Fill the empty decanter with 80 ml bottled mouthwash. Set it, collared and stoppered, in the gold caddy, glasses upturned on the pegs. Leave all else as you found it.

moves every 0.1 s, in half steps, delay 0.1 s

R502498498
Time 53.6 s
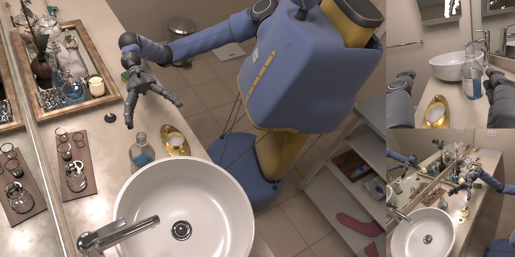C551 R485693419539507408410523463152t500408677i515590678m485590678e490752576

R502496498
R504488499e500492502
R504478499e500480502
R502470498e500470502
R502464498e500464502
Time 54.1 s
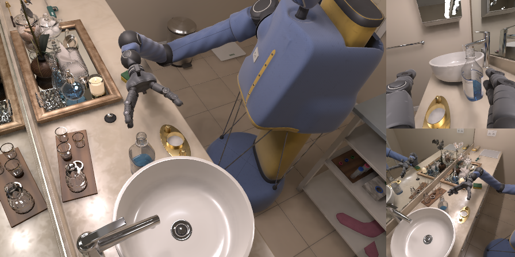C551 R485690419539507408410523463152t500408677i515590678m485590678e490750576

R502456498e500460500
R502448498e498456498
R504450497e498456500
R504454499e498458502
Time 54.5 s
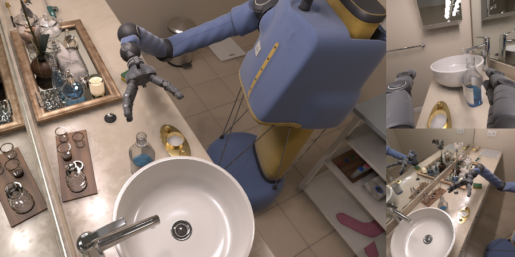C551 R485683419539507408410523463152t500408677i515590678m485590678e490741575

R502460500e500462502
R502460498e500462502
R504462497e502462502
R504460497e502462502
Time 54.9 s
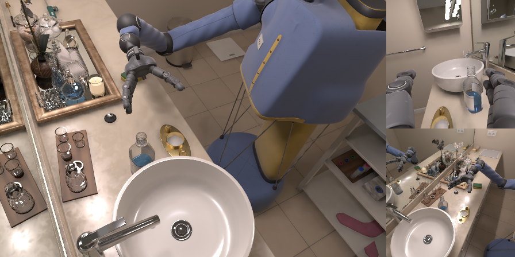C551 R485672419539507408410523463152t500408677i515590678m485590678e489732575

R502456498e500460502
R502456498e500460502
R504462499e502462502
R504458499e500460502
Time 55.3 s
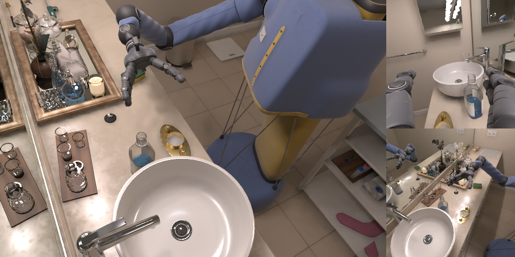C551 R485663419539507408410523463152t500408677i515590678m485590678e490723575

R502458498e500460502
R502458498e500458502
R504458497e500458502
R504458497e500460502
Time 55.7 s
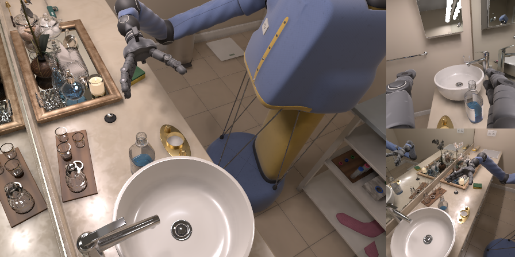C551 R485654419539507408410523463152t500408677i515590678m485590678e490714575

R502460498e500462502
R502460498e500462502
R502458500e500460502
R504458499e500460502
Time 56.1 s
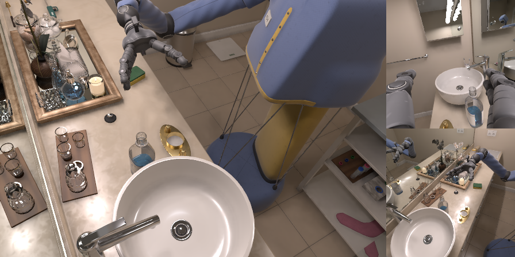C551 R485645419539507408410523463152t500408677i515590678m485590678e490705575

R504458497e500460502
R504458497e500460502
R502462498e502462502
R502462498e502462502
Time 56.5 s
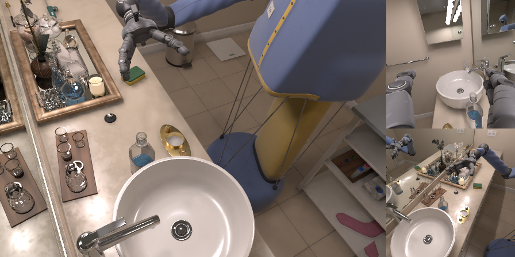C551 R485636419539507408410523463152t500408677i515590678m485590678e490696575

R504466497e503464504
R504472497e505470505
R502482498e503480504
hold
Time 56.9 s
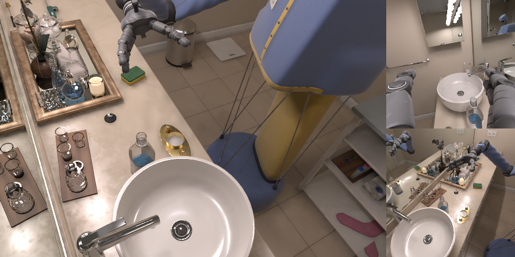C551 R485629419539507408410523463152t500408677i515590678m485590678e490688576

hold
R504494499
hold
R504496497
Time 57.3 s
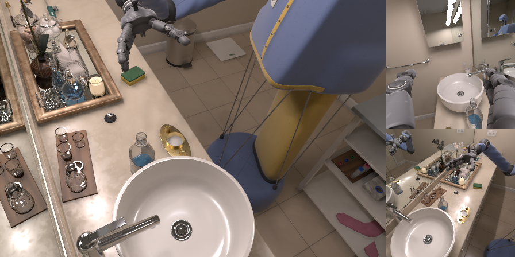C551 R485629419539507408410523463152t500408677i515590678m485590678e490687576

hold
B499505501
B498514504
B497525507
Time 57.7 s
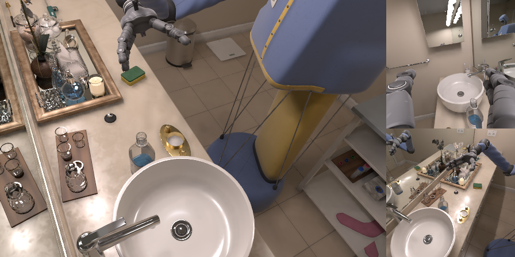C551 R485628419540507408410523463152t500408677i515590678m485590678e490687575

B496535510
B495544513
B494552515
B493558517
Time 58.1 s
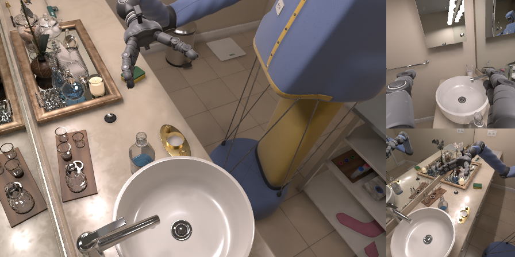C551 R492629400542507410411523460152t500408677i515590678m485590678e492687555

B492562518
B492565519
B492566519
B492565519
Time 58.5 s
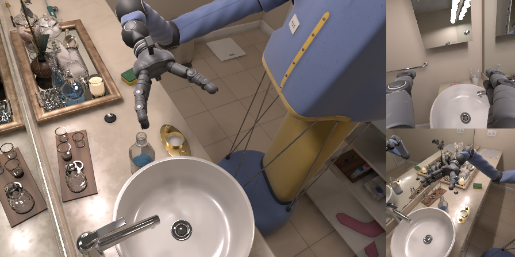C551 R502628371546507412413523456152t500408677i515590678m485590678e496687523

B493562518
R502498502 B494556516
B494549514
B495541512
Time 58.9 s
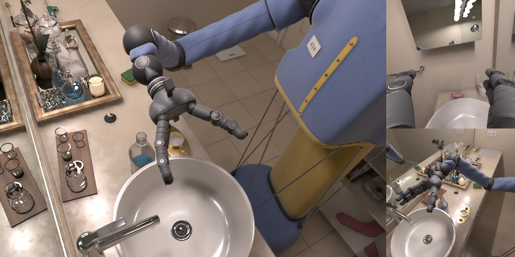C551 R518629333552507415416523451152t500408677i515590678m485590678e502687489

B496531510
B497520506
B499511503
hold
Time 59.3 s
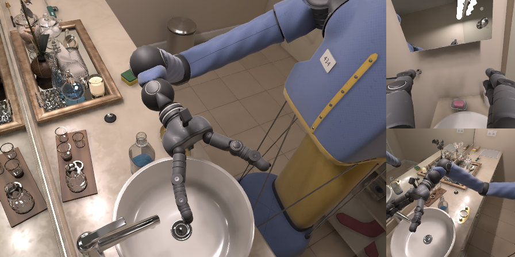C551 R527629316554507416417523448152t500408677i515590678m485590678e506687472

hold
hold
hold
hold
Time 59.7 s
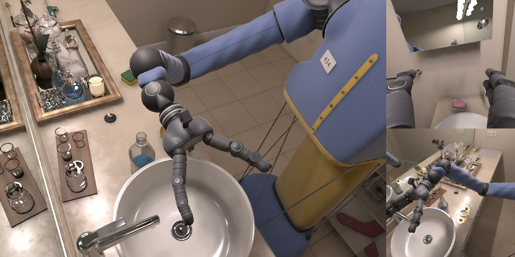C551 R527628316554507416418523448152t500408677i515590678m485590678e506687471

hold
hold
hold
R491498506495498507500t500506500i500494500m500494500
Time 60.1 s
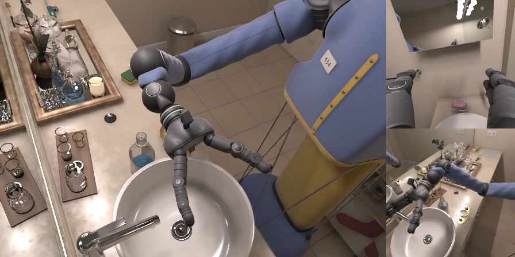C551 R527629315554507416417523448152t500408677i515590678m485590678e506687470

R476498512491496516500t500512500i500488500m500488500
R454498524483494527500t500511500i500489500m500489500
R431498537476492539500t500510499i500490499m500490499
R413498550470490550500t500507499i500490499m500490499
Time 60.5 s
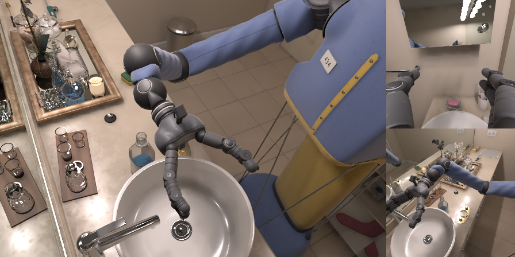C551 R521629319556507417417509445138t500419677i515579679m485579679e503684474

R403498558464488559500t500506500i500489500m500489500
R402498566462486562500t500506500i500488500m500488500
R407496573462486562500t500507500i500495500m500495500
R417496582462486562500t500508500i500495500m500495500
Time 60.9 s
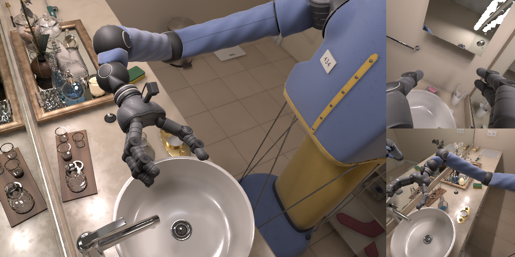C551 R500629332560509420429460442117t500427677i515567678m485567678e496670487

R425496591462486564500t500508500
R430496596462488562500t500502501i500493500m500493500e483406586
R436500599464486561500t500499500i500499500m500499500e491406585
R442510596464486563500t500502500i500497500m500497500e499416577
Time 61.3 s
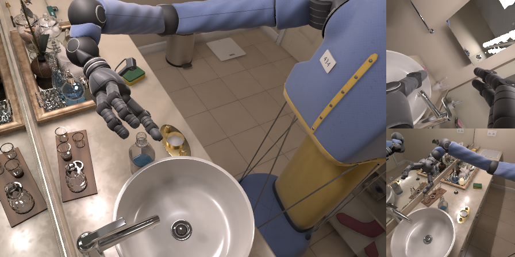C551 R482629352562514423463418455103t500435677i515561678m485561678e492651505

R453526588462486562500t500514500i500491500m500491500e503426573
R463550578462486562500t500503500i500501500m500501500e510444569
R476570569462486562500
R488590561464486561500i500506500m500506500
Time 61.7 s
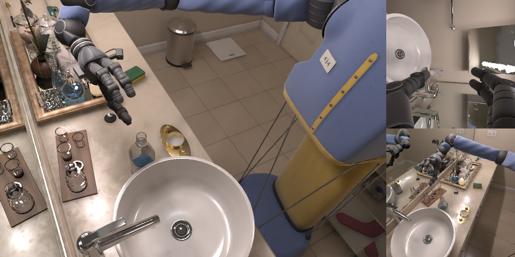C551 R471633370562520424504403478092t500442677i515556678m485556678e493637522

R496602558464488563500
R498610555462488564500
R498608555462486562500
R498608555462486562500
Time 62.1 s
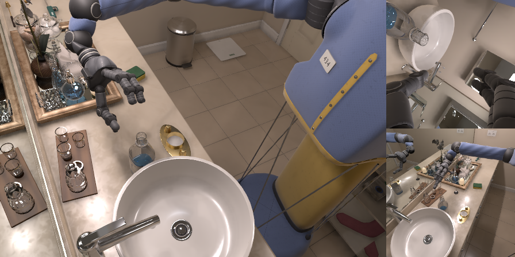C551 R468657386558526423554417512101t500438677i515561678m485561678e498635536

R498610555462488564500
R498610555464488563500
R498604555466488559500
R498592547469488552500e519502527
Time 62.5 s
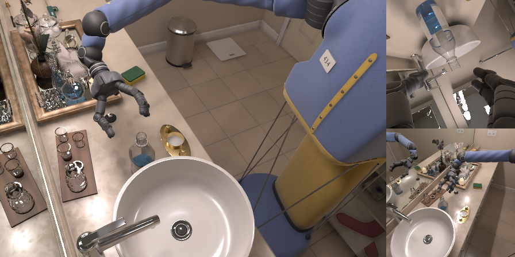C551 R466679397553529420580451535101t500437677i515561678m485561678e505636547

R499578539473490545500
R501554526482494534500
R501534518489496520500
R501514508495498509500
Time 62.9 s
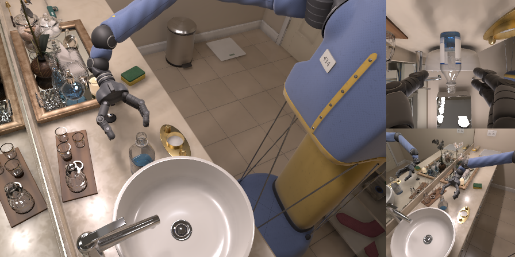C551 R465700407549529418587495550101t500437677i515561678m485561678e509637552

R502502500498500502500
hold
hold
hold
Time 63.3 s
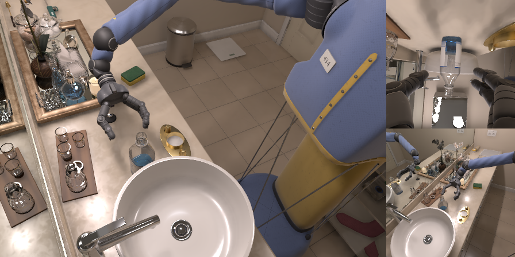C551 R465702409548529417586500551101t500437677i515561678m485561678e509638552

hold
R506496497
R505494495
hold
R504496497
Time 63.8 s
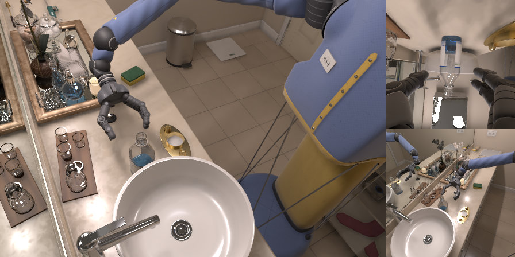C551 R466702408548529417586500551101t500437677i515561678m485561678e509638553

hold
hold
R508500488500498500500t500501500i500498500m500499500
R514506475500496500500
R519516458500494500500
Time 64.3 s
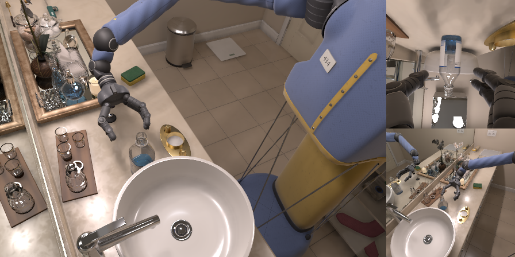C551 R467702407549529418586500551100t500438677i515561678m485561678e509638552

R525524447500492502500m500499500
R532526438500490502500
R532526438500492500500t500503500i500496500m500496500
R531522446500494500500t500504500m500495500
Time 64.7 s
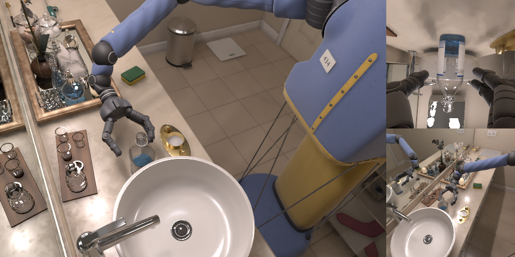C551 R472708395555529421582500557099t500438677i515559678m485560678e504641543

R527516459t500504500
R520508474t500502500m500498500
R513504483
Ri500497500m500497500
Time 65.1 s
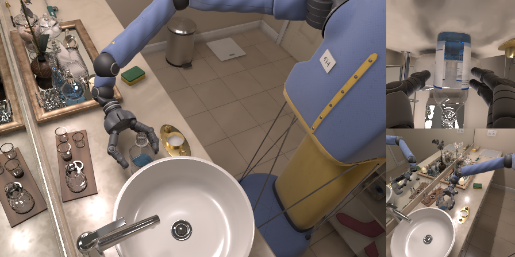C551 R477712387556529422581500559091t500442677i515556678m485556678e502645537

R504500497t500506500i500494500m500494500
Rt500503500i500496500m500496500
Rt500503500i500495500m500495500
Rt500504500i500495500m500495500
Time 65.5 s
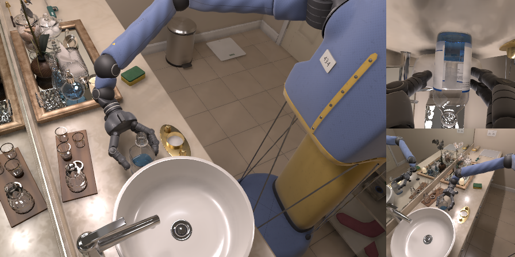C551 R477712387556529422581500558083t500446677i515552678m485552678e502646537

Ri500495500m500495500
Rt500504500i500495500m500495500
Rt500504500i500501500m500501500
Rt500505500
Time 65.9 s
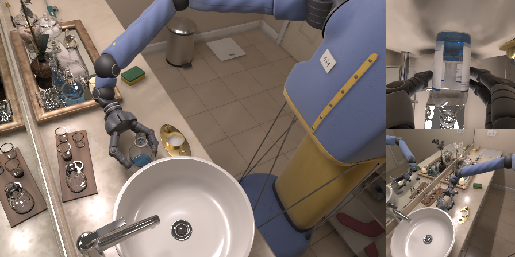C551 R477712387556529422581500558075t500450677i515547678m485547678e502646537

Rt500505500i500502500
Rt500500499i500499500m500499500
Rt500504499i500496500m500496500
Rt500508498i500492499m500492499
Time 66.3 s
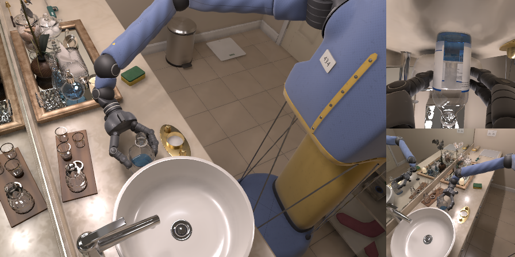C551 R477712387556529422581500558074t500452677i515549678m485549678e502646537

Rt500511499i500491499m500491499
hold
Rt500512498i500491499m500491499
Ri500490499m500490499
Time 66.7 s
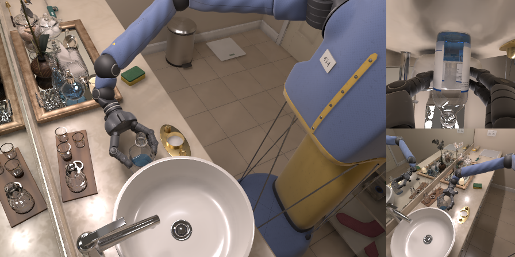C551 R477712387556529422581500558068t500455676i515546678m485546678e502646537

Rt500511498
hold
hold
R504490497
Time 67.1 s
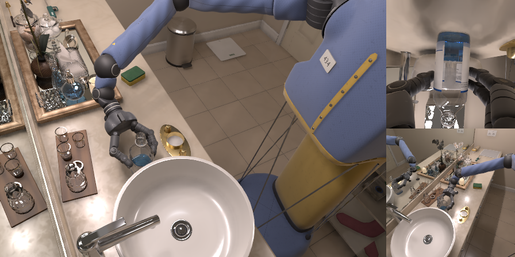C551 R477712387556529422581500558066t500456676i515544678m485544678e502646537

R504484497
R500478498502504498500
R496472499505508495500
R491466497507512493500
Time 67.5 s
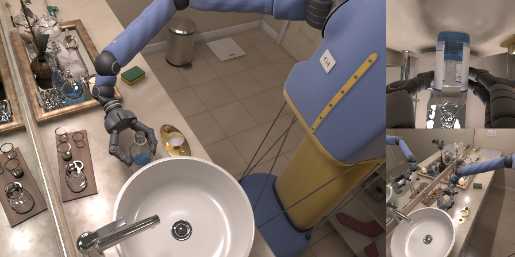C551 R477709386555529421582498557065t500456676i515544678m485544678e502645538

R487460494508518488500
R483456493513524483500
R479452494517530481500
R474452490519534478500e520498531
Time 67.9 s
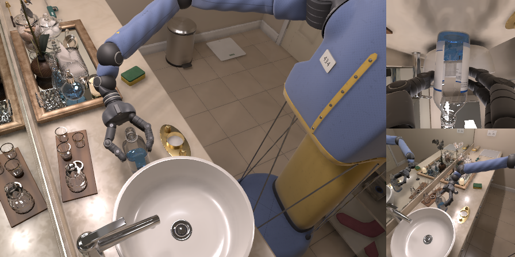C551 R473701385545531416589485543065t500456676i515544678m485544678e505646543

R472454489520538476500
R472460489521540472500
R474466488521538470500
R478474490521532470500
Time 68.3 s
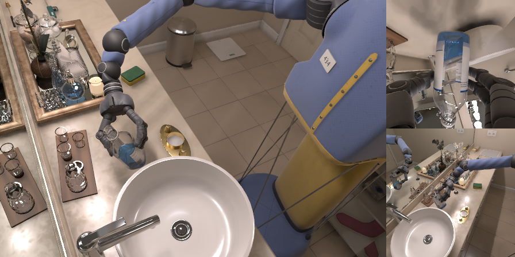C551 R466693383527538412592462512065t500456676i515544678m485544678e509646548

R483484493521526468500
R489496494520520466500
R491506495520516464500
R497516496518510462500
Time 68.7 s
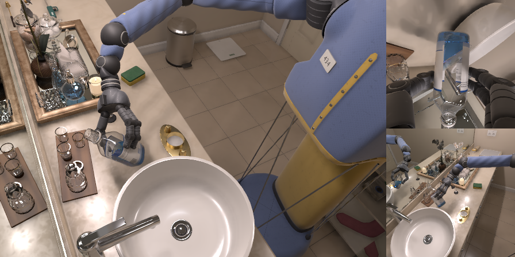C551 R461691382522546414579440488065t500456676i515544678m485544678e508645547

R502522498517504460500
R504524499514500463500
R504522497511500468500
R504520499510500474500
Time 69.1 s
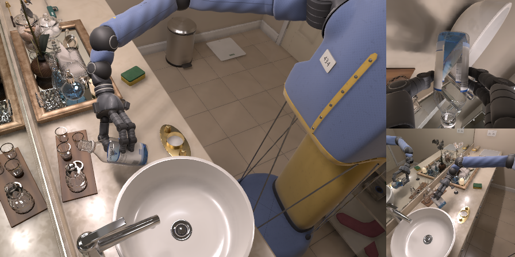C551 R461697382533548419559422478065t500456676i515544678m485543678e504646540

R506514499509500480500
R504508499505500485500
R504504499505498491500
R504500499503498495500
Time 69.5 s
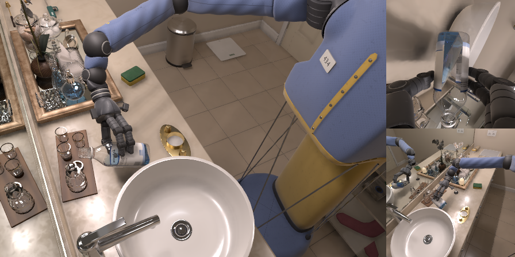C551 R462700382539547421548416474065t500456676i515544678m485543678e502648535

hold
hold
hold
R502496498502500498500
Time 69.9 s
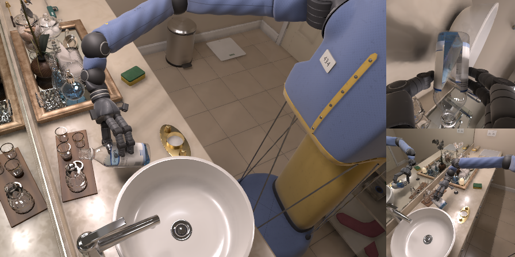C551 R462701382540547422546416473065t500456676i515544678m485543678e501648534

R499496496501500496500
R497496494503500491500
R493498495504500489500e488490480
R491498494506500487500
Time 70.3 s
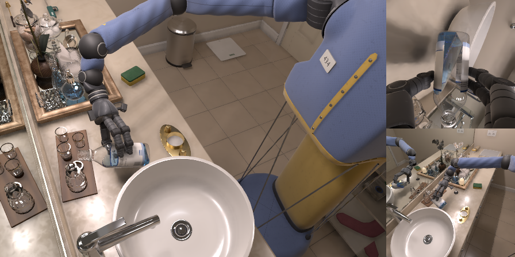C551 R461701381543546422542414472065t500456676i515544678m485543678e500647532

R490496492505500485500
R491496494505500485500
R491496495505500485500
R495494495505500485500
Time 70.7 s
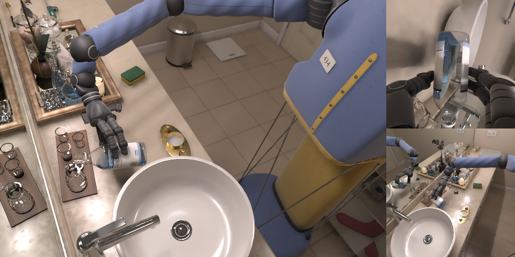C551 R459701380547544424533411468065t500456676i515544678m485543678e497646526

R499492494506500487500
R500490498504500489500
R502488498505500491500t500512499i500491499m500491499
R502488498505500491500
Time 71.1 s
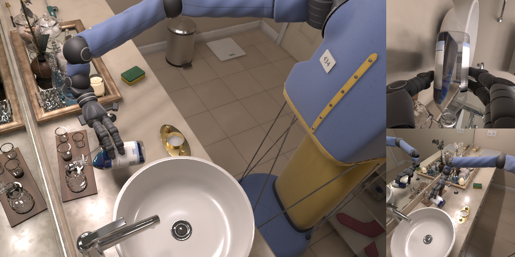C551 R458700380552542425524409465065t500456676i515544678m485543678e495645522

R502488498503500491500
R502492500503498493500
R502492500503498493500
R502490498501500494500
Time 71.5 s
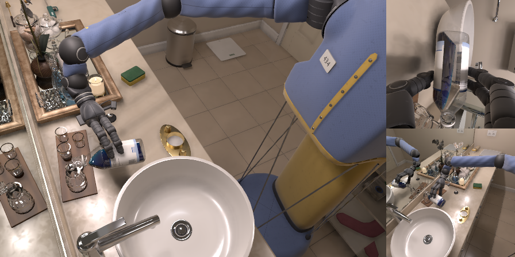C551 R458698380554541427519409463064t500456677i515543678m485543678e494644519

R504492497501500496500
R504492499503500495500
R502490500503500495500
R502492498501500496500
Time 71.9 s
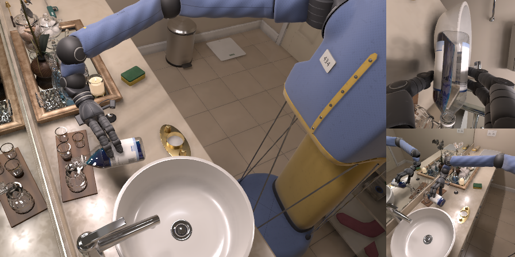C551 R457697380556540427515409462064t500456677i515543678m485542678e493643518

R502492498
R504494497500500498500
hold
hold
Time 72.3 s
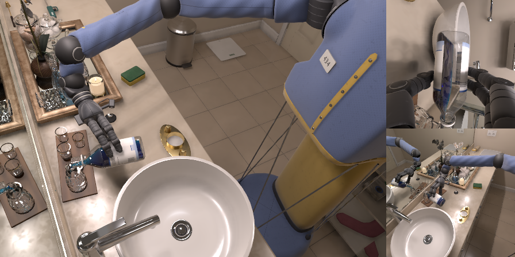C551 R457696380557539427513409462064t500456677i515543678m485542678e493643517

R502496500
hold
hold
hold
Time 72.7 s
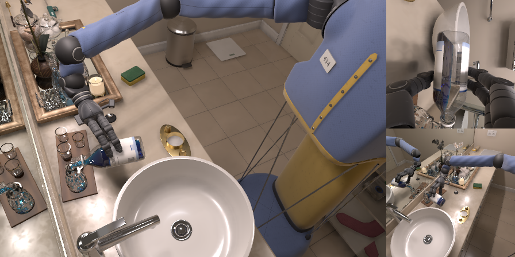C551 R457696380557538427513409462064t500456677i515543678m485542678e493643517

hold
hold
hold
hold
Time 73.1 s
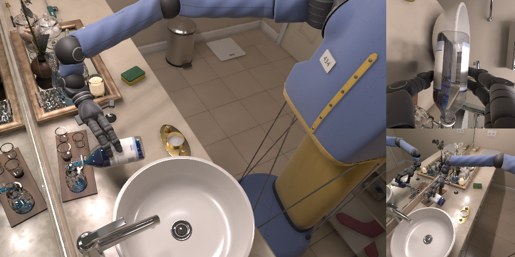C551 R457696380557539427513409462064t500456677i515543678m485542678e493643517

hold
hold
hold
hold
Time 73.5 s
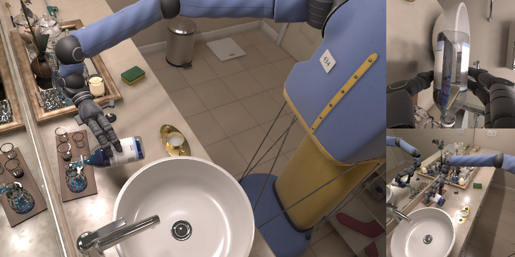C551 R457696380557539427513409462064t500456677i515543678m485542678e493643517

hold
hold
hold
hold
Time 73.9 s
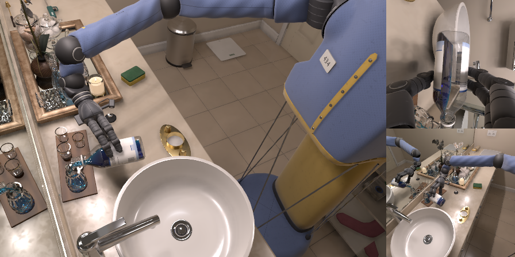C551 R457696380557539427513409462064t500456677i515543678m485542678e493643517

hold
hold
hold
hold
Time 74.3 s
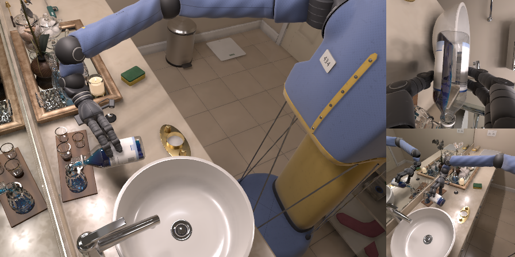C551 R457696380557539427513409462064t500456677i515543678m485542678e493643517

hold
hold
hold
hold
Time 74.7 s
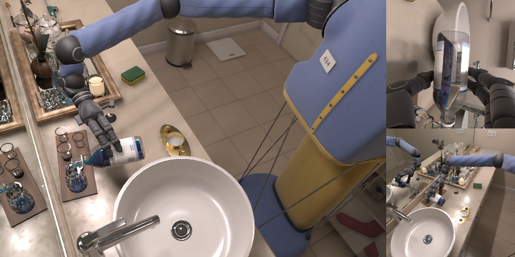C551 R457696380557539427513409462064t500456677i515543678m485542678e493643517

hold
R502494500502500498500
R502492500
R504492497501500496500
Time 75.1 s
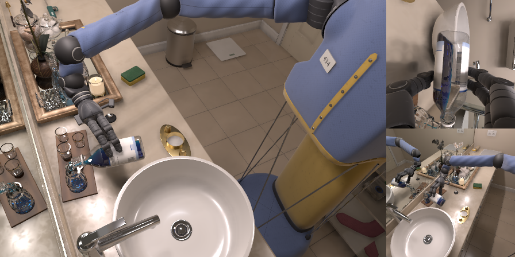C551 R457696380557538427512409461064t500456677i515543678m485542678e492643517

R504492497501500496500
R502494498502500498500
R502496500
hold
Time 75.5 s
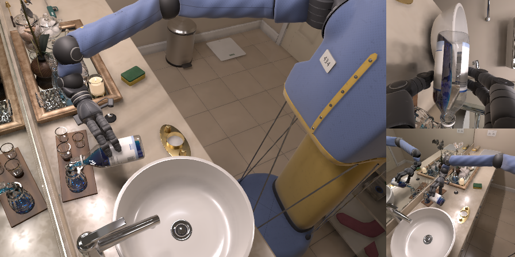C551 R457695379558538428510409460064t500456677i515543678m485542678e492643516

hold
hold
hold
hold
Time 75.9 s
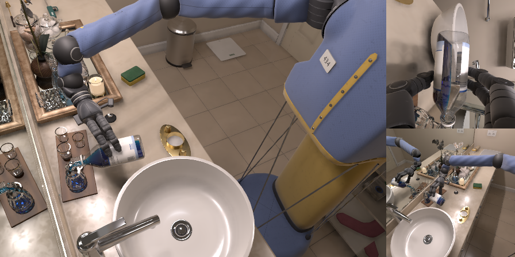C551 R457695380558538428510409460064t500456677i515543678m485542678e492643516

hold
hold
hold
hold
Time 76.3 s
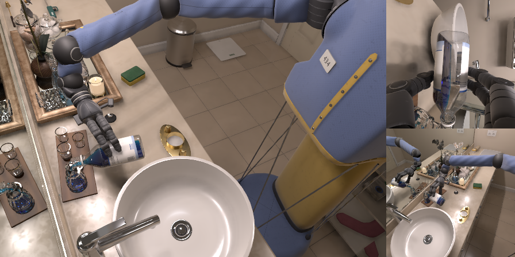C551 R457695380558538428510409460064t500456677i515543678m485542678e492643516

hold
hold
hold
hold
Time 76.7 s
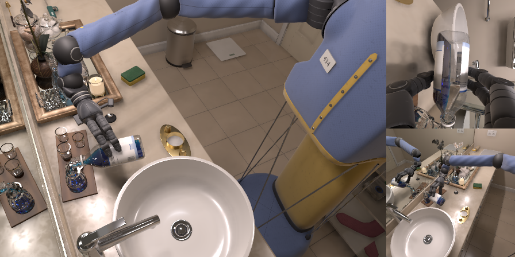C551 R457695380558538428510409460064t500456677i515543678m485542678e492643516

hold
hold
hold
hold
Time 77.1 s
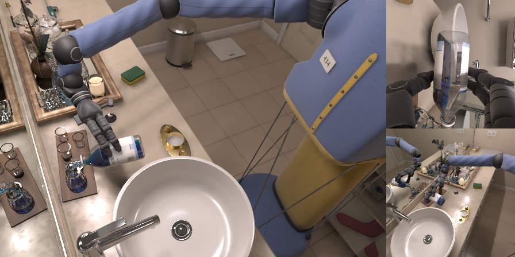C551 R457695380558538428510409460064t500456677i515543678m485542678e492643516

hold
hold
R504494499
R504494499500500498500
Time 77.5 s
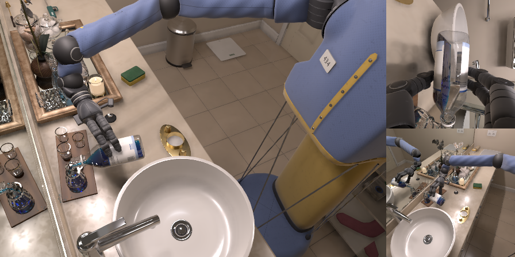C551 R457695380558538428510409460064t500456677i515543678m485542678e492643516

R504494497502500498500
R502494498502500498500
hold
hold
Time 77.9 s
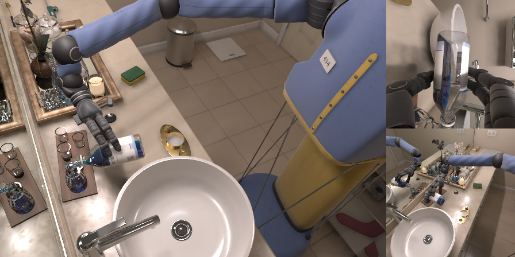C551 R457695379558537428509409460064t500456677i515543678m485542678e492642515

hold
hold
hold
hold
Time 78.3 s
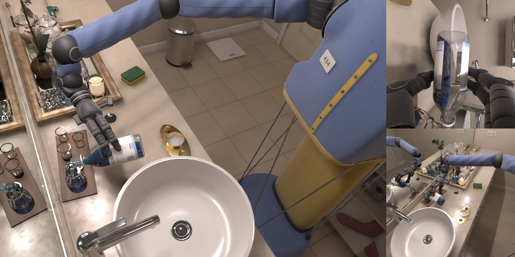C551 R457695380558537428509409460064t500456677i515543678m485542678e492642515

hold
hold
hold
hold
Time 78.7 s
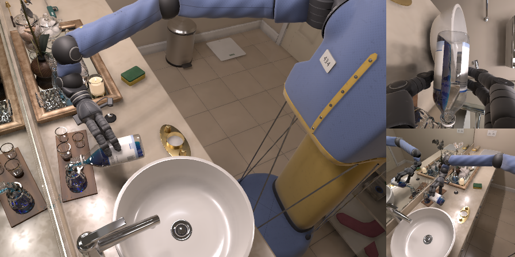C551 R457695380558537428509409460064t500456677i515543678m485542678e492642515

hold
hold
hold
hold
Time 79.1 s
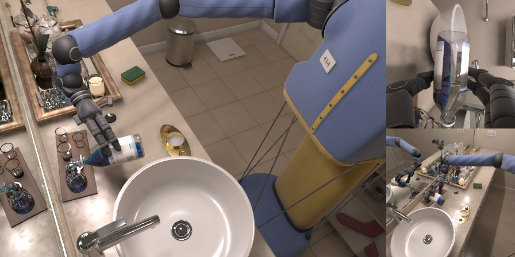C551 R457695380558537428509409460064t500456677i515543678m485542678e492642515

hold
hold
hold
hold
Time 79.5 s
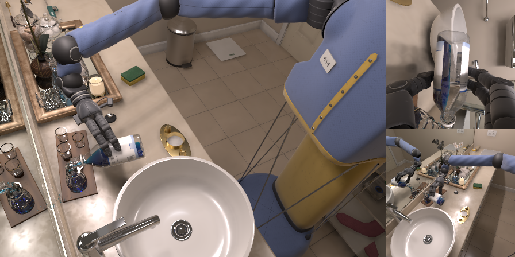C551 R457695380558537428509409460064t500456677i515543678m485542678e492642515

hold
hold
hold
hold
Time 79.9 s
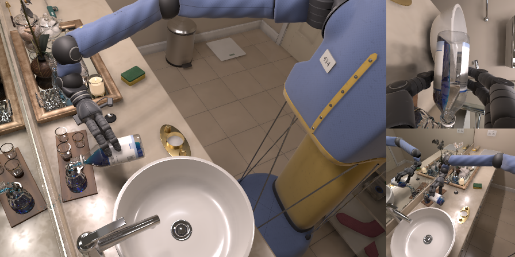C551 R457695380558537428509409460064t500456677i515543678m485542678e492642515

hold
R504498499500500502500
R504502499499500504500
R506506499495500509500
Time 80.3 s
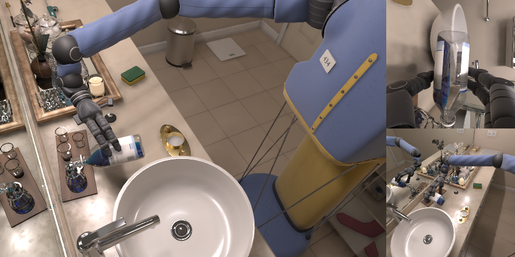C551 R457695380558538428510409460064t500456677i515543678m485542678e492642515

R506508499496500513500
R506510501495500517500
R506510499493500517500
R506508499495500515500
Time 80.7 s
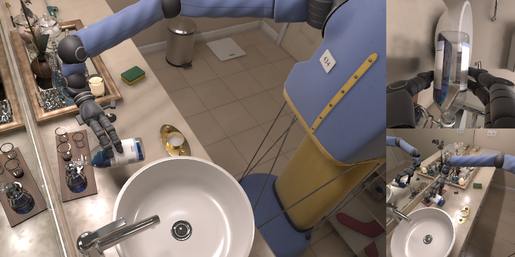C551 R458698380554541426519409464064t500456677i515543678m485542678e493644519

R502504500498500511500
hold
hold
hold
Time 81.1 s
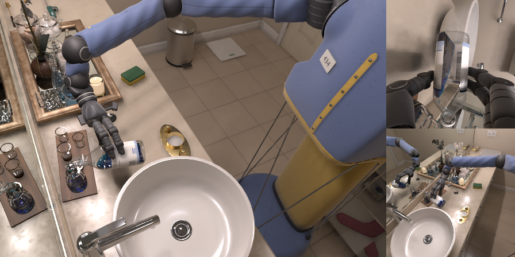C551 R458699380552543426525410465064t500456677i515543678m485542678e494645521

R504496499
R506496499498500502500
R506498499499500504500
R508498501497500509500
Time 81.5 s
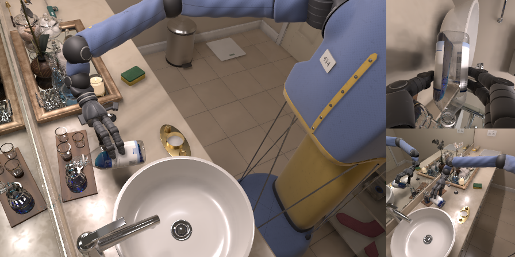C551 R458699380551543425526410466064t500456677i515543678m485542678e495645522

R511498502495500515500
R515496503492500522500
R515492505489502530500
R515484503488502537500
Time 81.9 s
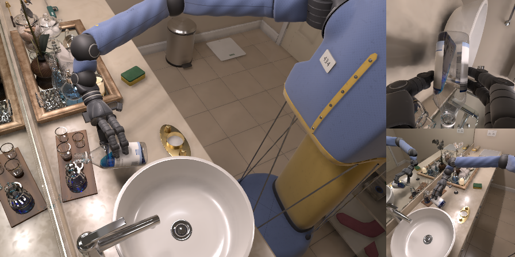C551 R460700380545546423538413470064t500456677i515543678m485542678e497646527

R511474502485500541500
R506468501484500546500e524490553
R502464500482500548500
R503462506480498548500
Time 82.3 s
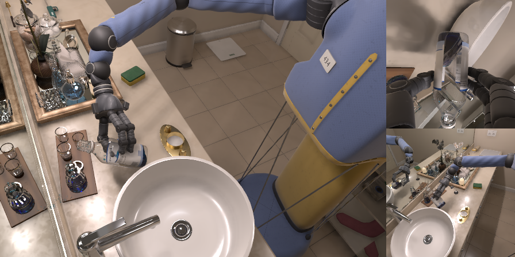C551 R461696381531549419562424478064t500456677i515543678m485543678e503645539

R504470513480492546500
R508484523477484543500
R511500528474474539500
R520516533476466535500
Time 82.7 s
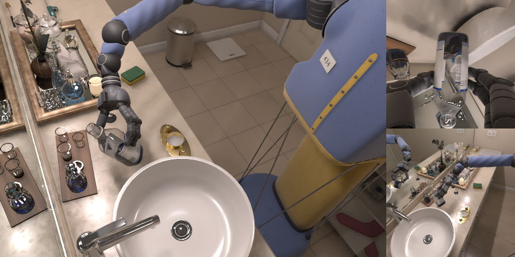C551 R461690384520545413586449494064t500456677i515543678m485543678e509644549

R530530529475460531500
R538536520475456531500
R543540505475454529500
R543534490478456526500e467486453
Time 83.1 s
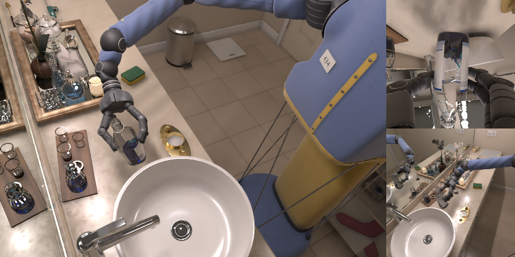C551 R467696390536535413592474528064t500456677i515543678m485543678e510645550

R540526483482464524500
R531516482487474519500
R524510486492482512500
R515504491495488507500
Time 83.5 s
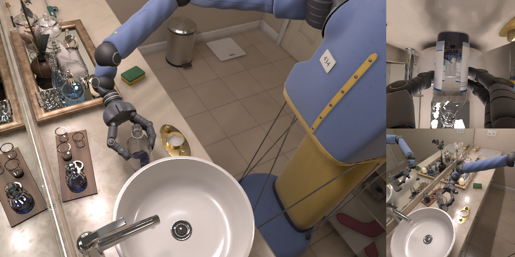C551 R476703387554530421583497555064t500457677i515543678m485543678e504643541

R507500495
hold
hold
hold
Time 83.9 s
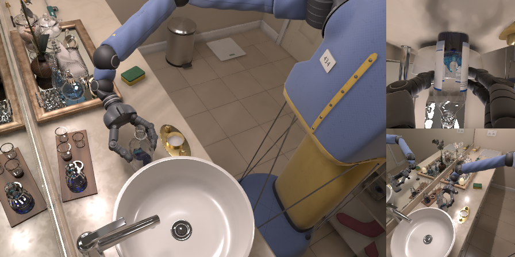C551 R477703387556530423581500559064t500457677i515543678m485543678e502642539

R504500499
R504504499
R502508500502500502500
R502512498
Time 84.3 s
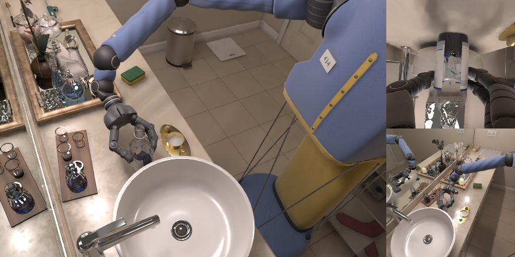C551 R477704387556530423581499559064t500457677i515543678m485543678e502642539

R502518498502500502500
R502522500503500504500
R502520500503500504500
R502516500502500502500
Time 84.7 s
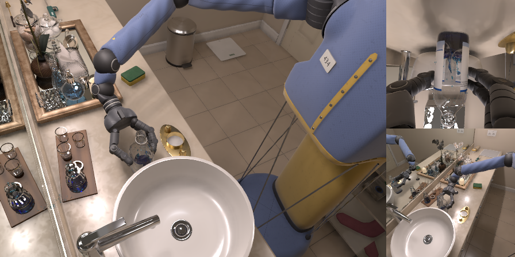C551 R477709387556532423581500559064t500457677i515543678m485543678e501643537

R502510500502500502500
R502506500t500512498i500491499m500491499
Rt500506499i500496500m500496500
Rt500495500i500505500m500506500
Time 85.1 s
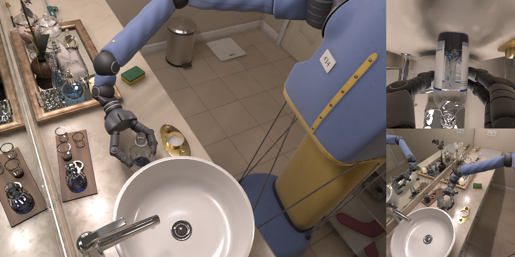C551 R477712387555534424581500559064t500457677i515543678m485543678e501643537

Rt500487500i500512500m500512500
Rt500486500i500512500m500512500
hold
Rt500496500
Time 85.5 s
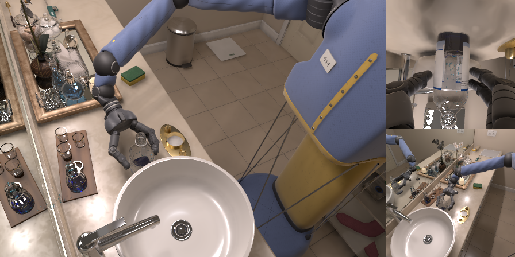C551 R477712387555534424581500559087t500444677i515554678m485554678e501643537

Ri500501500m500501500
Rt500501500
hold
hold
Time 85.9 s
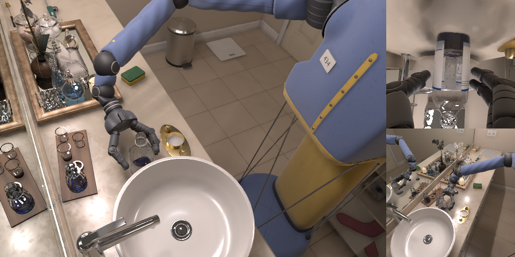C551 R477712387555534424581500559090t500443677i515556678m485556678e501643537

hold
hold
hold
hold
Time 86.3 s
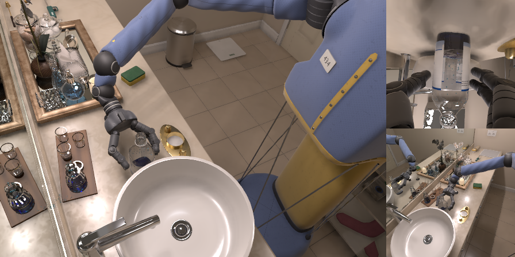C551 R477712387555534424581500559090t500443677i515556678m485556678e501643537

hold
hold
hold
hold
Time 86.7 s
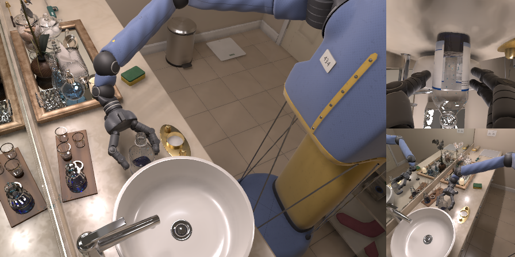C551 R477712387555534424581500559090t500443677i515556678m485556678e501643537

hold
hold
hold
hold
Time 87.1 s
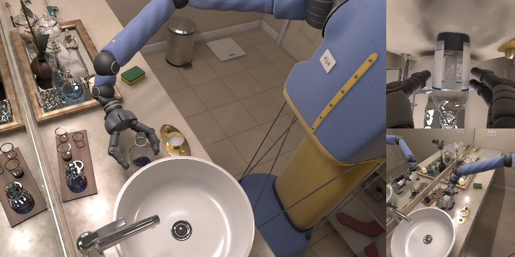C551 R477712387555534424581500559090t500443677i515556678m485556678e501643537

hold
hold
hold
hold
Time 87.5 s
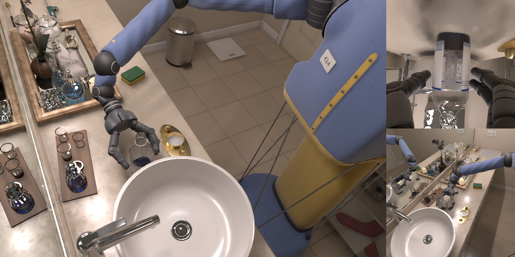C551 R477712387555534424581500559090t500443677i515556678m485556678e501643537

hold
hold
hold
hold
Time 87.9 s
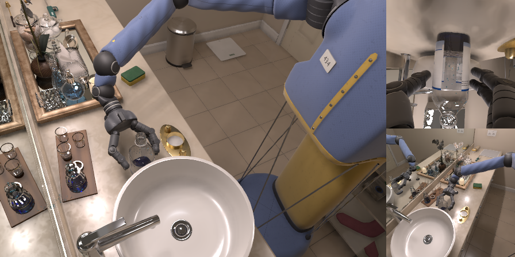C551 R477712387555534424581500559090t500443677i515556678m485556678e501643537

hold
hold
hold
hold
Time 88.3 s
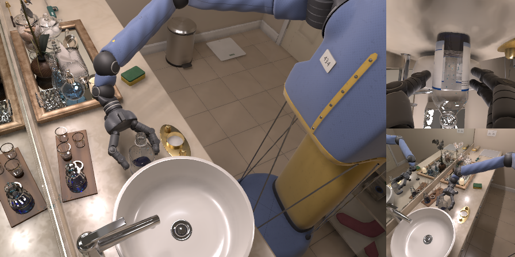C551 R477712387555534424581500559090t500443677i515556678m485556678e501643537

hold
hold
hold
hold
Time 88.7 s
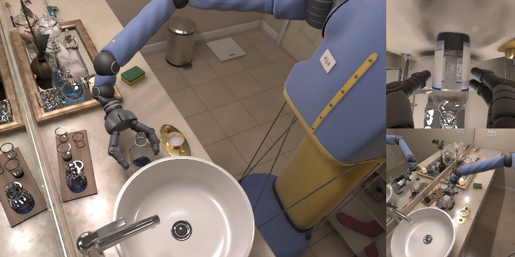C551 R477712387555534424581500559090t500443677i515556678m485556678e501643537

hold
hold
hold
hold
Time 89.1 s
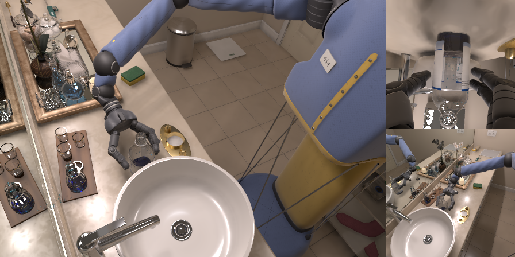C551 R477712387555534424581500559090t500443677i515556678m485556678e501643537

hold
hold
hold
hold
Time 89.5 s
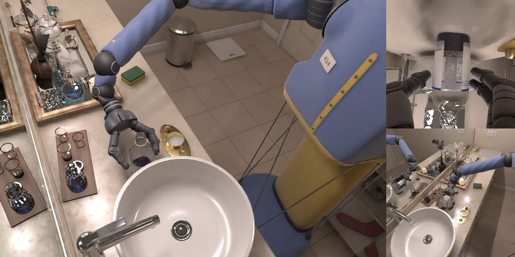C551 R477712387555534424581500559090t500443677i515556678m485556678e501643537

hold
hold
hold
hold
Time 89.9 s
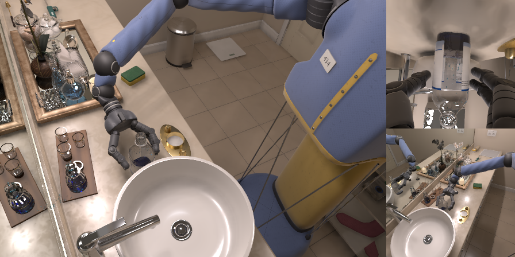C551 R477712387555534424581500559090t500443677i515556678m485556678e501643537

hold
hold
hold
hold
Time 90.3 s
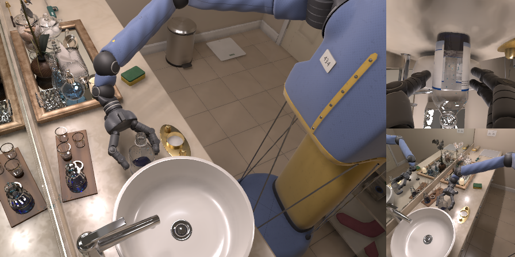C551 R477712387555534424581500559090t500443677i515556678m485556678e501643537

R499494504t500497500i500503500m500503500
R492488514
R482480525i500502500m500502500
R474474535t500499500
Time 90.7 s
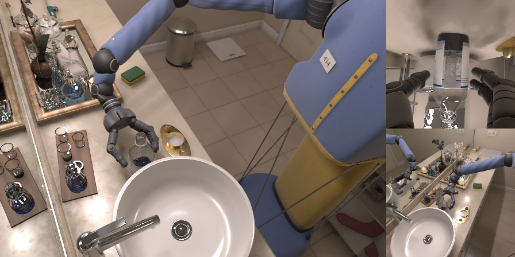C551 R475711389555534424581500559094t500441677i515558678m485558678e501642537

R459466544504504501500
R447460546507510503500t500505500i500496500m500496500
R440462537509516506500t500512500i500489500m500488500
R441472521512520508500i500489500
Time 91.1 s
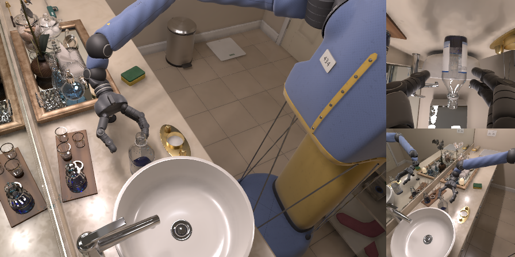C551 R465704399550537422584499554091t500443677i515556678m485556678e502636542

R452482506511520506500t500501500i500499500m500499500
R467490498509516505500t500505499i500495499m500496499
R483494497505510505500t500501500i500499500m500499500
Rt500506499i500495499m500494499
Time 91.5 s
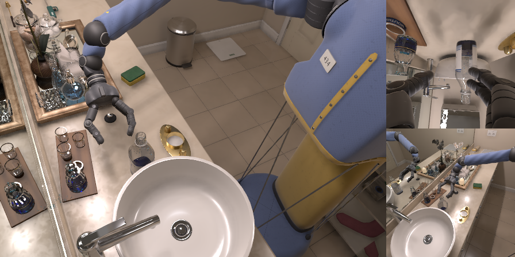C551 R455701400539544419590499544077t500449677i515550678m485549678e504633546

Rt500501500i500498500m500498500
Rt500504500i500497500m500497500
Rt500499500i500500501m500501500
hold
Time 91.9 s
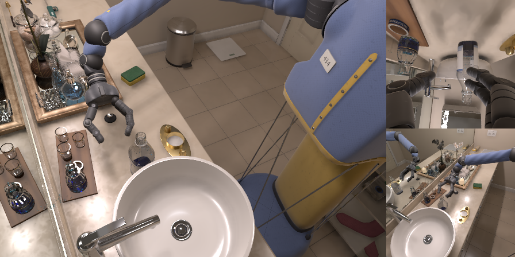C551 R454701400537545419591500542068t500455676i515545678m485545678e504633547

Rt500498500i500501500
hold
hold
hold
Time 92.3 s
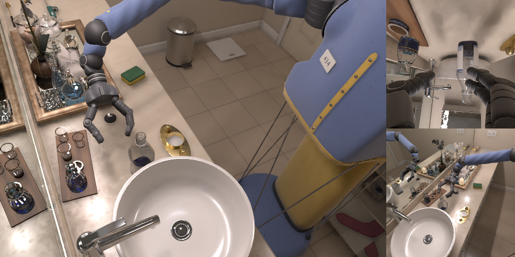C551 R454701400537545419591500542070t500453676i515546678m485546678e504633547

hold
hold
hold
hold
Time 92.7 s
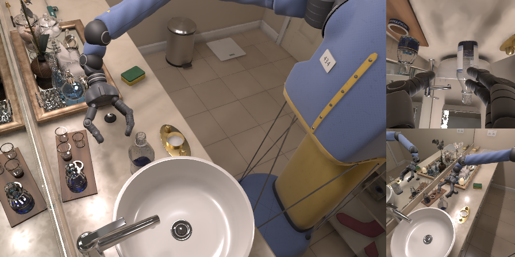C551 R454701400537545419591500542070t500453676i515546678m485546678e504633547

hold
hold
hold
hold
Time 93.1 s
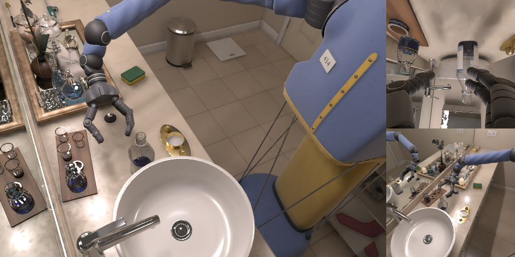C551 R454701400537545419591500542070t500453676i515546678m485546678e504633547

hold
hold
hold
hold
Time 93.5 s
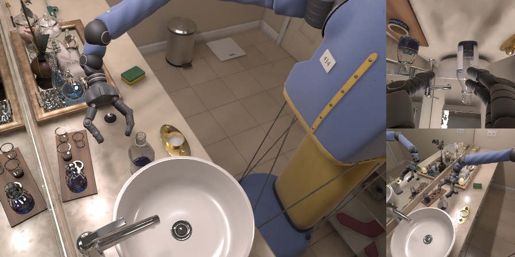C551 R454701400537545419591500542070t500453676i515546678m485546678e504633547

hold
hold
hold
hold
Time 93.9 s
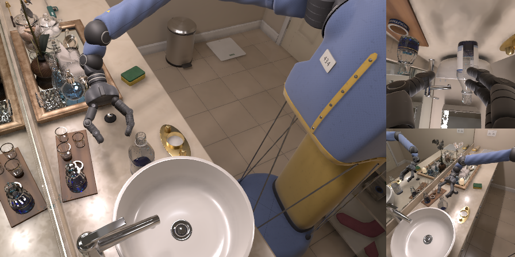C551 R454701400537545419591500542070t500453676i515546678m485546678e504633547

hold
hold
hold
hold
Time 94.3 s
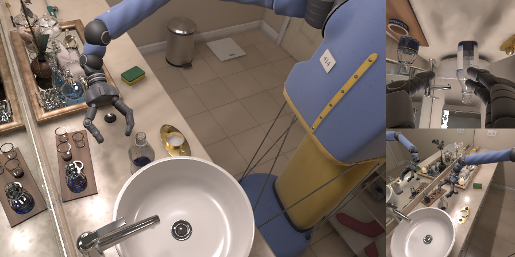C551 R454701400537545419591500542070t500453676i515546678m485546678e504633547

hold
hold
hold
hold
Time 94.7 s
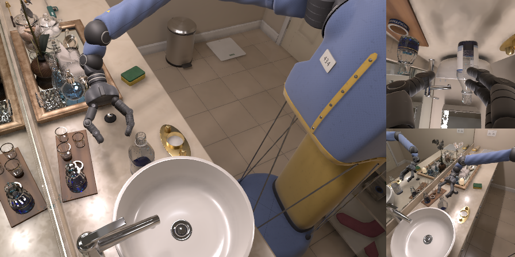C551 R454701400537545419591500542070t500453676i515546678m485546678e504633547

hold
hold
hold
hold
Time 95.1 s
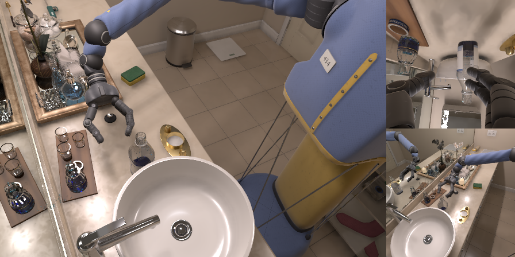C551 R454701400537545419591500542070t500453676i515546678m485546678e504633547

hold
hold
hold
hold
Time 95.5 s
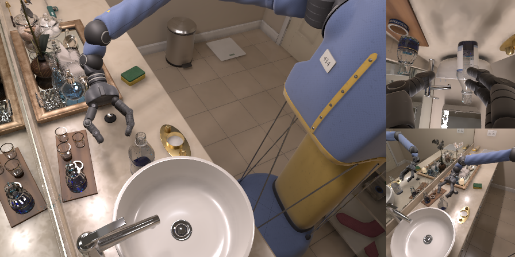C551 R454701400537545419591500542070t500453676i515546678m485546678e504633547

hold
hold
hold
hold
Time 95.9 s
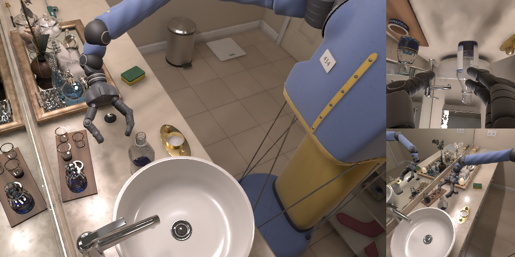C551 R454701400537545419591500542070t500453676i515546678m485546678e504633547

hold
hold
hold
hold
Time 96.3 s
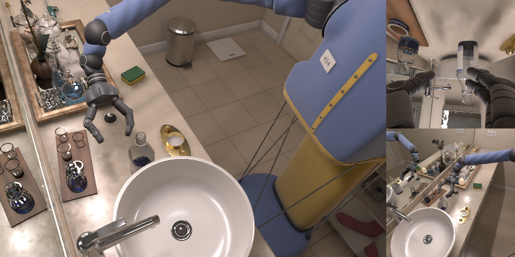C551 R454701400537545419591500542070t500453676i515546678m485546678e504633547

hold
hold
hold
hold
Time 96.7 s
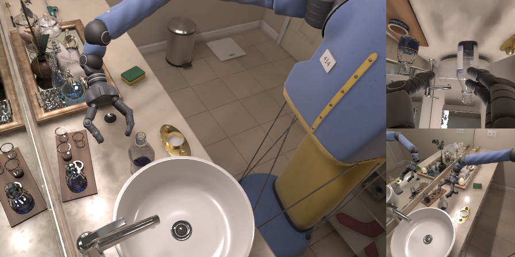C551 R454701400537545419591500542070t500453676i515546678m485546678e504633547

hold
hold
hold
hold
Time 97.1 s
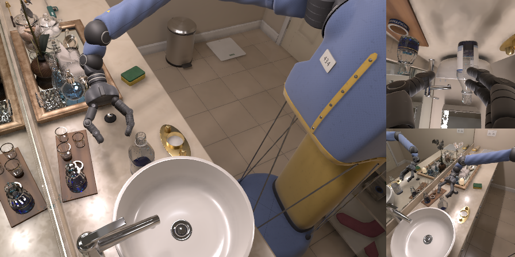C551 R454701400537545419591500542070t500453676i515546678m485546678e504633547

hold
hold
hold
hold
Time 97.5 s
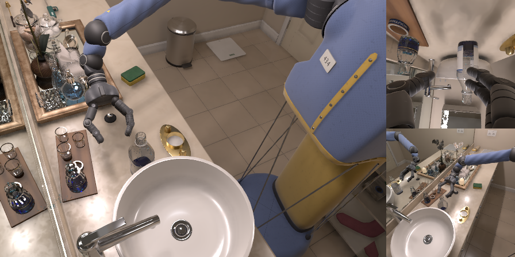C551 R454701400537545419591500542070t500453676i515546678m485546678e504633547

hold
hold
hold
hold
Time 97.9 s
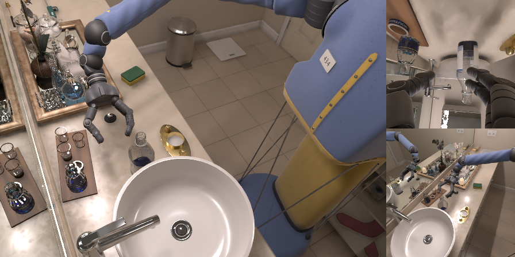C551 R454701400537545419591500542070t500453676i515546678m485546678e504633547

hold
hold
hold
hold
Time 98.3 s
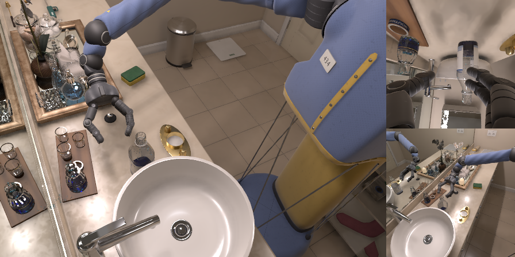C551 R454701400537545419591500542070t500453676i515546678m485546678e504633547

hold
hold
hold
hold
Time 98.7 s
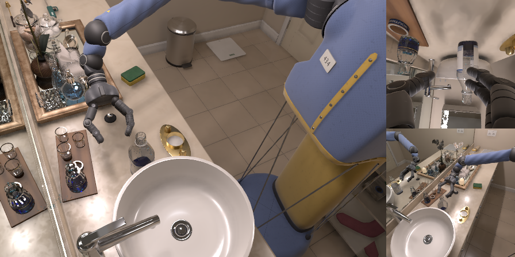C551 R454701400537545419591500542070t500453676i515546678m485546678e504633547

hold
hold
hold
hold
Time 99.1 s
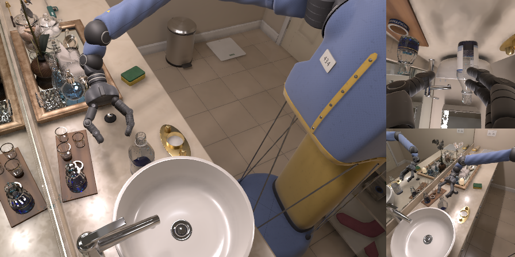C551 R454701400537545419591500542070t500453676i515546678m485546678e504633547

hold
hold
hold
hold
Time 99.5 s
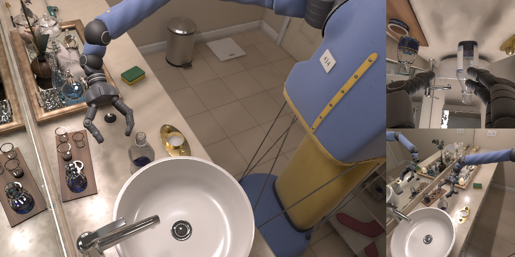C551 R454701400537545419591500542070t500453676i515546678m485546678e504633547

hold
hold
hold
hold
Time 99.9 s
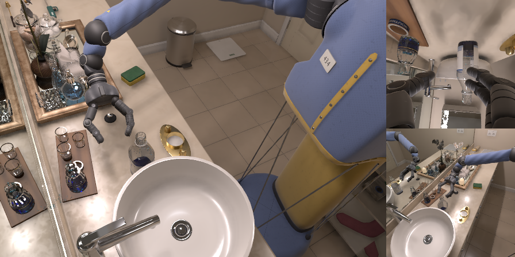C551 R454701400537545419591500542070t500453676i515546678m485546678e504633547

hold
hold
hold
hold
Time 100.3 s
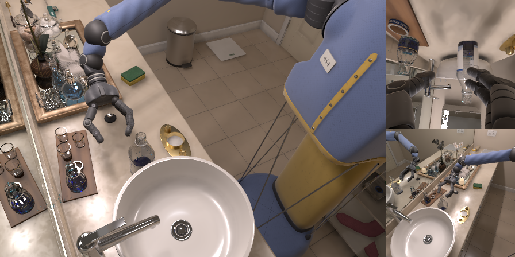C551 R454701400537545419591500542070t500453676i515546678m485546678e504633547

hold
hold
hold
hold
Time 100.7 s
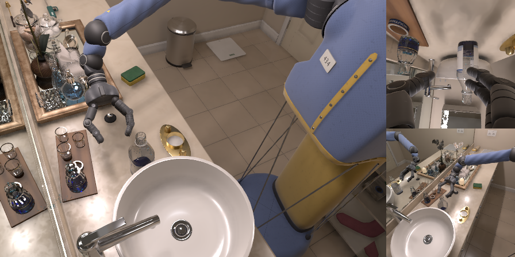C551 R454701400537545419591500542070t500453676i515546678m485546678e504633547

hold
hold
hold
hold
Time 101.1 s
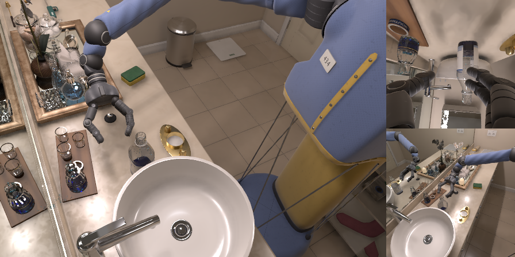C551 R454701400537545419591500542070t500453676i515546678m485546678e504633547

hold
hold
hold
hold
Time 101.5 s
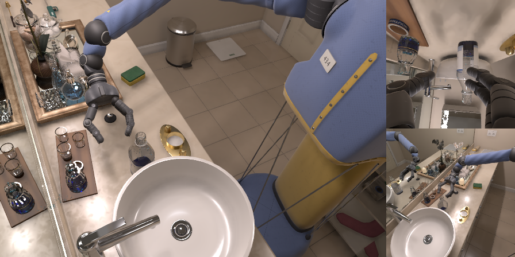C551 R454701400537545419591500542070t500453676i515546678m485546678e504633547

hold
hold
hold
hold
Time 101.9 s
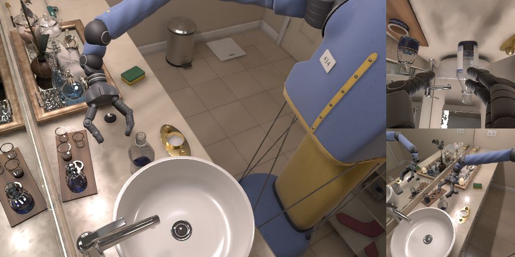C551 R454701400537545419591500542070t500453676i515546678m485546678e504633547

R490500490502510500500t500497500i500503500m500503500
R476506478506524499500t500495500i500505500m500505500
R457512465510540500500
R440516450513556502500e511530506
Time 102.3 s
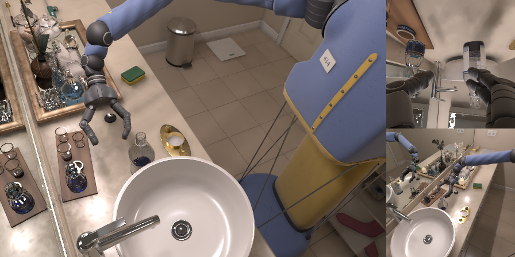C551 R450702397528548417595499531076t500450676i515549678m485549678e505635547

R431518443513564504500
R433516445513562504500
R448512456509550503500
R468506471504534501500
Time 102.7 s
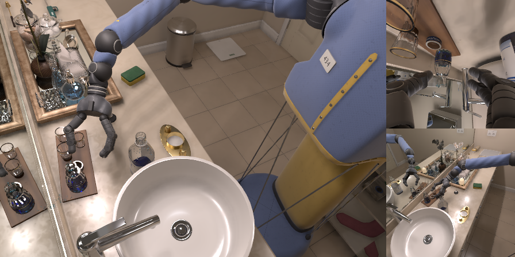C551 R436707387494556417600499492080t500448676i515550678m485550678e506641546

R485502486502518502500
hold
hold
hold
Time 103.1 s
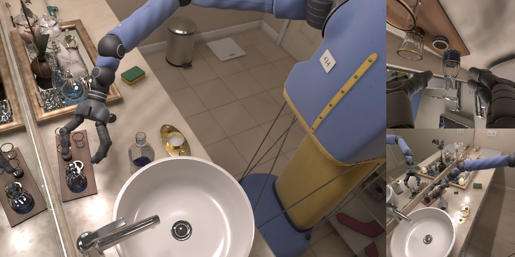C551 R431708384481557420597500477080t500448676i515550678m485550678e505644544

R501502492t500501500i500499500m500499500
R499510484
R497520472
R496526464
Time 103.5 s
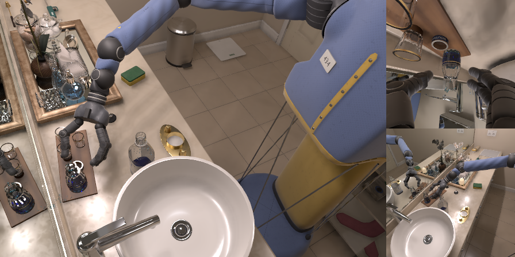C551 R430710381481557420597500477079t500449676i515550678m485550678e505645542

R495530458
R492532457
R495526462t500504500i500497500m500497500
R497518470t500501500i500499500m500500501
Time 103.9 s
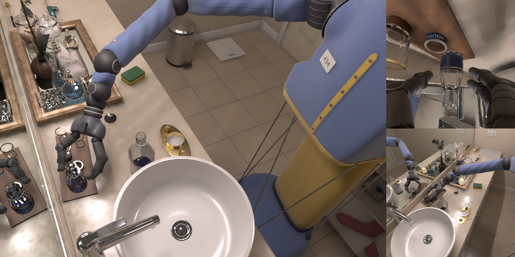C551 R428717372481557420597500477078t500449676i515550678m485550678e502649534

R498510480i500499500m500499500
R500504488e493500485
R501500494
hold
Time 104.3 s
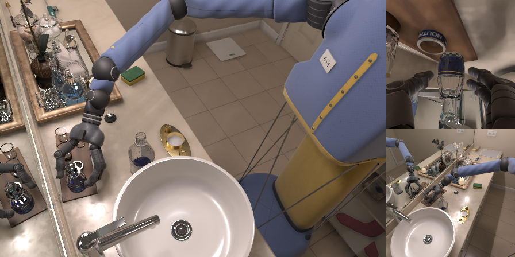C551 R427720369481557420597500477076t500450676i515549678m485548678e500651530

hold
Rt500504500i500496500m500496500
Rt500505500i500495500m500495500
Ri500495500
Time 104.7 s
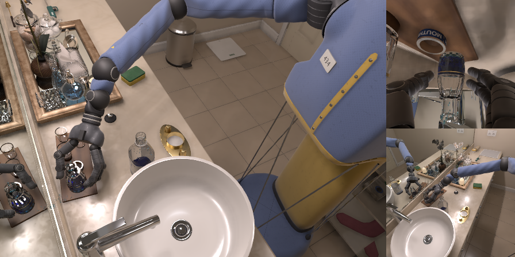C551 R428720368481557420597500477072t500452676i515547678m485547678e500651529

Rt500505500i500495500m500495500
Rt500505500i500495500m500495500
Rt500505500i500495500m500495500
Rt500505500i500495500m500495500
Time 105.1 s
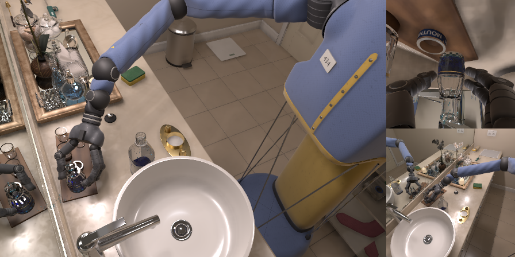C551 R428720368481557420597500477062t500457676i515542678m485542678e500651529

Rt500505500i500500499m500495500
Rt500499500i500501500m500495500
Rt500499500m500496500
Rt500501500m500501500
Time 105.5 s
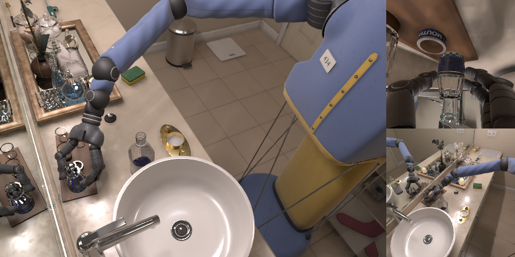C551 R427720369481557420597500477056t500460677i515541678m485536678e500651529

Rt500507499i500496499m500497499
Rt500512498i500492499m500493499
Rt500514497i500489498m500490498
Rt500512497m500490498
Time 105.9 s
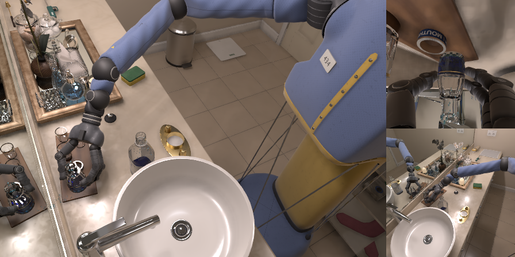C551 R427720369481557420597500477053t500462676i515540678m485536678e500651529

Rt500513497i500489498m500489498
hold
hold
hold
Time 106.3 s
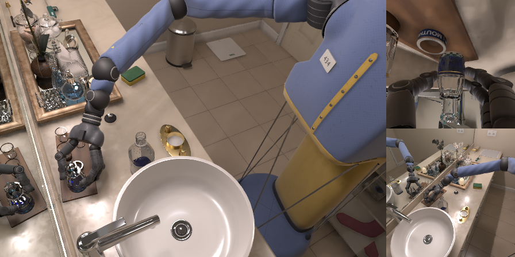C551 R427720369481557420597500477052t500463676i515540678m485535678e500651529

R502492500
R502486500
R502476502
R505470507502500498500
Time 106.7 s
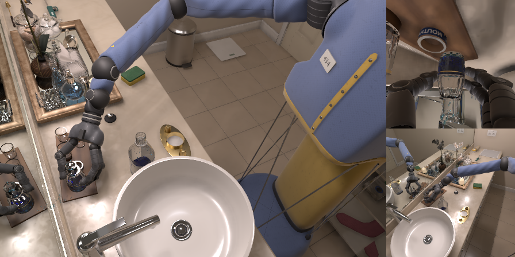C551 R428719369481557420597500477052t500463676i515540678m485535678e500650529

R507466519501498496500
R511464530499496496500
R516462546499494494500
R517458560501492492500
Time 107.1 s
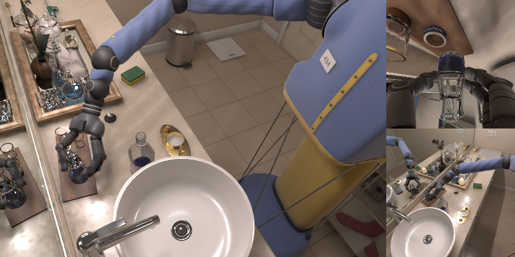C551 R429712374484558420598497478052t500463676i515540678m485535678e501647533

R521460573502490487500
R525462583502490486500
R532466590500488486500
R538468591499486484500e528468556
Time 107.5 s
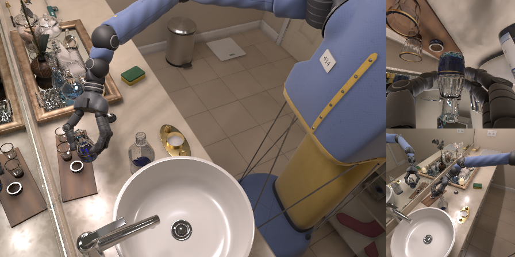C551 R434704391494559420598489485052t500463676i515540678m485535678e505640545

R546466587501486484500e528462554
R554464578501486484500
R564464564501486482500
R572462550501486482500
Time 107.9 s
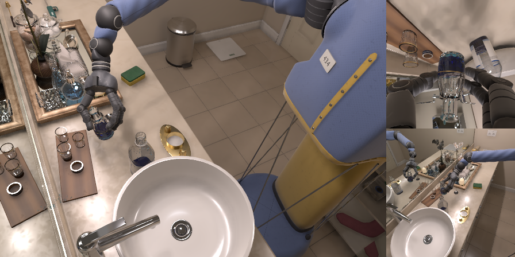C551 R445698409509559420597477494052t500463676i515540678m485535678e512633558

R579460531499486482500
R586462513499486482500
R592464494501486482500
R592464478501486484500e498488500
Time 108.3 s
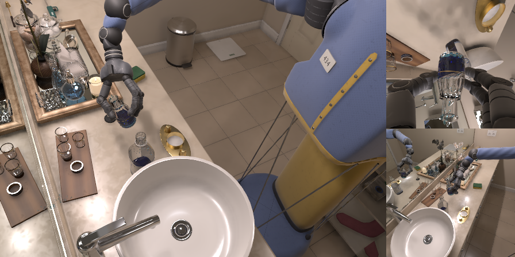C551 R460691415522557421594466502052t500463676i515540678m485535678e517630565

R591466464501486484500
R589468452499486482500
R583472443499486482500
R577474440501488482500
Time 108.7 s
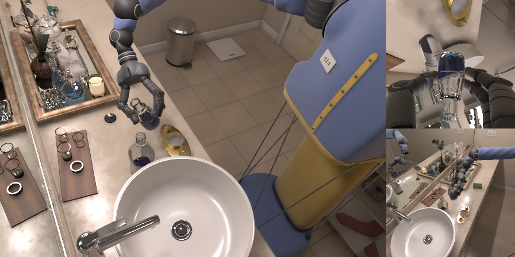C551 R482683407538553424588453511052t500463676i515540678m485535678e516629564

R566478446502490479500
R557482453502490475500
R542486462501492473500
R529490470503494473500
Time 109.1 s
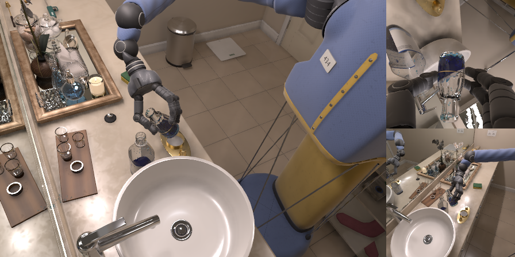C551 R496679396551546428578439516052t500463676i515540678m485535678e510633556

R517492479505496471500
R507496484507498468500
R499500492509500468500e485516472
R493502495509500468500e487514474
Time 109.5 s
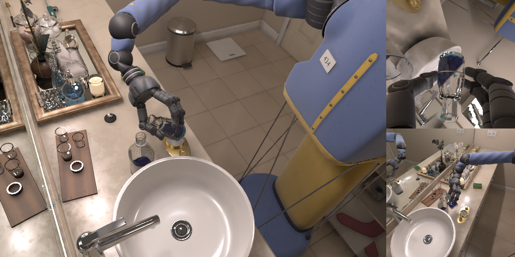C551 R498678392562537431561422514052t500463676i515540678m485535678e506638549

R493500497507500470500
R495500497506500475500
R497500496505500481500
R497500496503500485500
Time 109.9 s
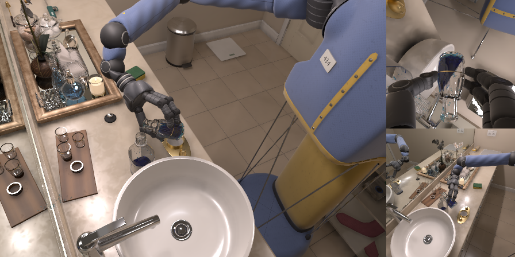C551 R497679392569527433545411510052t500462676i515540678m485535678e504641544

R500498498502500489500
R502498498501500492500
hold
hold
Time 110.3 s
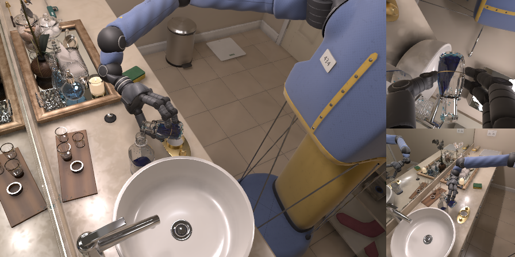C551 R496679392571521433536407509052t500462676i515540678m485535678e504644542

hold
hold
R502498498502500500500
R502498498502500498500
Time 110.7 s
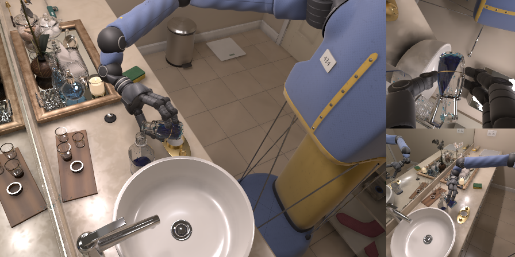C551 R496679392571521433536407509052t500462676i515540678m485535678e504644542

R504498497501500494500
R506500497503500491500
R505500495502500489500
R503500495502498489500
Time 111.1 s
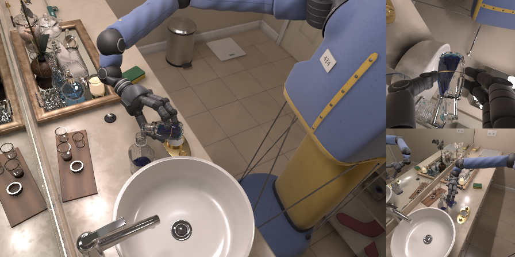C551 R496680391572519433532405507052t500462676i515540678m485535678e504645541

R503500495502498489500
R503500495503500491500
R504500497503500493500
R504498497501500496500
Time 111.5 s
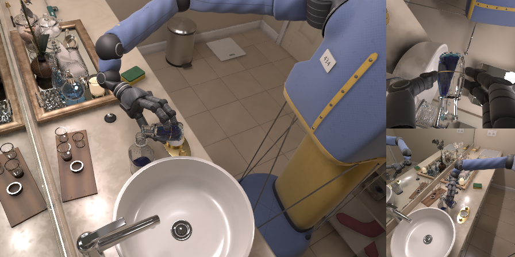C551 R496680391574515434524403506052t500462676i515540678m485535678e504648539

hold
hold
hold
R502496500502500498500
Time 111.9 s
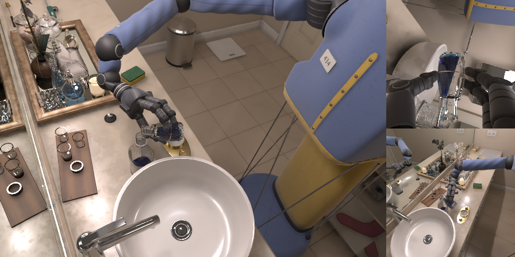C551 R496680390574514434523403506052t500462676i515540678m485535678e504648539

hold
R504494497501500496500
R504492497501500494500
R504492497503500491500
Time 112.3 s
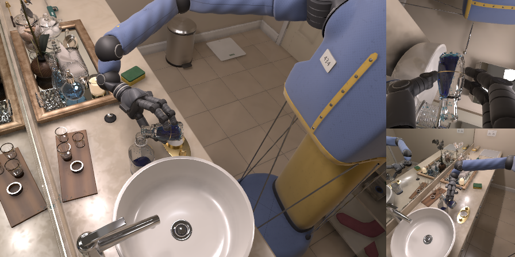C551 R496680390574512434520402505052t500462676i515540678m485535678e504649538

R502494500503500491500
R502494500503500491500
R502494498503500491500
R504494497501500494500
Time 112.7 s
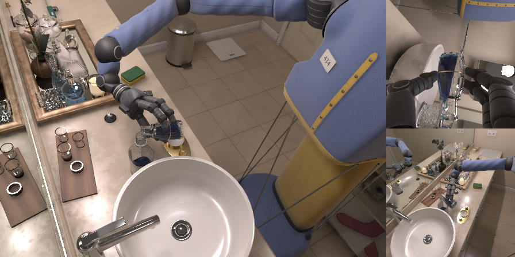C551 R496679390575509434514401503052t500462676i515540678m485535678e504651538

R504494499499500496500
hold
hold
hold
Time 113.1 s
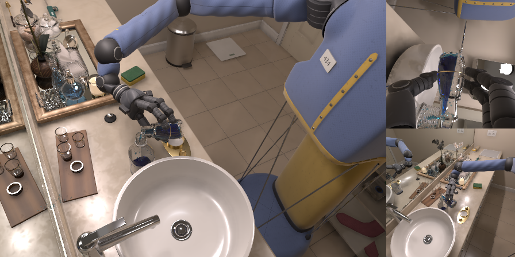C551 R496679390575507434511401503052t500462676i515540678m485535678e504652538

hold
hold
hold
hold
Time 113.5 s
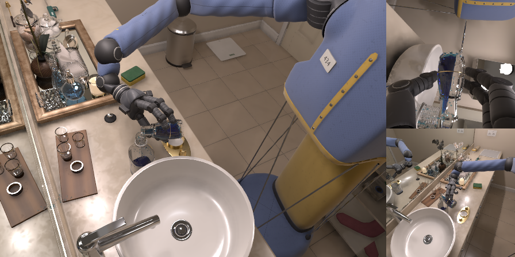C551 R496679390575507434511401503052t500462676i515540678m485535678e505652538

hold
hold
hold
hold
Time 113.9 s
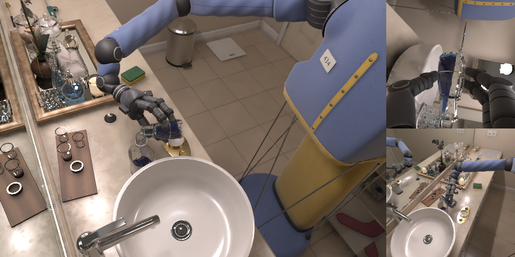C551 R496679390575507434511401503052t500462676i515540678m485535678e505652538

hold
hold
hold
hold
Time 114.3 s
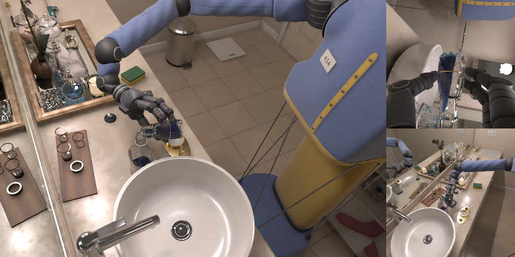C551 R496679390575507434511401503052t500462676i515540678m485535678e505652538

hold
hold
hold
hold
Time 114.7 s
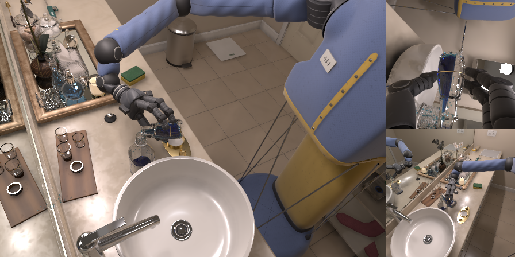C551 R496679390575507434511401503052t500462676i515540678m485535678e505652538

R504498497500500502500
R504498497501500504500
R502498500499500508500
R502500500498500511500
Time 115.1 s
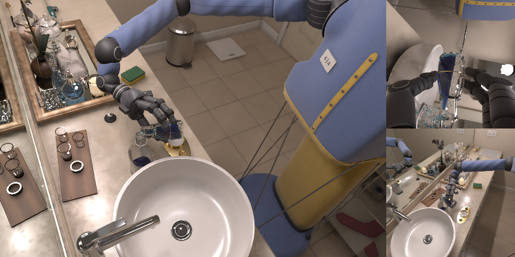C551 R496679390575508434513401503052t500462676i515540678m485535678e504652538

R504502497498500511500
R504502497498500511500
R504500499497500509500
R504498499499500506500
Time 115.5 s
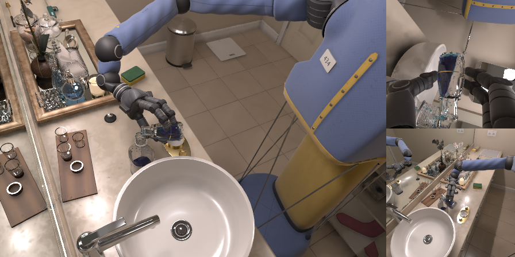C551 R496680390574512434520402505052t500462676i515540678m485535678e504649538

hold
hold
hold
hold
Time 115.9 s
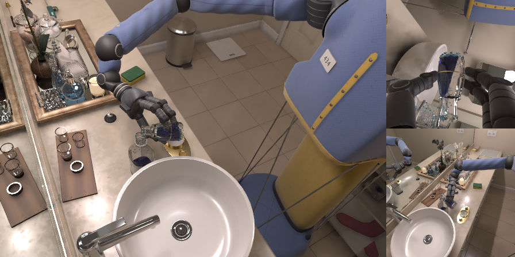C551 R496680390574514434523403505052t500462676i515540678m485535678e504648539

hold
R504496499500500502500
R504494499499500506500
R504492499498500511500
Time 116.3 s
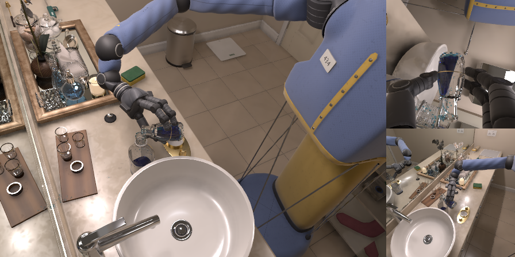C551 R496680390574514434523403505052t500462676i515540678m485535678e504648539

R506492499496500513500
R508490499495500519500
R510490500493500528500
R513488502492500534500
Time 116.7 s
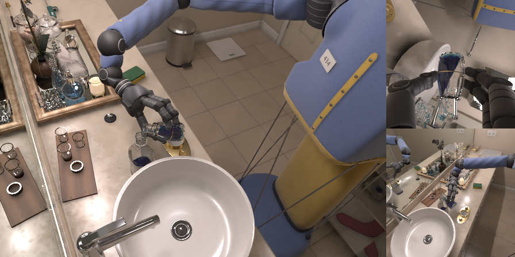C551 R497679390572522433536407509052t500462676i515540678m485535678e504646540

R513488502491502540500e506460532
R513490504491502542500
R510492508492502544500
R497496517491502540500
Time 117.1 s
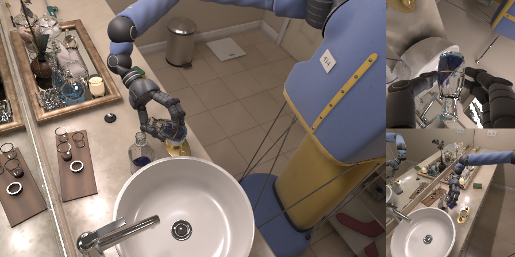C551 R499678391562537431562423514052t500462676i515540678m485535678e506638547

R482502525492504538500
R468506536495506531500
R455510545497508527500
R440516553498510523500
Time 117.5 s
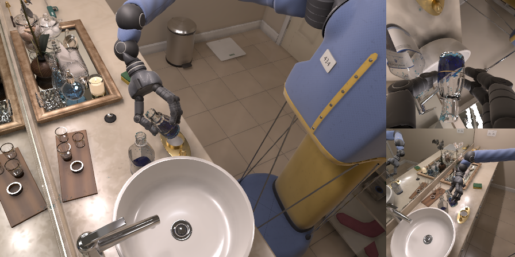C551 R495680397550547427579441516052t500462676i515540678m485535678e510633556

R431518559500510520500
R423520558501512518500
R418524553501512516500
R418526539501512516500e513494514
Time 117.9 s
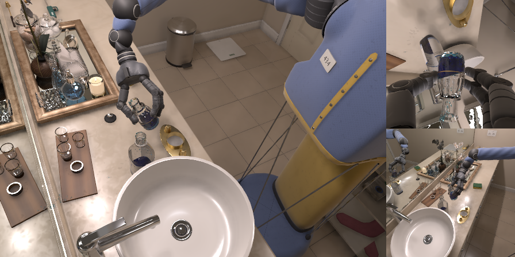C551 R477685411534554423589456509052t500462676i515540678m485535678e516630564

R415528527501514516500e501494504
R414528509501514518500
R415530493501514518500
R420530472501514518500
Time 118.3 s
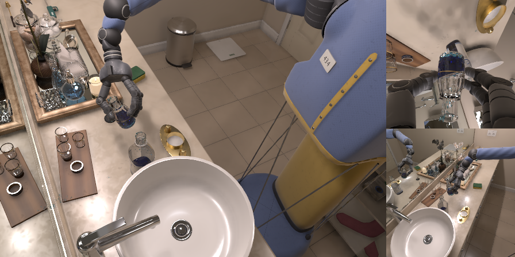C551 R457693415520557421595468501052t500463676i515540678m485535678e517629565

R428532452501512516500
R438530434499514516500
R448526422499514518500
R458522410501514518500
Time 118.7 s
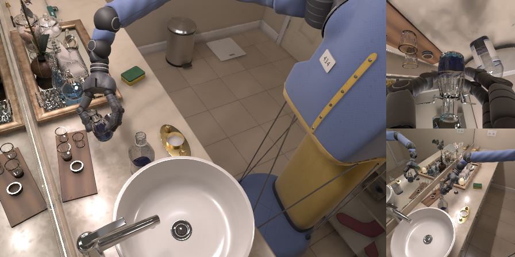C551 R442700407508559419597477493052t500463676i515540678m485535678e511634556

R466520402501514518500e467530439
R472522399499514518500e469530438
R477520405499514516500e473532440
R481520414498512514500e478532443
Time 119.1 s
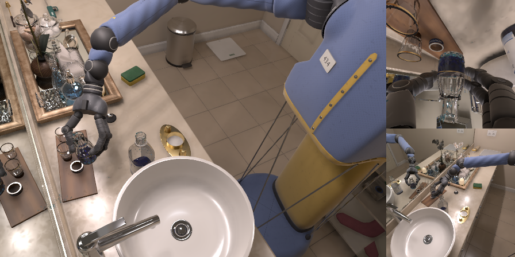C551 R432707385492559420598492483052t500463676i515540678m485535678e504640544

R485520427500508512500
R490524445499506508500
R495524458499506506500
R500522478
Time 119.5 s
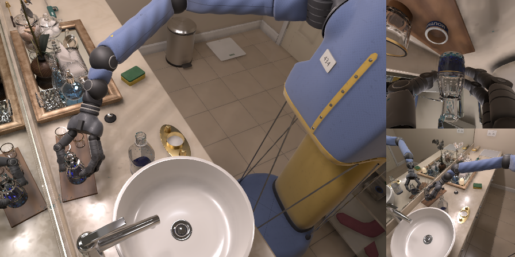C551 R428712372484558420598498479052t500463676i515540678m485535678e500646532

R502518489
R503516495
R504512497
R504508497
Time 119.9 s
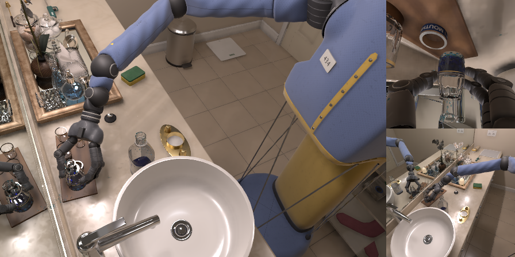C551 R427718369482558420597500477052t500463676i515540678m485535678e500649530

R504502497
R502498498
R502496500
hold
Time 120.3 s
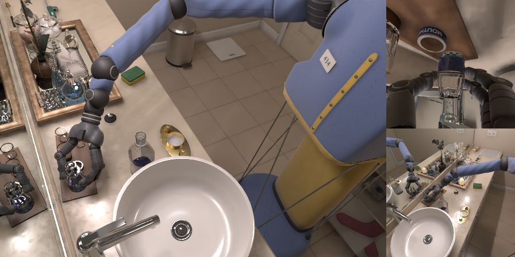C551 R427719368482558420597500477052t500463676i515540678m485535678e500650529

hold
hold
R502498500
R502502500
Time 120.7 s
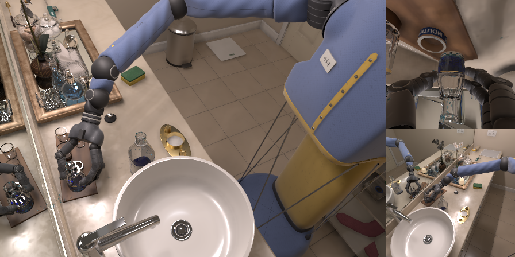C551 R428719369481558420597500477052t500463676i515540678m485535678e500650529

R504504497
R504504497
R502496500
hold
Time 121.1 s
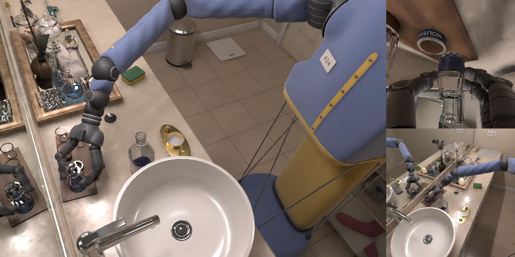C551 R428720369481557420597500477052t500463676i515540678m485535678e500651529

hold
hold
hold
hold
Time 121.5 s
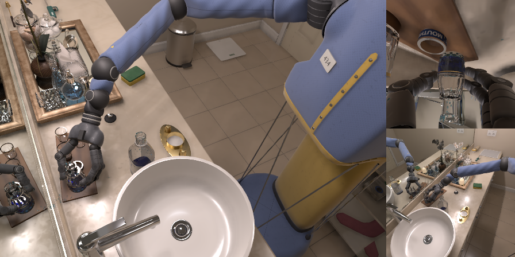C551 R427720369481558420597500477052t500463676i515540678m485535678e500651529

R504496497t500509498i500493499m500493499
Rt500503500i500498500m500498500
Rt500499500i500501500m500501500
Rt500498500i500502500m500502500
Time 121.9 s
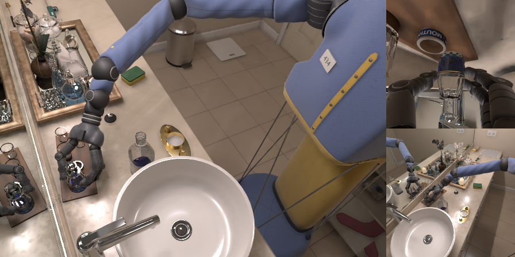C551 R428720369481558420597500477053t500462676i515540678m485535678e500651529

Rt500497500i500503500m500503500
Rt500495500i500504500m500505500
Rt500490500i500509500m500511500
Ri500506500
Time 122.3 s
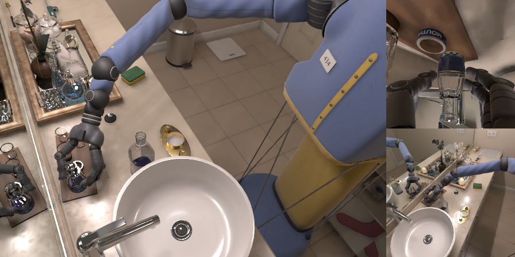C551 R428720368481558420597500477062t500457677i515544678m485540678e500651529

Ri500503500
hold
hold
hold
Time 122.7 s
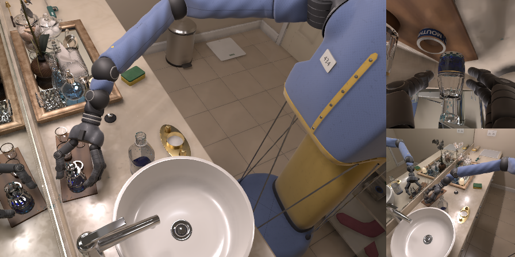C551 R428720368481558420597500477075t500450676i515548678m485548678e500651529

hold
hold
R502498500
hold
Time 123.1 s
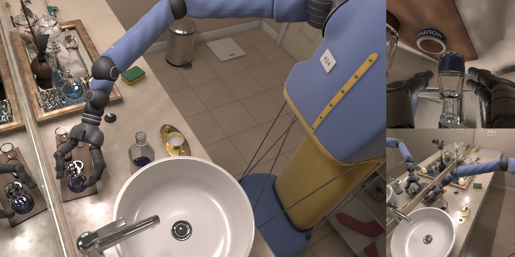C551 R428720368481558420597500477075t500450676i515548678m485548678e500651529

hold
hold
hold
hold
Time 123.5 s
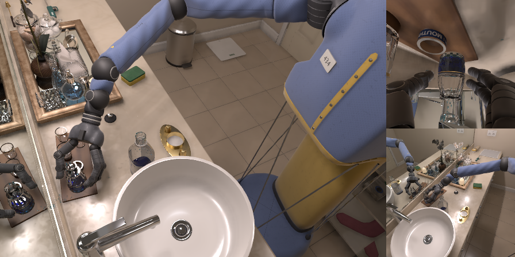C551 R428720369481558420597500477075t500450676i515548678m485548678e500651529

hold
hold
hold
hold
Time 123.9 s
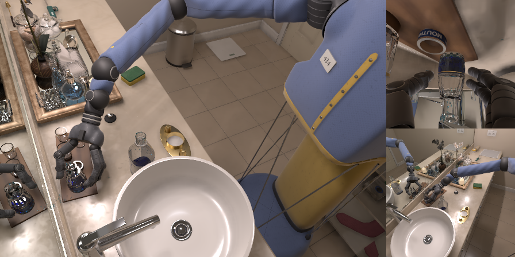C551 R428720369481558420597500477075t500450676i515548678m485548678e500651529

hold
hold
hold
hold
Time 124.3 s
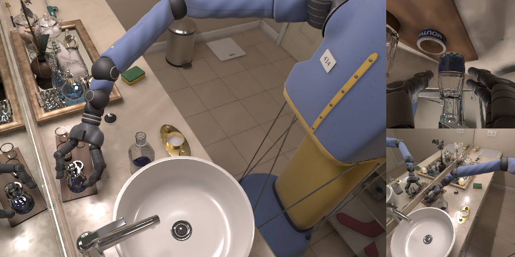C551 R428720369481558420597500477075t500450676i515548678m485548678e500651529

hold
hold
hold
hold
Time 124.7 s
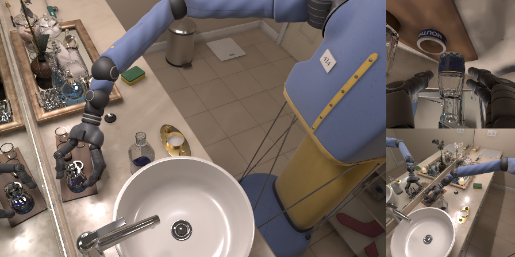C551 R428720369481558420597500477075t500450676i515548678m485548678e500651529

hold
hold
hold
hold
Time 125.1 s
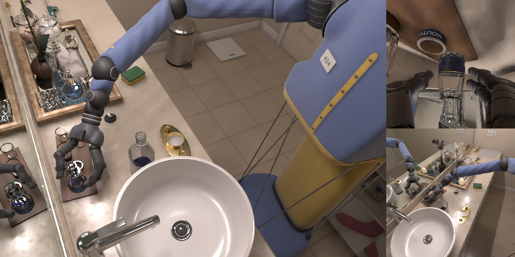C551 R428720369481558420597500477075t500450676i515548678m485548678e500651529

hold
hold
hold
hold
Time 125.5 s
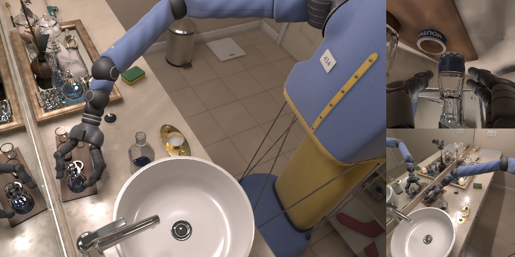C551 R428720369481558420597500477075t500450676i515548678m485548678e500651529

hold
hold
hold
hold
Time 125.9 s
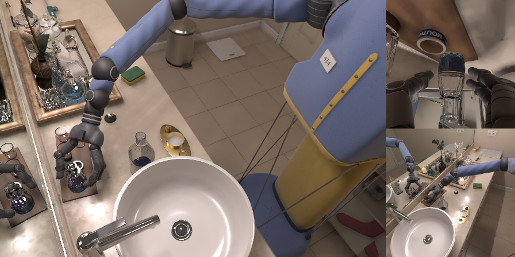C551 R428720369481558420597500477075t500450676i515548678m485548678e500651529

hold
hold
hold
hold
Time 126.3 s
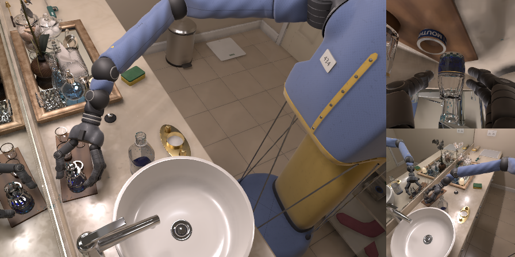C551 R428720369481558420597500477075t500450676i515548678m485548678e500651529

hold
hold
hold
hold
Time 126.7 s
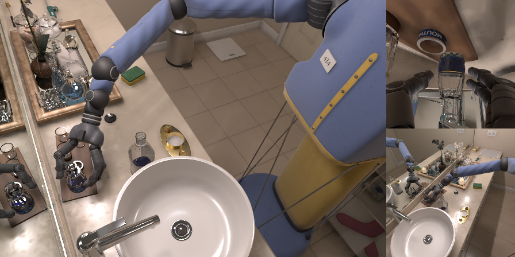C551 R428720369481558420597500477075t500450676i515548678m485548678e500651529

hold
hold
hold
hold
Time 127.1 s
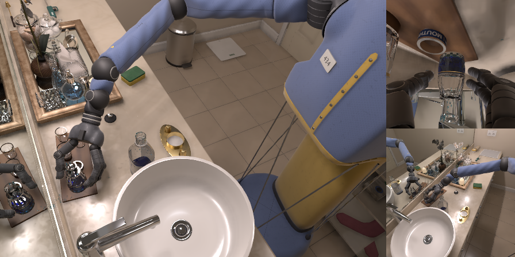C551 R428720369481558420597500477075t500450676i515548678m485548678e500651529

hold
hold
hold
hold
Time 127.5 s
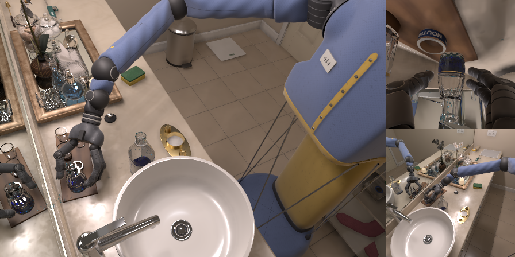C551 R428720369481558420597500477075t500450676i515548678m485548678e500651529

hold
hold
hold
hold
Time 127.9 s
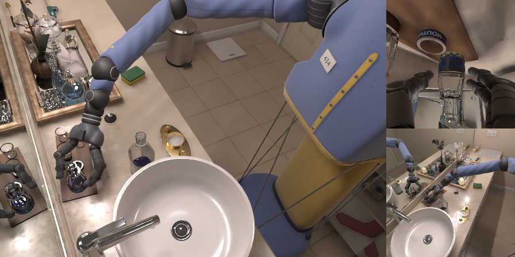C551 R428720369481558420597500477075t500450676i515548678m485548678e500651529

hold
hold
hold
hold
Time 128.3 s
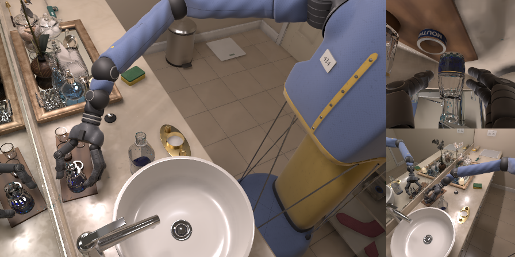C551 R428720369481558420597500477075t500450676i515548678m485548678e500651529

hold
hold
hold
hold
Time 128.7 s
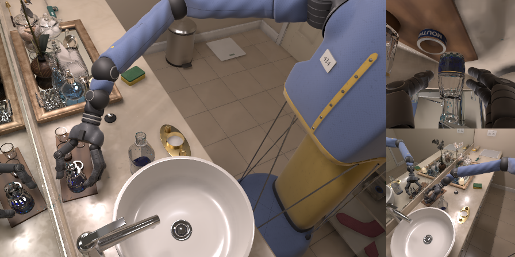C551 R428720369481558420597500477075t500450676i515548678m485548678e500651529

hold
hold
hold
hold
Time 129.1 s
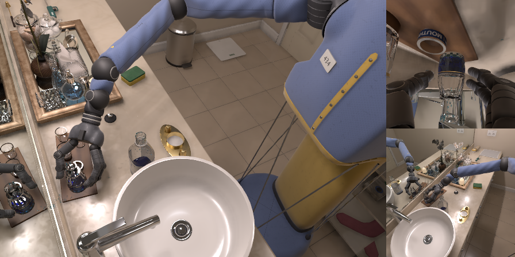C551 R428720369481558420597500477075t500450676i515548678m485548678e500651529

hold
hold
hold
hold
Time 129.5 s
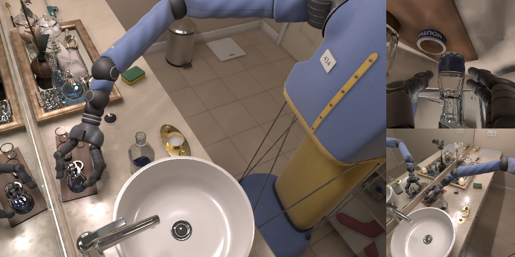C551 R428720369481558420597500477075t500450676i515548678m485548678e500651529

hold
hold
hold
hold
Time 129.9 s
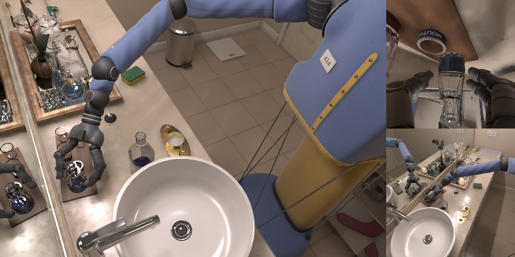C551 R428720369481558420597500477075t500450676i515548678m485548678e500651529

hold
hold
hold
hold
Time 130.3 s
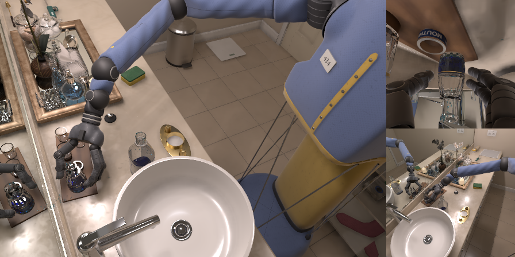C551 R428720369481558420597500477075t500450676i515548678m485548678e500651529

hold
hold
hold
hold
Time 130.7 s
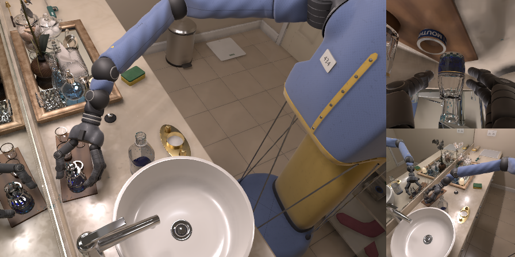C551 R428720369481558420597500477075t500450676i515548678m485548678e500651529

hold
hold
hold
hold
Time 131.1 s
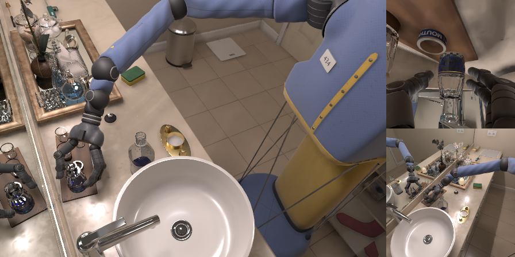C551 R428720369481558420597500477075t500450676i515548678m485548678e500651529

R503492506t500499500i500501500m500502500
R506486513
R508474525
R510464535
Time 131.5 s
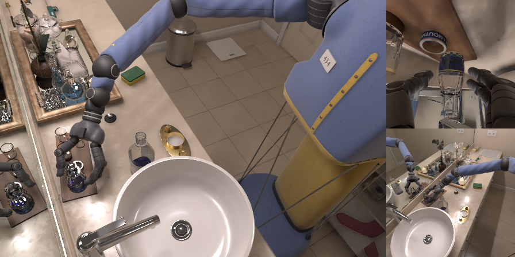C551 R428718371481558420597500477077t500450676i515549678m485549678e500650531

R509456539505496503500
R509456537511488504500t500504500i500496500m500496500
R502462524521476506500t500512500i500488500m500488500
R494472509530466511500t500504500i500497500m500497500
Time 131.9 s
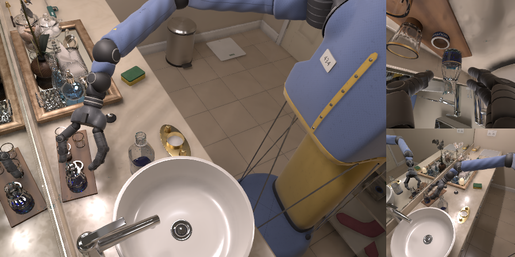C551 R430710379484561423598504483074t500451677i515548678m485548678e502644537

R487480494539456513500t500502500i500498500m500498500e442426413
R482490489547450514500t500501500i500499500m500499500
R482496491552446517500t500507499i500494499m500494499
R485496495554444519500t500501500i500498500m500498500
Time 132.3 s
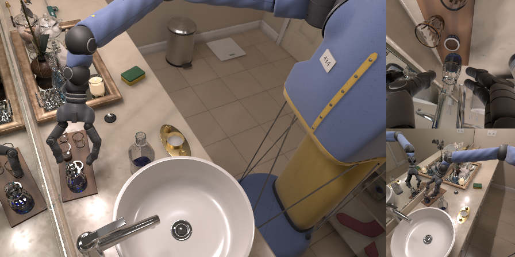C551 R426708379500581441597514519063t500457677i515542678m485543678e491628522

R488500502556444519500t500501500i500499500m500499500
R491504506556444519500t500506500i500495500m500495500
R495506507552448517500t500501500i500499500m500499500e481418349
R499506506546454516500t500505499i500495499m500495499e493420367
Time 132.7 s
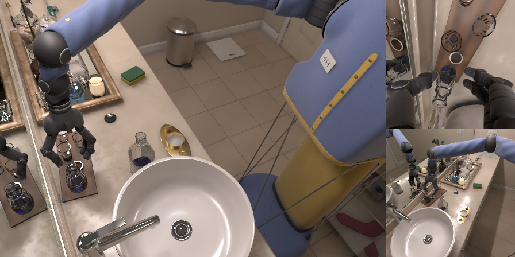C551 R423710382505597477578511562054t500462676i515538678m485539678e482607492

R499504506535466512500t500499500i500500501m500499500e501426390
R501502504524478508500i500500501
R500500502513490506500
hold
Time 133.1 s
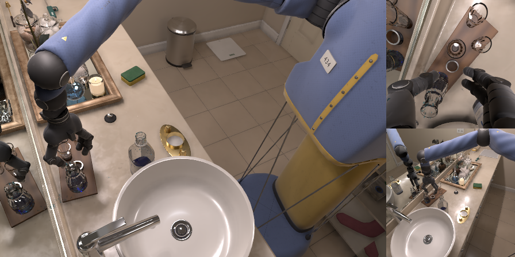C551 R423711383501600498561501579053t500462676i515538679m485537678e482592472

R502498500i500500499
hold
hold
hold
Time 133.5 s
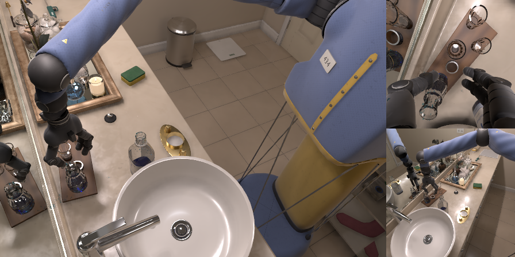C551 R423711384500600500561500579053t500462676i515537678m485537678e482592470

R502504500
R502514502t500503500i500498500m500498500
R502528502t500499500i500501500m500500501
R502538502t500503500i500498500m500498500
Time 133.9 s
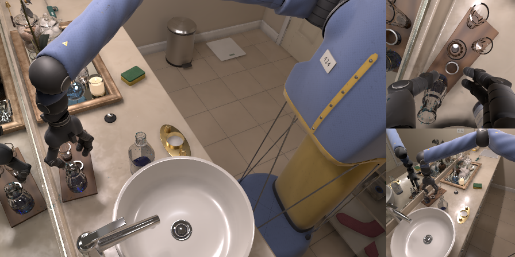C551 R423713384500600500561500579052t500462676i515537678m485537678e482593470

R504546501500498500500t500500501m500499500
R504544501t500503500m500498499
R502534500t500499500m500499500
R502524500
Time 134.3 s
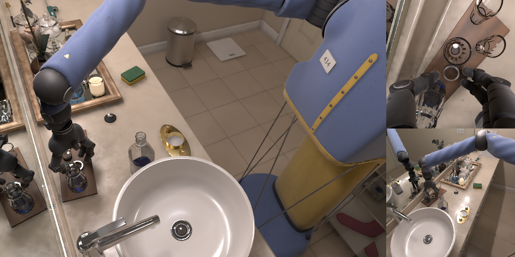C551 R423723384500600500560500580049t500464677i515536678m485535678e481599469

R504514499t500499500
R504506499m500501500
hold
R502498500t500504500i500497500m500496500
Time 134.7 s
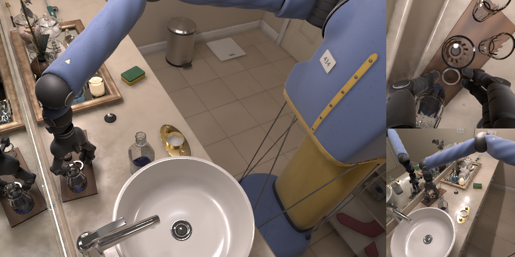C551 R423727384500600500560500580050t500463677i515536678m485535678e481602469

Rt500505500i500496500m500495500
Rt500505500i500496500
Rt500505500i500496500m500495500
Rt500505500i500496500m500495500
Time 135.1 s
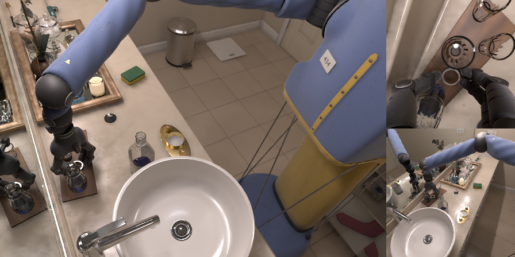C551 R423727384500600500560500580042t500467676i515532678m485531678e481602469

Rt500505500i500496500m500495500
Rt500500501i500496500m500499500
Rt500499500i500496501m500501500
Rt500503499i500499500m500498499
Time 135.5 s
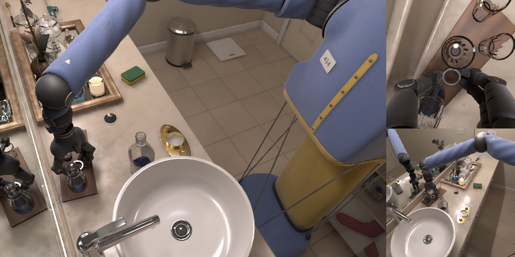C551 R423727384500600500560500580035t500471677i515529678m485528678e481602469

Rt500507498i500498499m500495499
Rt500508498
hold
Ri500497499m500495499
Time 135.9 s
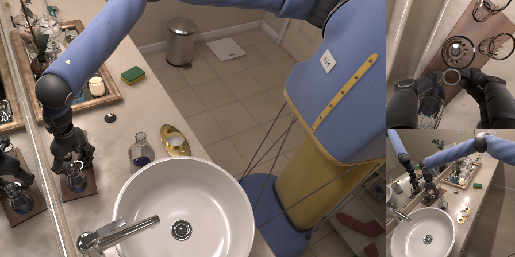C551 R423727384500600500560500580034t500472677i515528678m485528678e481602469

Ri500496499
hold
hold
Rm500494498
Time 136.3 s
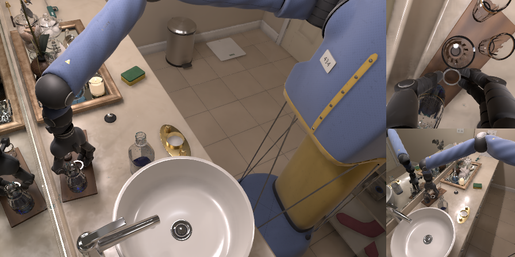C551 R423727384500600500560500580033t500472677i515528678m485528678e481602469

R504496497
R504486497t500507498
R504472499m500494499
R502452500i500495499
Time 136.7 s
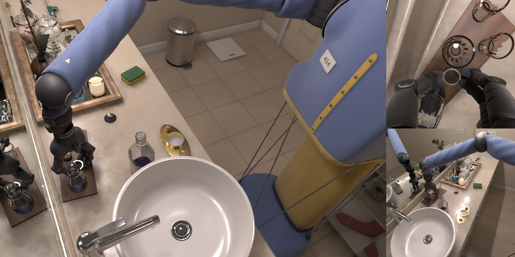C551 R423726384500600500560500580033t500472677i515528678m485528678e481601469

R502434500500504500500e503462493
R502412498502510500500e506450497
R505398495502514500500e507438495
R508394486500520500500t500508498m500493498e509428484
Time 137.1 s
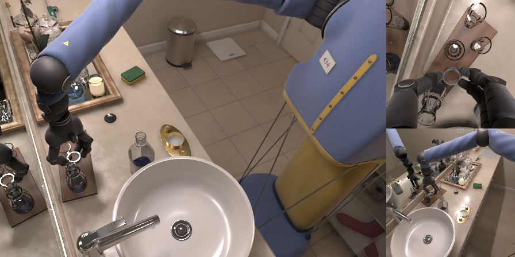C551 R423710384500600500564500577033t500472677i515528678m485528678e482592470

R512400474500526500500e513428469
R520424452502530498500e513448449
R526446430502530498500e512466433
R530472419500526500500e511478425
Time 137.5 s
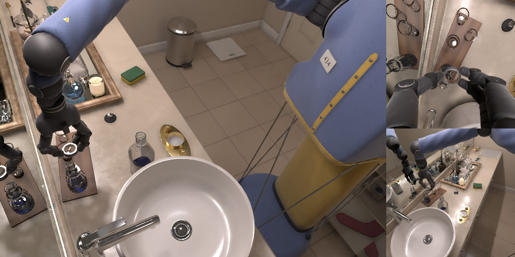C551 R425692378500600500577500564033t500472677i515528678m485528678e484576466

R529486422500522500500e510492431
R522494443500516500500e507502446
R516498465500512500500e502512467
R509498484
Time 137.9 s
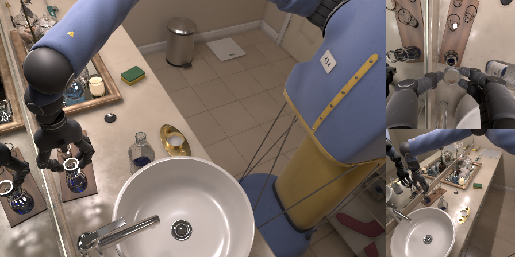C551 R430689362500600500587500549033t500472677i515528678m485528678e487572453

hold
hold
hold
hold
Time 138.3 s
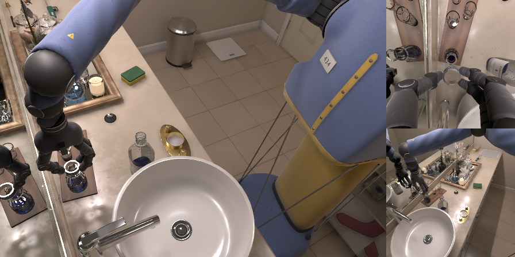C551 R431689361500600500588500548033t500472677i515528678m485528678e487573451

hold
R501500504
R495502509
R493506516
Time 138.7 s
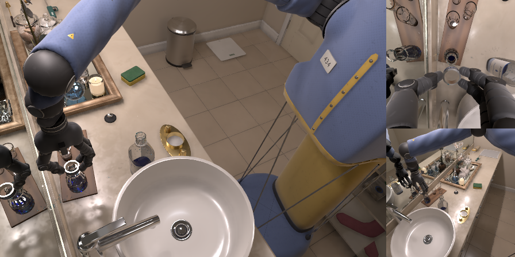C551 R431690362500600500588500548033t500472677i515528678m485528678e487573451

R489510520
R488516522502500502500
R489516520
R494514511
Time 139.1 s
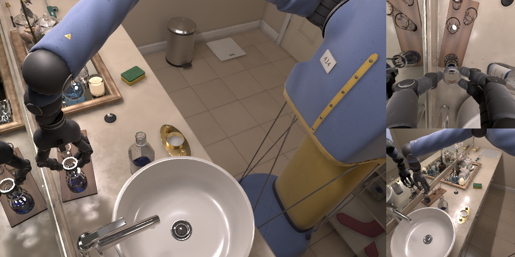C551 R428693366500600501588500548033t500472677i515528678m485528678e486575454

R497512507
R501508504
R502504502
R504500499
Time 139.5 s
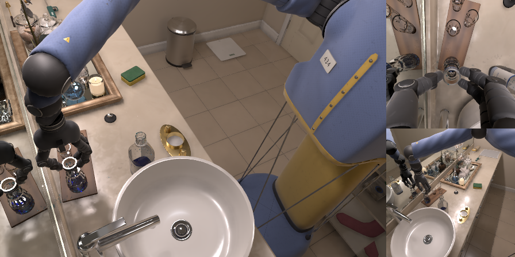C551 R427696368500600501588500548033t500472677i515528678m485528678e486577454

hold
hold
hold
R504500497
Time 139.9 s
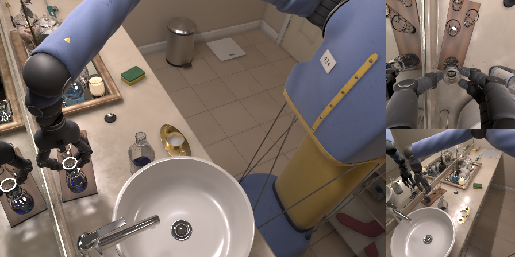C551 R427696368500600501588500548033t500472677i515528678m485528678e485577455

R502506498
R502508500
R502508500
R504508499
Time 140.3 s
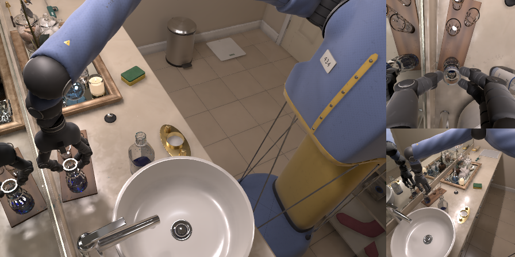C551 R427698368500600501588500548033t500472677i515528678m485528678e485578454

R504508497
R502506498
R502508500
R504508499
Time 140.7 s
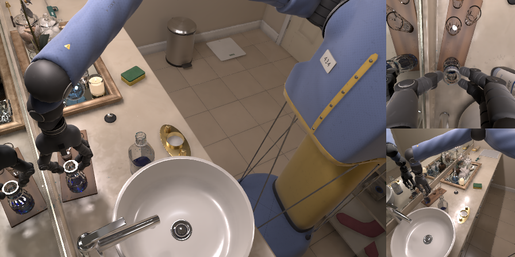C551 R427700368500600501588500548033t500473677i515528678m485528678e485579454

R504508499
R502508500
R502508500
R504508497
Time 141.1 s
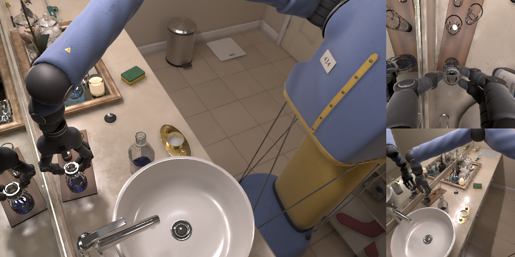C551 R427703368500600501588500548033t500473677i515528678m485528678e485581454

R504508497
R504508499
R502508500
R502496500
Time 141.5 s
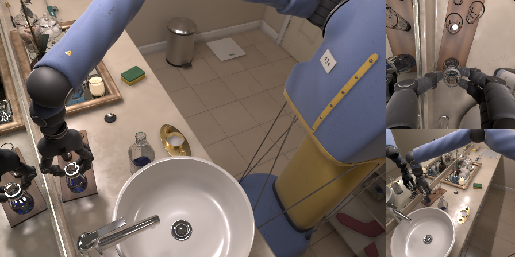C551 R427704367500600501588500548033t500472677i515528678m485528678e484582454

hold
hold
hold
hold
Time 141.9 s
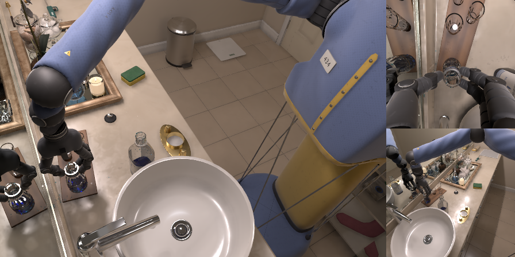C551 R426704368500600501588500548033t500473677i515528678m485528678e484582454

hold
hold
hold
hold
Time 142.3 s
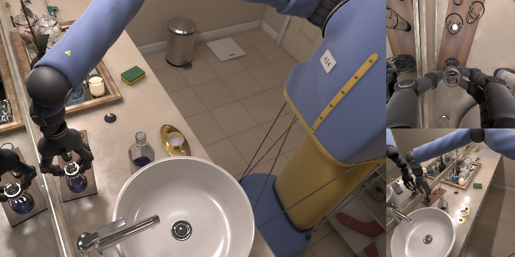C551 R427704368500600501588500548033t500472677i515528678m485528678e484582454

hold
hold
hold
hold
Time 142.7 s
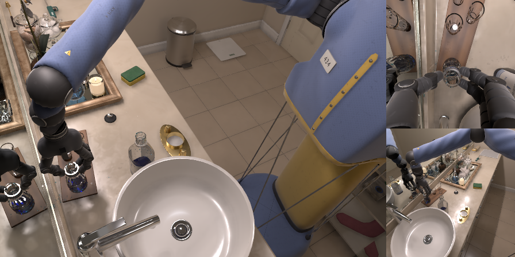C551 R427704368500600501588500548033t500472677i515528678m485528678e484582454

hold
hold
hold
hold
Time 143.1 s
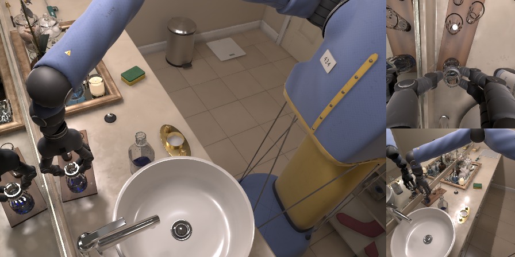C551 R427704368500600501588500548033t500472677i515528678m485528678e484582454

hold
hold
hold
hold
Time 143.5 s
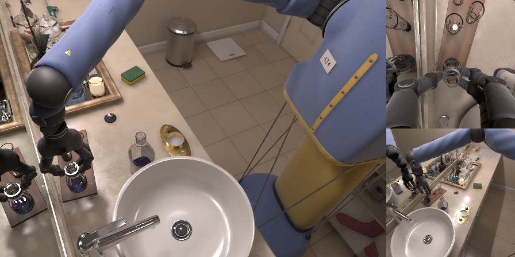C551 R427704368500600501588500548033t500472677i515528678m485528678e484582454

hold
hold
hold
hold
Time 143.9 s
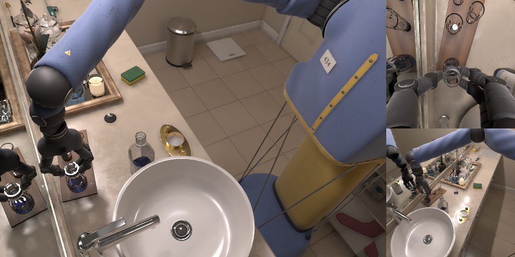C551 R427704368500600501588500548033t500472677i515528678m485528678e484582454

hold
Rt500507498i500494498
hold
hold
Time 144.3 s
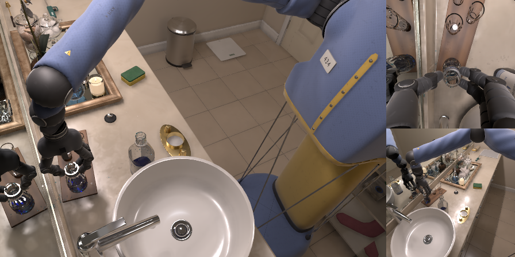C551 R427704368500600501588500548033t500472677i515528678m485528678e484582454

hold
hold
hold
hold
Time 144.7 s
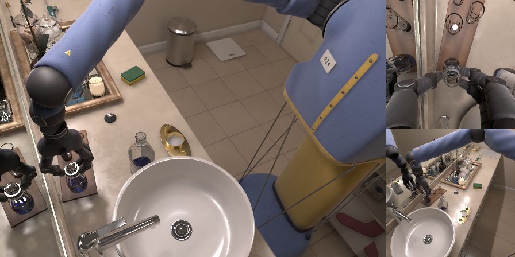C551 R427704368500600501588500548033t500472677i515528677m485528678e484582454

hold
hold
hold
hold
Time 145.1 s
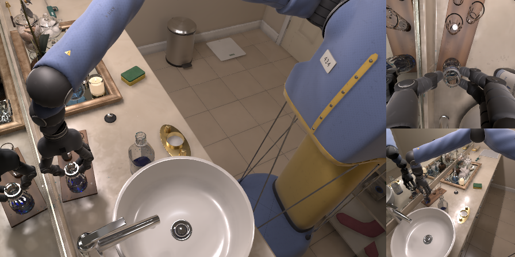C551 R427704368500600501588500548033t500472677i515528677m485528678e484582454

hold
hold
hold
hold
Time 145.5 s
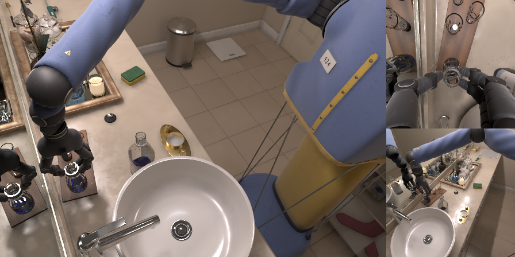C551 R427704368500600501588500548033t500472677i515528677m485528678e484582454

hold
hold
hold
hold
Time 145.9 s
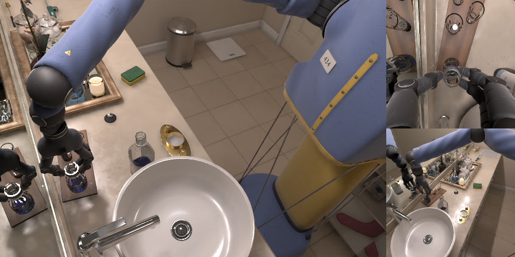C551 R427704368500600501588500548033t500472677i515528677m485528678e484582454

hold
hold
hold
hold
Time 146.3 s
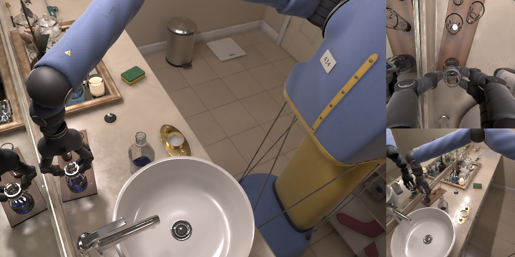C551 R427704368500600501588500548033t500472677i515528677m485528678e484582454

hold
hold
hold
hold
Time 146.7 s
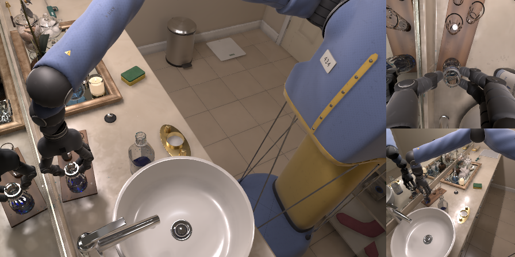C551 R427704368500600501588500548033t500472677i515528677m485528678e484582454

hold
Rt500505499i500496499m500495499
Rt500501500i500499500m500499500
Rt500499500i500501500m500501500
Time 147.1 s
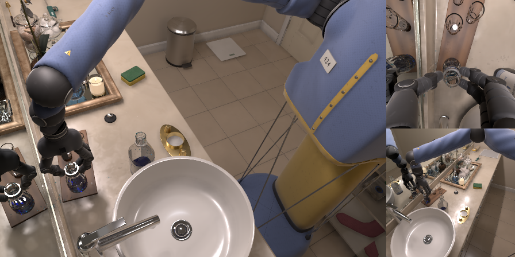C551 R427704368500600501588500548033t500472677i515528678m485528678e484582454

Rt500498500i500502500m500502500
Rt500497500i500504500m500504500
Rt500495500i500505500m500505500
Rt500492500i500507500m500507500
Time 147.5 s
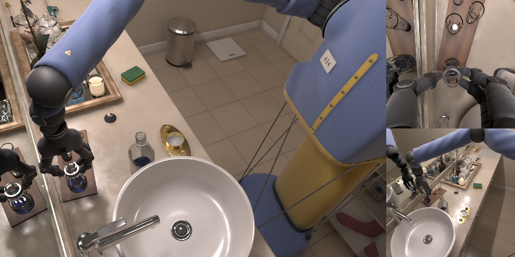C551 R427704368500600501588500548039t500469677i515531678m485531678e484582454

Ri500505500m500505500
hold
hold
Rt500499499
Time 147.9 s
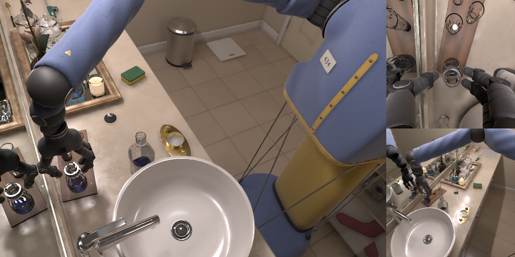C551 R427704368500600501588500548051t500463677i515536678m485536678e484582454

R504496499
R504492499
R502480500
R500470502500502500500t500498500i500501500m500501500
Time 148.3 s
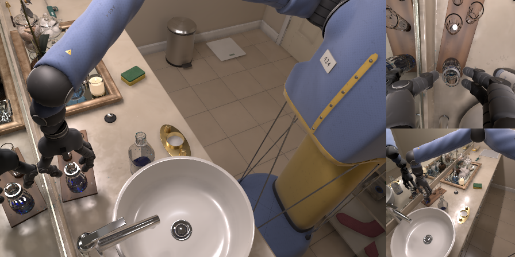C551 R427703368500600501588500548051t500462676i515536678m485537678e484582454

R498462511496506499500
R492460522487512498500t500496500i500502500m500502500
R481472544479524496500t500498500
R473488564470534493500e490532630
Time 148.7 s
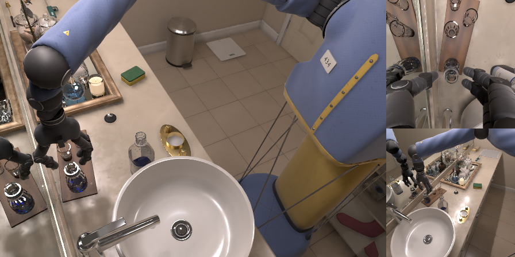C551 R425696371500600495591502542055t500460676i515538678m485538678e484579461

R465506577462542492500e498528651
R463520580460544493500t500501500e511518652
R467524577460544493500e516536647
R470522572462540492500e519568643
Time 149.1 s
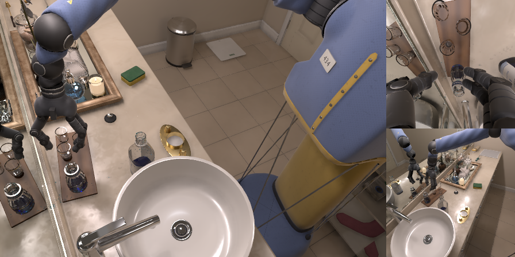C551 R417698387499595469599504511056t500460676i515538678m485538678e484582492

R476518557469532495500e521566618
R483514540477524498500
R493504517487512498500
R499500506
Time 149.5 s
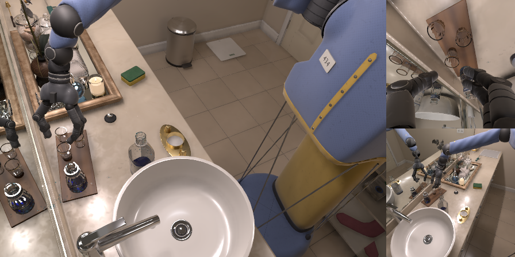C551 R412702398494587451599500488056t500460676i515538678m485538678e488593517

hold
hold
R504504499m500499500
R504514499t500503500i500498500m500497500
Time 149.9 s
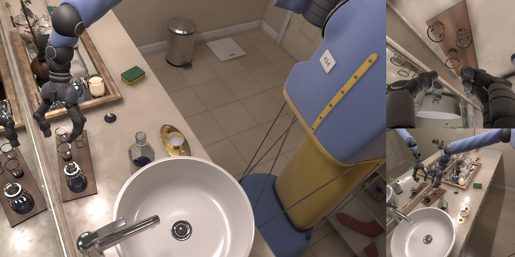C551 R412702398494587451599500488056t500460676i515538678m485538678e489594519

R504526497t500500501i500500501m500499500
R503536493t500503500i500497500m500497500
R505544491t500499500i500500501m500501500
R505546491t500501500i500499500m500499500
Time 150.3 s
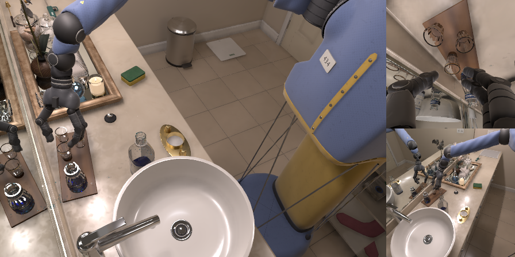C551 R412709397494587451599500488052t500462677i515537678m485536678e488598518

R505538491
R503528493
R501514494
R503506495
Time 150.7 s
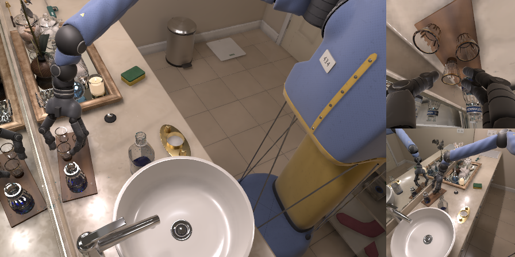C551 R412717396494587450599500488052t500462677i515537678m485536678e487603516

R504502497
hold
Rt500504500i500495500m500495500
Rt500505500i500494500
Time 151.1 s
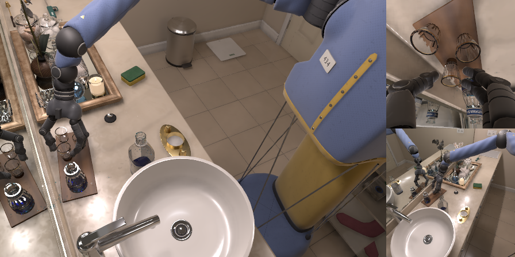C551 R412719396494587450599500488051t500462677i515537678m485536678e487604515

Rt500505500m500495500
Rt500505500i500494500m500495500
Rt500505500i500494500m500495500
Rt500505500i500494500m500495500
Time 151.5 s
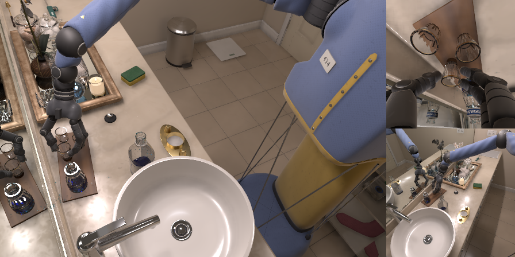C551 R412719396494587450599500488038t500469677i515530678m485529678e487604515

Rt500501500i500494500m500499500
Rt500502499i500498499m500498499
Rt500505498i500497498m500496498
Rt500508498i500496498m500494498
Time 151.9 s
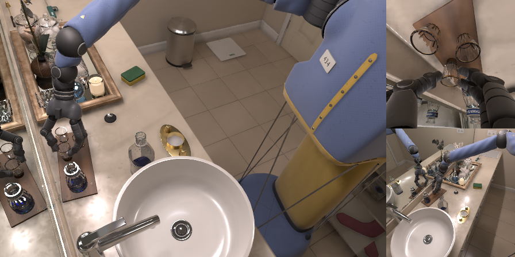C551 R412719396494587450599500488035t500470677i515527679m485528678e487604515

Rt500506499m500496499
hold
hold
Rt500506498
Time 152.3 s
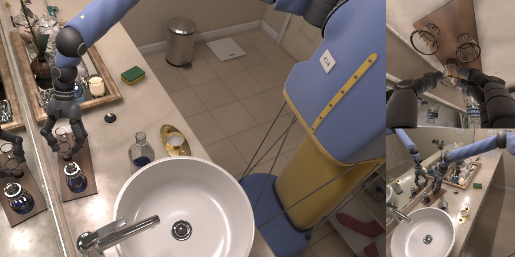C551 R412719396494587450599500488034t500471677i515527678m485527678e487604515

hold
hold
R502490500i500495499m500495499
R504482499
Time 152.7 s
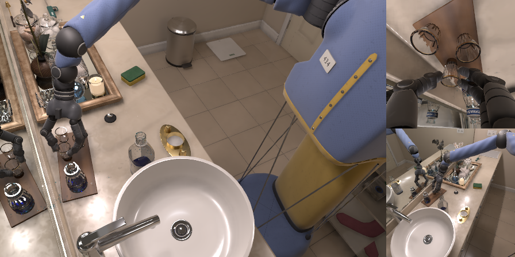C551 R412719396494587451599500488034t500471676i515527678m485528678e487604515

R504470499
R504454497e500476500
R505432493500502500500e502464500
R510414486t500507498i500494498
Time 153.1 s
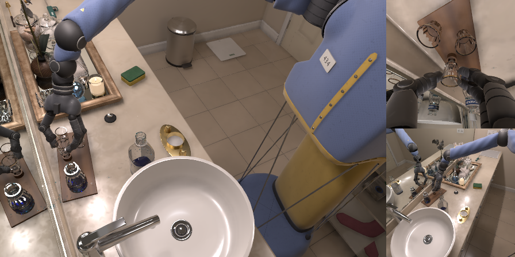C551 R412711396494587450599500487034t500471676i515527678m485528678e488601516

R518402475500502500500m500494498
R524390461500504500500
R535400445502504500500m500494499
R547420431502504500500e494464467
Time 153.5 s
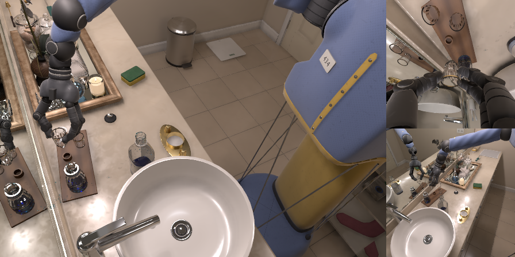C551 R416690389492586450599501485033t500471676i515527678m485527678e489591517

R549450422500506500500e491478461
R548470425e491486461
R539488442500502498500
R526494463
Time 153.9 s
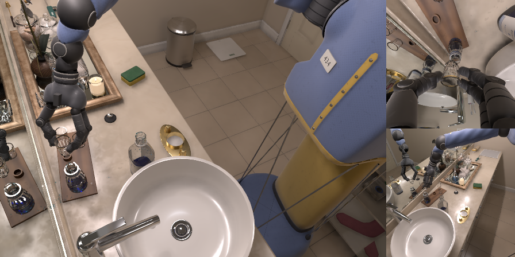C551 R425680375490587451598501481033t500471676i515527678m485527678e488584510

R515498481
hold
R504496499
hold
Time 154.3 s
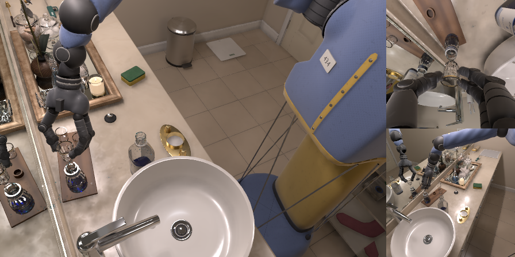C551 R428680370491587451598500481033t500471676i515527678m485527678e487584507

hold
hold
hold
hold
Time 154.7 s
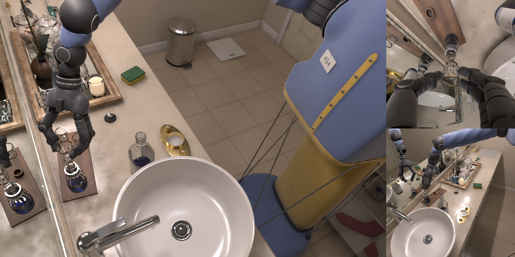C551 R428680370491587451598500481033t500471676i515527678m485527678e487584507

hold
hold
hold
R502500498
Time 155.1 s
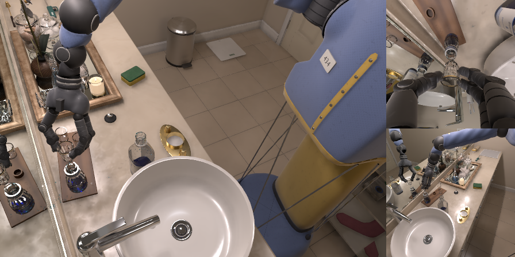C551 R428680370491587451598500481033t500471676i515527678m485527678e487584507

R502504498
R502510498
R500516498
R499518496500502500500
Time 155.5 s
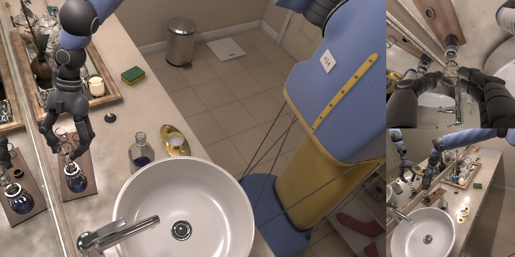C551 R428682370491587451598500481033t500471676i515527678m485527678e487585507

R499516496
R500512498
R502508500
R502502500
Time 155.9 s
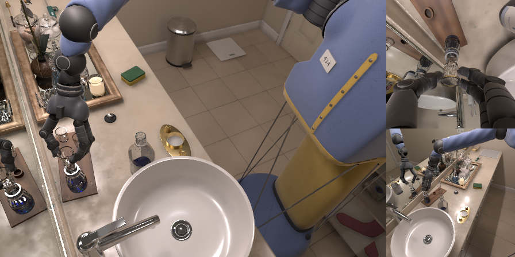C551 R427686369491587451598500480033t500471676i515527678m485527678e486587506

hold
hold
hold
R504498497
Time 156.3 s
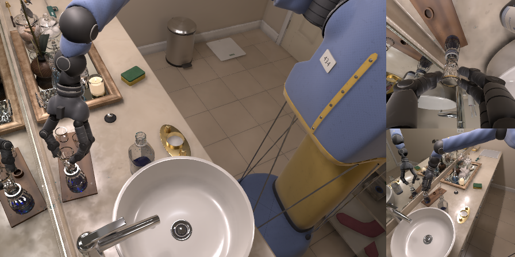C551 R427687369490587451598500480033t500471676i515527678m485527678e486588506

R504502499
R502506500
R502508500
R502506500
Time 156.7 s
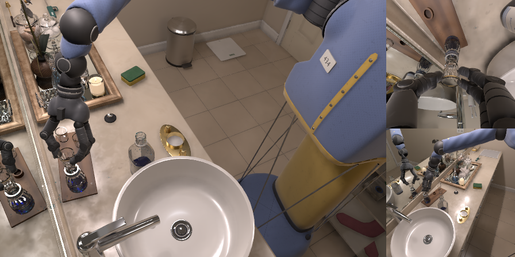C551 R427688369490587451598500480033t500471676i515527678m485527678e486588506

R504506499
R504506497
R504506497
R502506500
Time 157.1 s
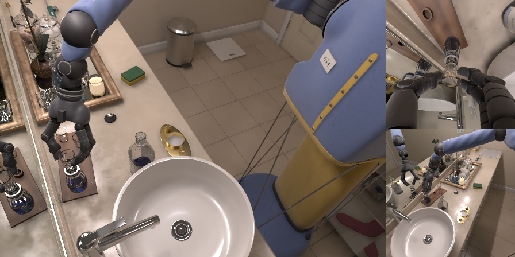C551 R427690369490587451598500480033t500471676i515527678m485527678e486590506

R502506500
R502506500
R502506500
R502506500
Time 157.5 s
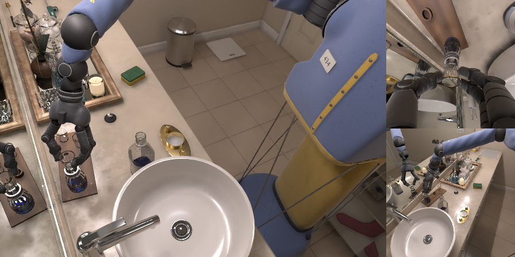C551 R427692369490587451598500480033t500471676i515527678m485527678e486591506

R502496498
hold
hold
R504496499
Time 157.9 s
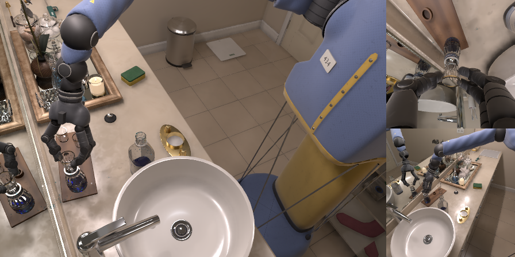C551 R427692369491587451598499480033t500471676i515527678m485527678e486591506

hold
hold
Rt500505499i500497500m500496499
Rt500501500i500499500m500499500
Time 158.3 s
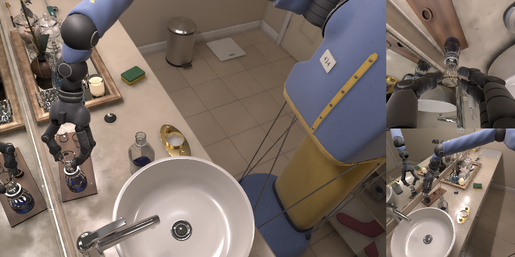C551 R427692370490587451598500480033t500471676i515527678m485527678e486591506

Rt500499500i500501500m500501500
Rt500498500i500502500m500502500
Rt500496500i500503500m500504500
Rt500494500i500506500m500506500
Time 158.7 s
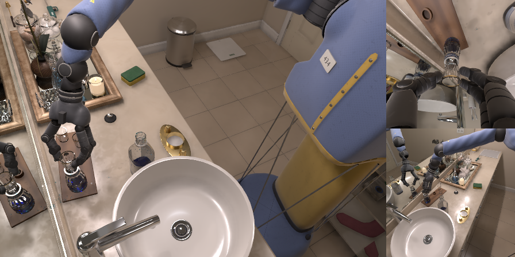C551 R427692369490587451598500480036t500470676i515528678m485529679e486591506

Rt500490500i500511500m500511500
hold
Rt500494500
hold
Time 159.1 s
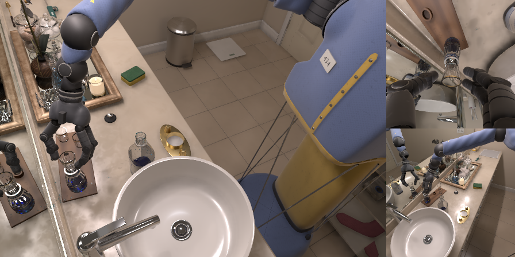C551 R427692370490587451598500480056t500460676i515539678m485539679e486591506

hold
Ri500501500
hold
hold
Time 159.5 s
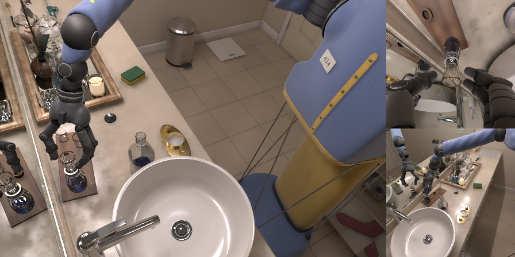C551 R427692370490587451598500480060t500458676i515540678m485541679e486591506

R504498499
R504502499498500500500
R502510500494500501500t500494500i500506500m500505500
R502520500491500504500t500491500i500509500m500509500
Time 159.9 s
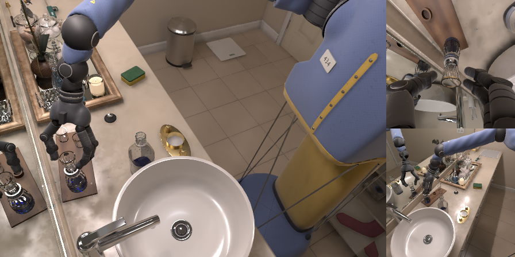C551 R427693369490586450598499480060t500458677i515541678m485541679e486592506

R502528502487500504500
R504534501482500503500
R502540502480500503500
R502544500483500505500
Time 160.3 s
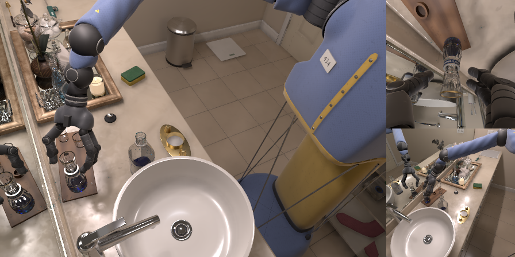C551 R427700370488580441598500480076t500450676i515549678m485549679e487600513

R502546502485500505500t500501500i500499500m500499500
R504546499486500502500t500505500i500496500m500496500e507546519
R502546500490500502500t500501500i500499500m500499500e506542511
R502542500492500501500m500499500e503540504
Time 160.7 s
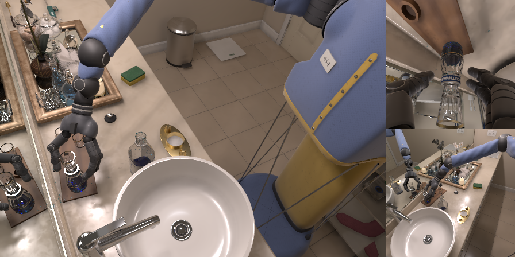C551 R427710370487573433598500480073t500452677i515547678m485548679e488611518

R502536500e505536505
R502524500496500503500e502526502
R504514499
hold
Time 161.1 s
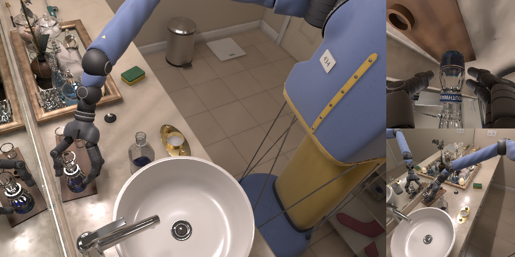C551 R427717370486571431598500480074t500451676i515548678m485547679e489617519

hold
Rt500502500i500498500m500498500
Rt500505500i500495500m500495500
R502498500
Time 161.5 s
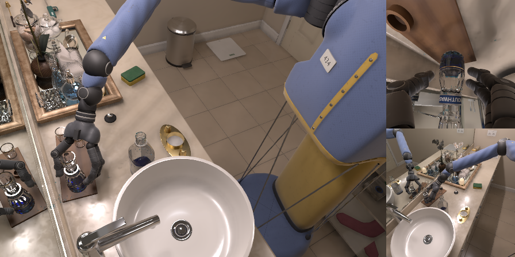C551 R427718370486571431598500480072t500452676i515547678m485547679e489618520

Rt500505500i500495500m500495500
Rt500505500i500495500m500494500
Rt500505500i500495500m500494499
Rt500505500i500495500m500494499
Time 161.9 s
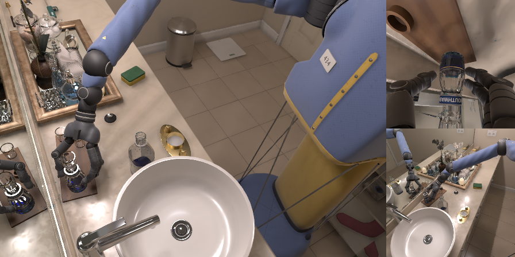C551 R427718370486571431598500480060t500458677i515541678m485540679e489618520

Rt500505500i500499500m500494500
Rt500505500m500495500
Rt500501500i500498500m500499500
Rt500505499i500494499m500497499
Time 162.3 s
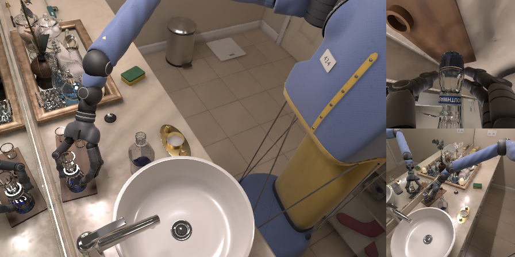C551 R427718370486571431598500480053t500462677i515540678m485536678e489618520

Rt500509498i500491498m500493498
Rt500511497i500490498m500491498
Rt500511497i500490498m500491498
hold
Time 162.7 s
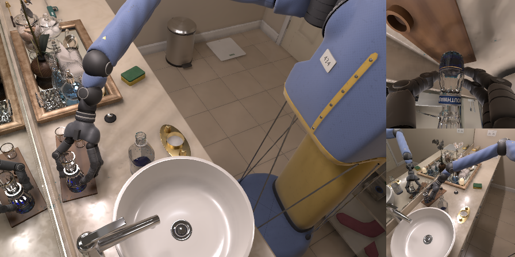C551 R427718370486571431598500480051t500463676i515538678m485536678e489618520

hold
hold
R502488500
R504478499
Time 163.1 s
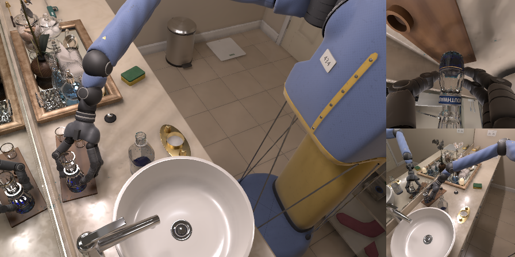C551 R427718370486571431598500480051t500463676i515538678m485536678e489618520

R504466501
R507458505
R512450520500498500500
R521450537500496500500
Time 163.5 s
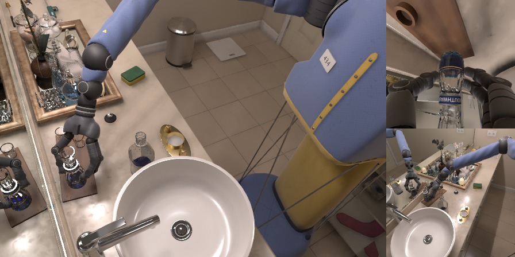C551 R428711371486571431598500481051t500463676i515538678m485536678e490615522

R530458556500494500500
R539472572500492500500
R548482587500488500500
R558490595500488498500e546486585
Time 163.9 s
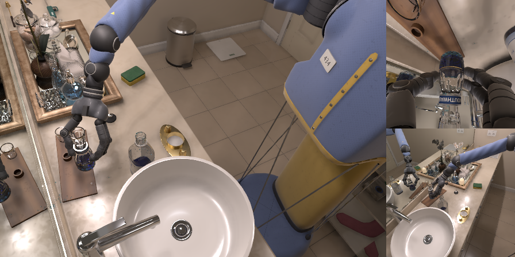C551 R433705382488571430599501484051t500463676i515538678m485536678e495611534

R565494594500488498500e548486585
R574496586500486500500
R583496581500486500500
R592496571500488498500e556498575
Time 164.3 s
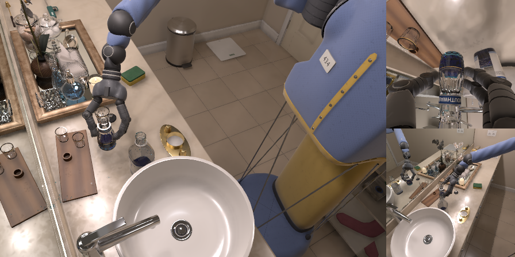C551 R447703403495571429600501493051t500463676i515538678m485536678e506608553

R600496561502488498500e556496565
R606498550502486500500e551496560
R610498537500486500500e550502554
R613496529500488498500e548504550
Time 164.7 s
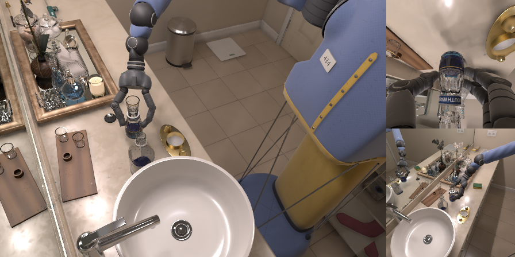C551 R472703418501571429600501503051t500463676i515538678m485536678e518607569

R611496521500488498500e544504541
R608496513500488498500e537502534
R593496508502490498500
R574496503502490498500
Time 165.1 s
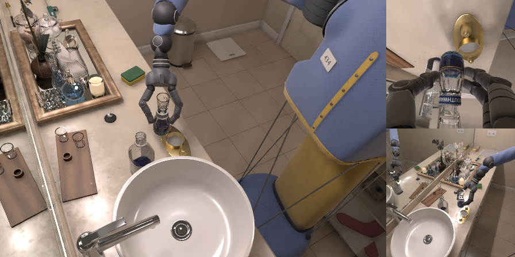C551 R495703423507571429599501511051t500463676i515538678m485536678e528607578

R553496501
R535496502500496500500
R516496501
hold
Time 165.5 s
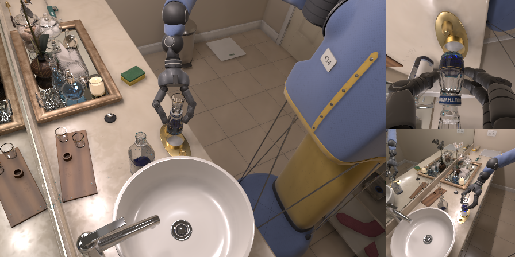C551 R505703423510571430599500515051t500463676i515538678m485536678e531608581

hold
hold
hold
R504496499
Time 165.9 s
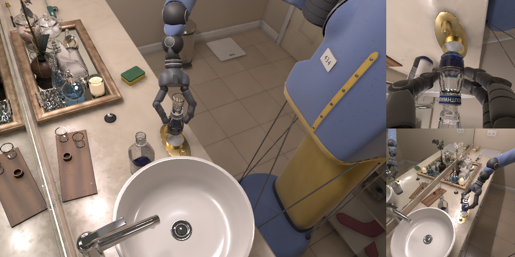C551 R505703423510571430599500515051t500463676i515538678m485536678e531608581

hold
hold
hold
R501500496
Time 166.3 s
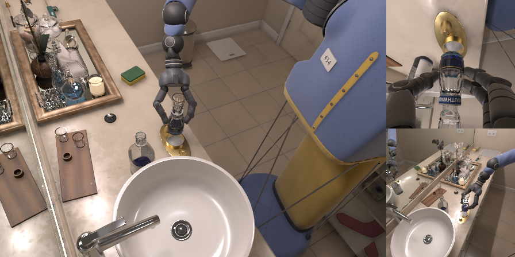C551 R505703423511571430599500515051t500463676i515538678m485536678e531608581

R503506493
R505514491
R504520489
R504526487
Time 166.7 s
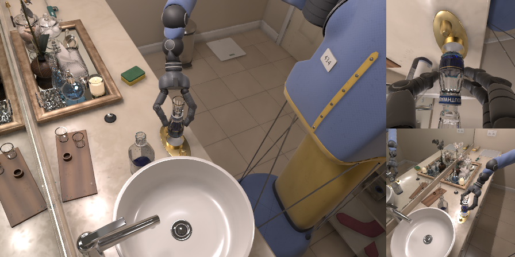C551 R506706422511571430599500515051t500463676i515538678m485536678e530609580

R506530487
R505528491500500500500e490508492
R503524495
R504522499
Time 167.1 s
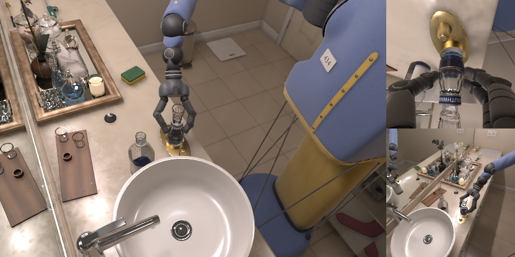C551 R506713420511571430599500515051t500463676i515538678m485536678e527612577

R504516499
R502510500
R502506500
hold
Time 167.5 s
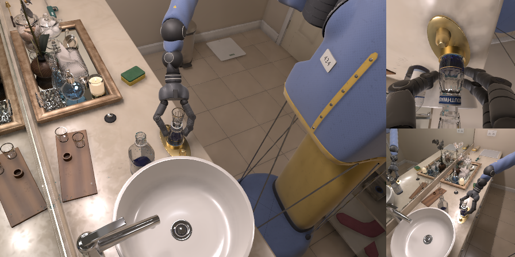C551 R506717420511571430599500515051t500463676i515538678m485536678e526614576

hold
hold
R502498498
R502500498
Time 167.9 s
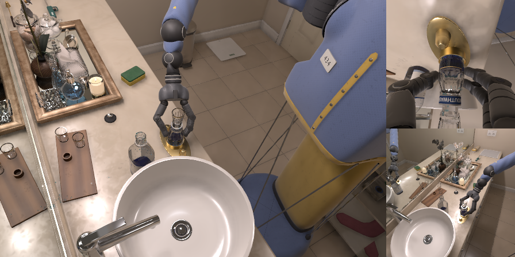C551 R506717420511571430599500515051t500463676i515538678m485536678e526614576

R502502500
R502504500
R502504500
R502496500
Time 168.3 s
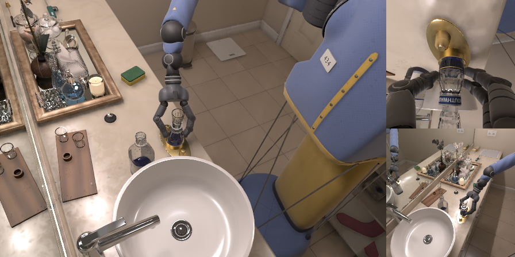C551 R506718420511571430599500515051t500463676i515538678m485536678e526614576

hold
hold
hold
hold
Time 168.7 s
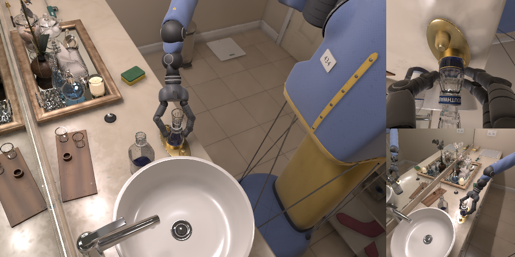C551 R506718420511571430599500515051t500463676i515538678m485536678e526614576

hold
R504498497t500508499i500493499m500493499
Rt500503500i500498500m500498500
Rt500499500i500501500m500501500
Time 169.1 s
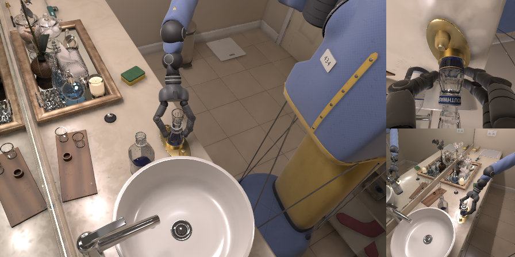C551 R506718420511571430599500515051t500463676i515538678m485536678e526614576

Rt500498500i500502500m500502500
Rt500497500i500503500m500503500
Rt500496500i500504500m500504500
Rt500491500i500509500m500509500
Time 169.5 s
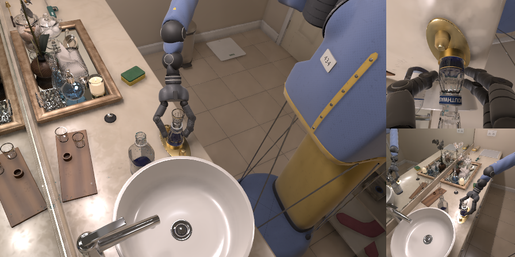C551 R506718420511571430599500515056t500460676i515540678m485538678e526614576

Ri500507500
Rm500506500
Ri500501500m500503500
Rt500499500
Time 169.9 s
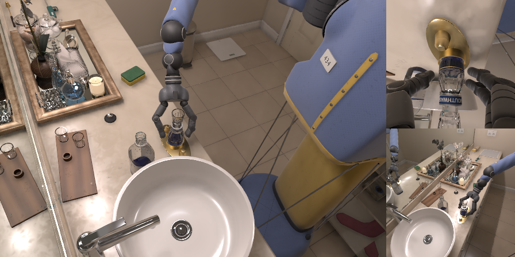C551 R506718420511571430599500515072t500452676i515547678m485546678e526614576

hold
hold
hold
hold
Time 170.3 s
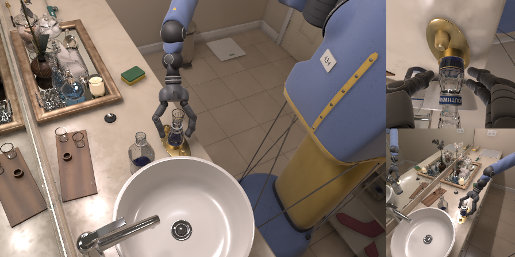C551 R506718420511571430599500515073t500452676i515547678m485547678e526614576

hold
hold
hold
hold
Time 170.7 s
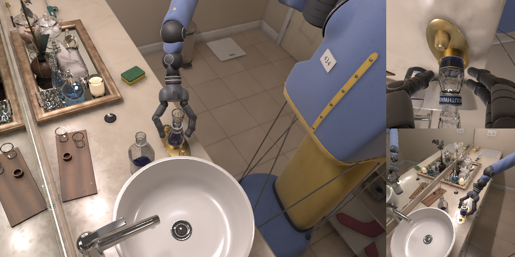C551 R506718420511571430599500515073t500452676i515547678m485547678e526614576

hold
hold
hold
hold
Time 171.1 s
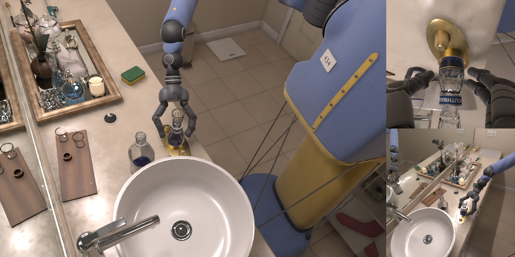C551 R506718420511571430599500515073t500452676i515547678m485547678e526614576

hold
hold
hold
hold
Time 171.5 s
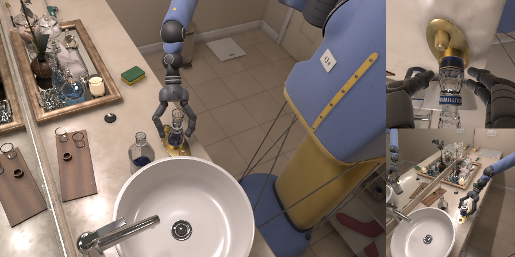C551 R506718420511571430599500515073t500452676i515547678m485547678e526614576

hold
hold
hold
hold
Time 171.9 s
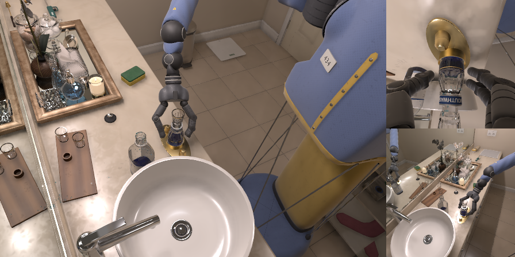C551 R506718420511571430599500515073t500452676i515547678m485547678e526614576

hold
hold
hold
hold
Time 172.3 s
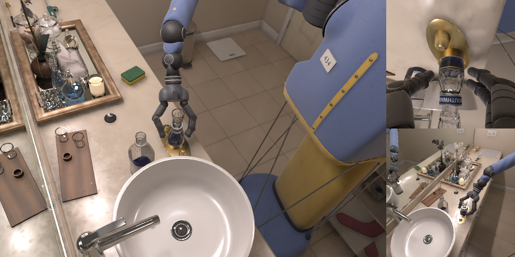C551 R506718420511571430599500515073t500452676i515547678m485547678e526614576

hold
hold
hold
hold
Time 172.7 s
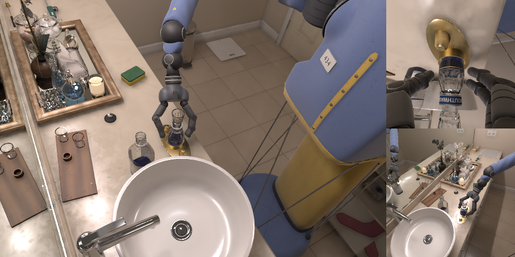C551 R506718420511571430599500515073t500452676i515547678m485547678e526614576

hold
hold
hold
hold
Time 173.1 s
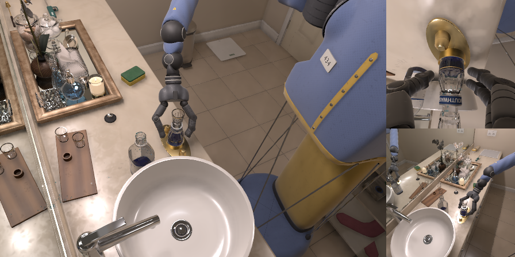C551 R506718420511571430599500515073t500452676i515547678m485547678e526614576

hold
hold
hold
hold
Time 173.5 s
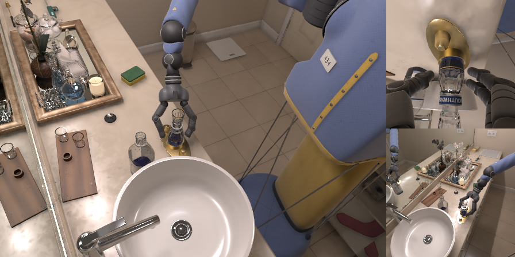C551 R506718420511571430599500515073t500452676i515547678m485547678e526614576

hold
hold
hold
hold
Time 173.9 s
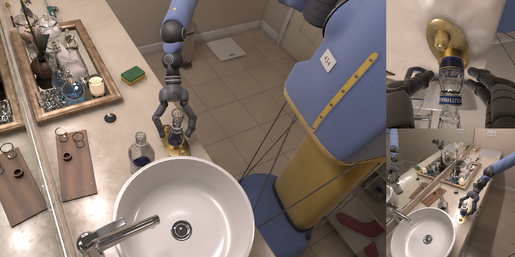C551 R506718420511571430599500515073t500452676i515547678m485547678e526614576

hold
hold
hold
hold
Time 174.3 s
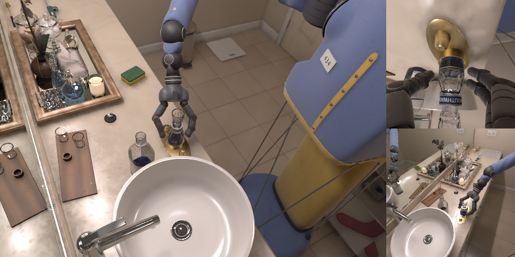C551 R506718420511571430599500515073t500452676i515547678m485547678e526614576

hold
hold
hold
hold
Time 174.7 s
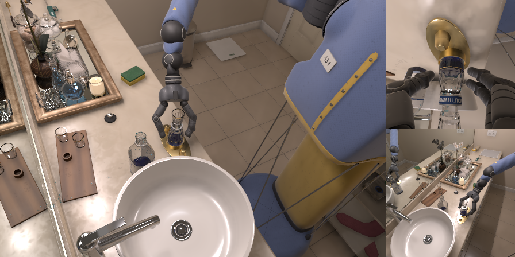C551 R506718420511571430599500515073t500452676i515547678m485547678e526614576

hold
hold
hold
hold
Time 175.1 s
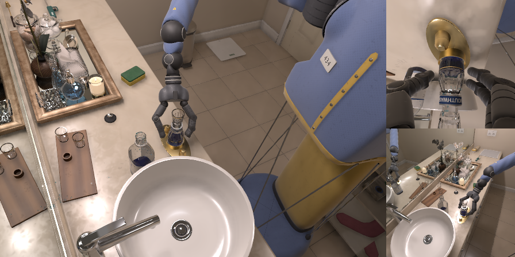C551 R506718420511571430599500515073t500452676i515547678m485547678e526614576

hold
hold
hold
hold
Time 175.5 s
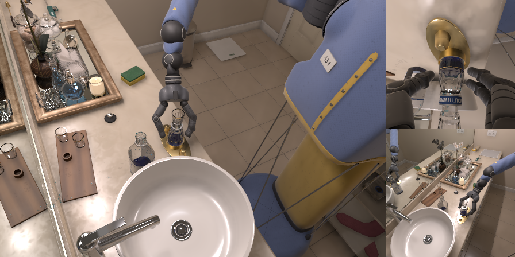C551 R506718420511571430599500515073t500452676i515547678m485547678e526614576

hold
hold
hold
hold
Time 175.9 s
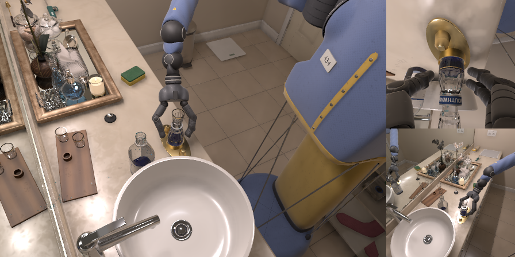C551 R506718420511571430599500515073t500452676i515547678m485547678e526614576

R501492506t500498500i500501500m500502500
R500484512
R498472525t500499500
R494464536
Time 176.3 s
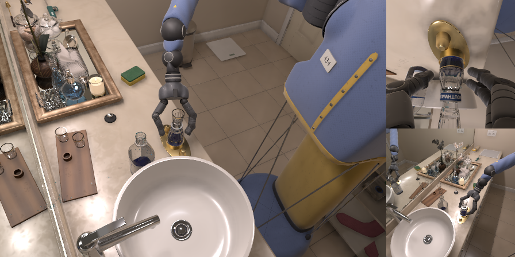C551 R506716422511571430599500515075t500450676i515548678m485548678e527614577

R488460545500504500500
R477458551500508500500t500504500i500496500m500496500
R454466551498516500500t500512500i500489500m500488500
R433478546498526500500t500503500i500497500m500497500
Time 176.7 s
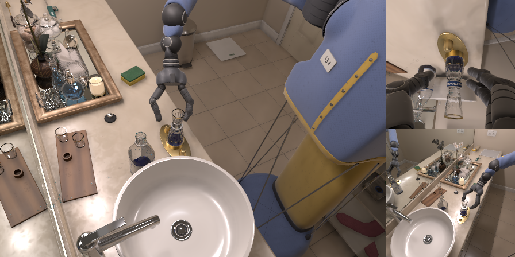C551 R502709431508571430599500512074t500451676i515547678m485548678e537611586

R412486542496536501500t500502500i500498500m500498500e537496526
R398494534494542503500t500501500i500499500m500499500
R392496519495546505500t500506500i500495500m500495500
R387498506497550505500t500503500i500497500m500497500
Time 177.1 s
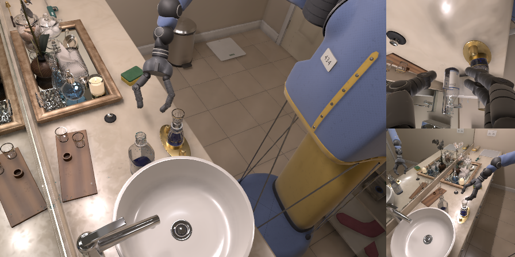C551 R480706441487568428598501483062t500457677i515542678m485542678e544610591

R386498488494550503500i500499500m500499500e465506476
R388498473494548503500t500505499i500496499m500496499
R391498456495550505500t500502500i500497500m500497500
R400500440495550505500t500503500i500497500m500497500e421518435
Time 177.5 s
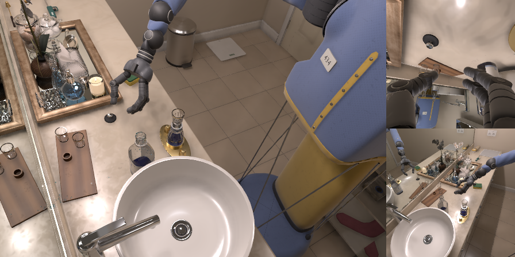C551 R457706439464566434588501453056t500460676i515539678m485539678e537612586

R410500427495548505500t500499500e410516416
R418500417497548505500e402514404
R433500418497544505500e410516402
R446500426497536505500i500501500e424516404
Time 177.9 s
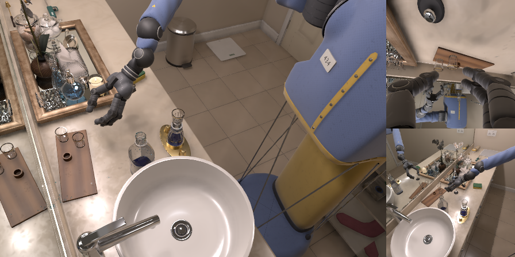C551 R433707423439562451563500422052t500462676i515536678m485536678e518615568

R466498445499526504500e445512429
R481500463498516502500
R492498479498508502500
R499496494500504502500
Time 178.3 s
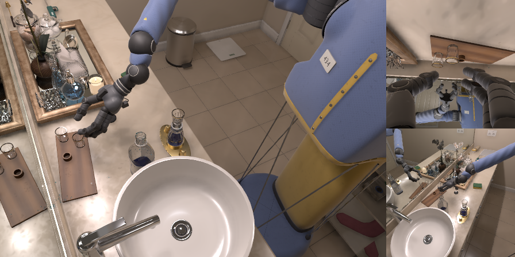C551 R425708413431561461549499413052t500462676i515537678m485536678e506617553

hold
hold
R501506496t500501500i500499500m500499500
R499514496t500502500i500498500
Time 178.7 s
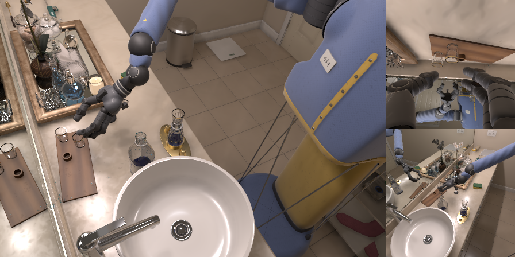C551 R425708413430560461548500412052t500462676i515537678m485536678e505617551

R495528497t500505499i500496499m500496499
R495538495t500501500i500499500m500499500
R495546493t500503500i500497500m500497500
R491546494t500500501i500500501m500500501e493524483
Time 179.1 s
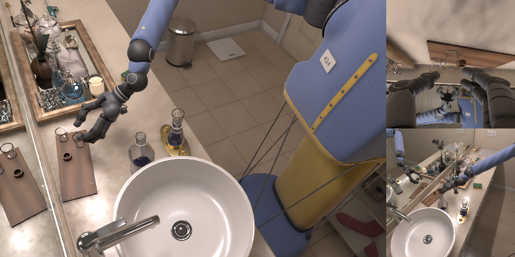C551 R424715412430560462548500412047t500465676i515534678m485534678e504621550

R493540493t500503500i500497500m500498500e493520483
R495526493t500500501i500500501m500500501e493512485
R497516494i500501500e497510494
R497508496t500499500i500501500m500501500
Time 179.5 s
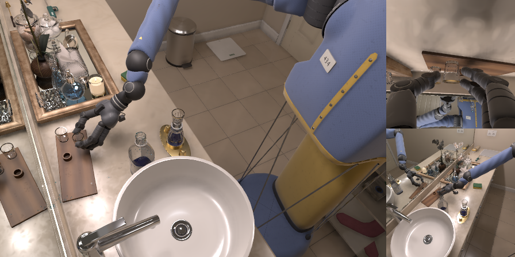C551 R422723411430560462548500412044t500466676i515533678m485533678e502625546

hold
hold
Rt500504500i500496500m500495500
Rt500505500i500495500
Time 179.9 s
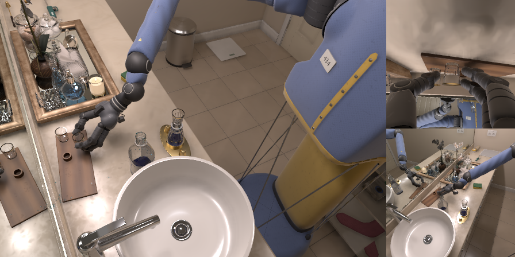C551 R421725411430560462548500412046t500465676i515534678m485534678e502626546

Ri500495500m500495500
Rt500505500i500495500m500495500
Rt500505500i500495500m500495500
Rt500505500i500495500m500495500
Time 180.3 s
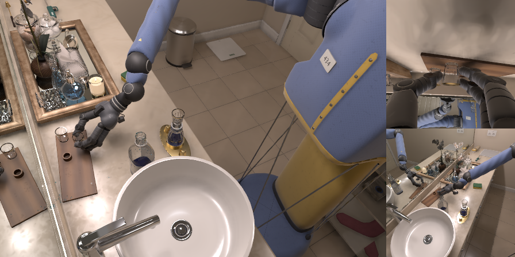C551 R421725411430560462548500412035t500471676i515528678m485528678e502626546

Rt500501500i500499500m500499500
Rt500503499i500498499m500497499
Rt500506498i500496498m500495498
Rt500507497i500495498
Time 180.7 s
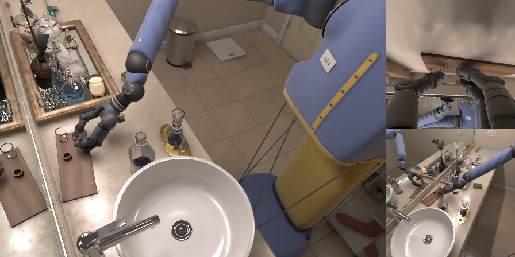C551 R421725411430560462548500412031t500472677i515526678m485526678e502626546

Rt500508498i500494499m500494499
Rt500507498m500495499
hold
Rm500494498
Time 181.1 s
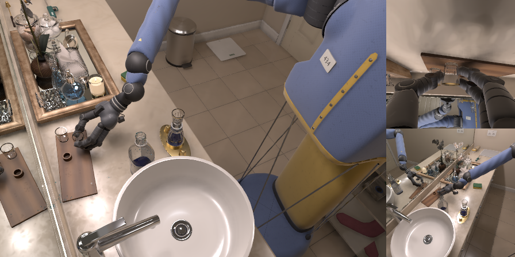C551 R421725411430560462548500412030t500473676i515526678m485526678e502626546

hold
hold
hold
hold
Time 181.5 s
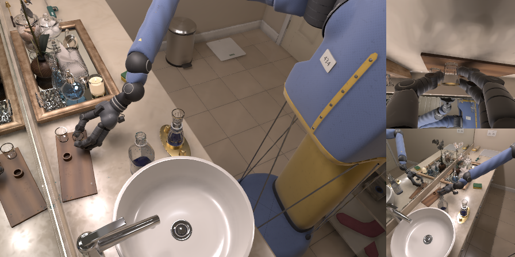C551 R421725411430560462548500412030t500473676i515526678m485525678e502626546

R502490498
R504480497502498500500
R505470491508494497500
R507468483515488495500
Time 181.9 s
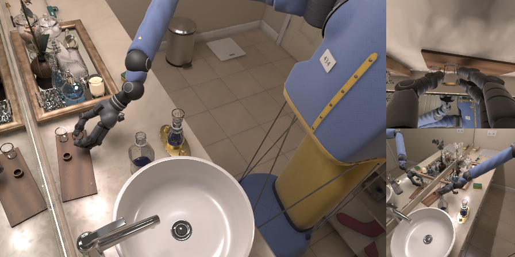C551 R421723410430560461549500413030t500473676i515526678m485525678e502625546

R509468470529476491500
R513476457540466485500e457436430
R513482449549460481500e446428400
R514490443555456480500e441432372
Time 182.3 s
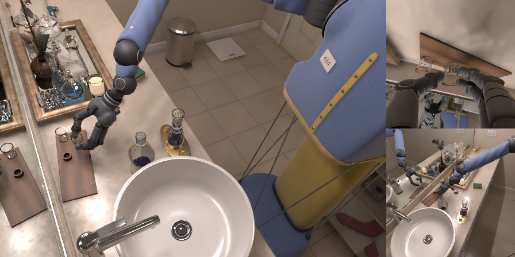C551 R423717403444574464566515427030t500473676i515526678m485525678e497615538

R514492443555456478500e447448361
R515492447553458478500e456452355
R515490449549460481500
R515492449548462483500
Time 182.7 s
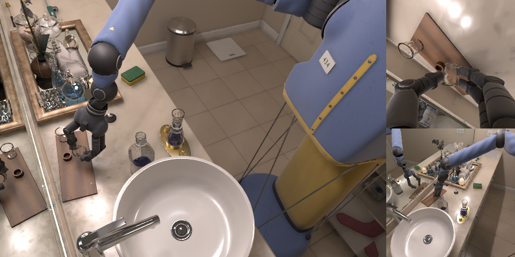C551 R426717392465592481589526462030t500473676i515526678m485525678e486602510

R516496451548464483500
R515496449546464484500
R514496451544466486500
R514498455542466486500
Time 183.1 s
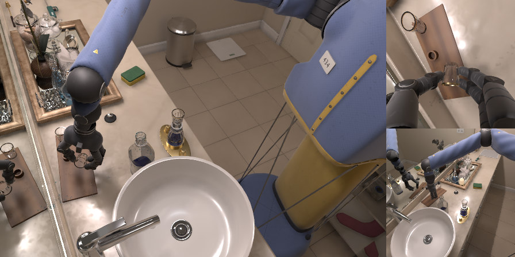C551 R429717383479598506598521496030t500473676i515526678m485525678e482594477

R514498455540466487500
R515500457540468487500
R515500459540468487500
R513502461536470487500e545514342
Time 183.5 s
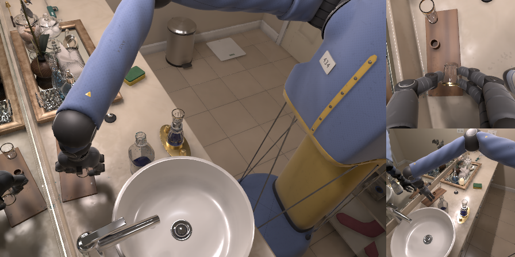C551 R432717375485595527597510522030t500473676i515526678m485525678e485592443

R512504465533472490500e554508346
R511506470531474490500e563508353
R510506476525478494500e558518378
R507504483520484497500e548524406
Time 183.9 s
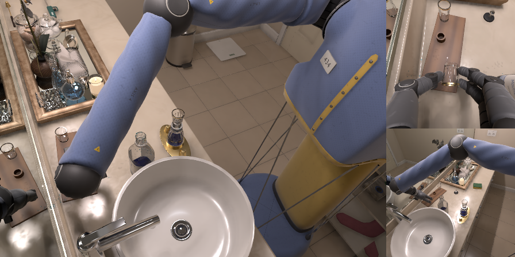C551 R434719368485587548589491544030t500473676i515526678m485525678e496593412

R505502493512492498500
hold
R500498502
hold
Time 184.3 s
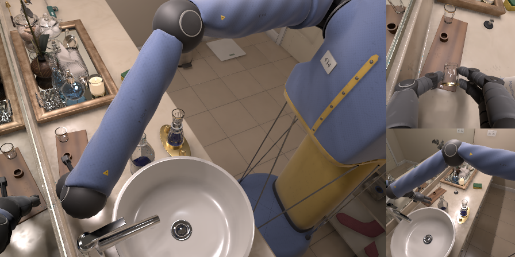C551 R434719366484583553587486548030t500473676i515526678m485525678e502595400

hold
R504498497
R504502497
R504510499502500502500
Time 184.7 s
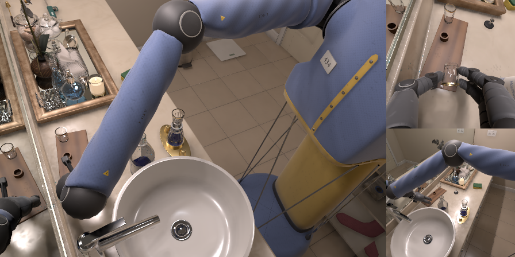C551 R434720366484583553587486548030t500473676i515526678m485525678e502595400

R504514499505500503500
R504518499505500503500
R504520499505500503500
R508524499e512532478
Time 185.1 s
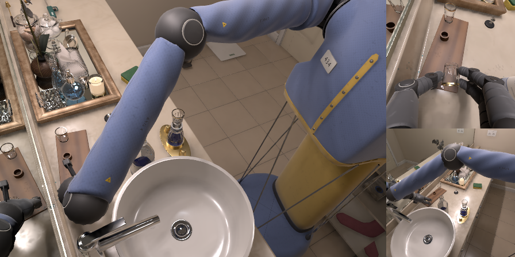C551 R434722366482582555587487548030t500473676i515526678m485525678e503598398

R509526496504498499500e513524479
Re508520488
hold
R501498494500500500500 B500500500
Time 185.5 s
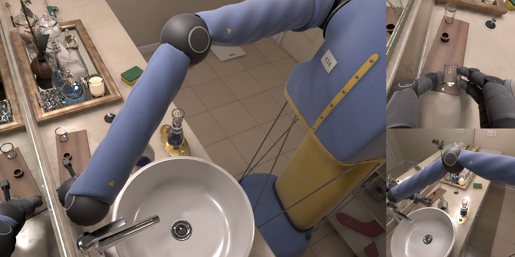C551 R433723367481581556587488547030t500473676i515526678m485525678e505602395

hold
R503496491i500494498m500495499
hold
hold
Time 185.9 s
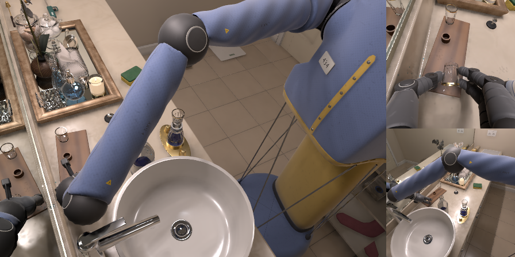C551 R432723367481581555588488547030t500473676i515526678m485525678e505601395

R500492502
R497488507
R499488508
R501490506
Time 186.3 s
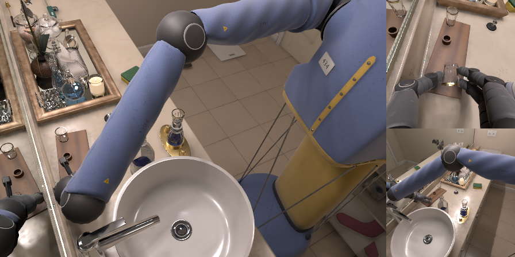C551 R430722368481581556587488547030t500473676i515526678m485526678e504600396

hold
hold
hold
hold
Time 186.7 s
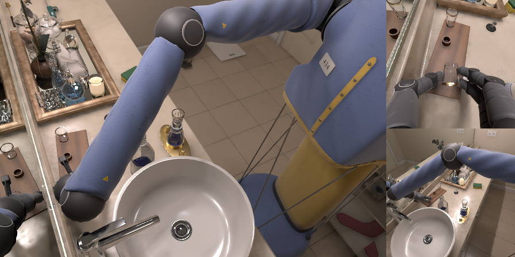C551 R430721368481581556587488547030t500473676i515526678m485526678e503598398

B500500500
R504496499
R504496499
hold
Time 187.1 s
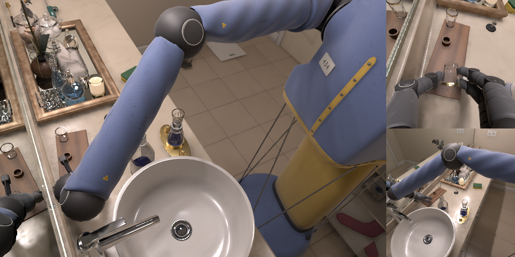C551 R430721369481581555587488547030t500473676i515526678m485526678e503598398

hold
hold
hold
hold
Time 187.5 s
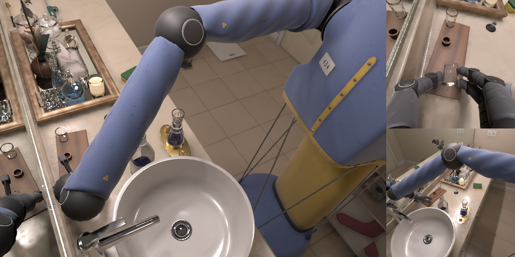C551 R430721369481581555587488547030t500473676i515526678m485526678e503598398

hold
hold
hold
hold
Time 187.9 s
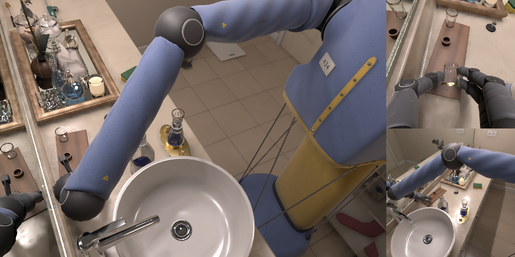C551 R430721369481581555587488547030t500473676i515526678m485526678e503598398

hold
hold
hold
hold
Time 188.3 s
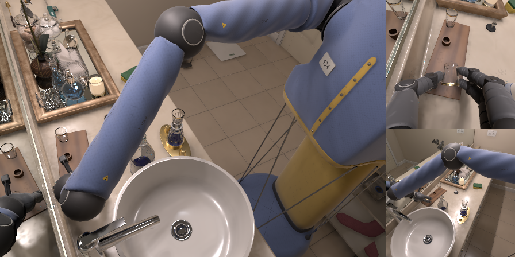C551 R430721369481581555587488547030t500473676i515526678m485526678e503598398

hold
hold
hold
hold
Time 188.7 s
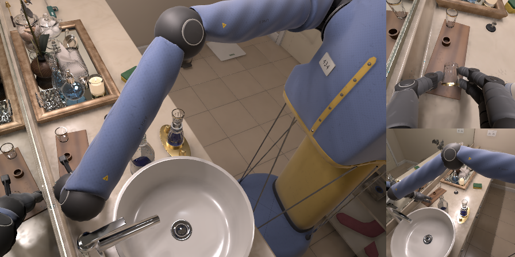C551 R430721369481581555587488547030t500473676i515526678m485526678e503598398

hold
hold
hold
hold
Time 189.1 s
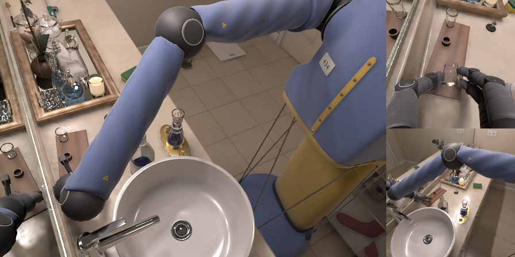C551 R430721369481581555587488547030t500473676i515526678m485526678e503598398

hold
hold
hold
hold
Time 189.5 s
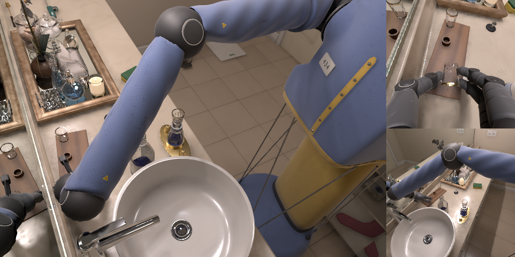C551 R430721369481581555587488547030t500473676i515526678m485526678e503598398

hold
hold
hold
hold
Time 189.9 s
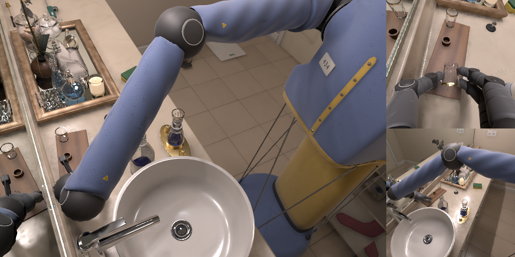C551 R430721369481581555587488547030t500473676i515526678m485526678e503598398

hold
hold
hold
hold
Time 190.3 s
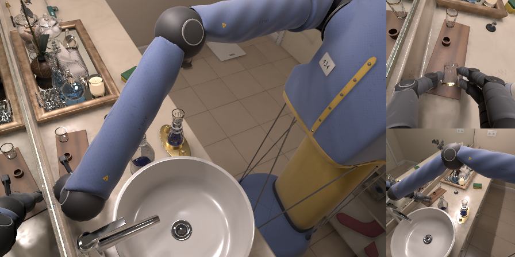C551 R430721369481581555587488547030t500473676i515526678m485526678e503598398

hold
hold
hold
hold
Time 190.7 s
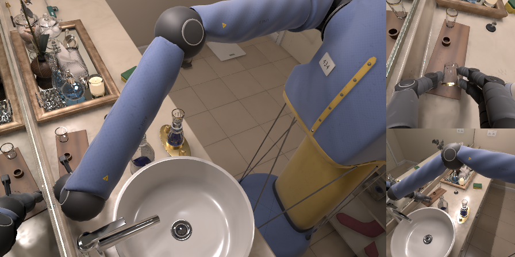C551 R430721369481581555587488547030t500473676i515526678m485526678e503598398

hold
hold
hold
hold
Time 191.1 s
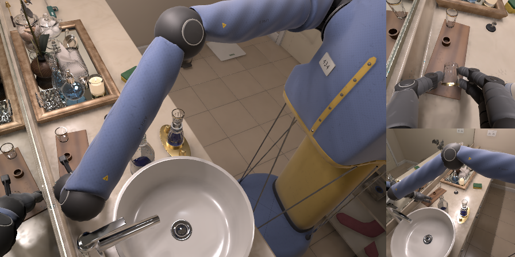C551 R430721369481581555587488547030t500473676i515526678m485526678e503598398

hold
hold
hold
hold
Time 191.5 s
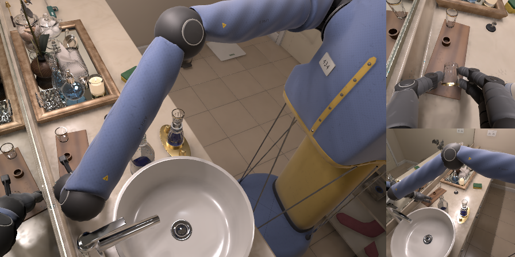C551 R430721369481581555587488547030t500473676i515526678m485526678e503598398

hold
hold
hold
hold
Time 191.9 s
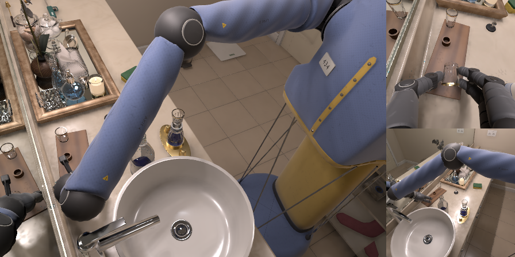C551 R430721369481581555587488547030t500473676i515526678m485526678e503598398

hold
hold
hold
hold
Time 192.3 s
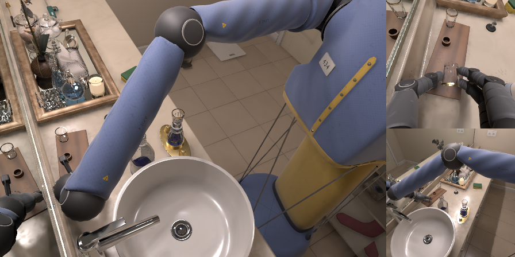C551 R430721369481581555587488547030t500473676i515526678m485526678e503598398

hold
hold
hold
hold
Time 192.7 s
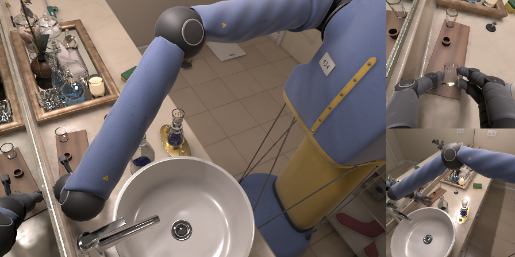C551 R430721369481581555587488547030t500473676i515526678m485526678e503598398

hold
hold
hold
hold
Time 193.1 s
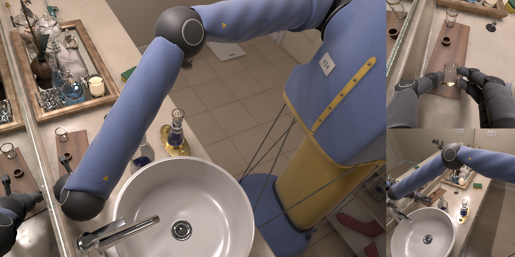C551 R430721369481581555587488547030t500473676i515526678m485526678e503598398

hold
hold
hold
hold
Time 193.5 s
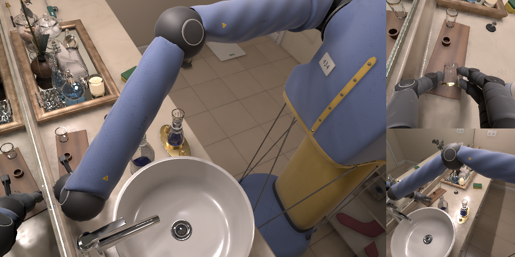C551 R430721369481581555587488547030t500473676i515526678m485526678e503598398

hold
hold
hold
hold
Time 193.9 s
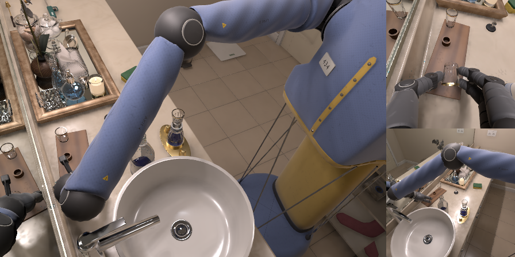C551 R430721369481581555587488547030t500473676i515526678m485526678e503598398

hold
hold
hold
hold
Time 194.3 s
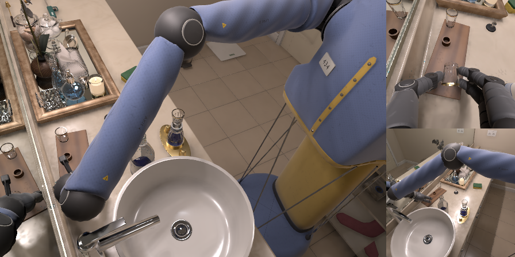C551 R430721369481581555587488547030t500473676i515526678m485526678e503598398

hold
hold
hold
hold
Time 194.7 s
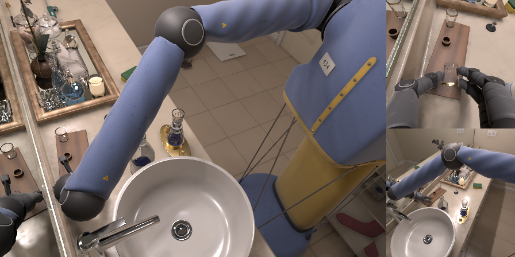C551 R430721369481581555587488547030t500473676i515526678m485526678e503598398

hold
hold
hold
hold
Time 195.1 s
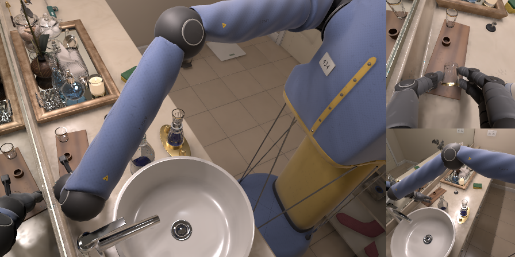C551 R430721369481581555587488547030t500473676i515526678m485526678e503598398

hold
R501494504
R499488508
R497482517
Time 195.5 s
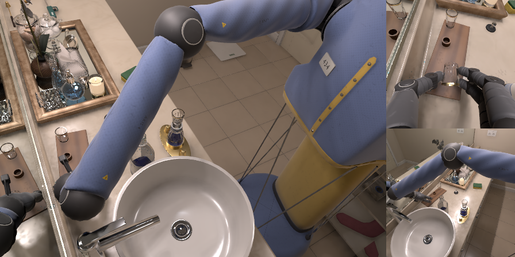C551 R430721369481581556587488547030t500473676i515526678m485526678e503597398

R499480527
R510484543500502500500
R524490557500504500500
R540500574502506498500e472468560
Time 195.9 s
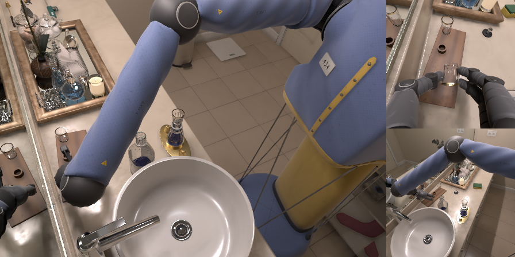C551 R431718377481581556588488547030t500473676i515526678m485526678e500592405

R553510584502508498500e471472564
R556510575502508498500e482470548
R552512566502508498500e492472534
R537506546
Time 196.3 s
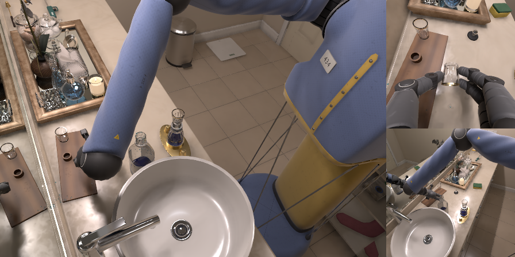C551 R442720394485581557590487542030t500473676i515526678m485526678e494583419

R523504528
R512502512
R505498503500502500500
hold
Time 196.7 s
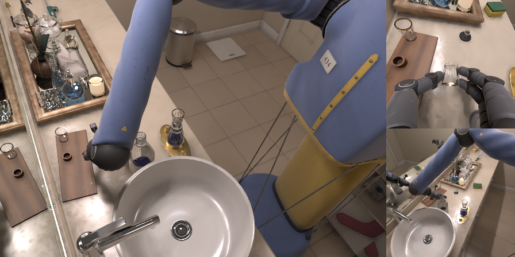C551 R446722399486581557590487541030t500473676i515526678m485526678e493579424

hold
R502500500
R502504500
R502510500
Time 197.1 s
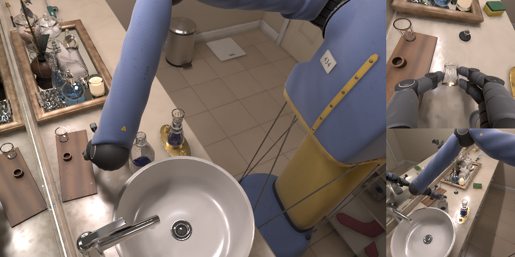C551 R446722400486581557591487540030t500473676i515526678m485526678e493579424

R504516497500500498500
R504518497
R502516498
R502510500498502500500
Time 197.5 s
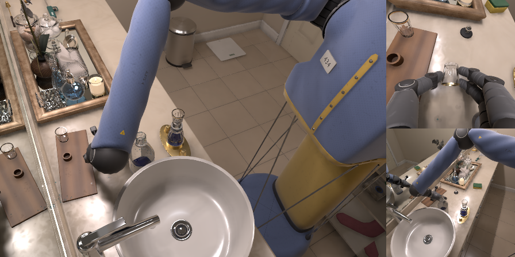C551 R446726399487581557590486540030t500473676i515526678m485526678e492583423

R504506499
hold
hold
R502498498
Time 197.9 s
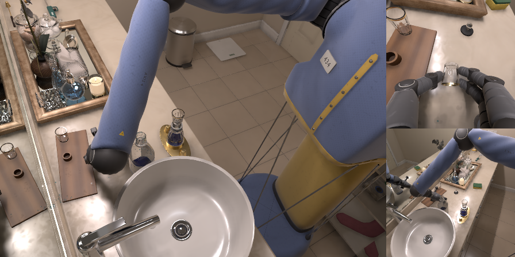C551 R446728400488581557591486539030t500473676i515526678m485526678e492584424

hold
hold
R502500500
R502502500
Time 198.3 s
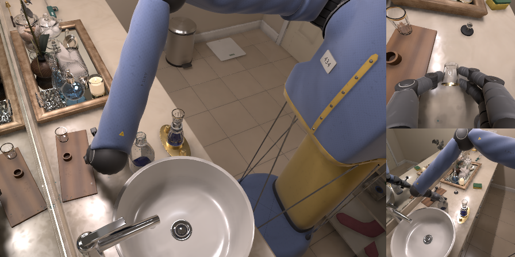C551 R446728399488581557591486540030t500473676i515526678m485526678e492584424

R502496500
hold
hold
hold
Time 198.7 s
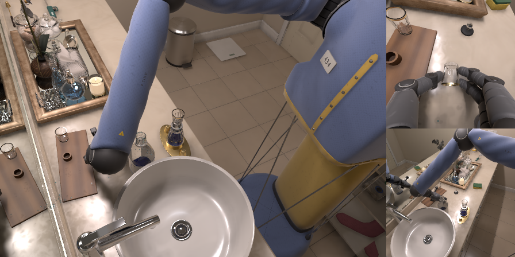C551 R446728400488581557591486540030t500473676i515526678m485526678e492584424

hold
hold
R504498497t500505499i500495498m500497499
Rt500501500i500499500m500499500
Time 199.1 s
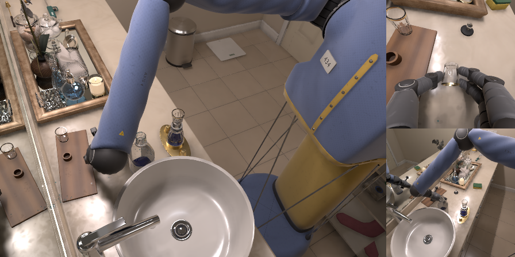C551 R446728400488581557591486540030t500473676i515526678m485526678e492584424

Rt500499500i500501500m500501500
Rt500498500i500503500m500503500
Rt500497500i500504500m500504500
Rt500496500i500505500m500506500
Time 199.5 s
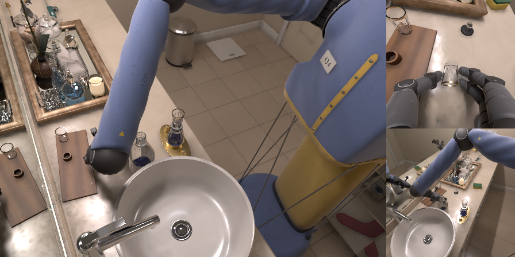C551 R446728399488581557591486540033t500471677i515527678m485526678e492584424

Rt500491500i500507500m500509500
Rt500490500i500506500m500507500
Rt500491500m500504500
R502498500t500493500m500501500
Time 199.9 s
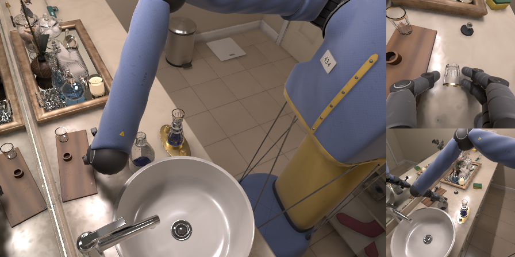C551 R446728399488581557591486540049t500464676i515535678m485535678e492584424

hold
hold
Rt500498500
Rt500499500
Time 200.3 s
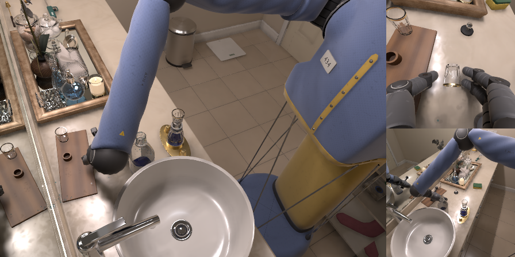C551 R446728399488581557591486540053t500460676i515536678m485536678e492584424

hold
R502498500500500498500i500501500m500501500
R502496502493500495500t500500501
R501494504482502491500
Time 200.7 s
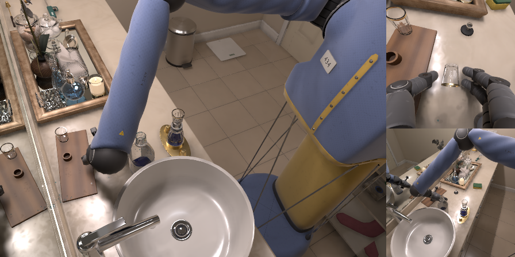C551 R446728399488582556591486540053t500460676i515536678m485536678e492584424

R497492509469506485500e477472589
R496490511460506481500t500501500e475470620
R498488511456506479500t500501500
R498490511453508478500
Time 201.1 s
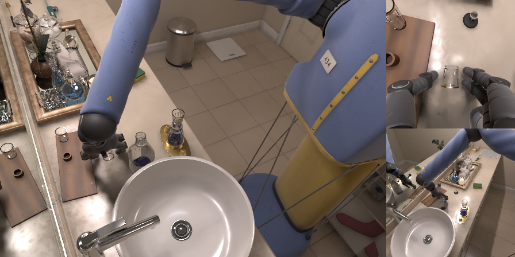C551 R445727400498592539590485540053t500460677i515536678m485537678e487578443

R494488509451508478500t500502500i500499500m500499500
R495490509449508478500t500503499i500497499m500498499e490522650
R496492511447508477500t500502500i500499500m500499500e498530649
R496496513445508475500
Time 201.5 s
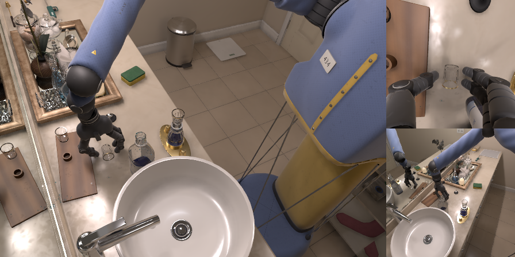C551 R445726401514599505590485540051t500462677i515536678m485536678e484579475

R497500515440510472500
R495504515438510472500
R495506515439510474500
R496506513443508476500
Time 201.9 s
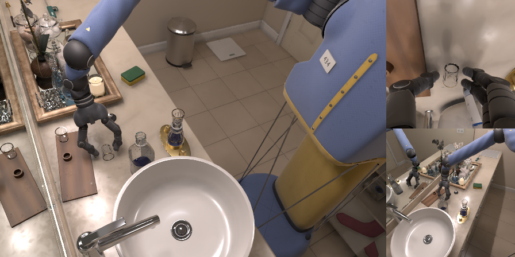C551 R444726403534585459590484541050t500463677i515535678m485536678e485593506

R496502511456506481500
R499502508471506487500
R503500504484504493500
hold
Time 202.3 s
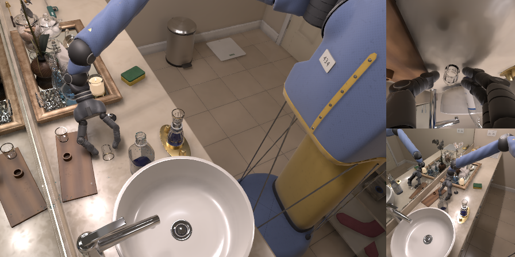C551 R443727405541566437590484541050t500463677i515535678m485536678e490611522

hold
hold
hold
hold
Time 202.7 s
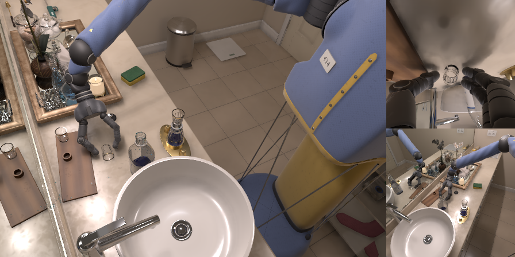C551 R443727405541565436590484541050t500463677i515535678m485536678e490612523

hold
hold
R504500497498502498500t500502500i500499500m500499500
R505502495496502499500t500505499i500496499m500497499
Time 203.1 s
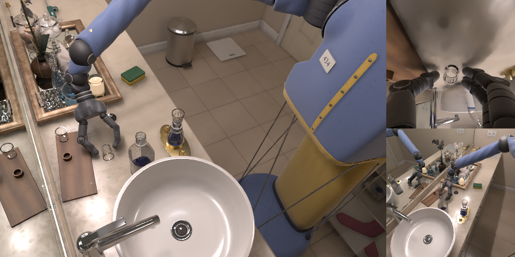C551 R443727405541564435590484541050t500463677i515535678m485536678e490613523

R506504497494502499500t500502500i500498500m500499500
R506504497493504497500m500499500
hold
Rt500499500
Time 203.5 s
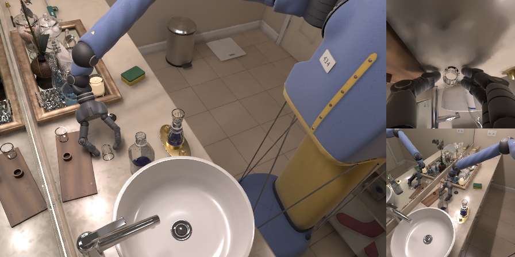C551 R444729404541561432590484540045t500466677i515533678m485534678e491616525

R501498496
Rt500505500i500495500m500495500
hold
Rt500505500
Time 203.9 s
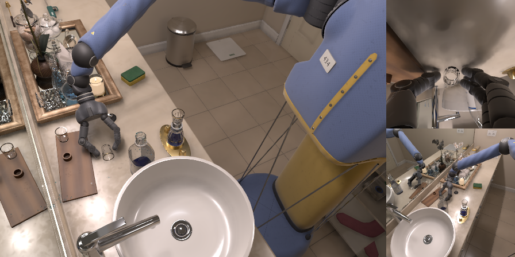C551 R444729404541561432590484539042t500468677i515533678m485532678e491617525

Rt500505500i500494500m500495500
Rt500505500i500494500
Rt500505500m500496500
Rt500505500i500493499m500496500
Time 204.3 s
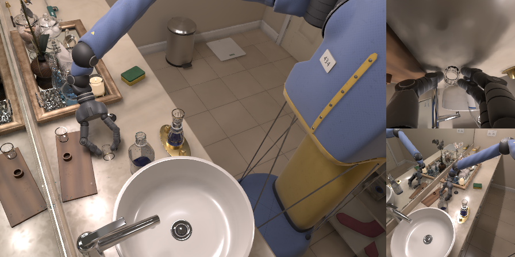C551 R444728404541561432590484539032t500474677i515531679m485527678e491617525

Rt500501500i500493499m500495500
Rt500499500i500492499m500501500
Rm500501500
Ri500493499
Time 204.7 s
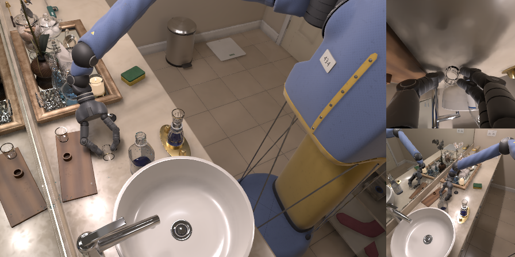C551 R444728404541561432590484539030t500475677i515529679m485526679e491617525

Ri500492499
hold
hold
Ri500492499
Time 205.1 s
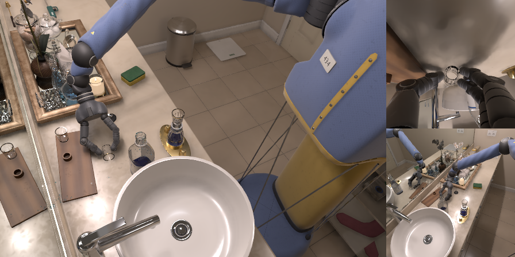C551 R444728404541561432590483539031t500474677i515528679m485527678e491617525

hold
Ri500492499
Ri500491499
hold
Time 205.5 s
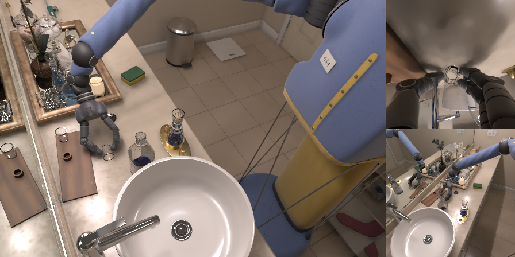C551 R444728404541561432590483539031t500474677i515528680m485527678e491617525

Ri500495498m500499499
Rt500504499i500493497m500497499
Rt500507498i500491497m500495499
Rt500508498i500490497m500495499
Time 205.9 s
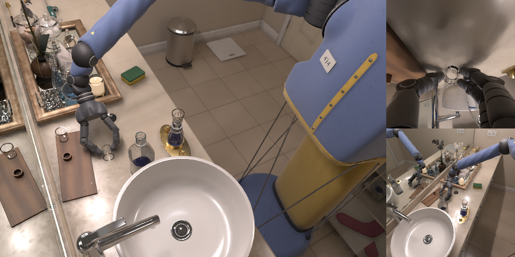C551 R444728404541561432590483539029t500475677i515528679m485526678e491617525

Rt500506498m500495499
hold
hold
R502498498
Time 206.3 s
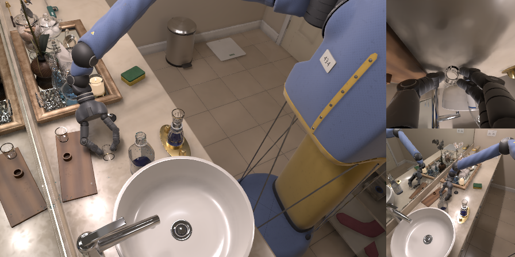C551 R444728404541561432590483539027t500476676i515528679m485525678e491617525

R502488498
R504476499500500500500
R506458501501504496500t500505498i500492498
R509446503505510491500t500504499i500494499m500497499
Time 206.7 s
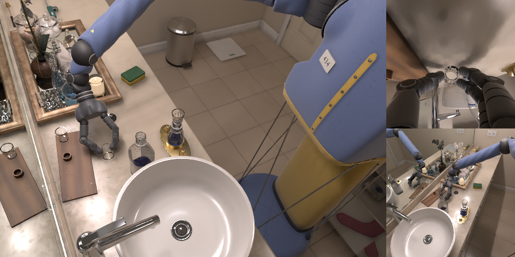C551 R444725404541560432590483539027t500475676i515526679m485524678e491616526

R513444506509522480500e516492534
R520446509511532470500t500506498e522502547
R529460515515540461500t500507498i500493498m500497499
R538476520518548452500t500508498m500496499
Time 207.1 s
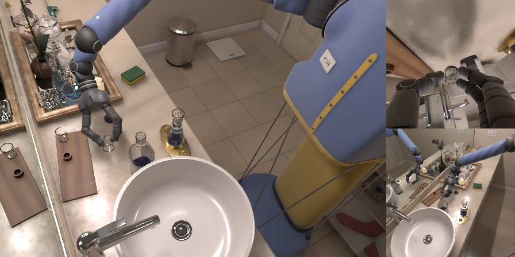C551 R447714406538559428592465519027t500475677i515526679m485524678e495613535

R545488525517550448500
R548494528517550448500
R550496528519552446500
R552498527519552446500e548528563
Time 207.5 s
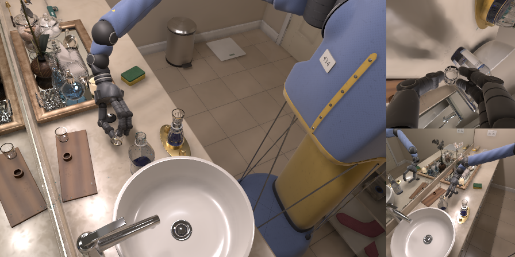C551 R456712411531556423571432479027t500475677i515526679m485524678e505621551

R552498527519552448500
R549496526519552448500
R552498527519550446500
R552498527519550446500
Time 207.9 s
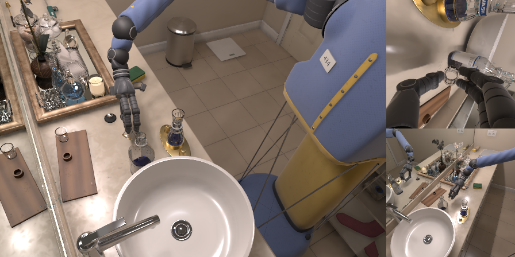C551 R467712418522558421524419447027t500475677i515526679m485524678e516626565

R552496527519552448500e545502545
R549496526519552448500e542494541
R551496525519550448500
R549498526519550446500
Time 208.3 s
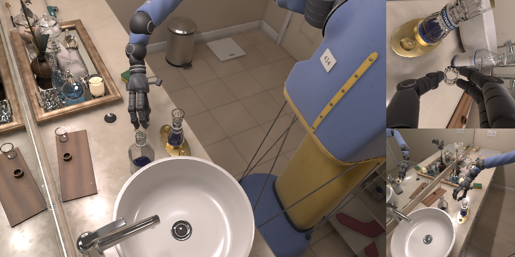C551 R476712423516561423476426437027t500475677i515526679m485524678e526626575

R549496526519550446500
R549496526519550448500
R549496526521552448500
R549496524521550448500
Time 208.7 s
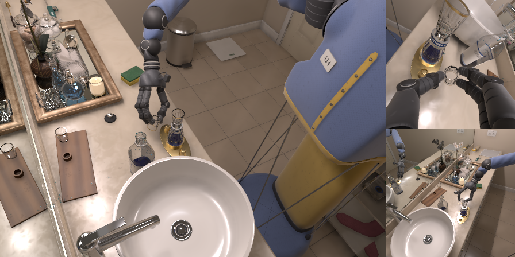C551 R488712430512568428423460450027t500475677i515526679m485524678e534626582

R542496521518544454500e517486515
R536498518515538461500
R526496512509526472500
R519498507507516483500
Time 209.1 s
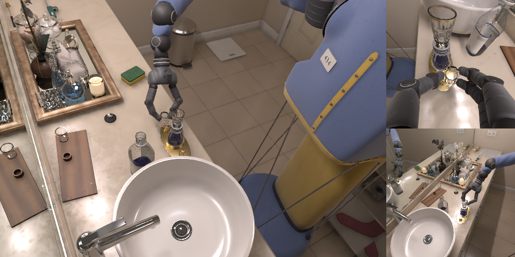C551 R496712435512573433403494476027t500475677i515526679m485524678e538623585

R509498503505508491500t500506498i500494499m500497499
Rt500505498i500495499
R502496500
R502496500
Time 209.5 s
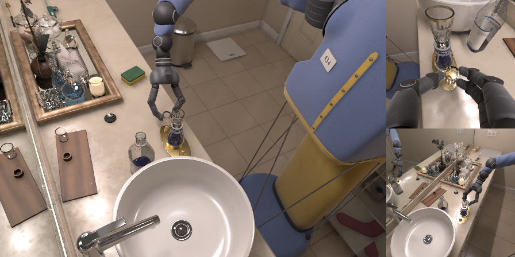C551 R498712436513574434402500481027t500475677i515526679m485524678e538623585

hold
hold
hold
hold
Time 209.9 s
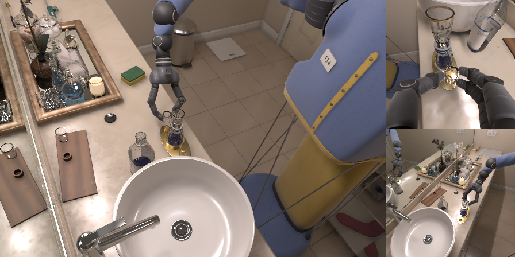C551 R497712436513574434402500481027t500475677i515526679m485524678e538623586

R506502497
R508508497
R510516498
R510520498498502500500
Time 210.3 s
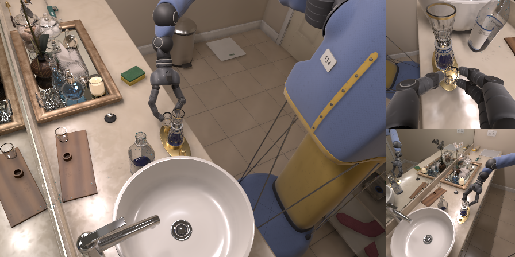C551 R498714436513574434402500481027t500475677i515526679m485524678e538624585

R509526496
R508528497
R506526497
R504522499500502502500
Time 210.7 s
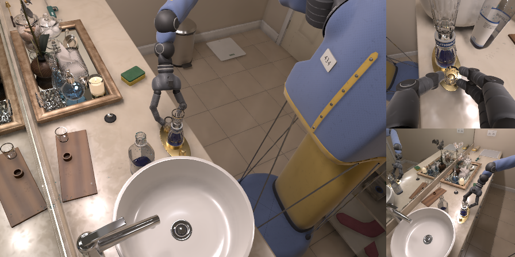C551 R500719435513573433402500481027t500475677i515526679m485524678e538626585

R504514499
R502506500
R502502498
hold
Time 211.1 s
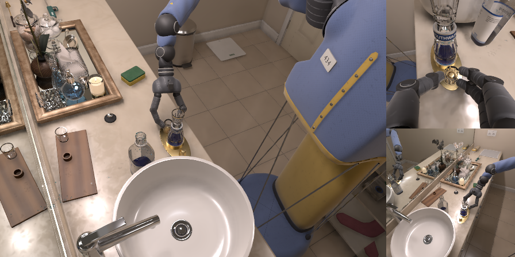C551 R500723436512574433402499482027t500475677i515526679m485524678e538627585

hold
hold
hold
R502502500
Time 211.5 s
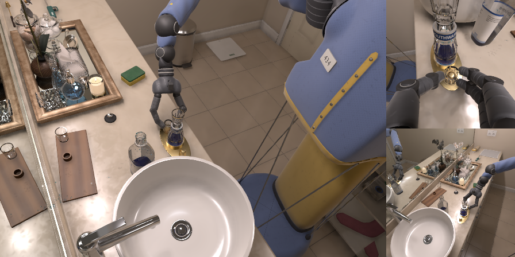C551 R500723435512574433402499482027t500475677i515526679m485524678e538628585

R502506500
R502506498
R502496500t500506498
hold
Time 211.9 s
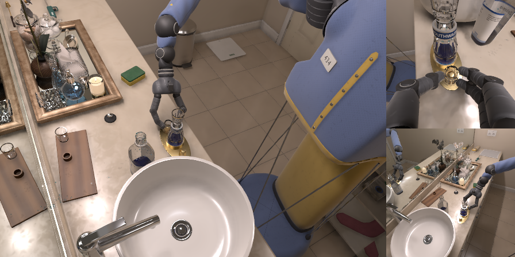C551 R500724435511573433402499482027t500475676i515526679m485524677e538628585

hold
hold
hold
hold
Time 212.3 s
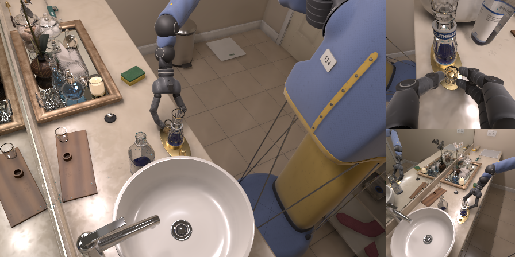C551 R499724436512574433402499482027t500475676i515526679m485524677e538628585

Rt500503499i500497499m500498499
Rt500499500i500499500m500499500
Rt500498500i500502500m500502500
Rt500497500i500503500m500503500
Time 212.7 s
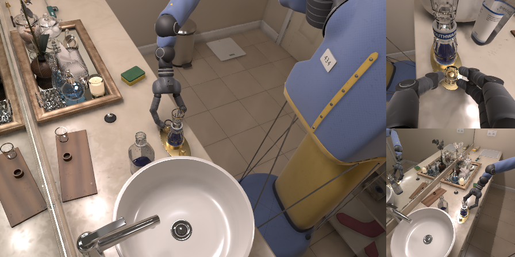C551 R500724436512574433402499482029t500474677i515526679m485524677e538628585

Rt500497500i500504500m500505500
Rt500495500i500505500m500505500
Ri500503499
hold
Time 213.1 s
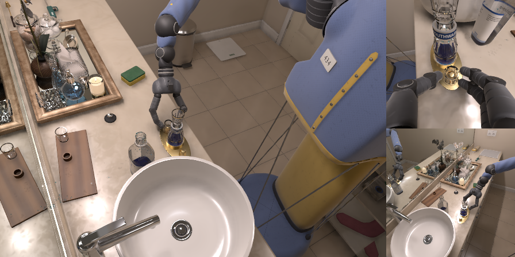C551 R500724436512574433402499482036t500470677i515530679m485528677e538628585

hold
hold
hold
hold
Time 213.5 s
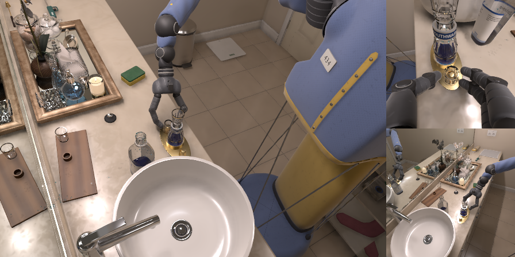C551 R500724436512574433402499482041t500468677i515531678m485530678e538628585

hold
Rm500501501
hold
hold
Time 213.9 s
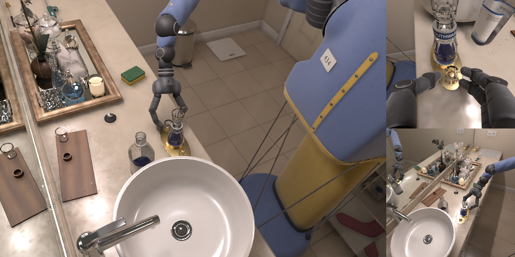C551 R500724436512574433402499482041t500468677i515531678m485531678e538628585

hold
hold
hold
hold
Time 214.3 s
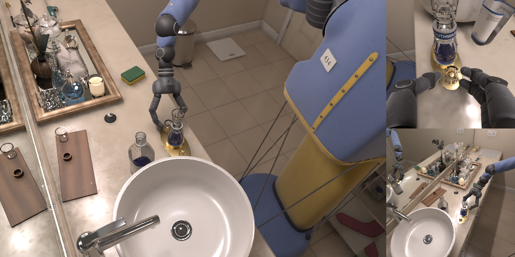C551 R500724436512574433402499482041t500468677i515531678m485531678e538628585

hold
hold
hold
hold
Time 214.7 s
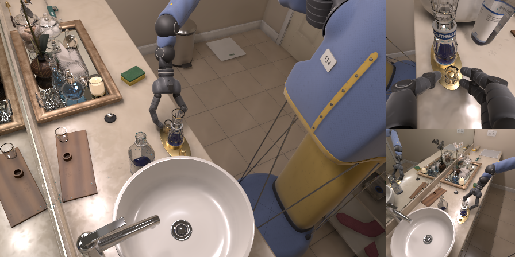C551 R500724436512574433402499482041t500468677i515531678m485531678e538628585

hold
hold
hold
hold
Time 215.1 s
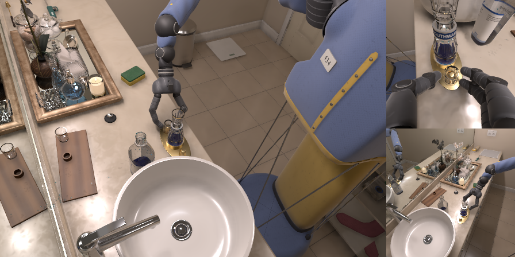C551 R500724436512574433402499482041t500468677i515531678m485531678e538628585

hold
hold
hold
hold
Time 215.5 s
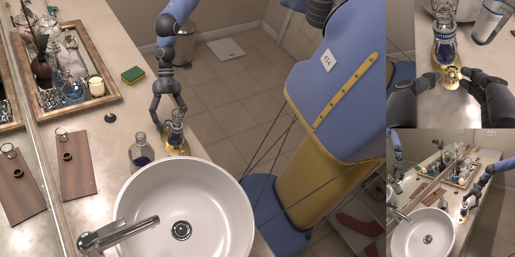C551 R500724436512574433402499482041t500468677i515531678m485531678e538628585

hold
hold
hold
hold
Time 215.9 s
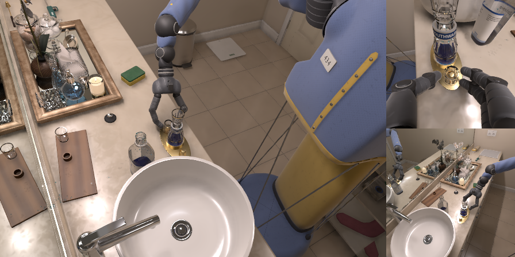C551 R500724436512574433402499482041t500468677i515531678m485531678e538628585

hold
hold
hold
hold
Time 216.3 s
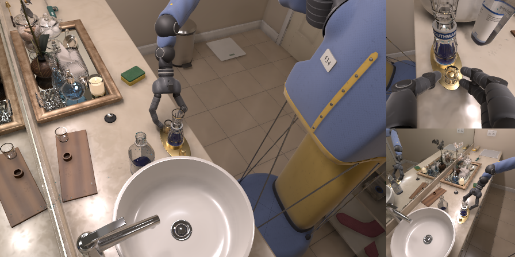C551 R500724436512574433402499482041t500468677i515531678m485531678e538628585

hold
hold
hold
hold
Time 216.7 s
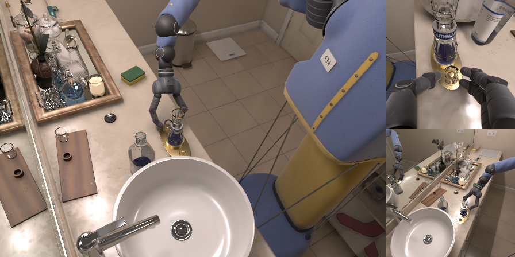C551 R500724436512574433402499482041t500468677i515531678m485531678e538628585

hold
hold
hold
hold
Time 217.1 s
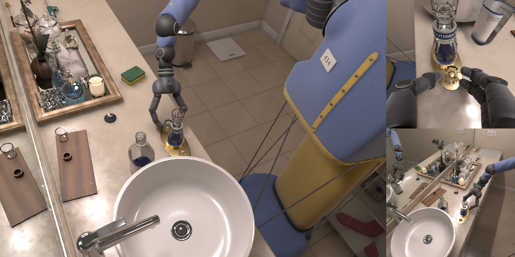C551 R500724436512574433402499482041t500468677i515531678m485531678e538628585

hold
hold
hold
hold
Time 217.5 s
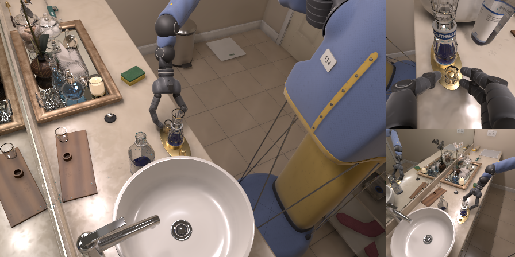C551 R500724436512574433402499482041t500468677i515531678m485531678e538628585

hold
hold
hold
hold
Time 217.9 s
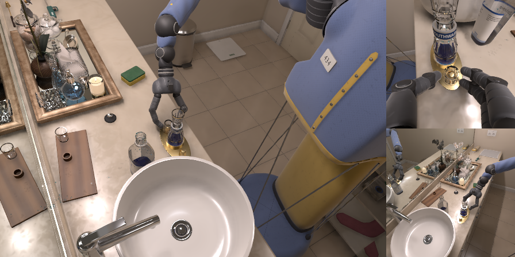C551 R500724436512574433402499482041t500468677i515531678m485531678e538628585

hold
R502492502
R501486506
R498476513
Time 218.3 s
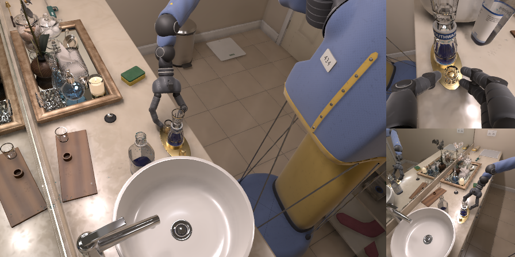C551 R500723436512574433402499482041t500468677i515531678m485531678e539628585

R496466521
R486458527500502500500
R474454525498506500500t500496500i500504500m500504500
R453460512494514501500t500494500i500505500m500505500
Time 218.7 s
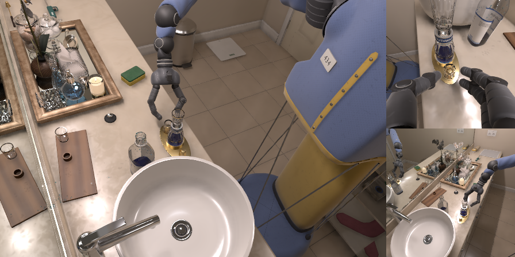C551 R497716441511573433401499484041t500468677i515531678m485531678e542624588

R433470500492520501500t500495500
R412482485489528504500
R394492474485534505500e493514493
R389496469483538507500e486514488
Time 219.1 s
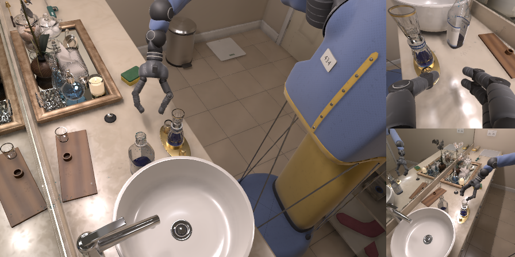C551 R480711440497568427400497501051t500462677i515536678m485536679e544624589

R387496467483540507500
R389496467483540507500
R387496467483540507500
R388498465483540507500
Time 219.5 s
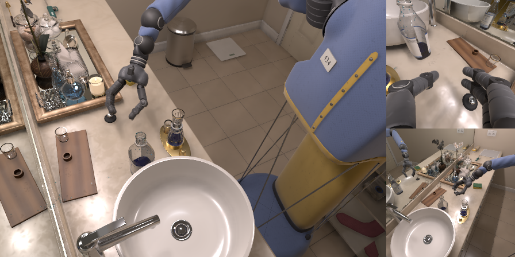C551 R454710433474559423404496529052t500462677i515536678m485536679e538629585

R386498465485540507500e465540464
R388498465485540507500e460538456
R390496465483540509500e461544452
R403498468485536507500
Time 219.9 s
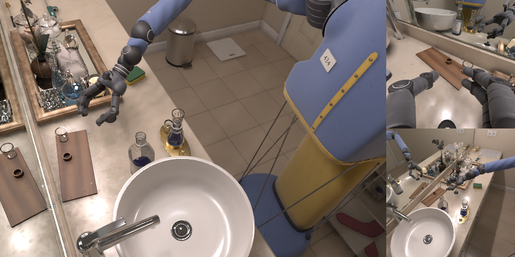C551 R427710425450549428417497555052t500462677i515536678m485536679e530637576

R421498475489530506500
R444498481493524505500
R465496488494516503500
R484496493496508503500
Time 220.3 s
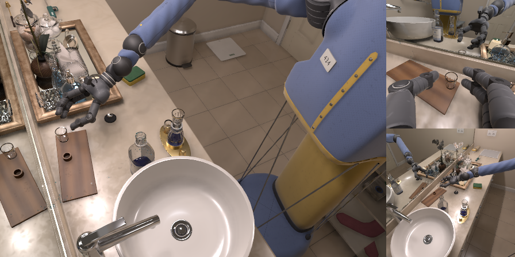C551 R411710421436542436429500570052t500462677i515536678m485536679e523645567

hold
hold
hold
R501504496t500501500i500499500m500499500
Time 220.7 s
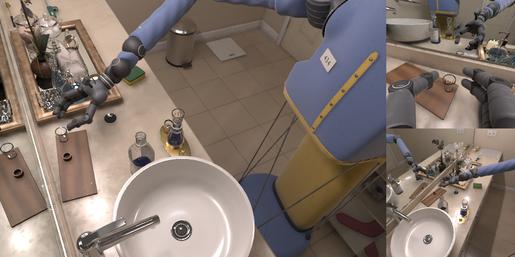C551 R409710420434541437431500572052t500462677i515536678m485536679e523647565

R499512494
R496524491e492510487
R494534489e489514482
R492540487t500504499i500497499m500497499
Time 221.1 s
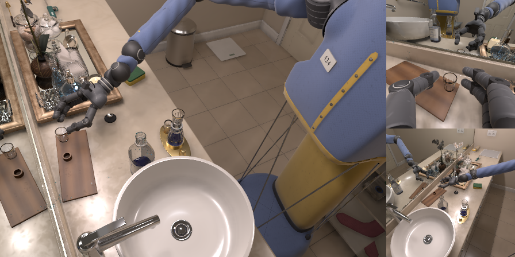C551 R409713419434541436430500572050t500463677i515536678m485536679e522648564

R492542487t500502500i500498500m500498500
R494534487t500503499i500498499m500497499
R494526491t500499500i500501500m500499500
R497514492t500500501i500500501
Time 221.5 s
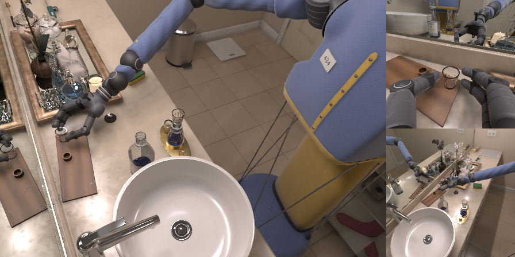C551 R406723417434541436430500572045t500465676i515533678m485533678e520653559

R499506494
R499502496i500499500
hold
R502496500t500500499
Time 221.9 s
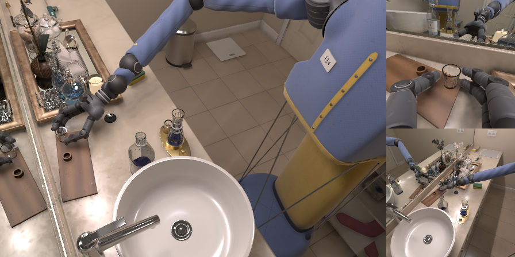C551 R405726416434541436431500572046t500465677i515534678m485533678e519655558

Rt500506499i500496500m500496500
Ri500495500m500495500
Rt500505500m500495500
Rt500504500i500495500m500495500
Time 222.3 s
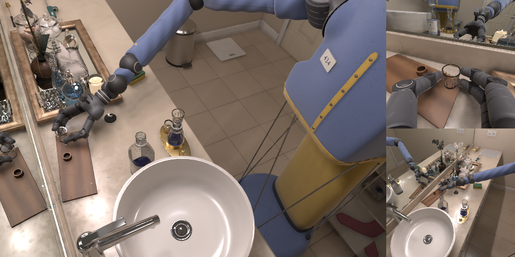C551 R405725416434541437431500572037t500470676i515530678m485530678e519655558

Rt500504500i500495500m500495500
Rt500501500i500499500m500495500
Ri500499500m500499500
Rt500503499i500497499m500498499
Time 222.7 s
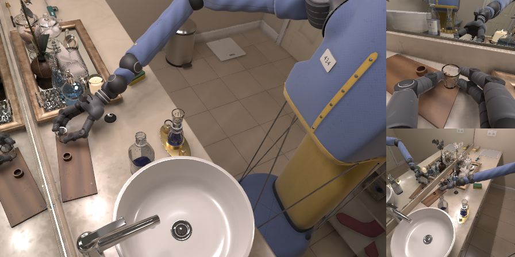C551 R405725416434541437431500572033t500472677i515528678m485526678e519655558

Rt500507498i500495499m500497499
Rt500508498i500494499m500496499
Rm500495499
Ri500494498
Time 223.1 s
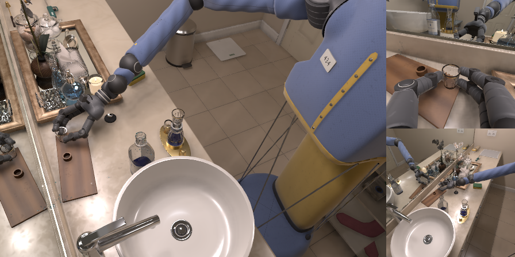C551 R405725416434541437431500572031t500472676i515527678m485526678e519655558

hold
hold
hold
R502488498
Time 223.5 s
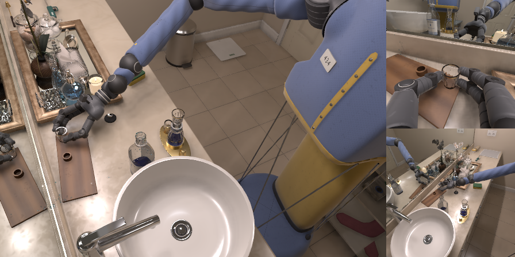C551 R405725416434541437431500572031t500473676i515527678m485526678e519655558

R504478497502500500500
R506466491508496499500e488472500
R513456481518488499500
R521448468534480496500
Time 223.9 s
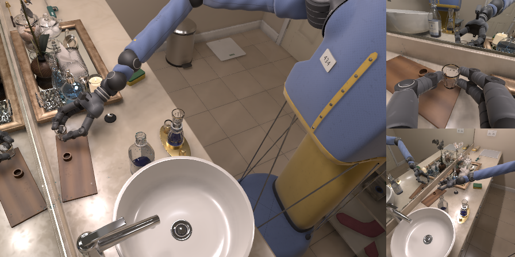C551 R406721415436544437429497570031t500473676i515527678m485526678e518652558

R527452457546472494500
R531458448554466493500
R535468445557464492500e422420414
R534474441559464492500e416414393
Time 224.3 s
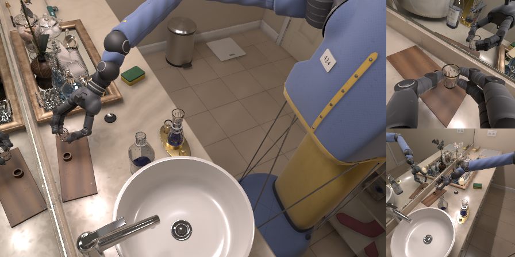C551 R412713405451566443415479549031t500473676i515527678m485526678e509639551

R536482441561466491500
R536488441559466492500
R534494441557466492500e432446345
R535498445555468492500e443452339
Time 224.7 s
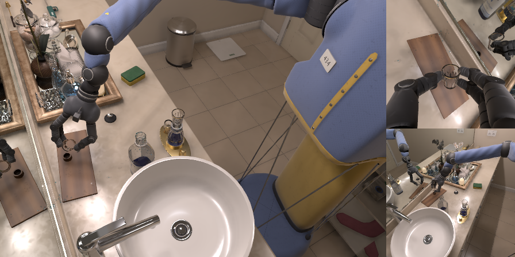C551 R419711395465586462406470518031t500473676i515527678m485526678e492622526

R535506447554470493500
R531510448552472495500
R532518450552472495500
R530518452548472494500
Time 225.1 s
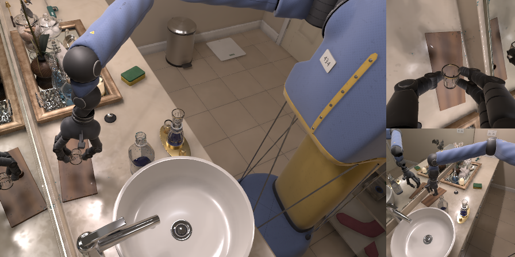C551 R426713384475597494405475481031t500473676i515527678m485526678e482613494

R527522459544474494500e496478340
R526524463542478497500e507462344
R521518468534482498500e512462364
R516510477524486498500e514472398
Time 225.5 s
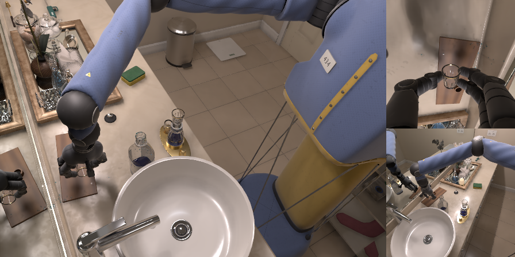C551 R431718376478595520410488457031t500473676i515527678m485526678e481606461

R510504490e509486446
R506502497504498499500e504504477
hold
hold
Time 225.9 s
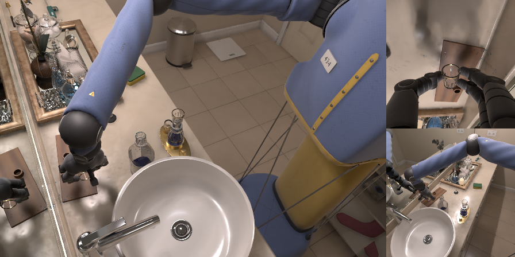C551 R433720374478594526412492452031t500473676i515527678m485526678e483601448

R503498495e502496489
R504504497e503492483
R502510498e503496483
R502514498502500502500e503504485
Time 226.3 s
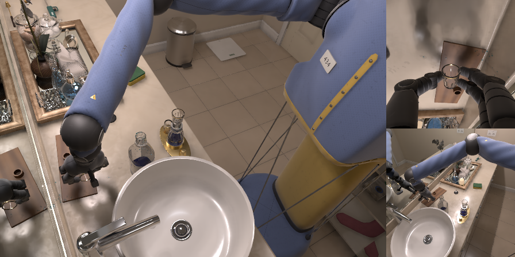C551 R433721374478594526412493452031t500473676i515527678m485526678e484599447

R502516500e504502479
R504518497e504502479
R502510498500500502500e503498485
R502506500e503494485
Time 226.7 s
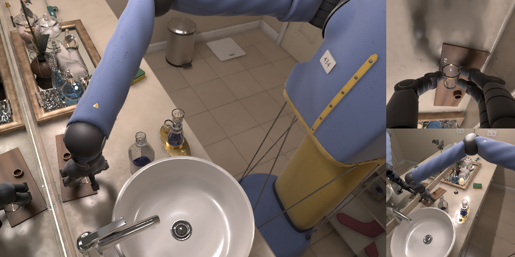C551 R432725374477593527412493452031t500473676i515527678m485526678e484599443

hold
R504498499
hold
hold
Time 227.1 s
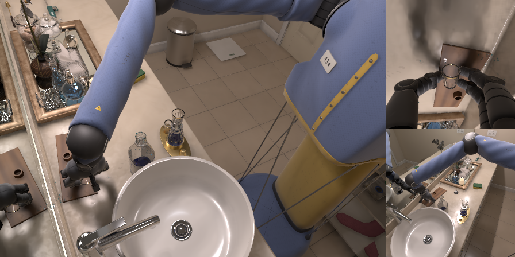C551 R432726374477593527413492452031t500473676i515527678m485526678e485597442

hold
R504500497
R504502497
R502504500
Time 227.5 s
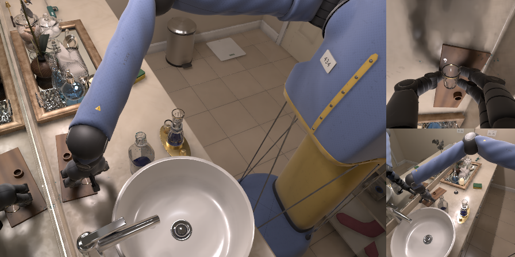C551 R433726374477593527413492452031t500473676i515527678m485526678e485597442

R502496500
hold
hold
hold
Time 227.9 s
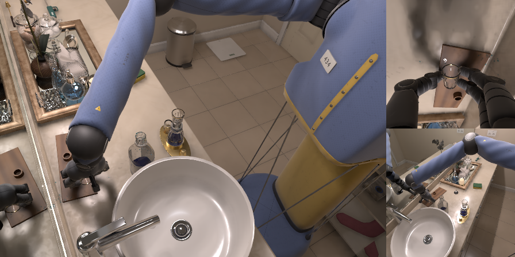C551 R432726374477593527413492452031t500473676i515527678m485525678e485597442

hold
hold
Rt500505498i500496499
Rt500502500i500499500m500498500
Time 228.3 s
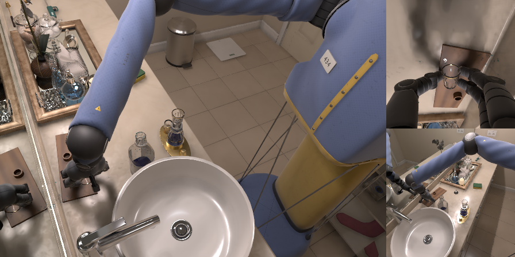C551 R432726374477593527413492452031t500473676i515527678m485525678e485597442

Rt500499500i500501500m500501500
Rt500498500i500502500m500502500
Rt500497500i500503500m500504500
Rt500496500i500504500m500505500
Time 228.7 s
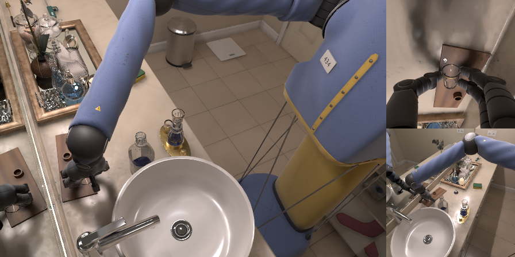C551 R432726374477593527413492452035t500470677i515528678m485527678e485597442

Rt500493500i500507500m500508500
Ri500505500
hold
hold
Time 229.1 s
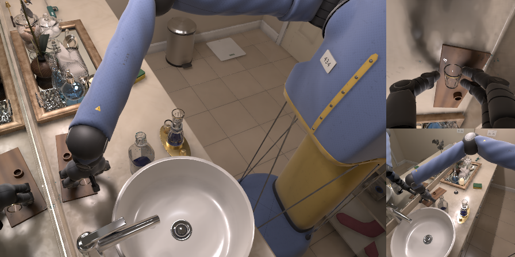C551 R432726374477593527412492452048t500464677i515535678m485534678e485597442

Ri500501500
hold
hold
R502496502493498497500t500499500i500501500m500501500
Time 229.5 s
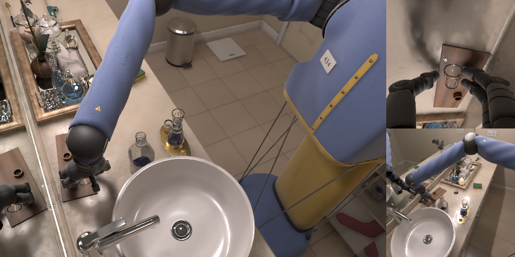C551 R432726374477593527413492452050t500463677i515535678m485535678e485597442

R501494504483498493500
R497492509469496485500e485496596
R498492511458494479500e484502629
R496488511451492478500e488522650
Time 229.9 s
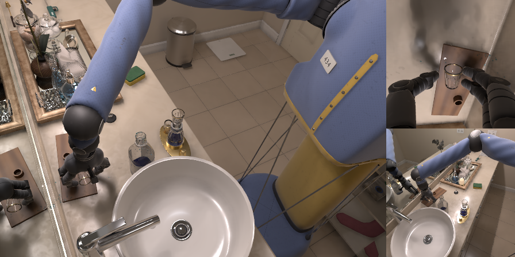C551 R432726375484598511413491452051t500462677i515536678m485536678e483596454

R496490511449492477500e494540651
R496492511445492475500t500501500i500499500m500499500e503552646
R496494513438492472500
R495498515432490469500
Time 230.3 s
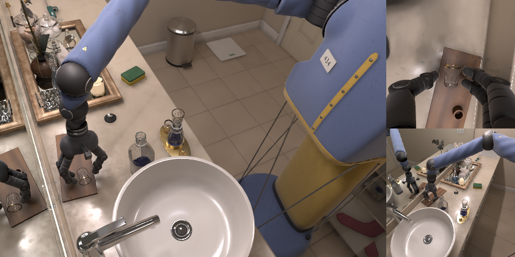C551 R432724376502596473414488451051t500463677i515536678m485536678e481602485

R491502516427490468500
R493508516427490466500e530620580
R495510515432490469500e526616546
R496508511441492476500e524604520
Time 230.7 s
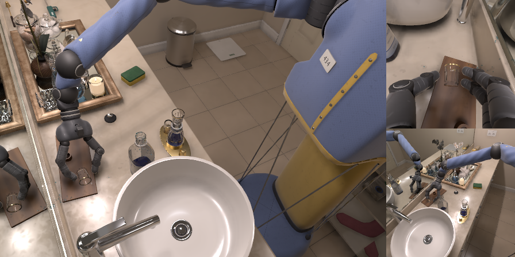C551 R431725378526568431414484452050t500463677i515535678m485535678e486623509

R499508508456496481500
R501506506471496487500
R502500502483498493500
hold
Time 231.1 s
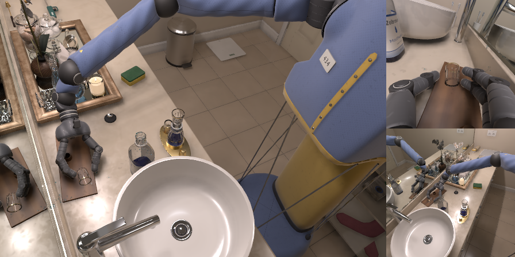C551 R430726379536542417414481453049t500463677i515535678m485535678e490639512

hold
hold
hold
hold
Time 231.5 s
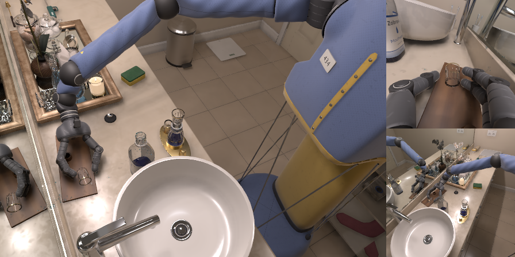C551 R430726380536541416413481454049t500463677i515535678m485535678e491641512

R502498498
R501498496
hold
hold
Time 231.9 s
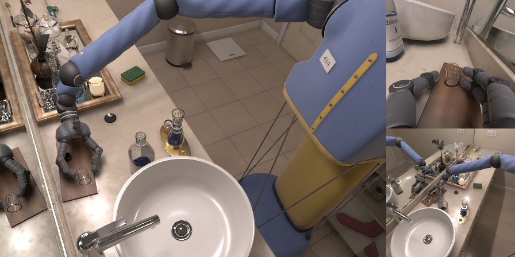C551 R430726379536541416413481454049t500463677i515535678m485535678e490642511

hold
R504496499
hold
hold
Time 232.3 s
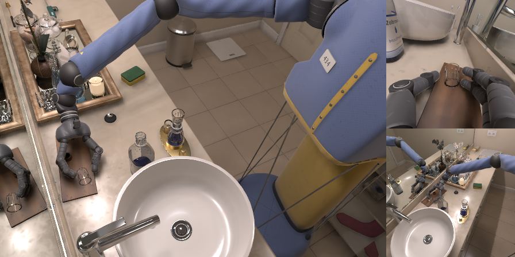C551 R430726379536541416413481454049t500463677i515535678m485535678e490642512

hold
R501500496498500500500t500502500i500498500m500498500
R501502494496498499500t500503499m500497499
R501502494495498497500t500501500i500499500m500499500
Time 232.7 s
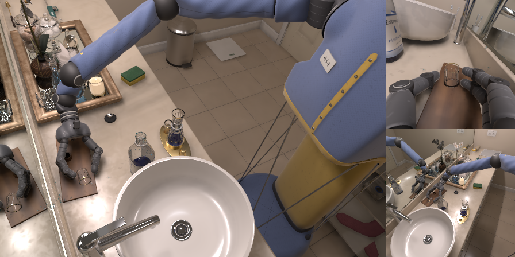C551 R430726379536540416414480454048t500464677i515534678m485535678e491642511

R499502496496500499500
hold
hold
Rt500504500i500496500m500495500
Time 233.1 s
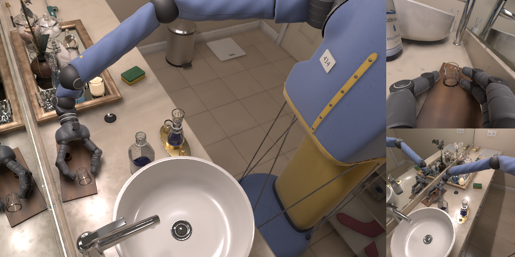C551 R430727378537537415414480454047t500465677i515534678m485534678e491644510

Rt500505500i500495500
Rt500505500i500495500m500494500
Rt500505500i500495500m500494500
Rt500505500i500495500m500495500
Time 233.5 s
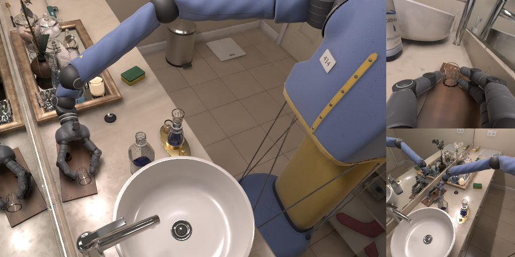C551 R430727378537537415414480454037t500469677i515529678m485529678e491644510

Rt500505500i500495500m500494500
Rt500505500i500495500m500494500
Rt500499500i500495500m500499500
Rt500499500i500495500m500500499
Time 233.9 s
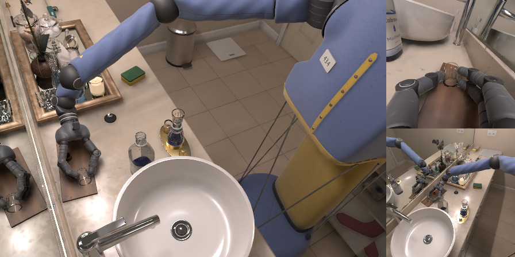C551 R430727378537537415414480454028t500473677i515524678m485525679e491644510

Rt500504499i500499500m500496499
Rt500508498i500498499m500494498
hold
hold
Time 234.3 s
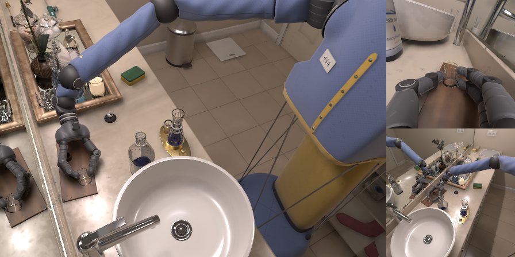C551 R430727378537537415414480454027t500473677i515523679m485524678e491644510

Ri500497498
hold
hold
hold
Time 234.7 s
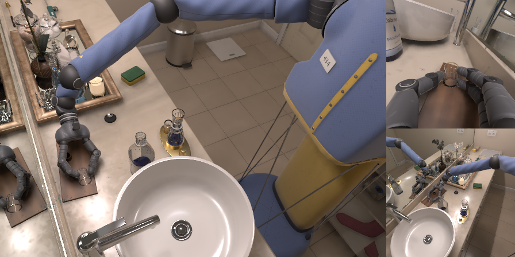C551 R430727378537537415414480454027t500474677i515523677m485524678e491644510

Ri500497500m500494499
hold
Rt500507498
Rm500493498
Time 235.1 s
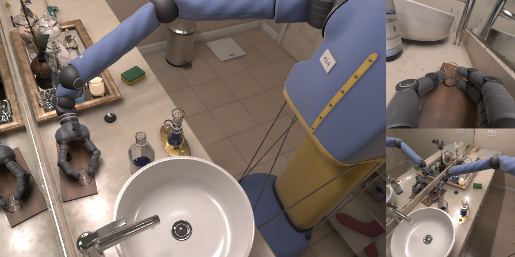C551 R430727378537537415414480454027t500474677i515523678m485524679e491644510

hold
Ri500496499
hold
hold
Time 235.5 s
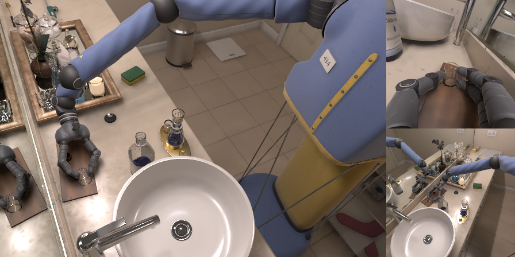C551 R430727378537537415414480454026t500474677i515522678m485524679e491644510

Rt500507498
hold
Rt500508498
hold
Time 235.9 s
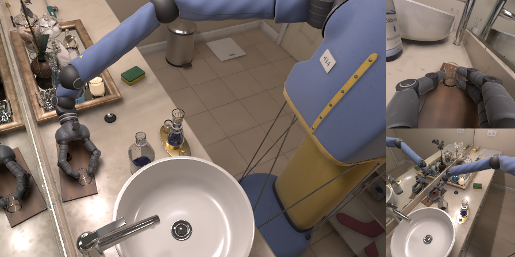C551 R430727378537537415414480454026t500474677i515522678m485524679e491644510

hold
hold
hold
hold
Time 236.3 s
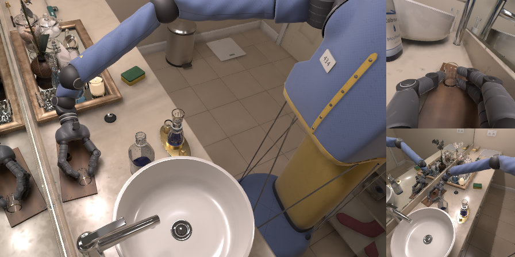C551 R430727378537537415414480454026t500475677i515522678m485524679e491644510

hold
hold
hold
hold
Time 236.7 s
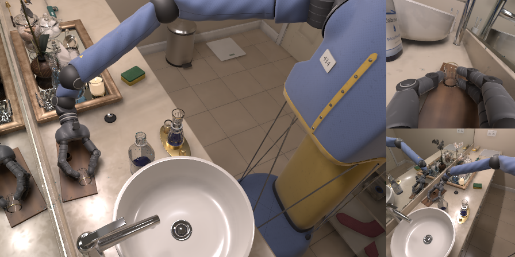C551 R430727378537537415414480454026t500475677i515522678m485524679e491644510

hold
hold
hold
hold
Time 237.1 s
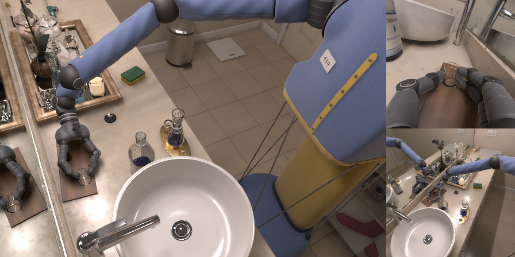C551 R430727378537537415414480454026t500475677i515522678m485524679e491644510

hold
hold
hold
hold
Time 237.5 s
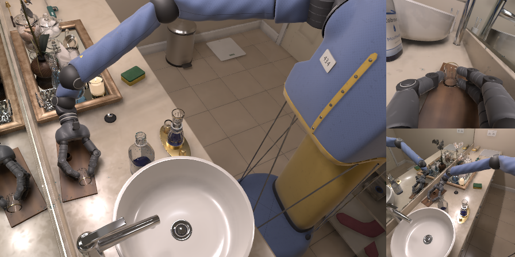C551 R430727378537537415414480454026t500475677i515522678m485524679e491644510

hold
hold
hold
hold
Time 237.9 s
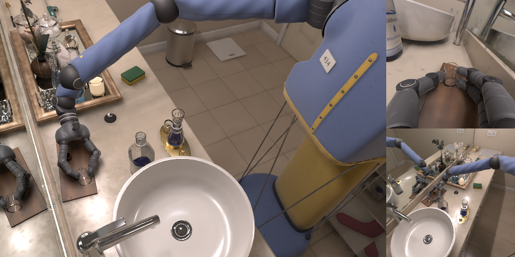C551 R430727378537537415414480454026t500475677i515522678m485524679e491644510

hold
hold
hold
Rm500492498
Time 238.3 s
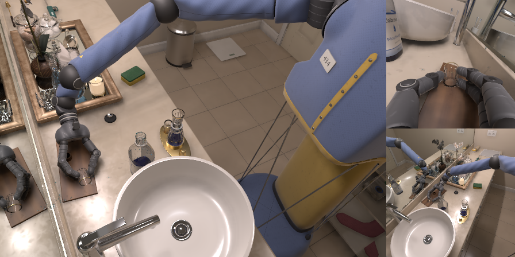C551 R430727378537537415414480454026t500475677i515522678m485524679e491644510

hold
hold
hold
hold
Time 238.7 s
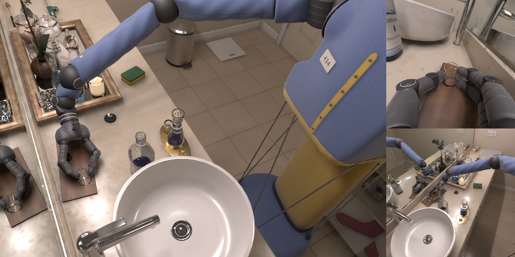C551 R430727378537537415414480454026t500475677i515522678m485524679e491644510

hold
hold
hold
hold
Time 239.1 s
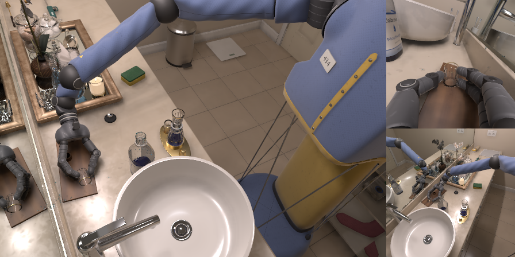C551 R430727378537537415414480454026t500475677i515522678m485524679e491644510

hold
hold
hold
hold
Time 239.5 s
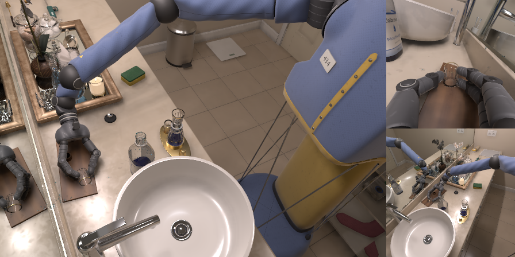C551 R430727378537537415414480454026t500475677i515522678m485524679e491644510

hold
hold
R502486500
R504474499
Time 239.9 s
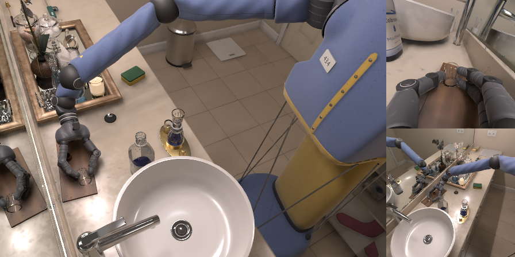C551 R430727378537537415414480454026t500475677i515522678m485524679e491644510

R508452497503498504500
R515432495508496509500
R525410492517494515500
R538396487525490524500
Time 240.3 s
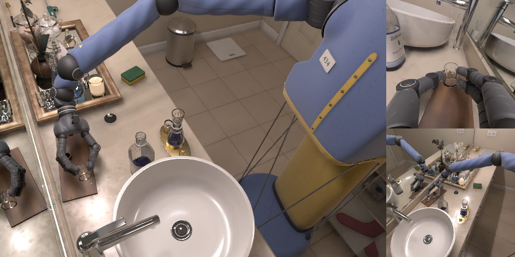C551 R431716378536542417415478452026t500475677i515522678m485524679e490638514

R546392484532488531500
R551398481534486533500
R553398480537486534500
R554398482539486536500e491362463
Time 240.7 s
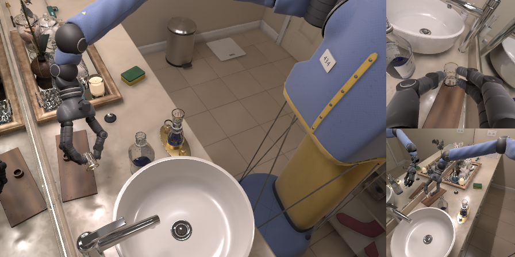C551 R441694375530567432426472439026t500475677i515522678m485524679e488614517

R556398482539484536500e495356448
R559394477539484538500e499360435
R563394479541484539500e507358426
R574402483539486538500i500497499m500491497e515362422
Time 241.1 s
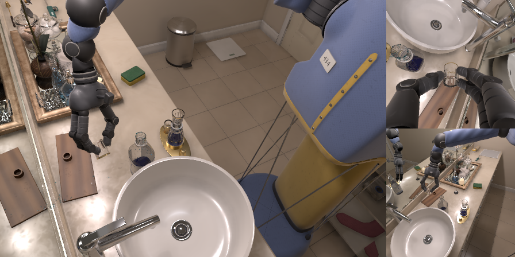C551 R451676372516587453439472426026t500475677i515522678m485524679e488584509

R584418491537486534500
R598440505534488531500
R611462517529490525500e522420451
R616486526524492520500e520438462
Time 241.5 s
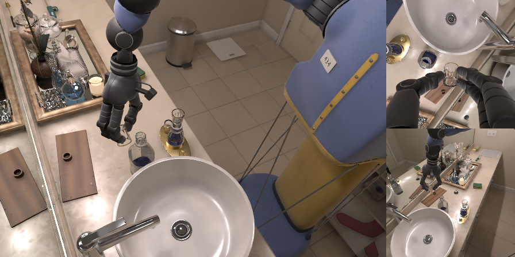C551 R471658373492598481455479413026t500475677i515522678m485524679e492558496

R615506532519494517500e516452467
R606530534519494515500e526434453
R592550539519494513500e527436444
R576576541516494511500e508478444
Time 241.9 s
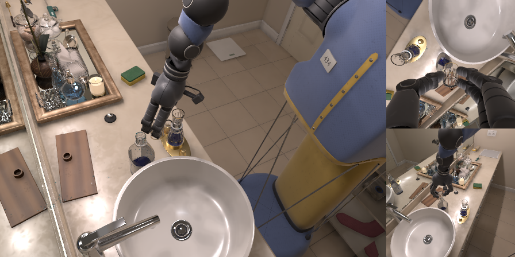C551 R493661381479597494462486409026t500475677i515522678m485524679e497543488

R559594544514496512500e486520446
R547604547514496512500e475542437
R545608547514494512500e475550427
R547610547515494514500e475560415
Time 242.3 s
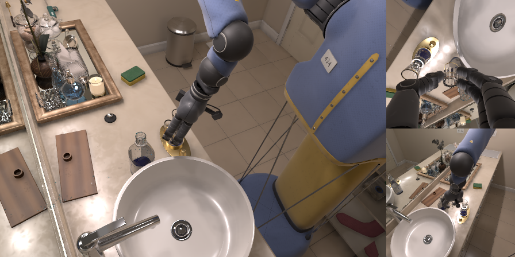C551 R505682391469595503466492406026t500475677i515522678m485524679e496543475

R548606544515496514500e479560402
R543592539512496512500e499530391
R537576534510496508500e507524401
R527556526507498507500e500532431
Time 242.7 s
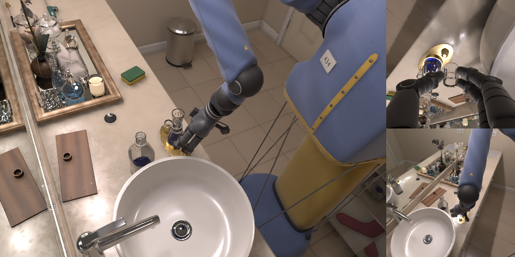C551 R514705401460591510471498404026t500474677i515522678m485524679e493553452

R517534517505500503500
R508514509502500502500
R504502501
hold
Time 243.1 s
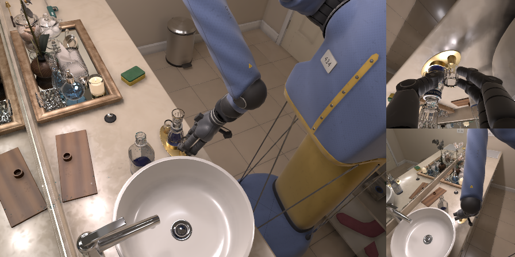C551 R517712405458590512471500404026t500474677i515522678m485524678e494559441

hold
hold
R502498498
hold
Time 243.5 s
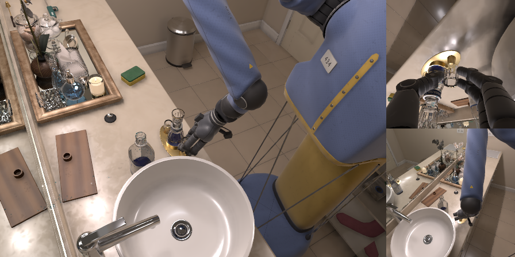C551 R517711404458590512471500404026t500474677i515522678m485524678e494559441

R502500498
hold
hold
hold
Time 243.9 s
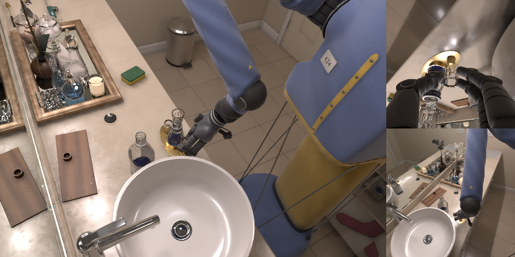C551 R517712404458590512471500404026t500474677i515522678m485524679e494559441

hold
hold
hold
hold
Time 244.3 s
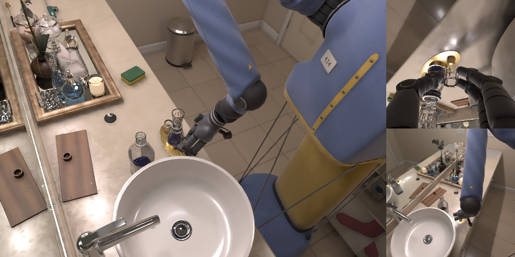C551 R517712404458590512471500404026t500474677i515522678m485524678e494559441

R500502500500500498500
R498506500499498496500
R496514501499498494500
R496520503499498492500
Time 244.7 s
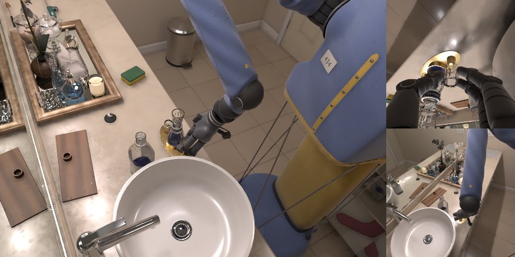C551 R516713404460591512472500404026t500474677i515522678m485524678e493560443

R498526502499500494500
R500526500499500496500
R502524498
R504520499
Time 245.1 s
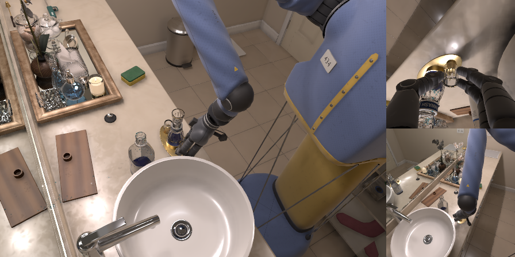C551 R515719405463592511473501404026t500474677i515522678m485524678e490565448

R504514499
R502506500498500500500
hold
R502498500
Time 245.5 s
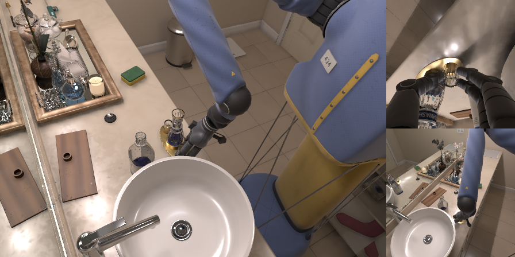C551 R515722405464593511473500404026t500474677i515522678m485524678e489569448

hold
hold
R504500497
R502502500
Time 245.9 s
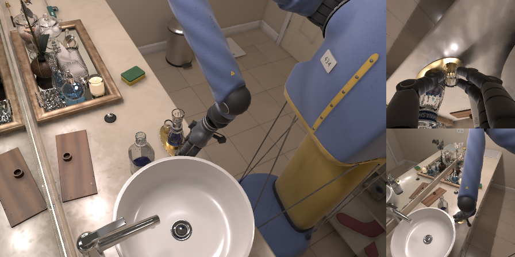C551 R515722405464593510473500404026t500474677i515522678m485524678e488569448

R502504500
R502506500
R502496500
hold
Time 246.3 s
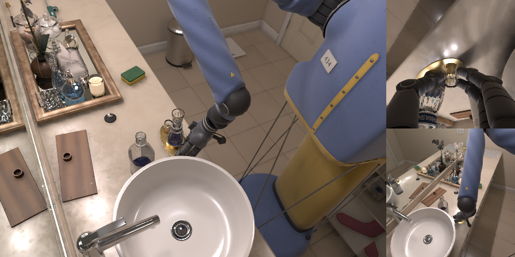C551 R515723405463592510473500404026t500475677i515522678m485524678e488570448

hold
Ri500498500
hold
hold
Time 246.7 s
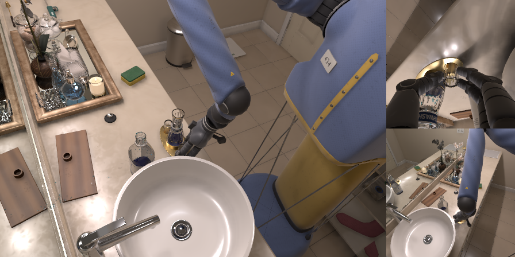C551 R515723405464593510473500404026t500475677i515522678m485524678e488570449

Rt500504499i500499500m500495499
Rt500501500i500500499m500499500
Rt500499500i500501500m500501500
Rt500497500i500503500m500503500
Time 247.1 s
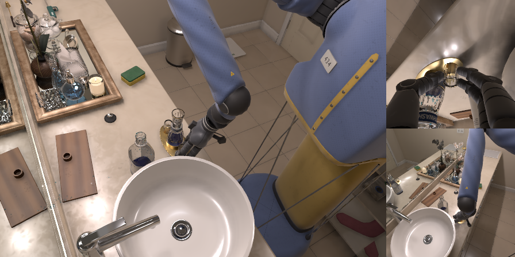C551 R515723405464593510473500404027t500474677i515523678m485525679e488570449

Rt500496500i500504500m500504500
Rt500493500i500508500m500506500
hold
Rt500494499i500504500m500502499
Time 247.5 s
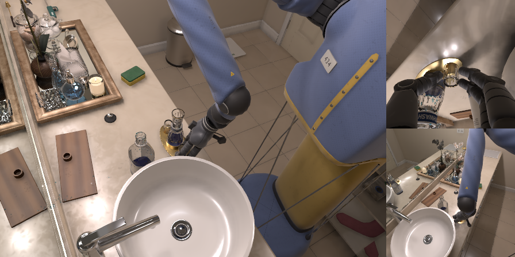C551 R515723405464593510473500404037t500470677i515528678m485530679e488570449

hold
Rt500496500
Rt500499500
Rt500502500
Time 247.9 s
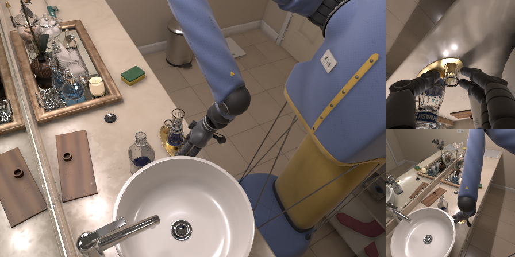C551 R515723405464593510473500404043t500465676i515531678m485531678e488570449

hold
hold
hold
hold
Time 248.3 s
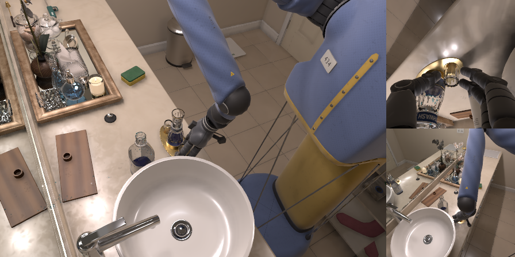C551 R515723405464593510473500404041t500467676i515531678m485531678e488570449

R504492497
R508484497
R512470498
R516456497
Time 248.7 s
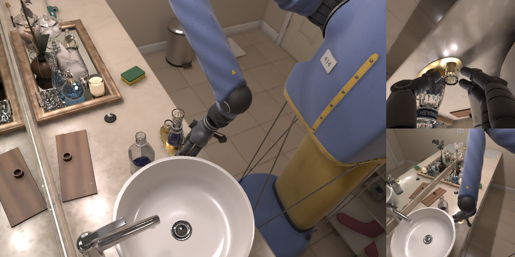C551 R516721405464593510473500404041t500467676i515531678m485531678e489569448

R524442498499500492500
R534434498497502482500t500496500i500505500m500505500e510440569
R541434505493504471500t500493500i500507500m500507500e516432601
R550438505491504461500e508454639
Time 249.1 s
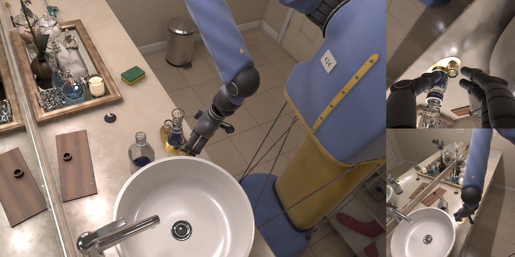C551 R520710405469595509472500404042t500467676i515532678m485531678e491558455

R554444507488504453500m500504500e503488664
R554452507487506449500
R554456507487506448500
R560456508484506442500
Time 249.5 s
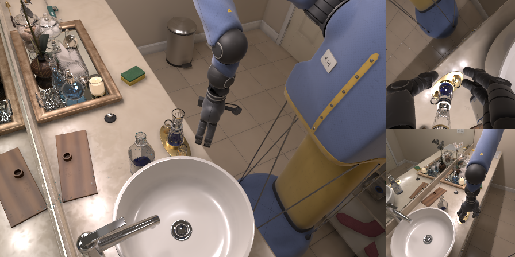C551 R534697406505600501468502405055t500460676i515538678m485538678e493552485

R567452509483508436500e513560656
R567452511483508436500e516566637
R563456509483506440500
R552466505487506451500
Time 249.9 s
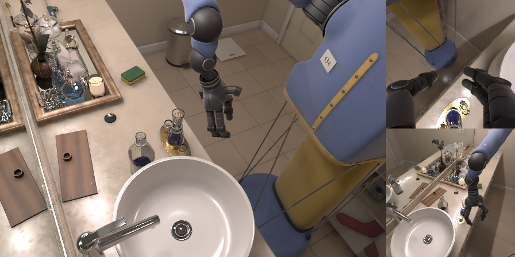C551 R547688408542590490466505406055t500460676i515538678m485538678e495563515

R535478504492504465500
R520486500494502479500
R510492498
hold
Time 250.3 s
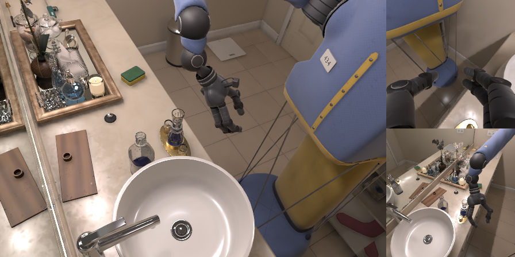C551 R555683409564575482464508407055t500460676i515538678m485538678e496573528

R504498499500500498500
R502500500
hold
hold
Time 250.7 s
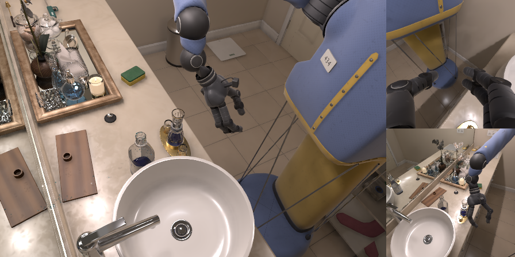C551 R556683409565574482465508407055t500460676i515538678m485538678e497574529

hold
hold
hold
hold
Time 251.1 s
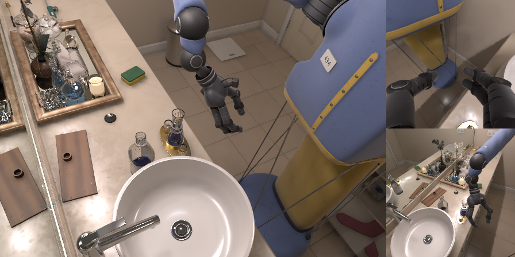C551 R556683409565574482465508407055t500460676i515538678m485538678e496574529

hold
hold
hold
hold
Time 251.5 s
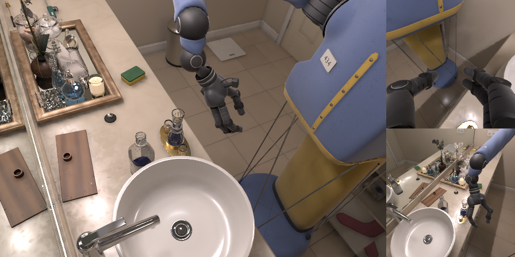C551 R556683409565574482465508407055t500460676i515538678m485538678e496574529

hold
hold
hold
hold
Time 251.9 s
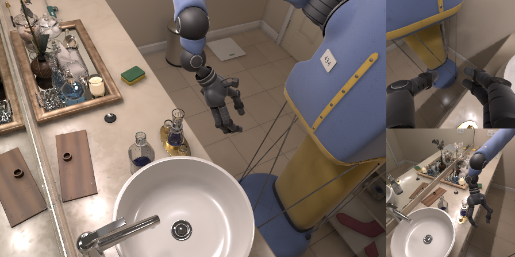C551 R556683409565574482465508407055t500460676i515538678m485538678e496574529

hold
hold
hold
hold
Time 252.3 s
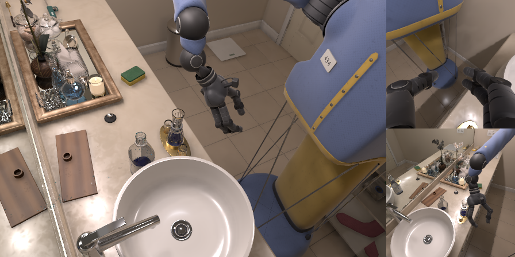C551 R556683409565574482465508407055t500460676i515538678m485538678e497574529

hold
hold
hold
hold
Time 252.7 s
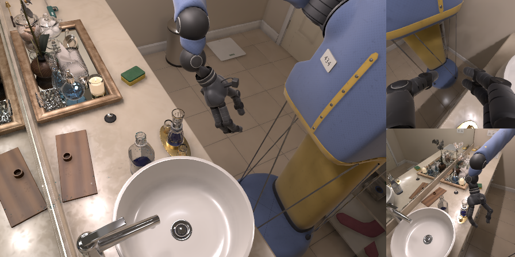C551 R556683409565574482465508407055t500460676i515538678m485538678e497574529

hold
hold
hold
hold
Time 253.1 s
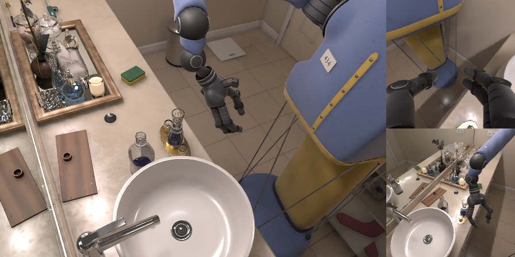C551 R556683409565574482465508407055t500460676i515538678m485538678e497574529

hold
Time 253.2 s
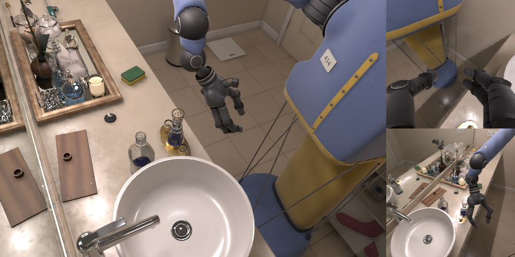C551 R556683409565574482465508407055t500460676i515538678m485538678e497574529

hold
hold
hold
hold
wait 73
done
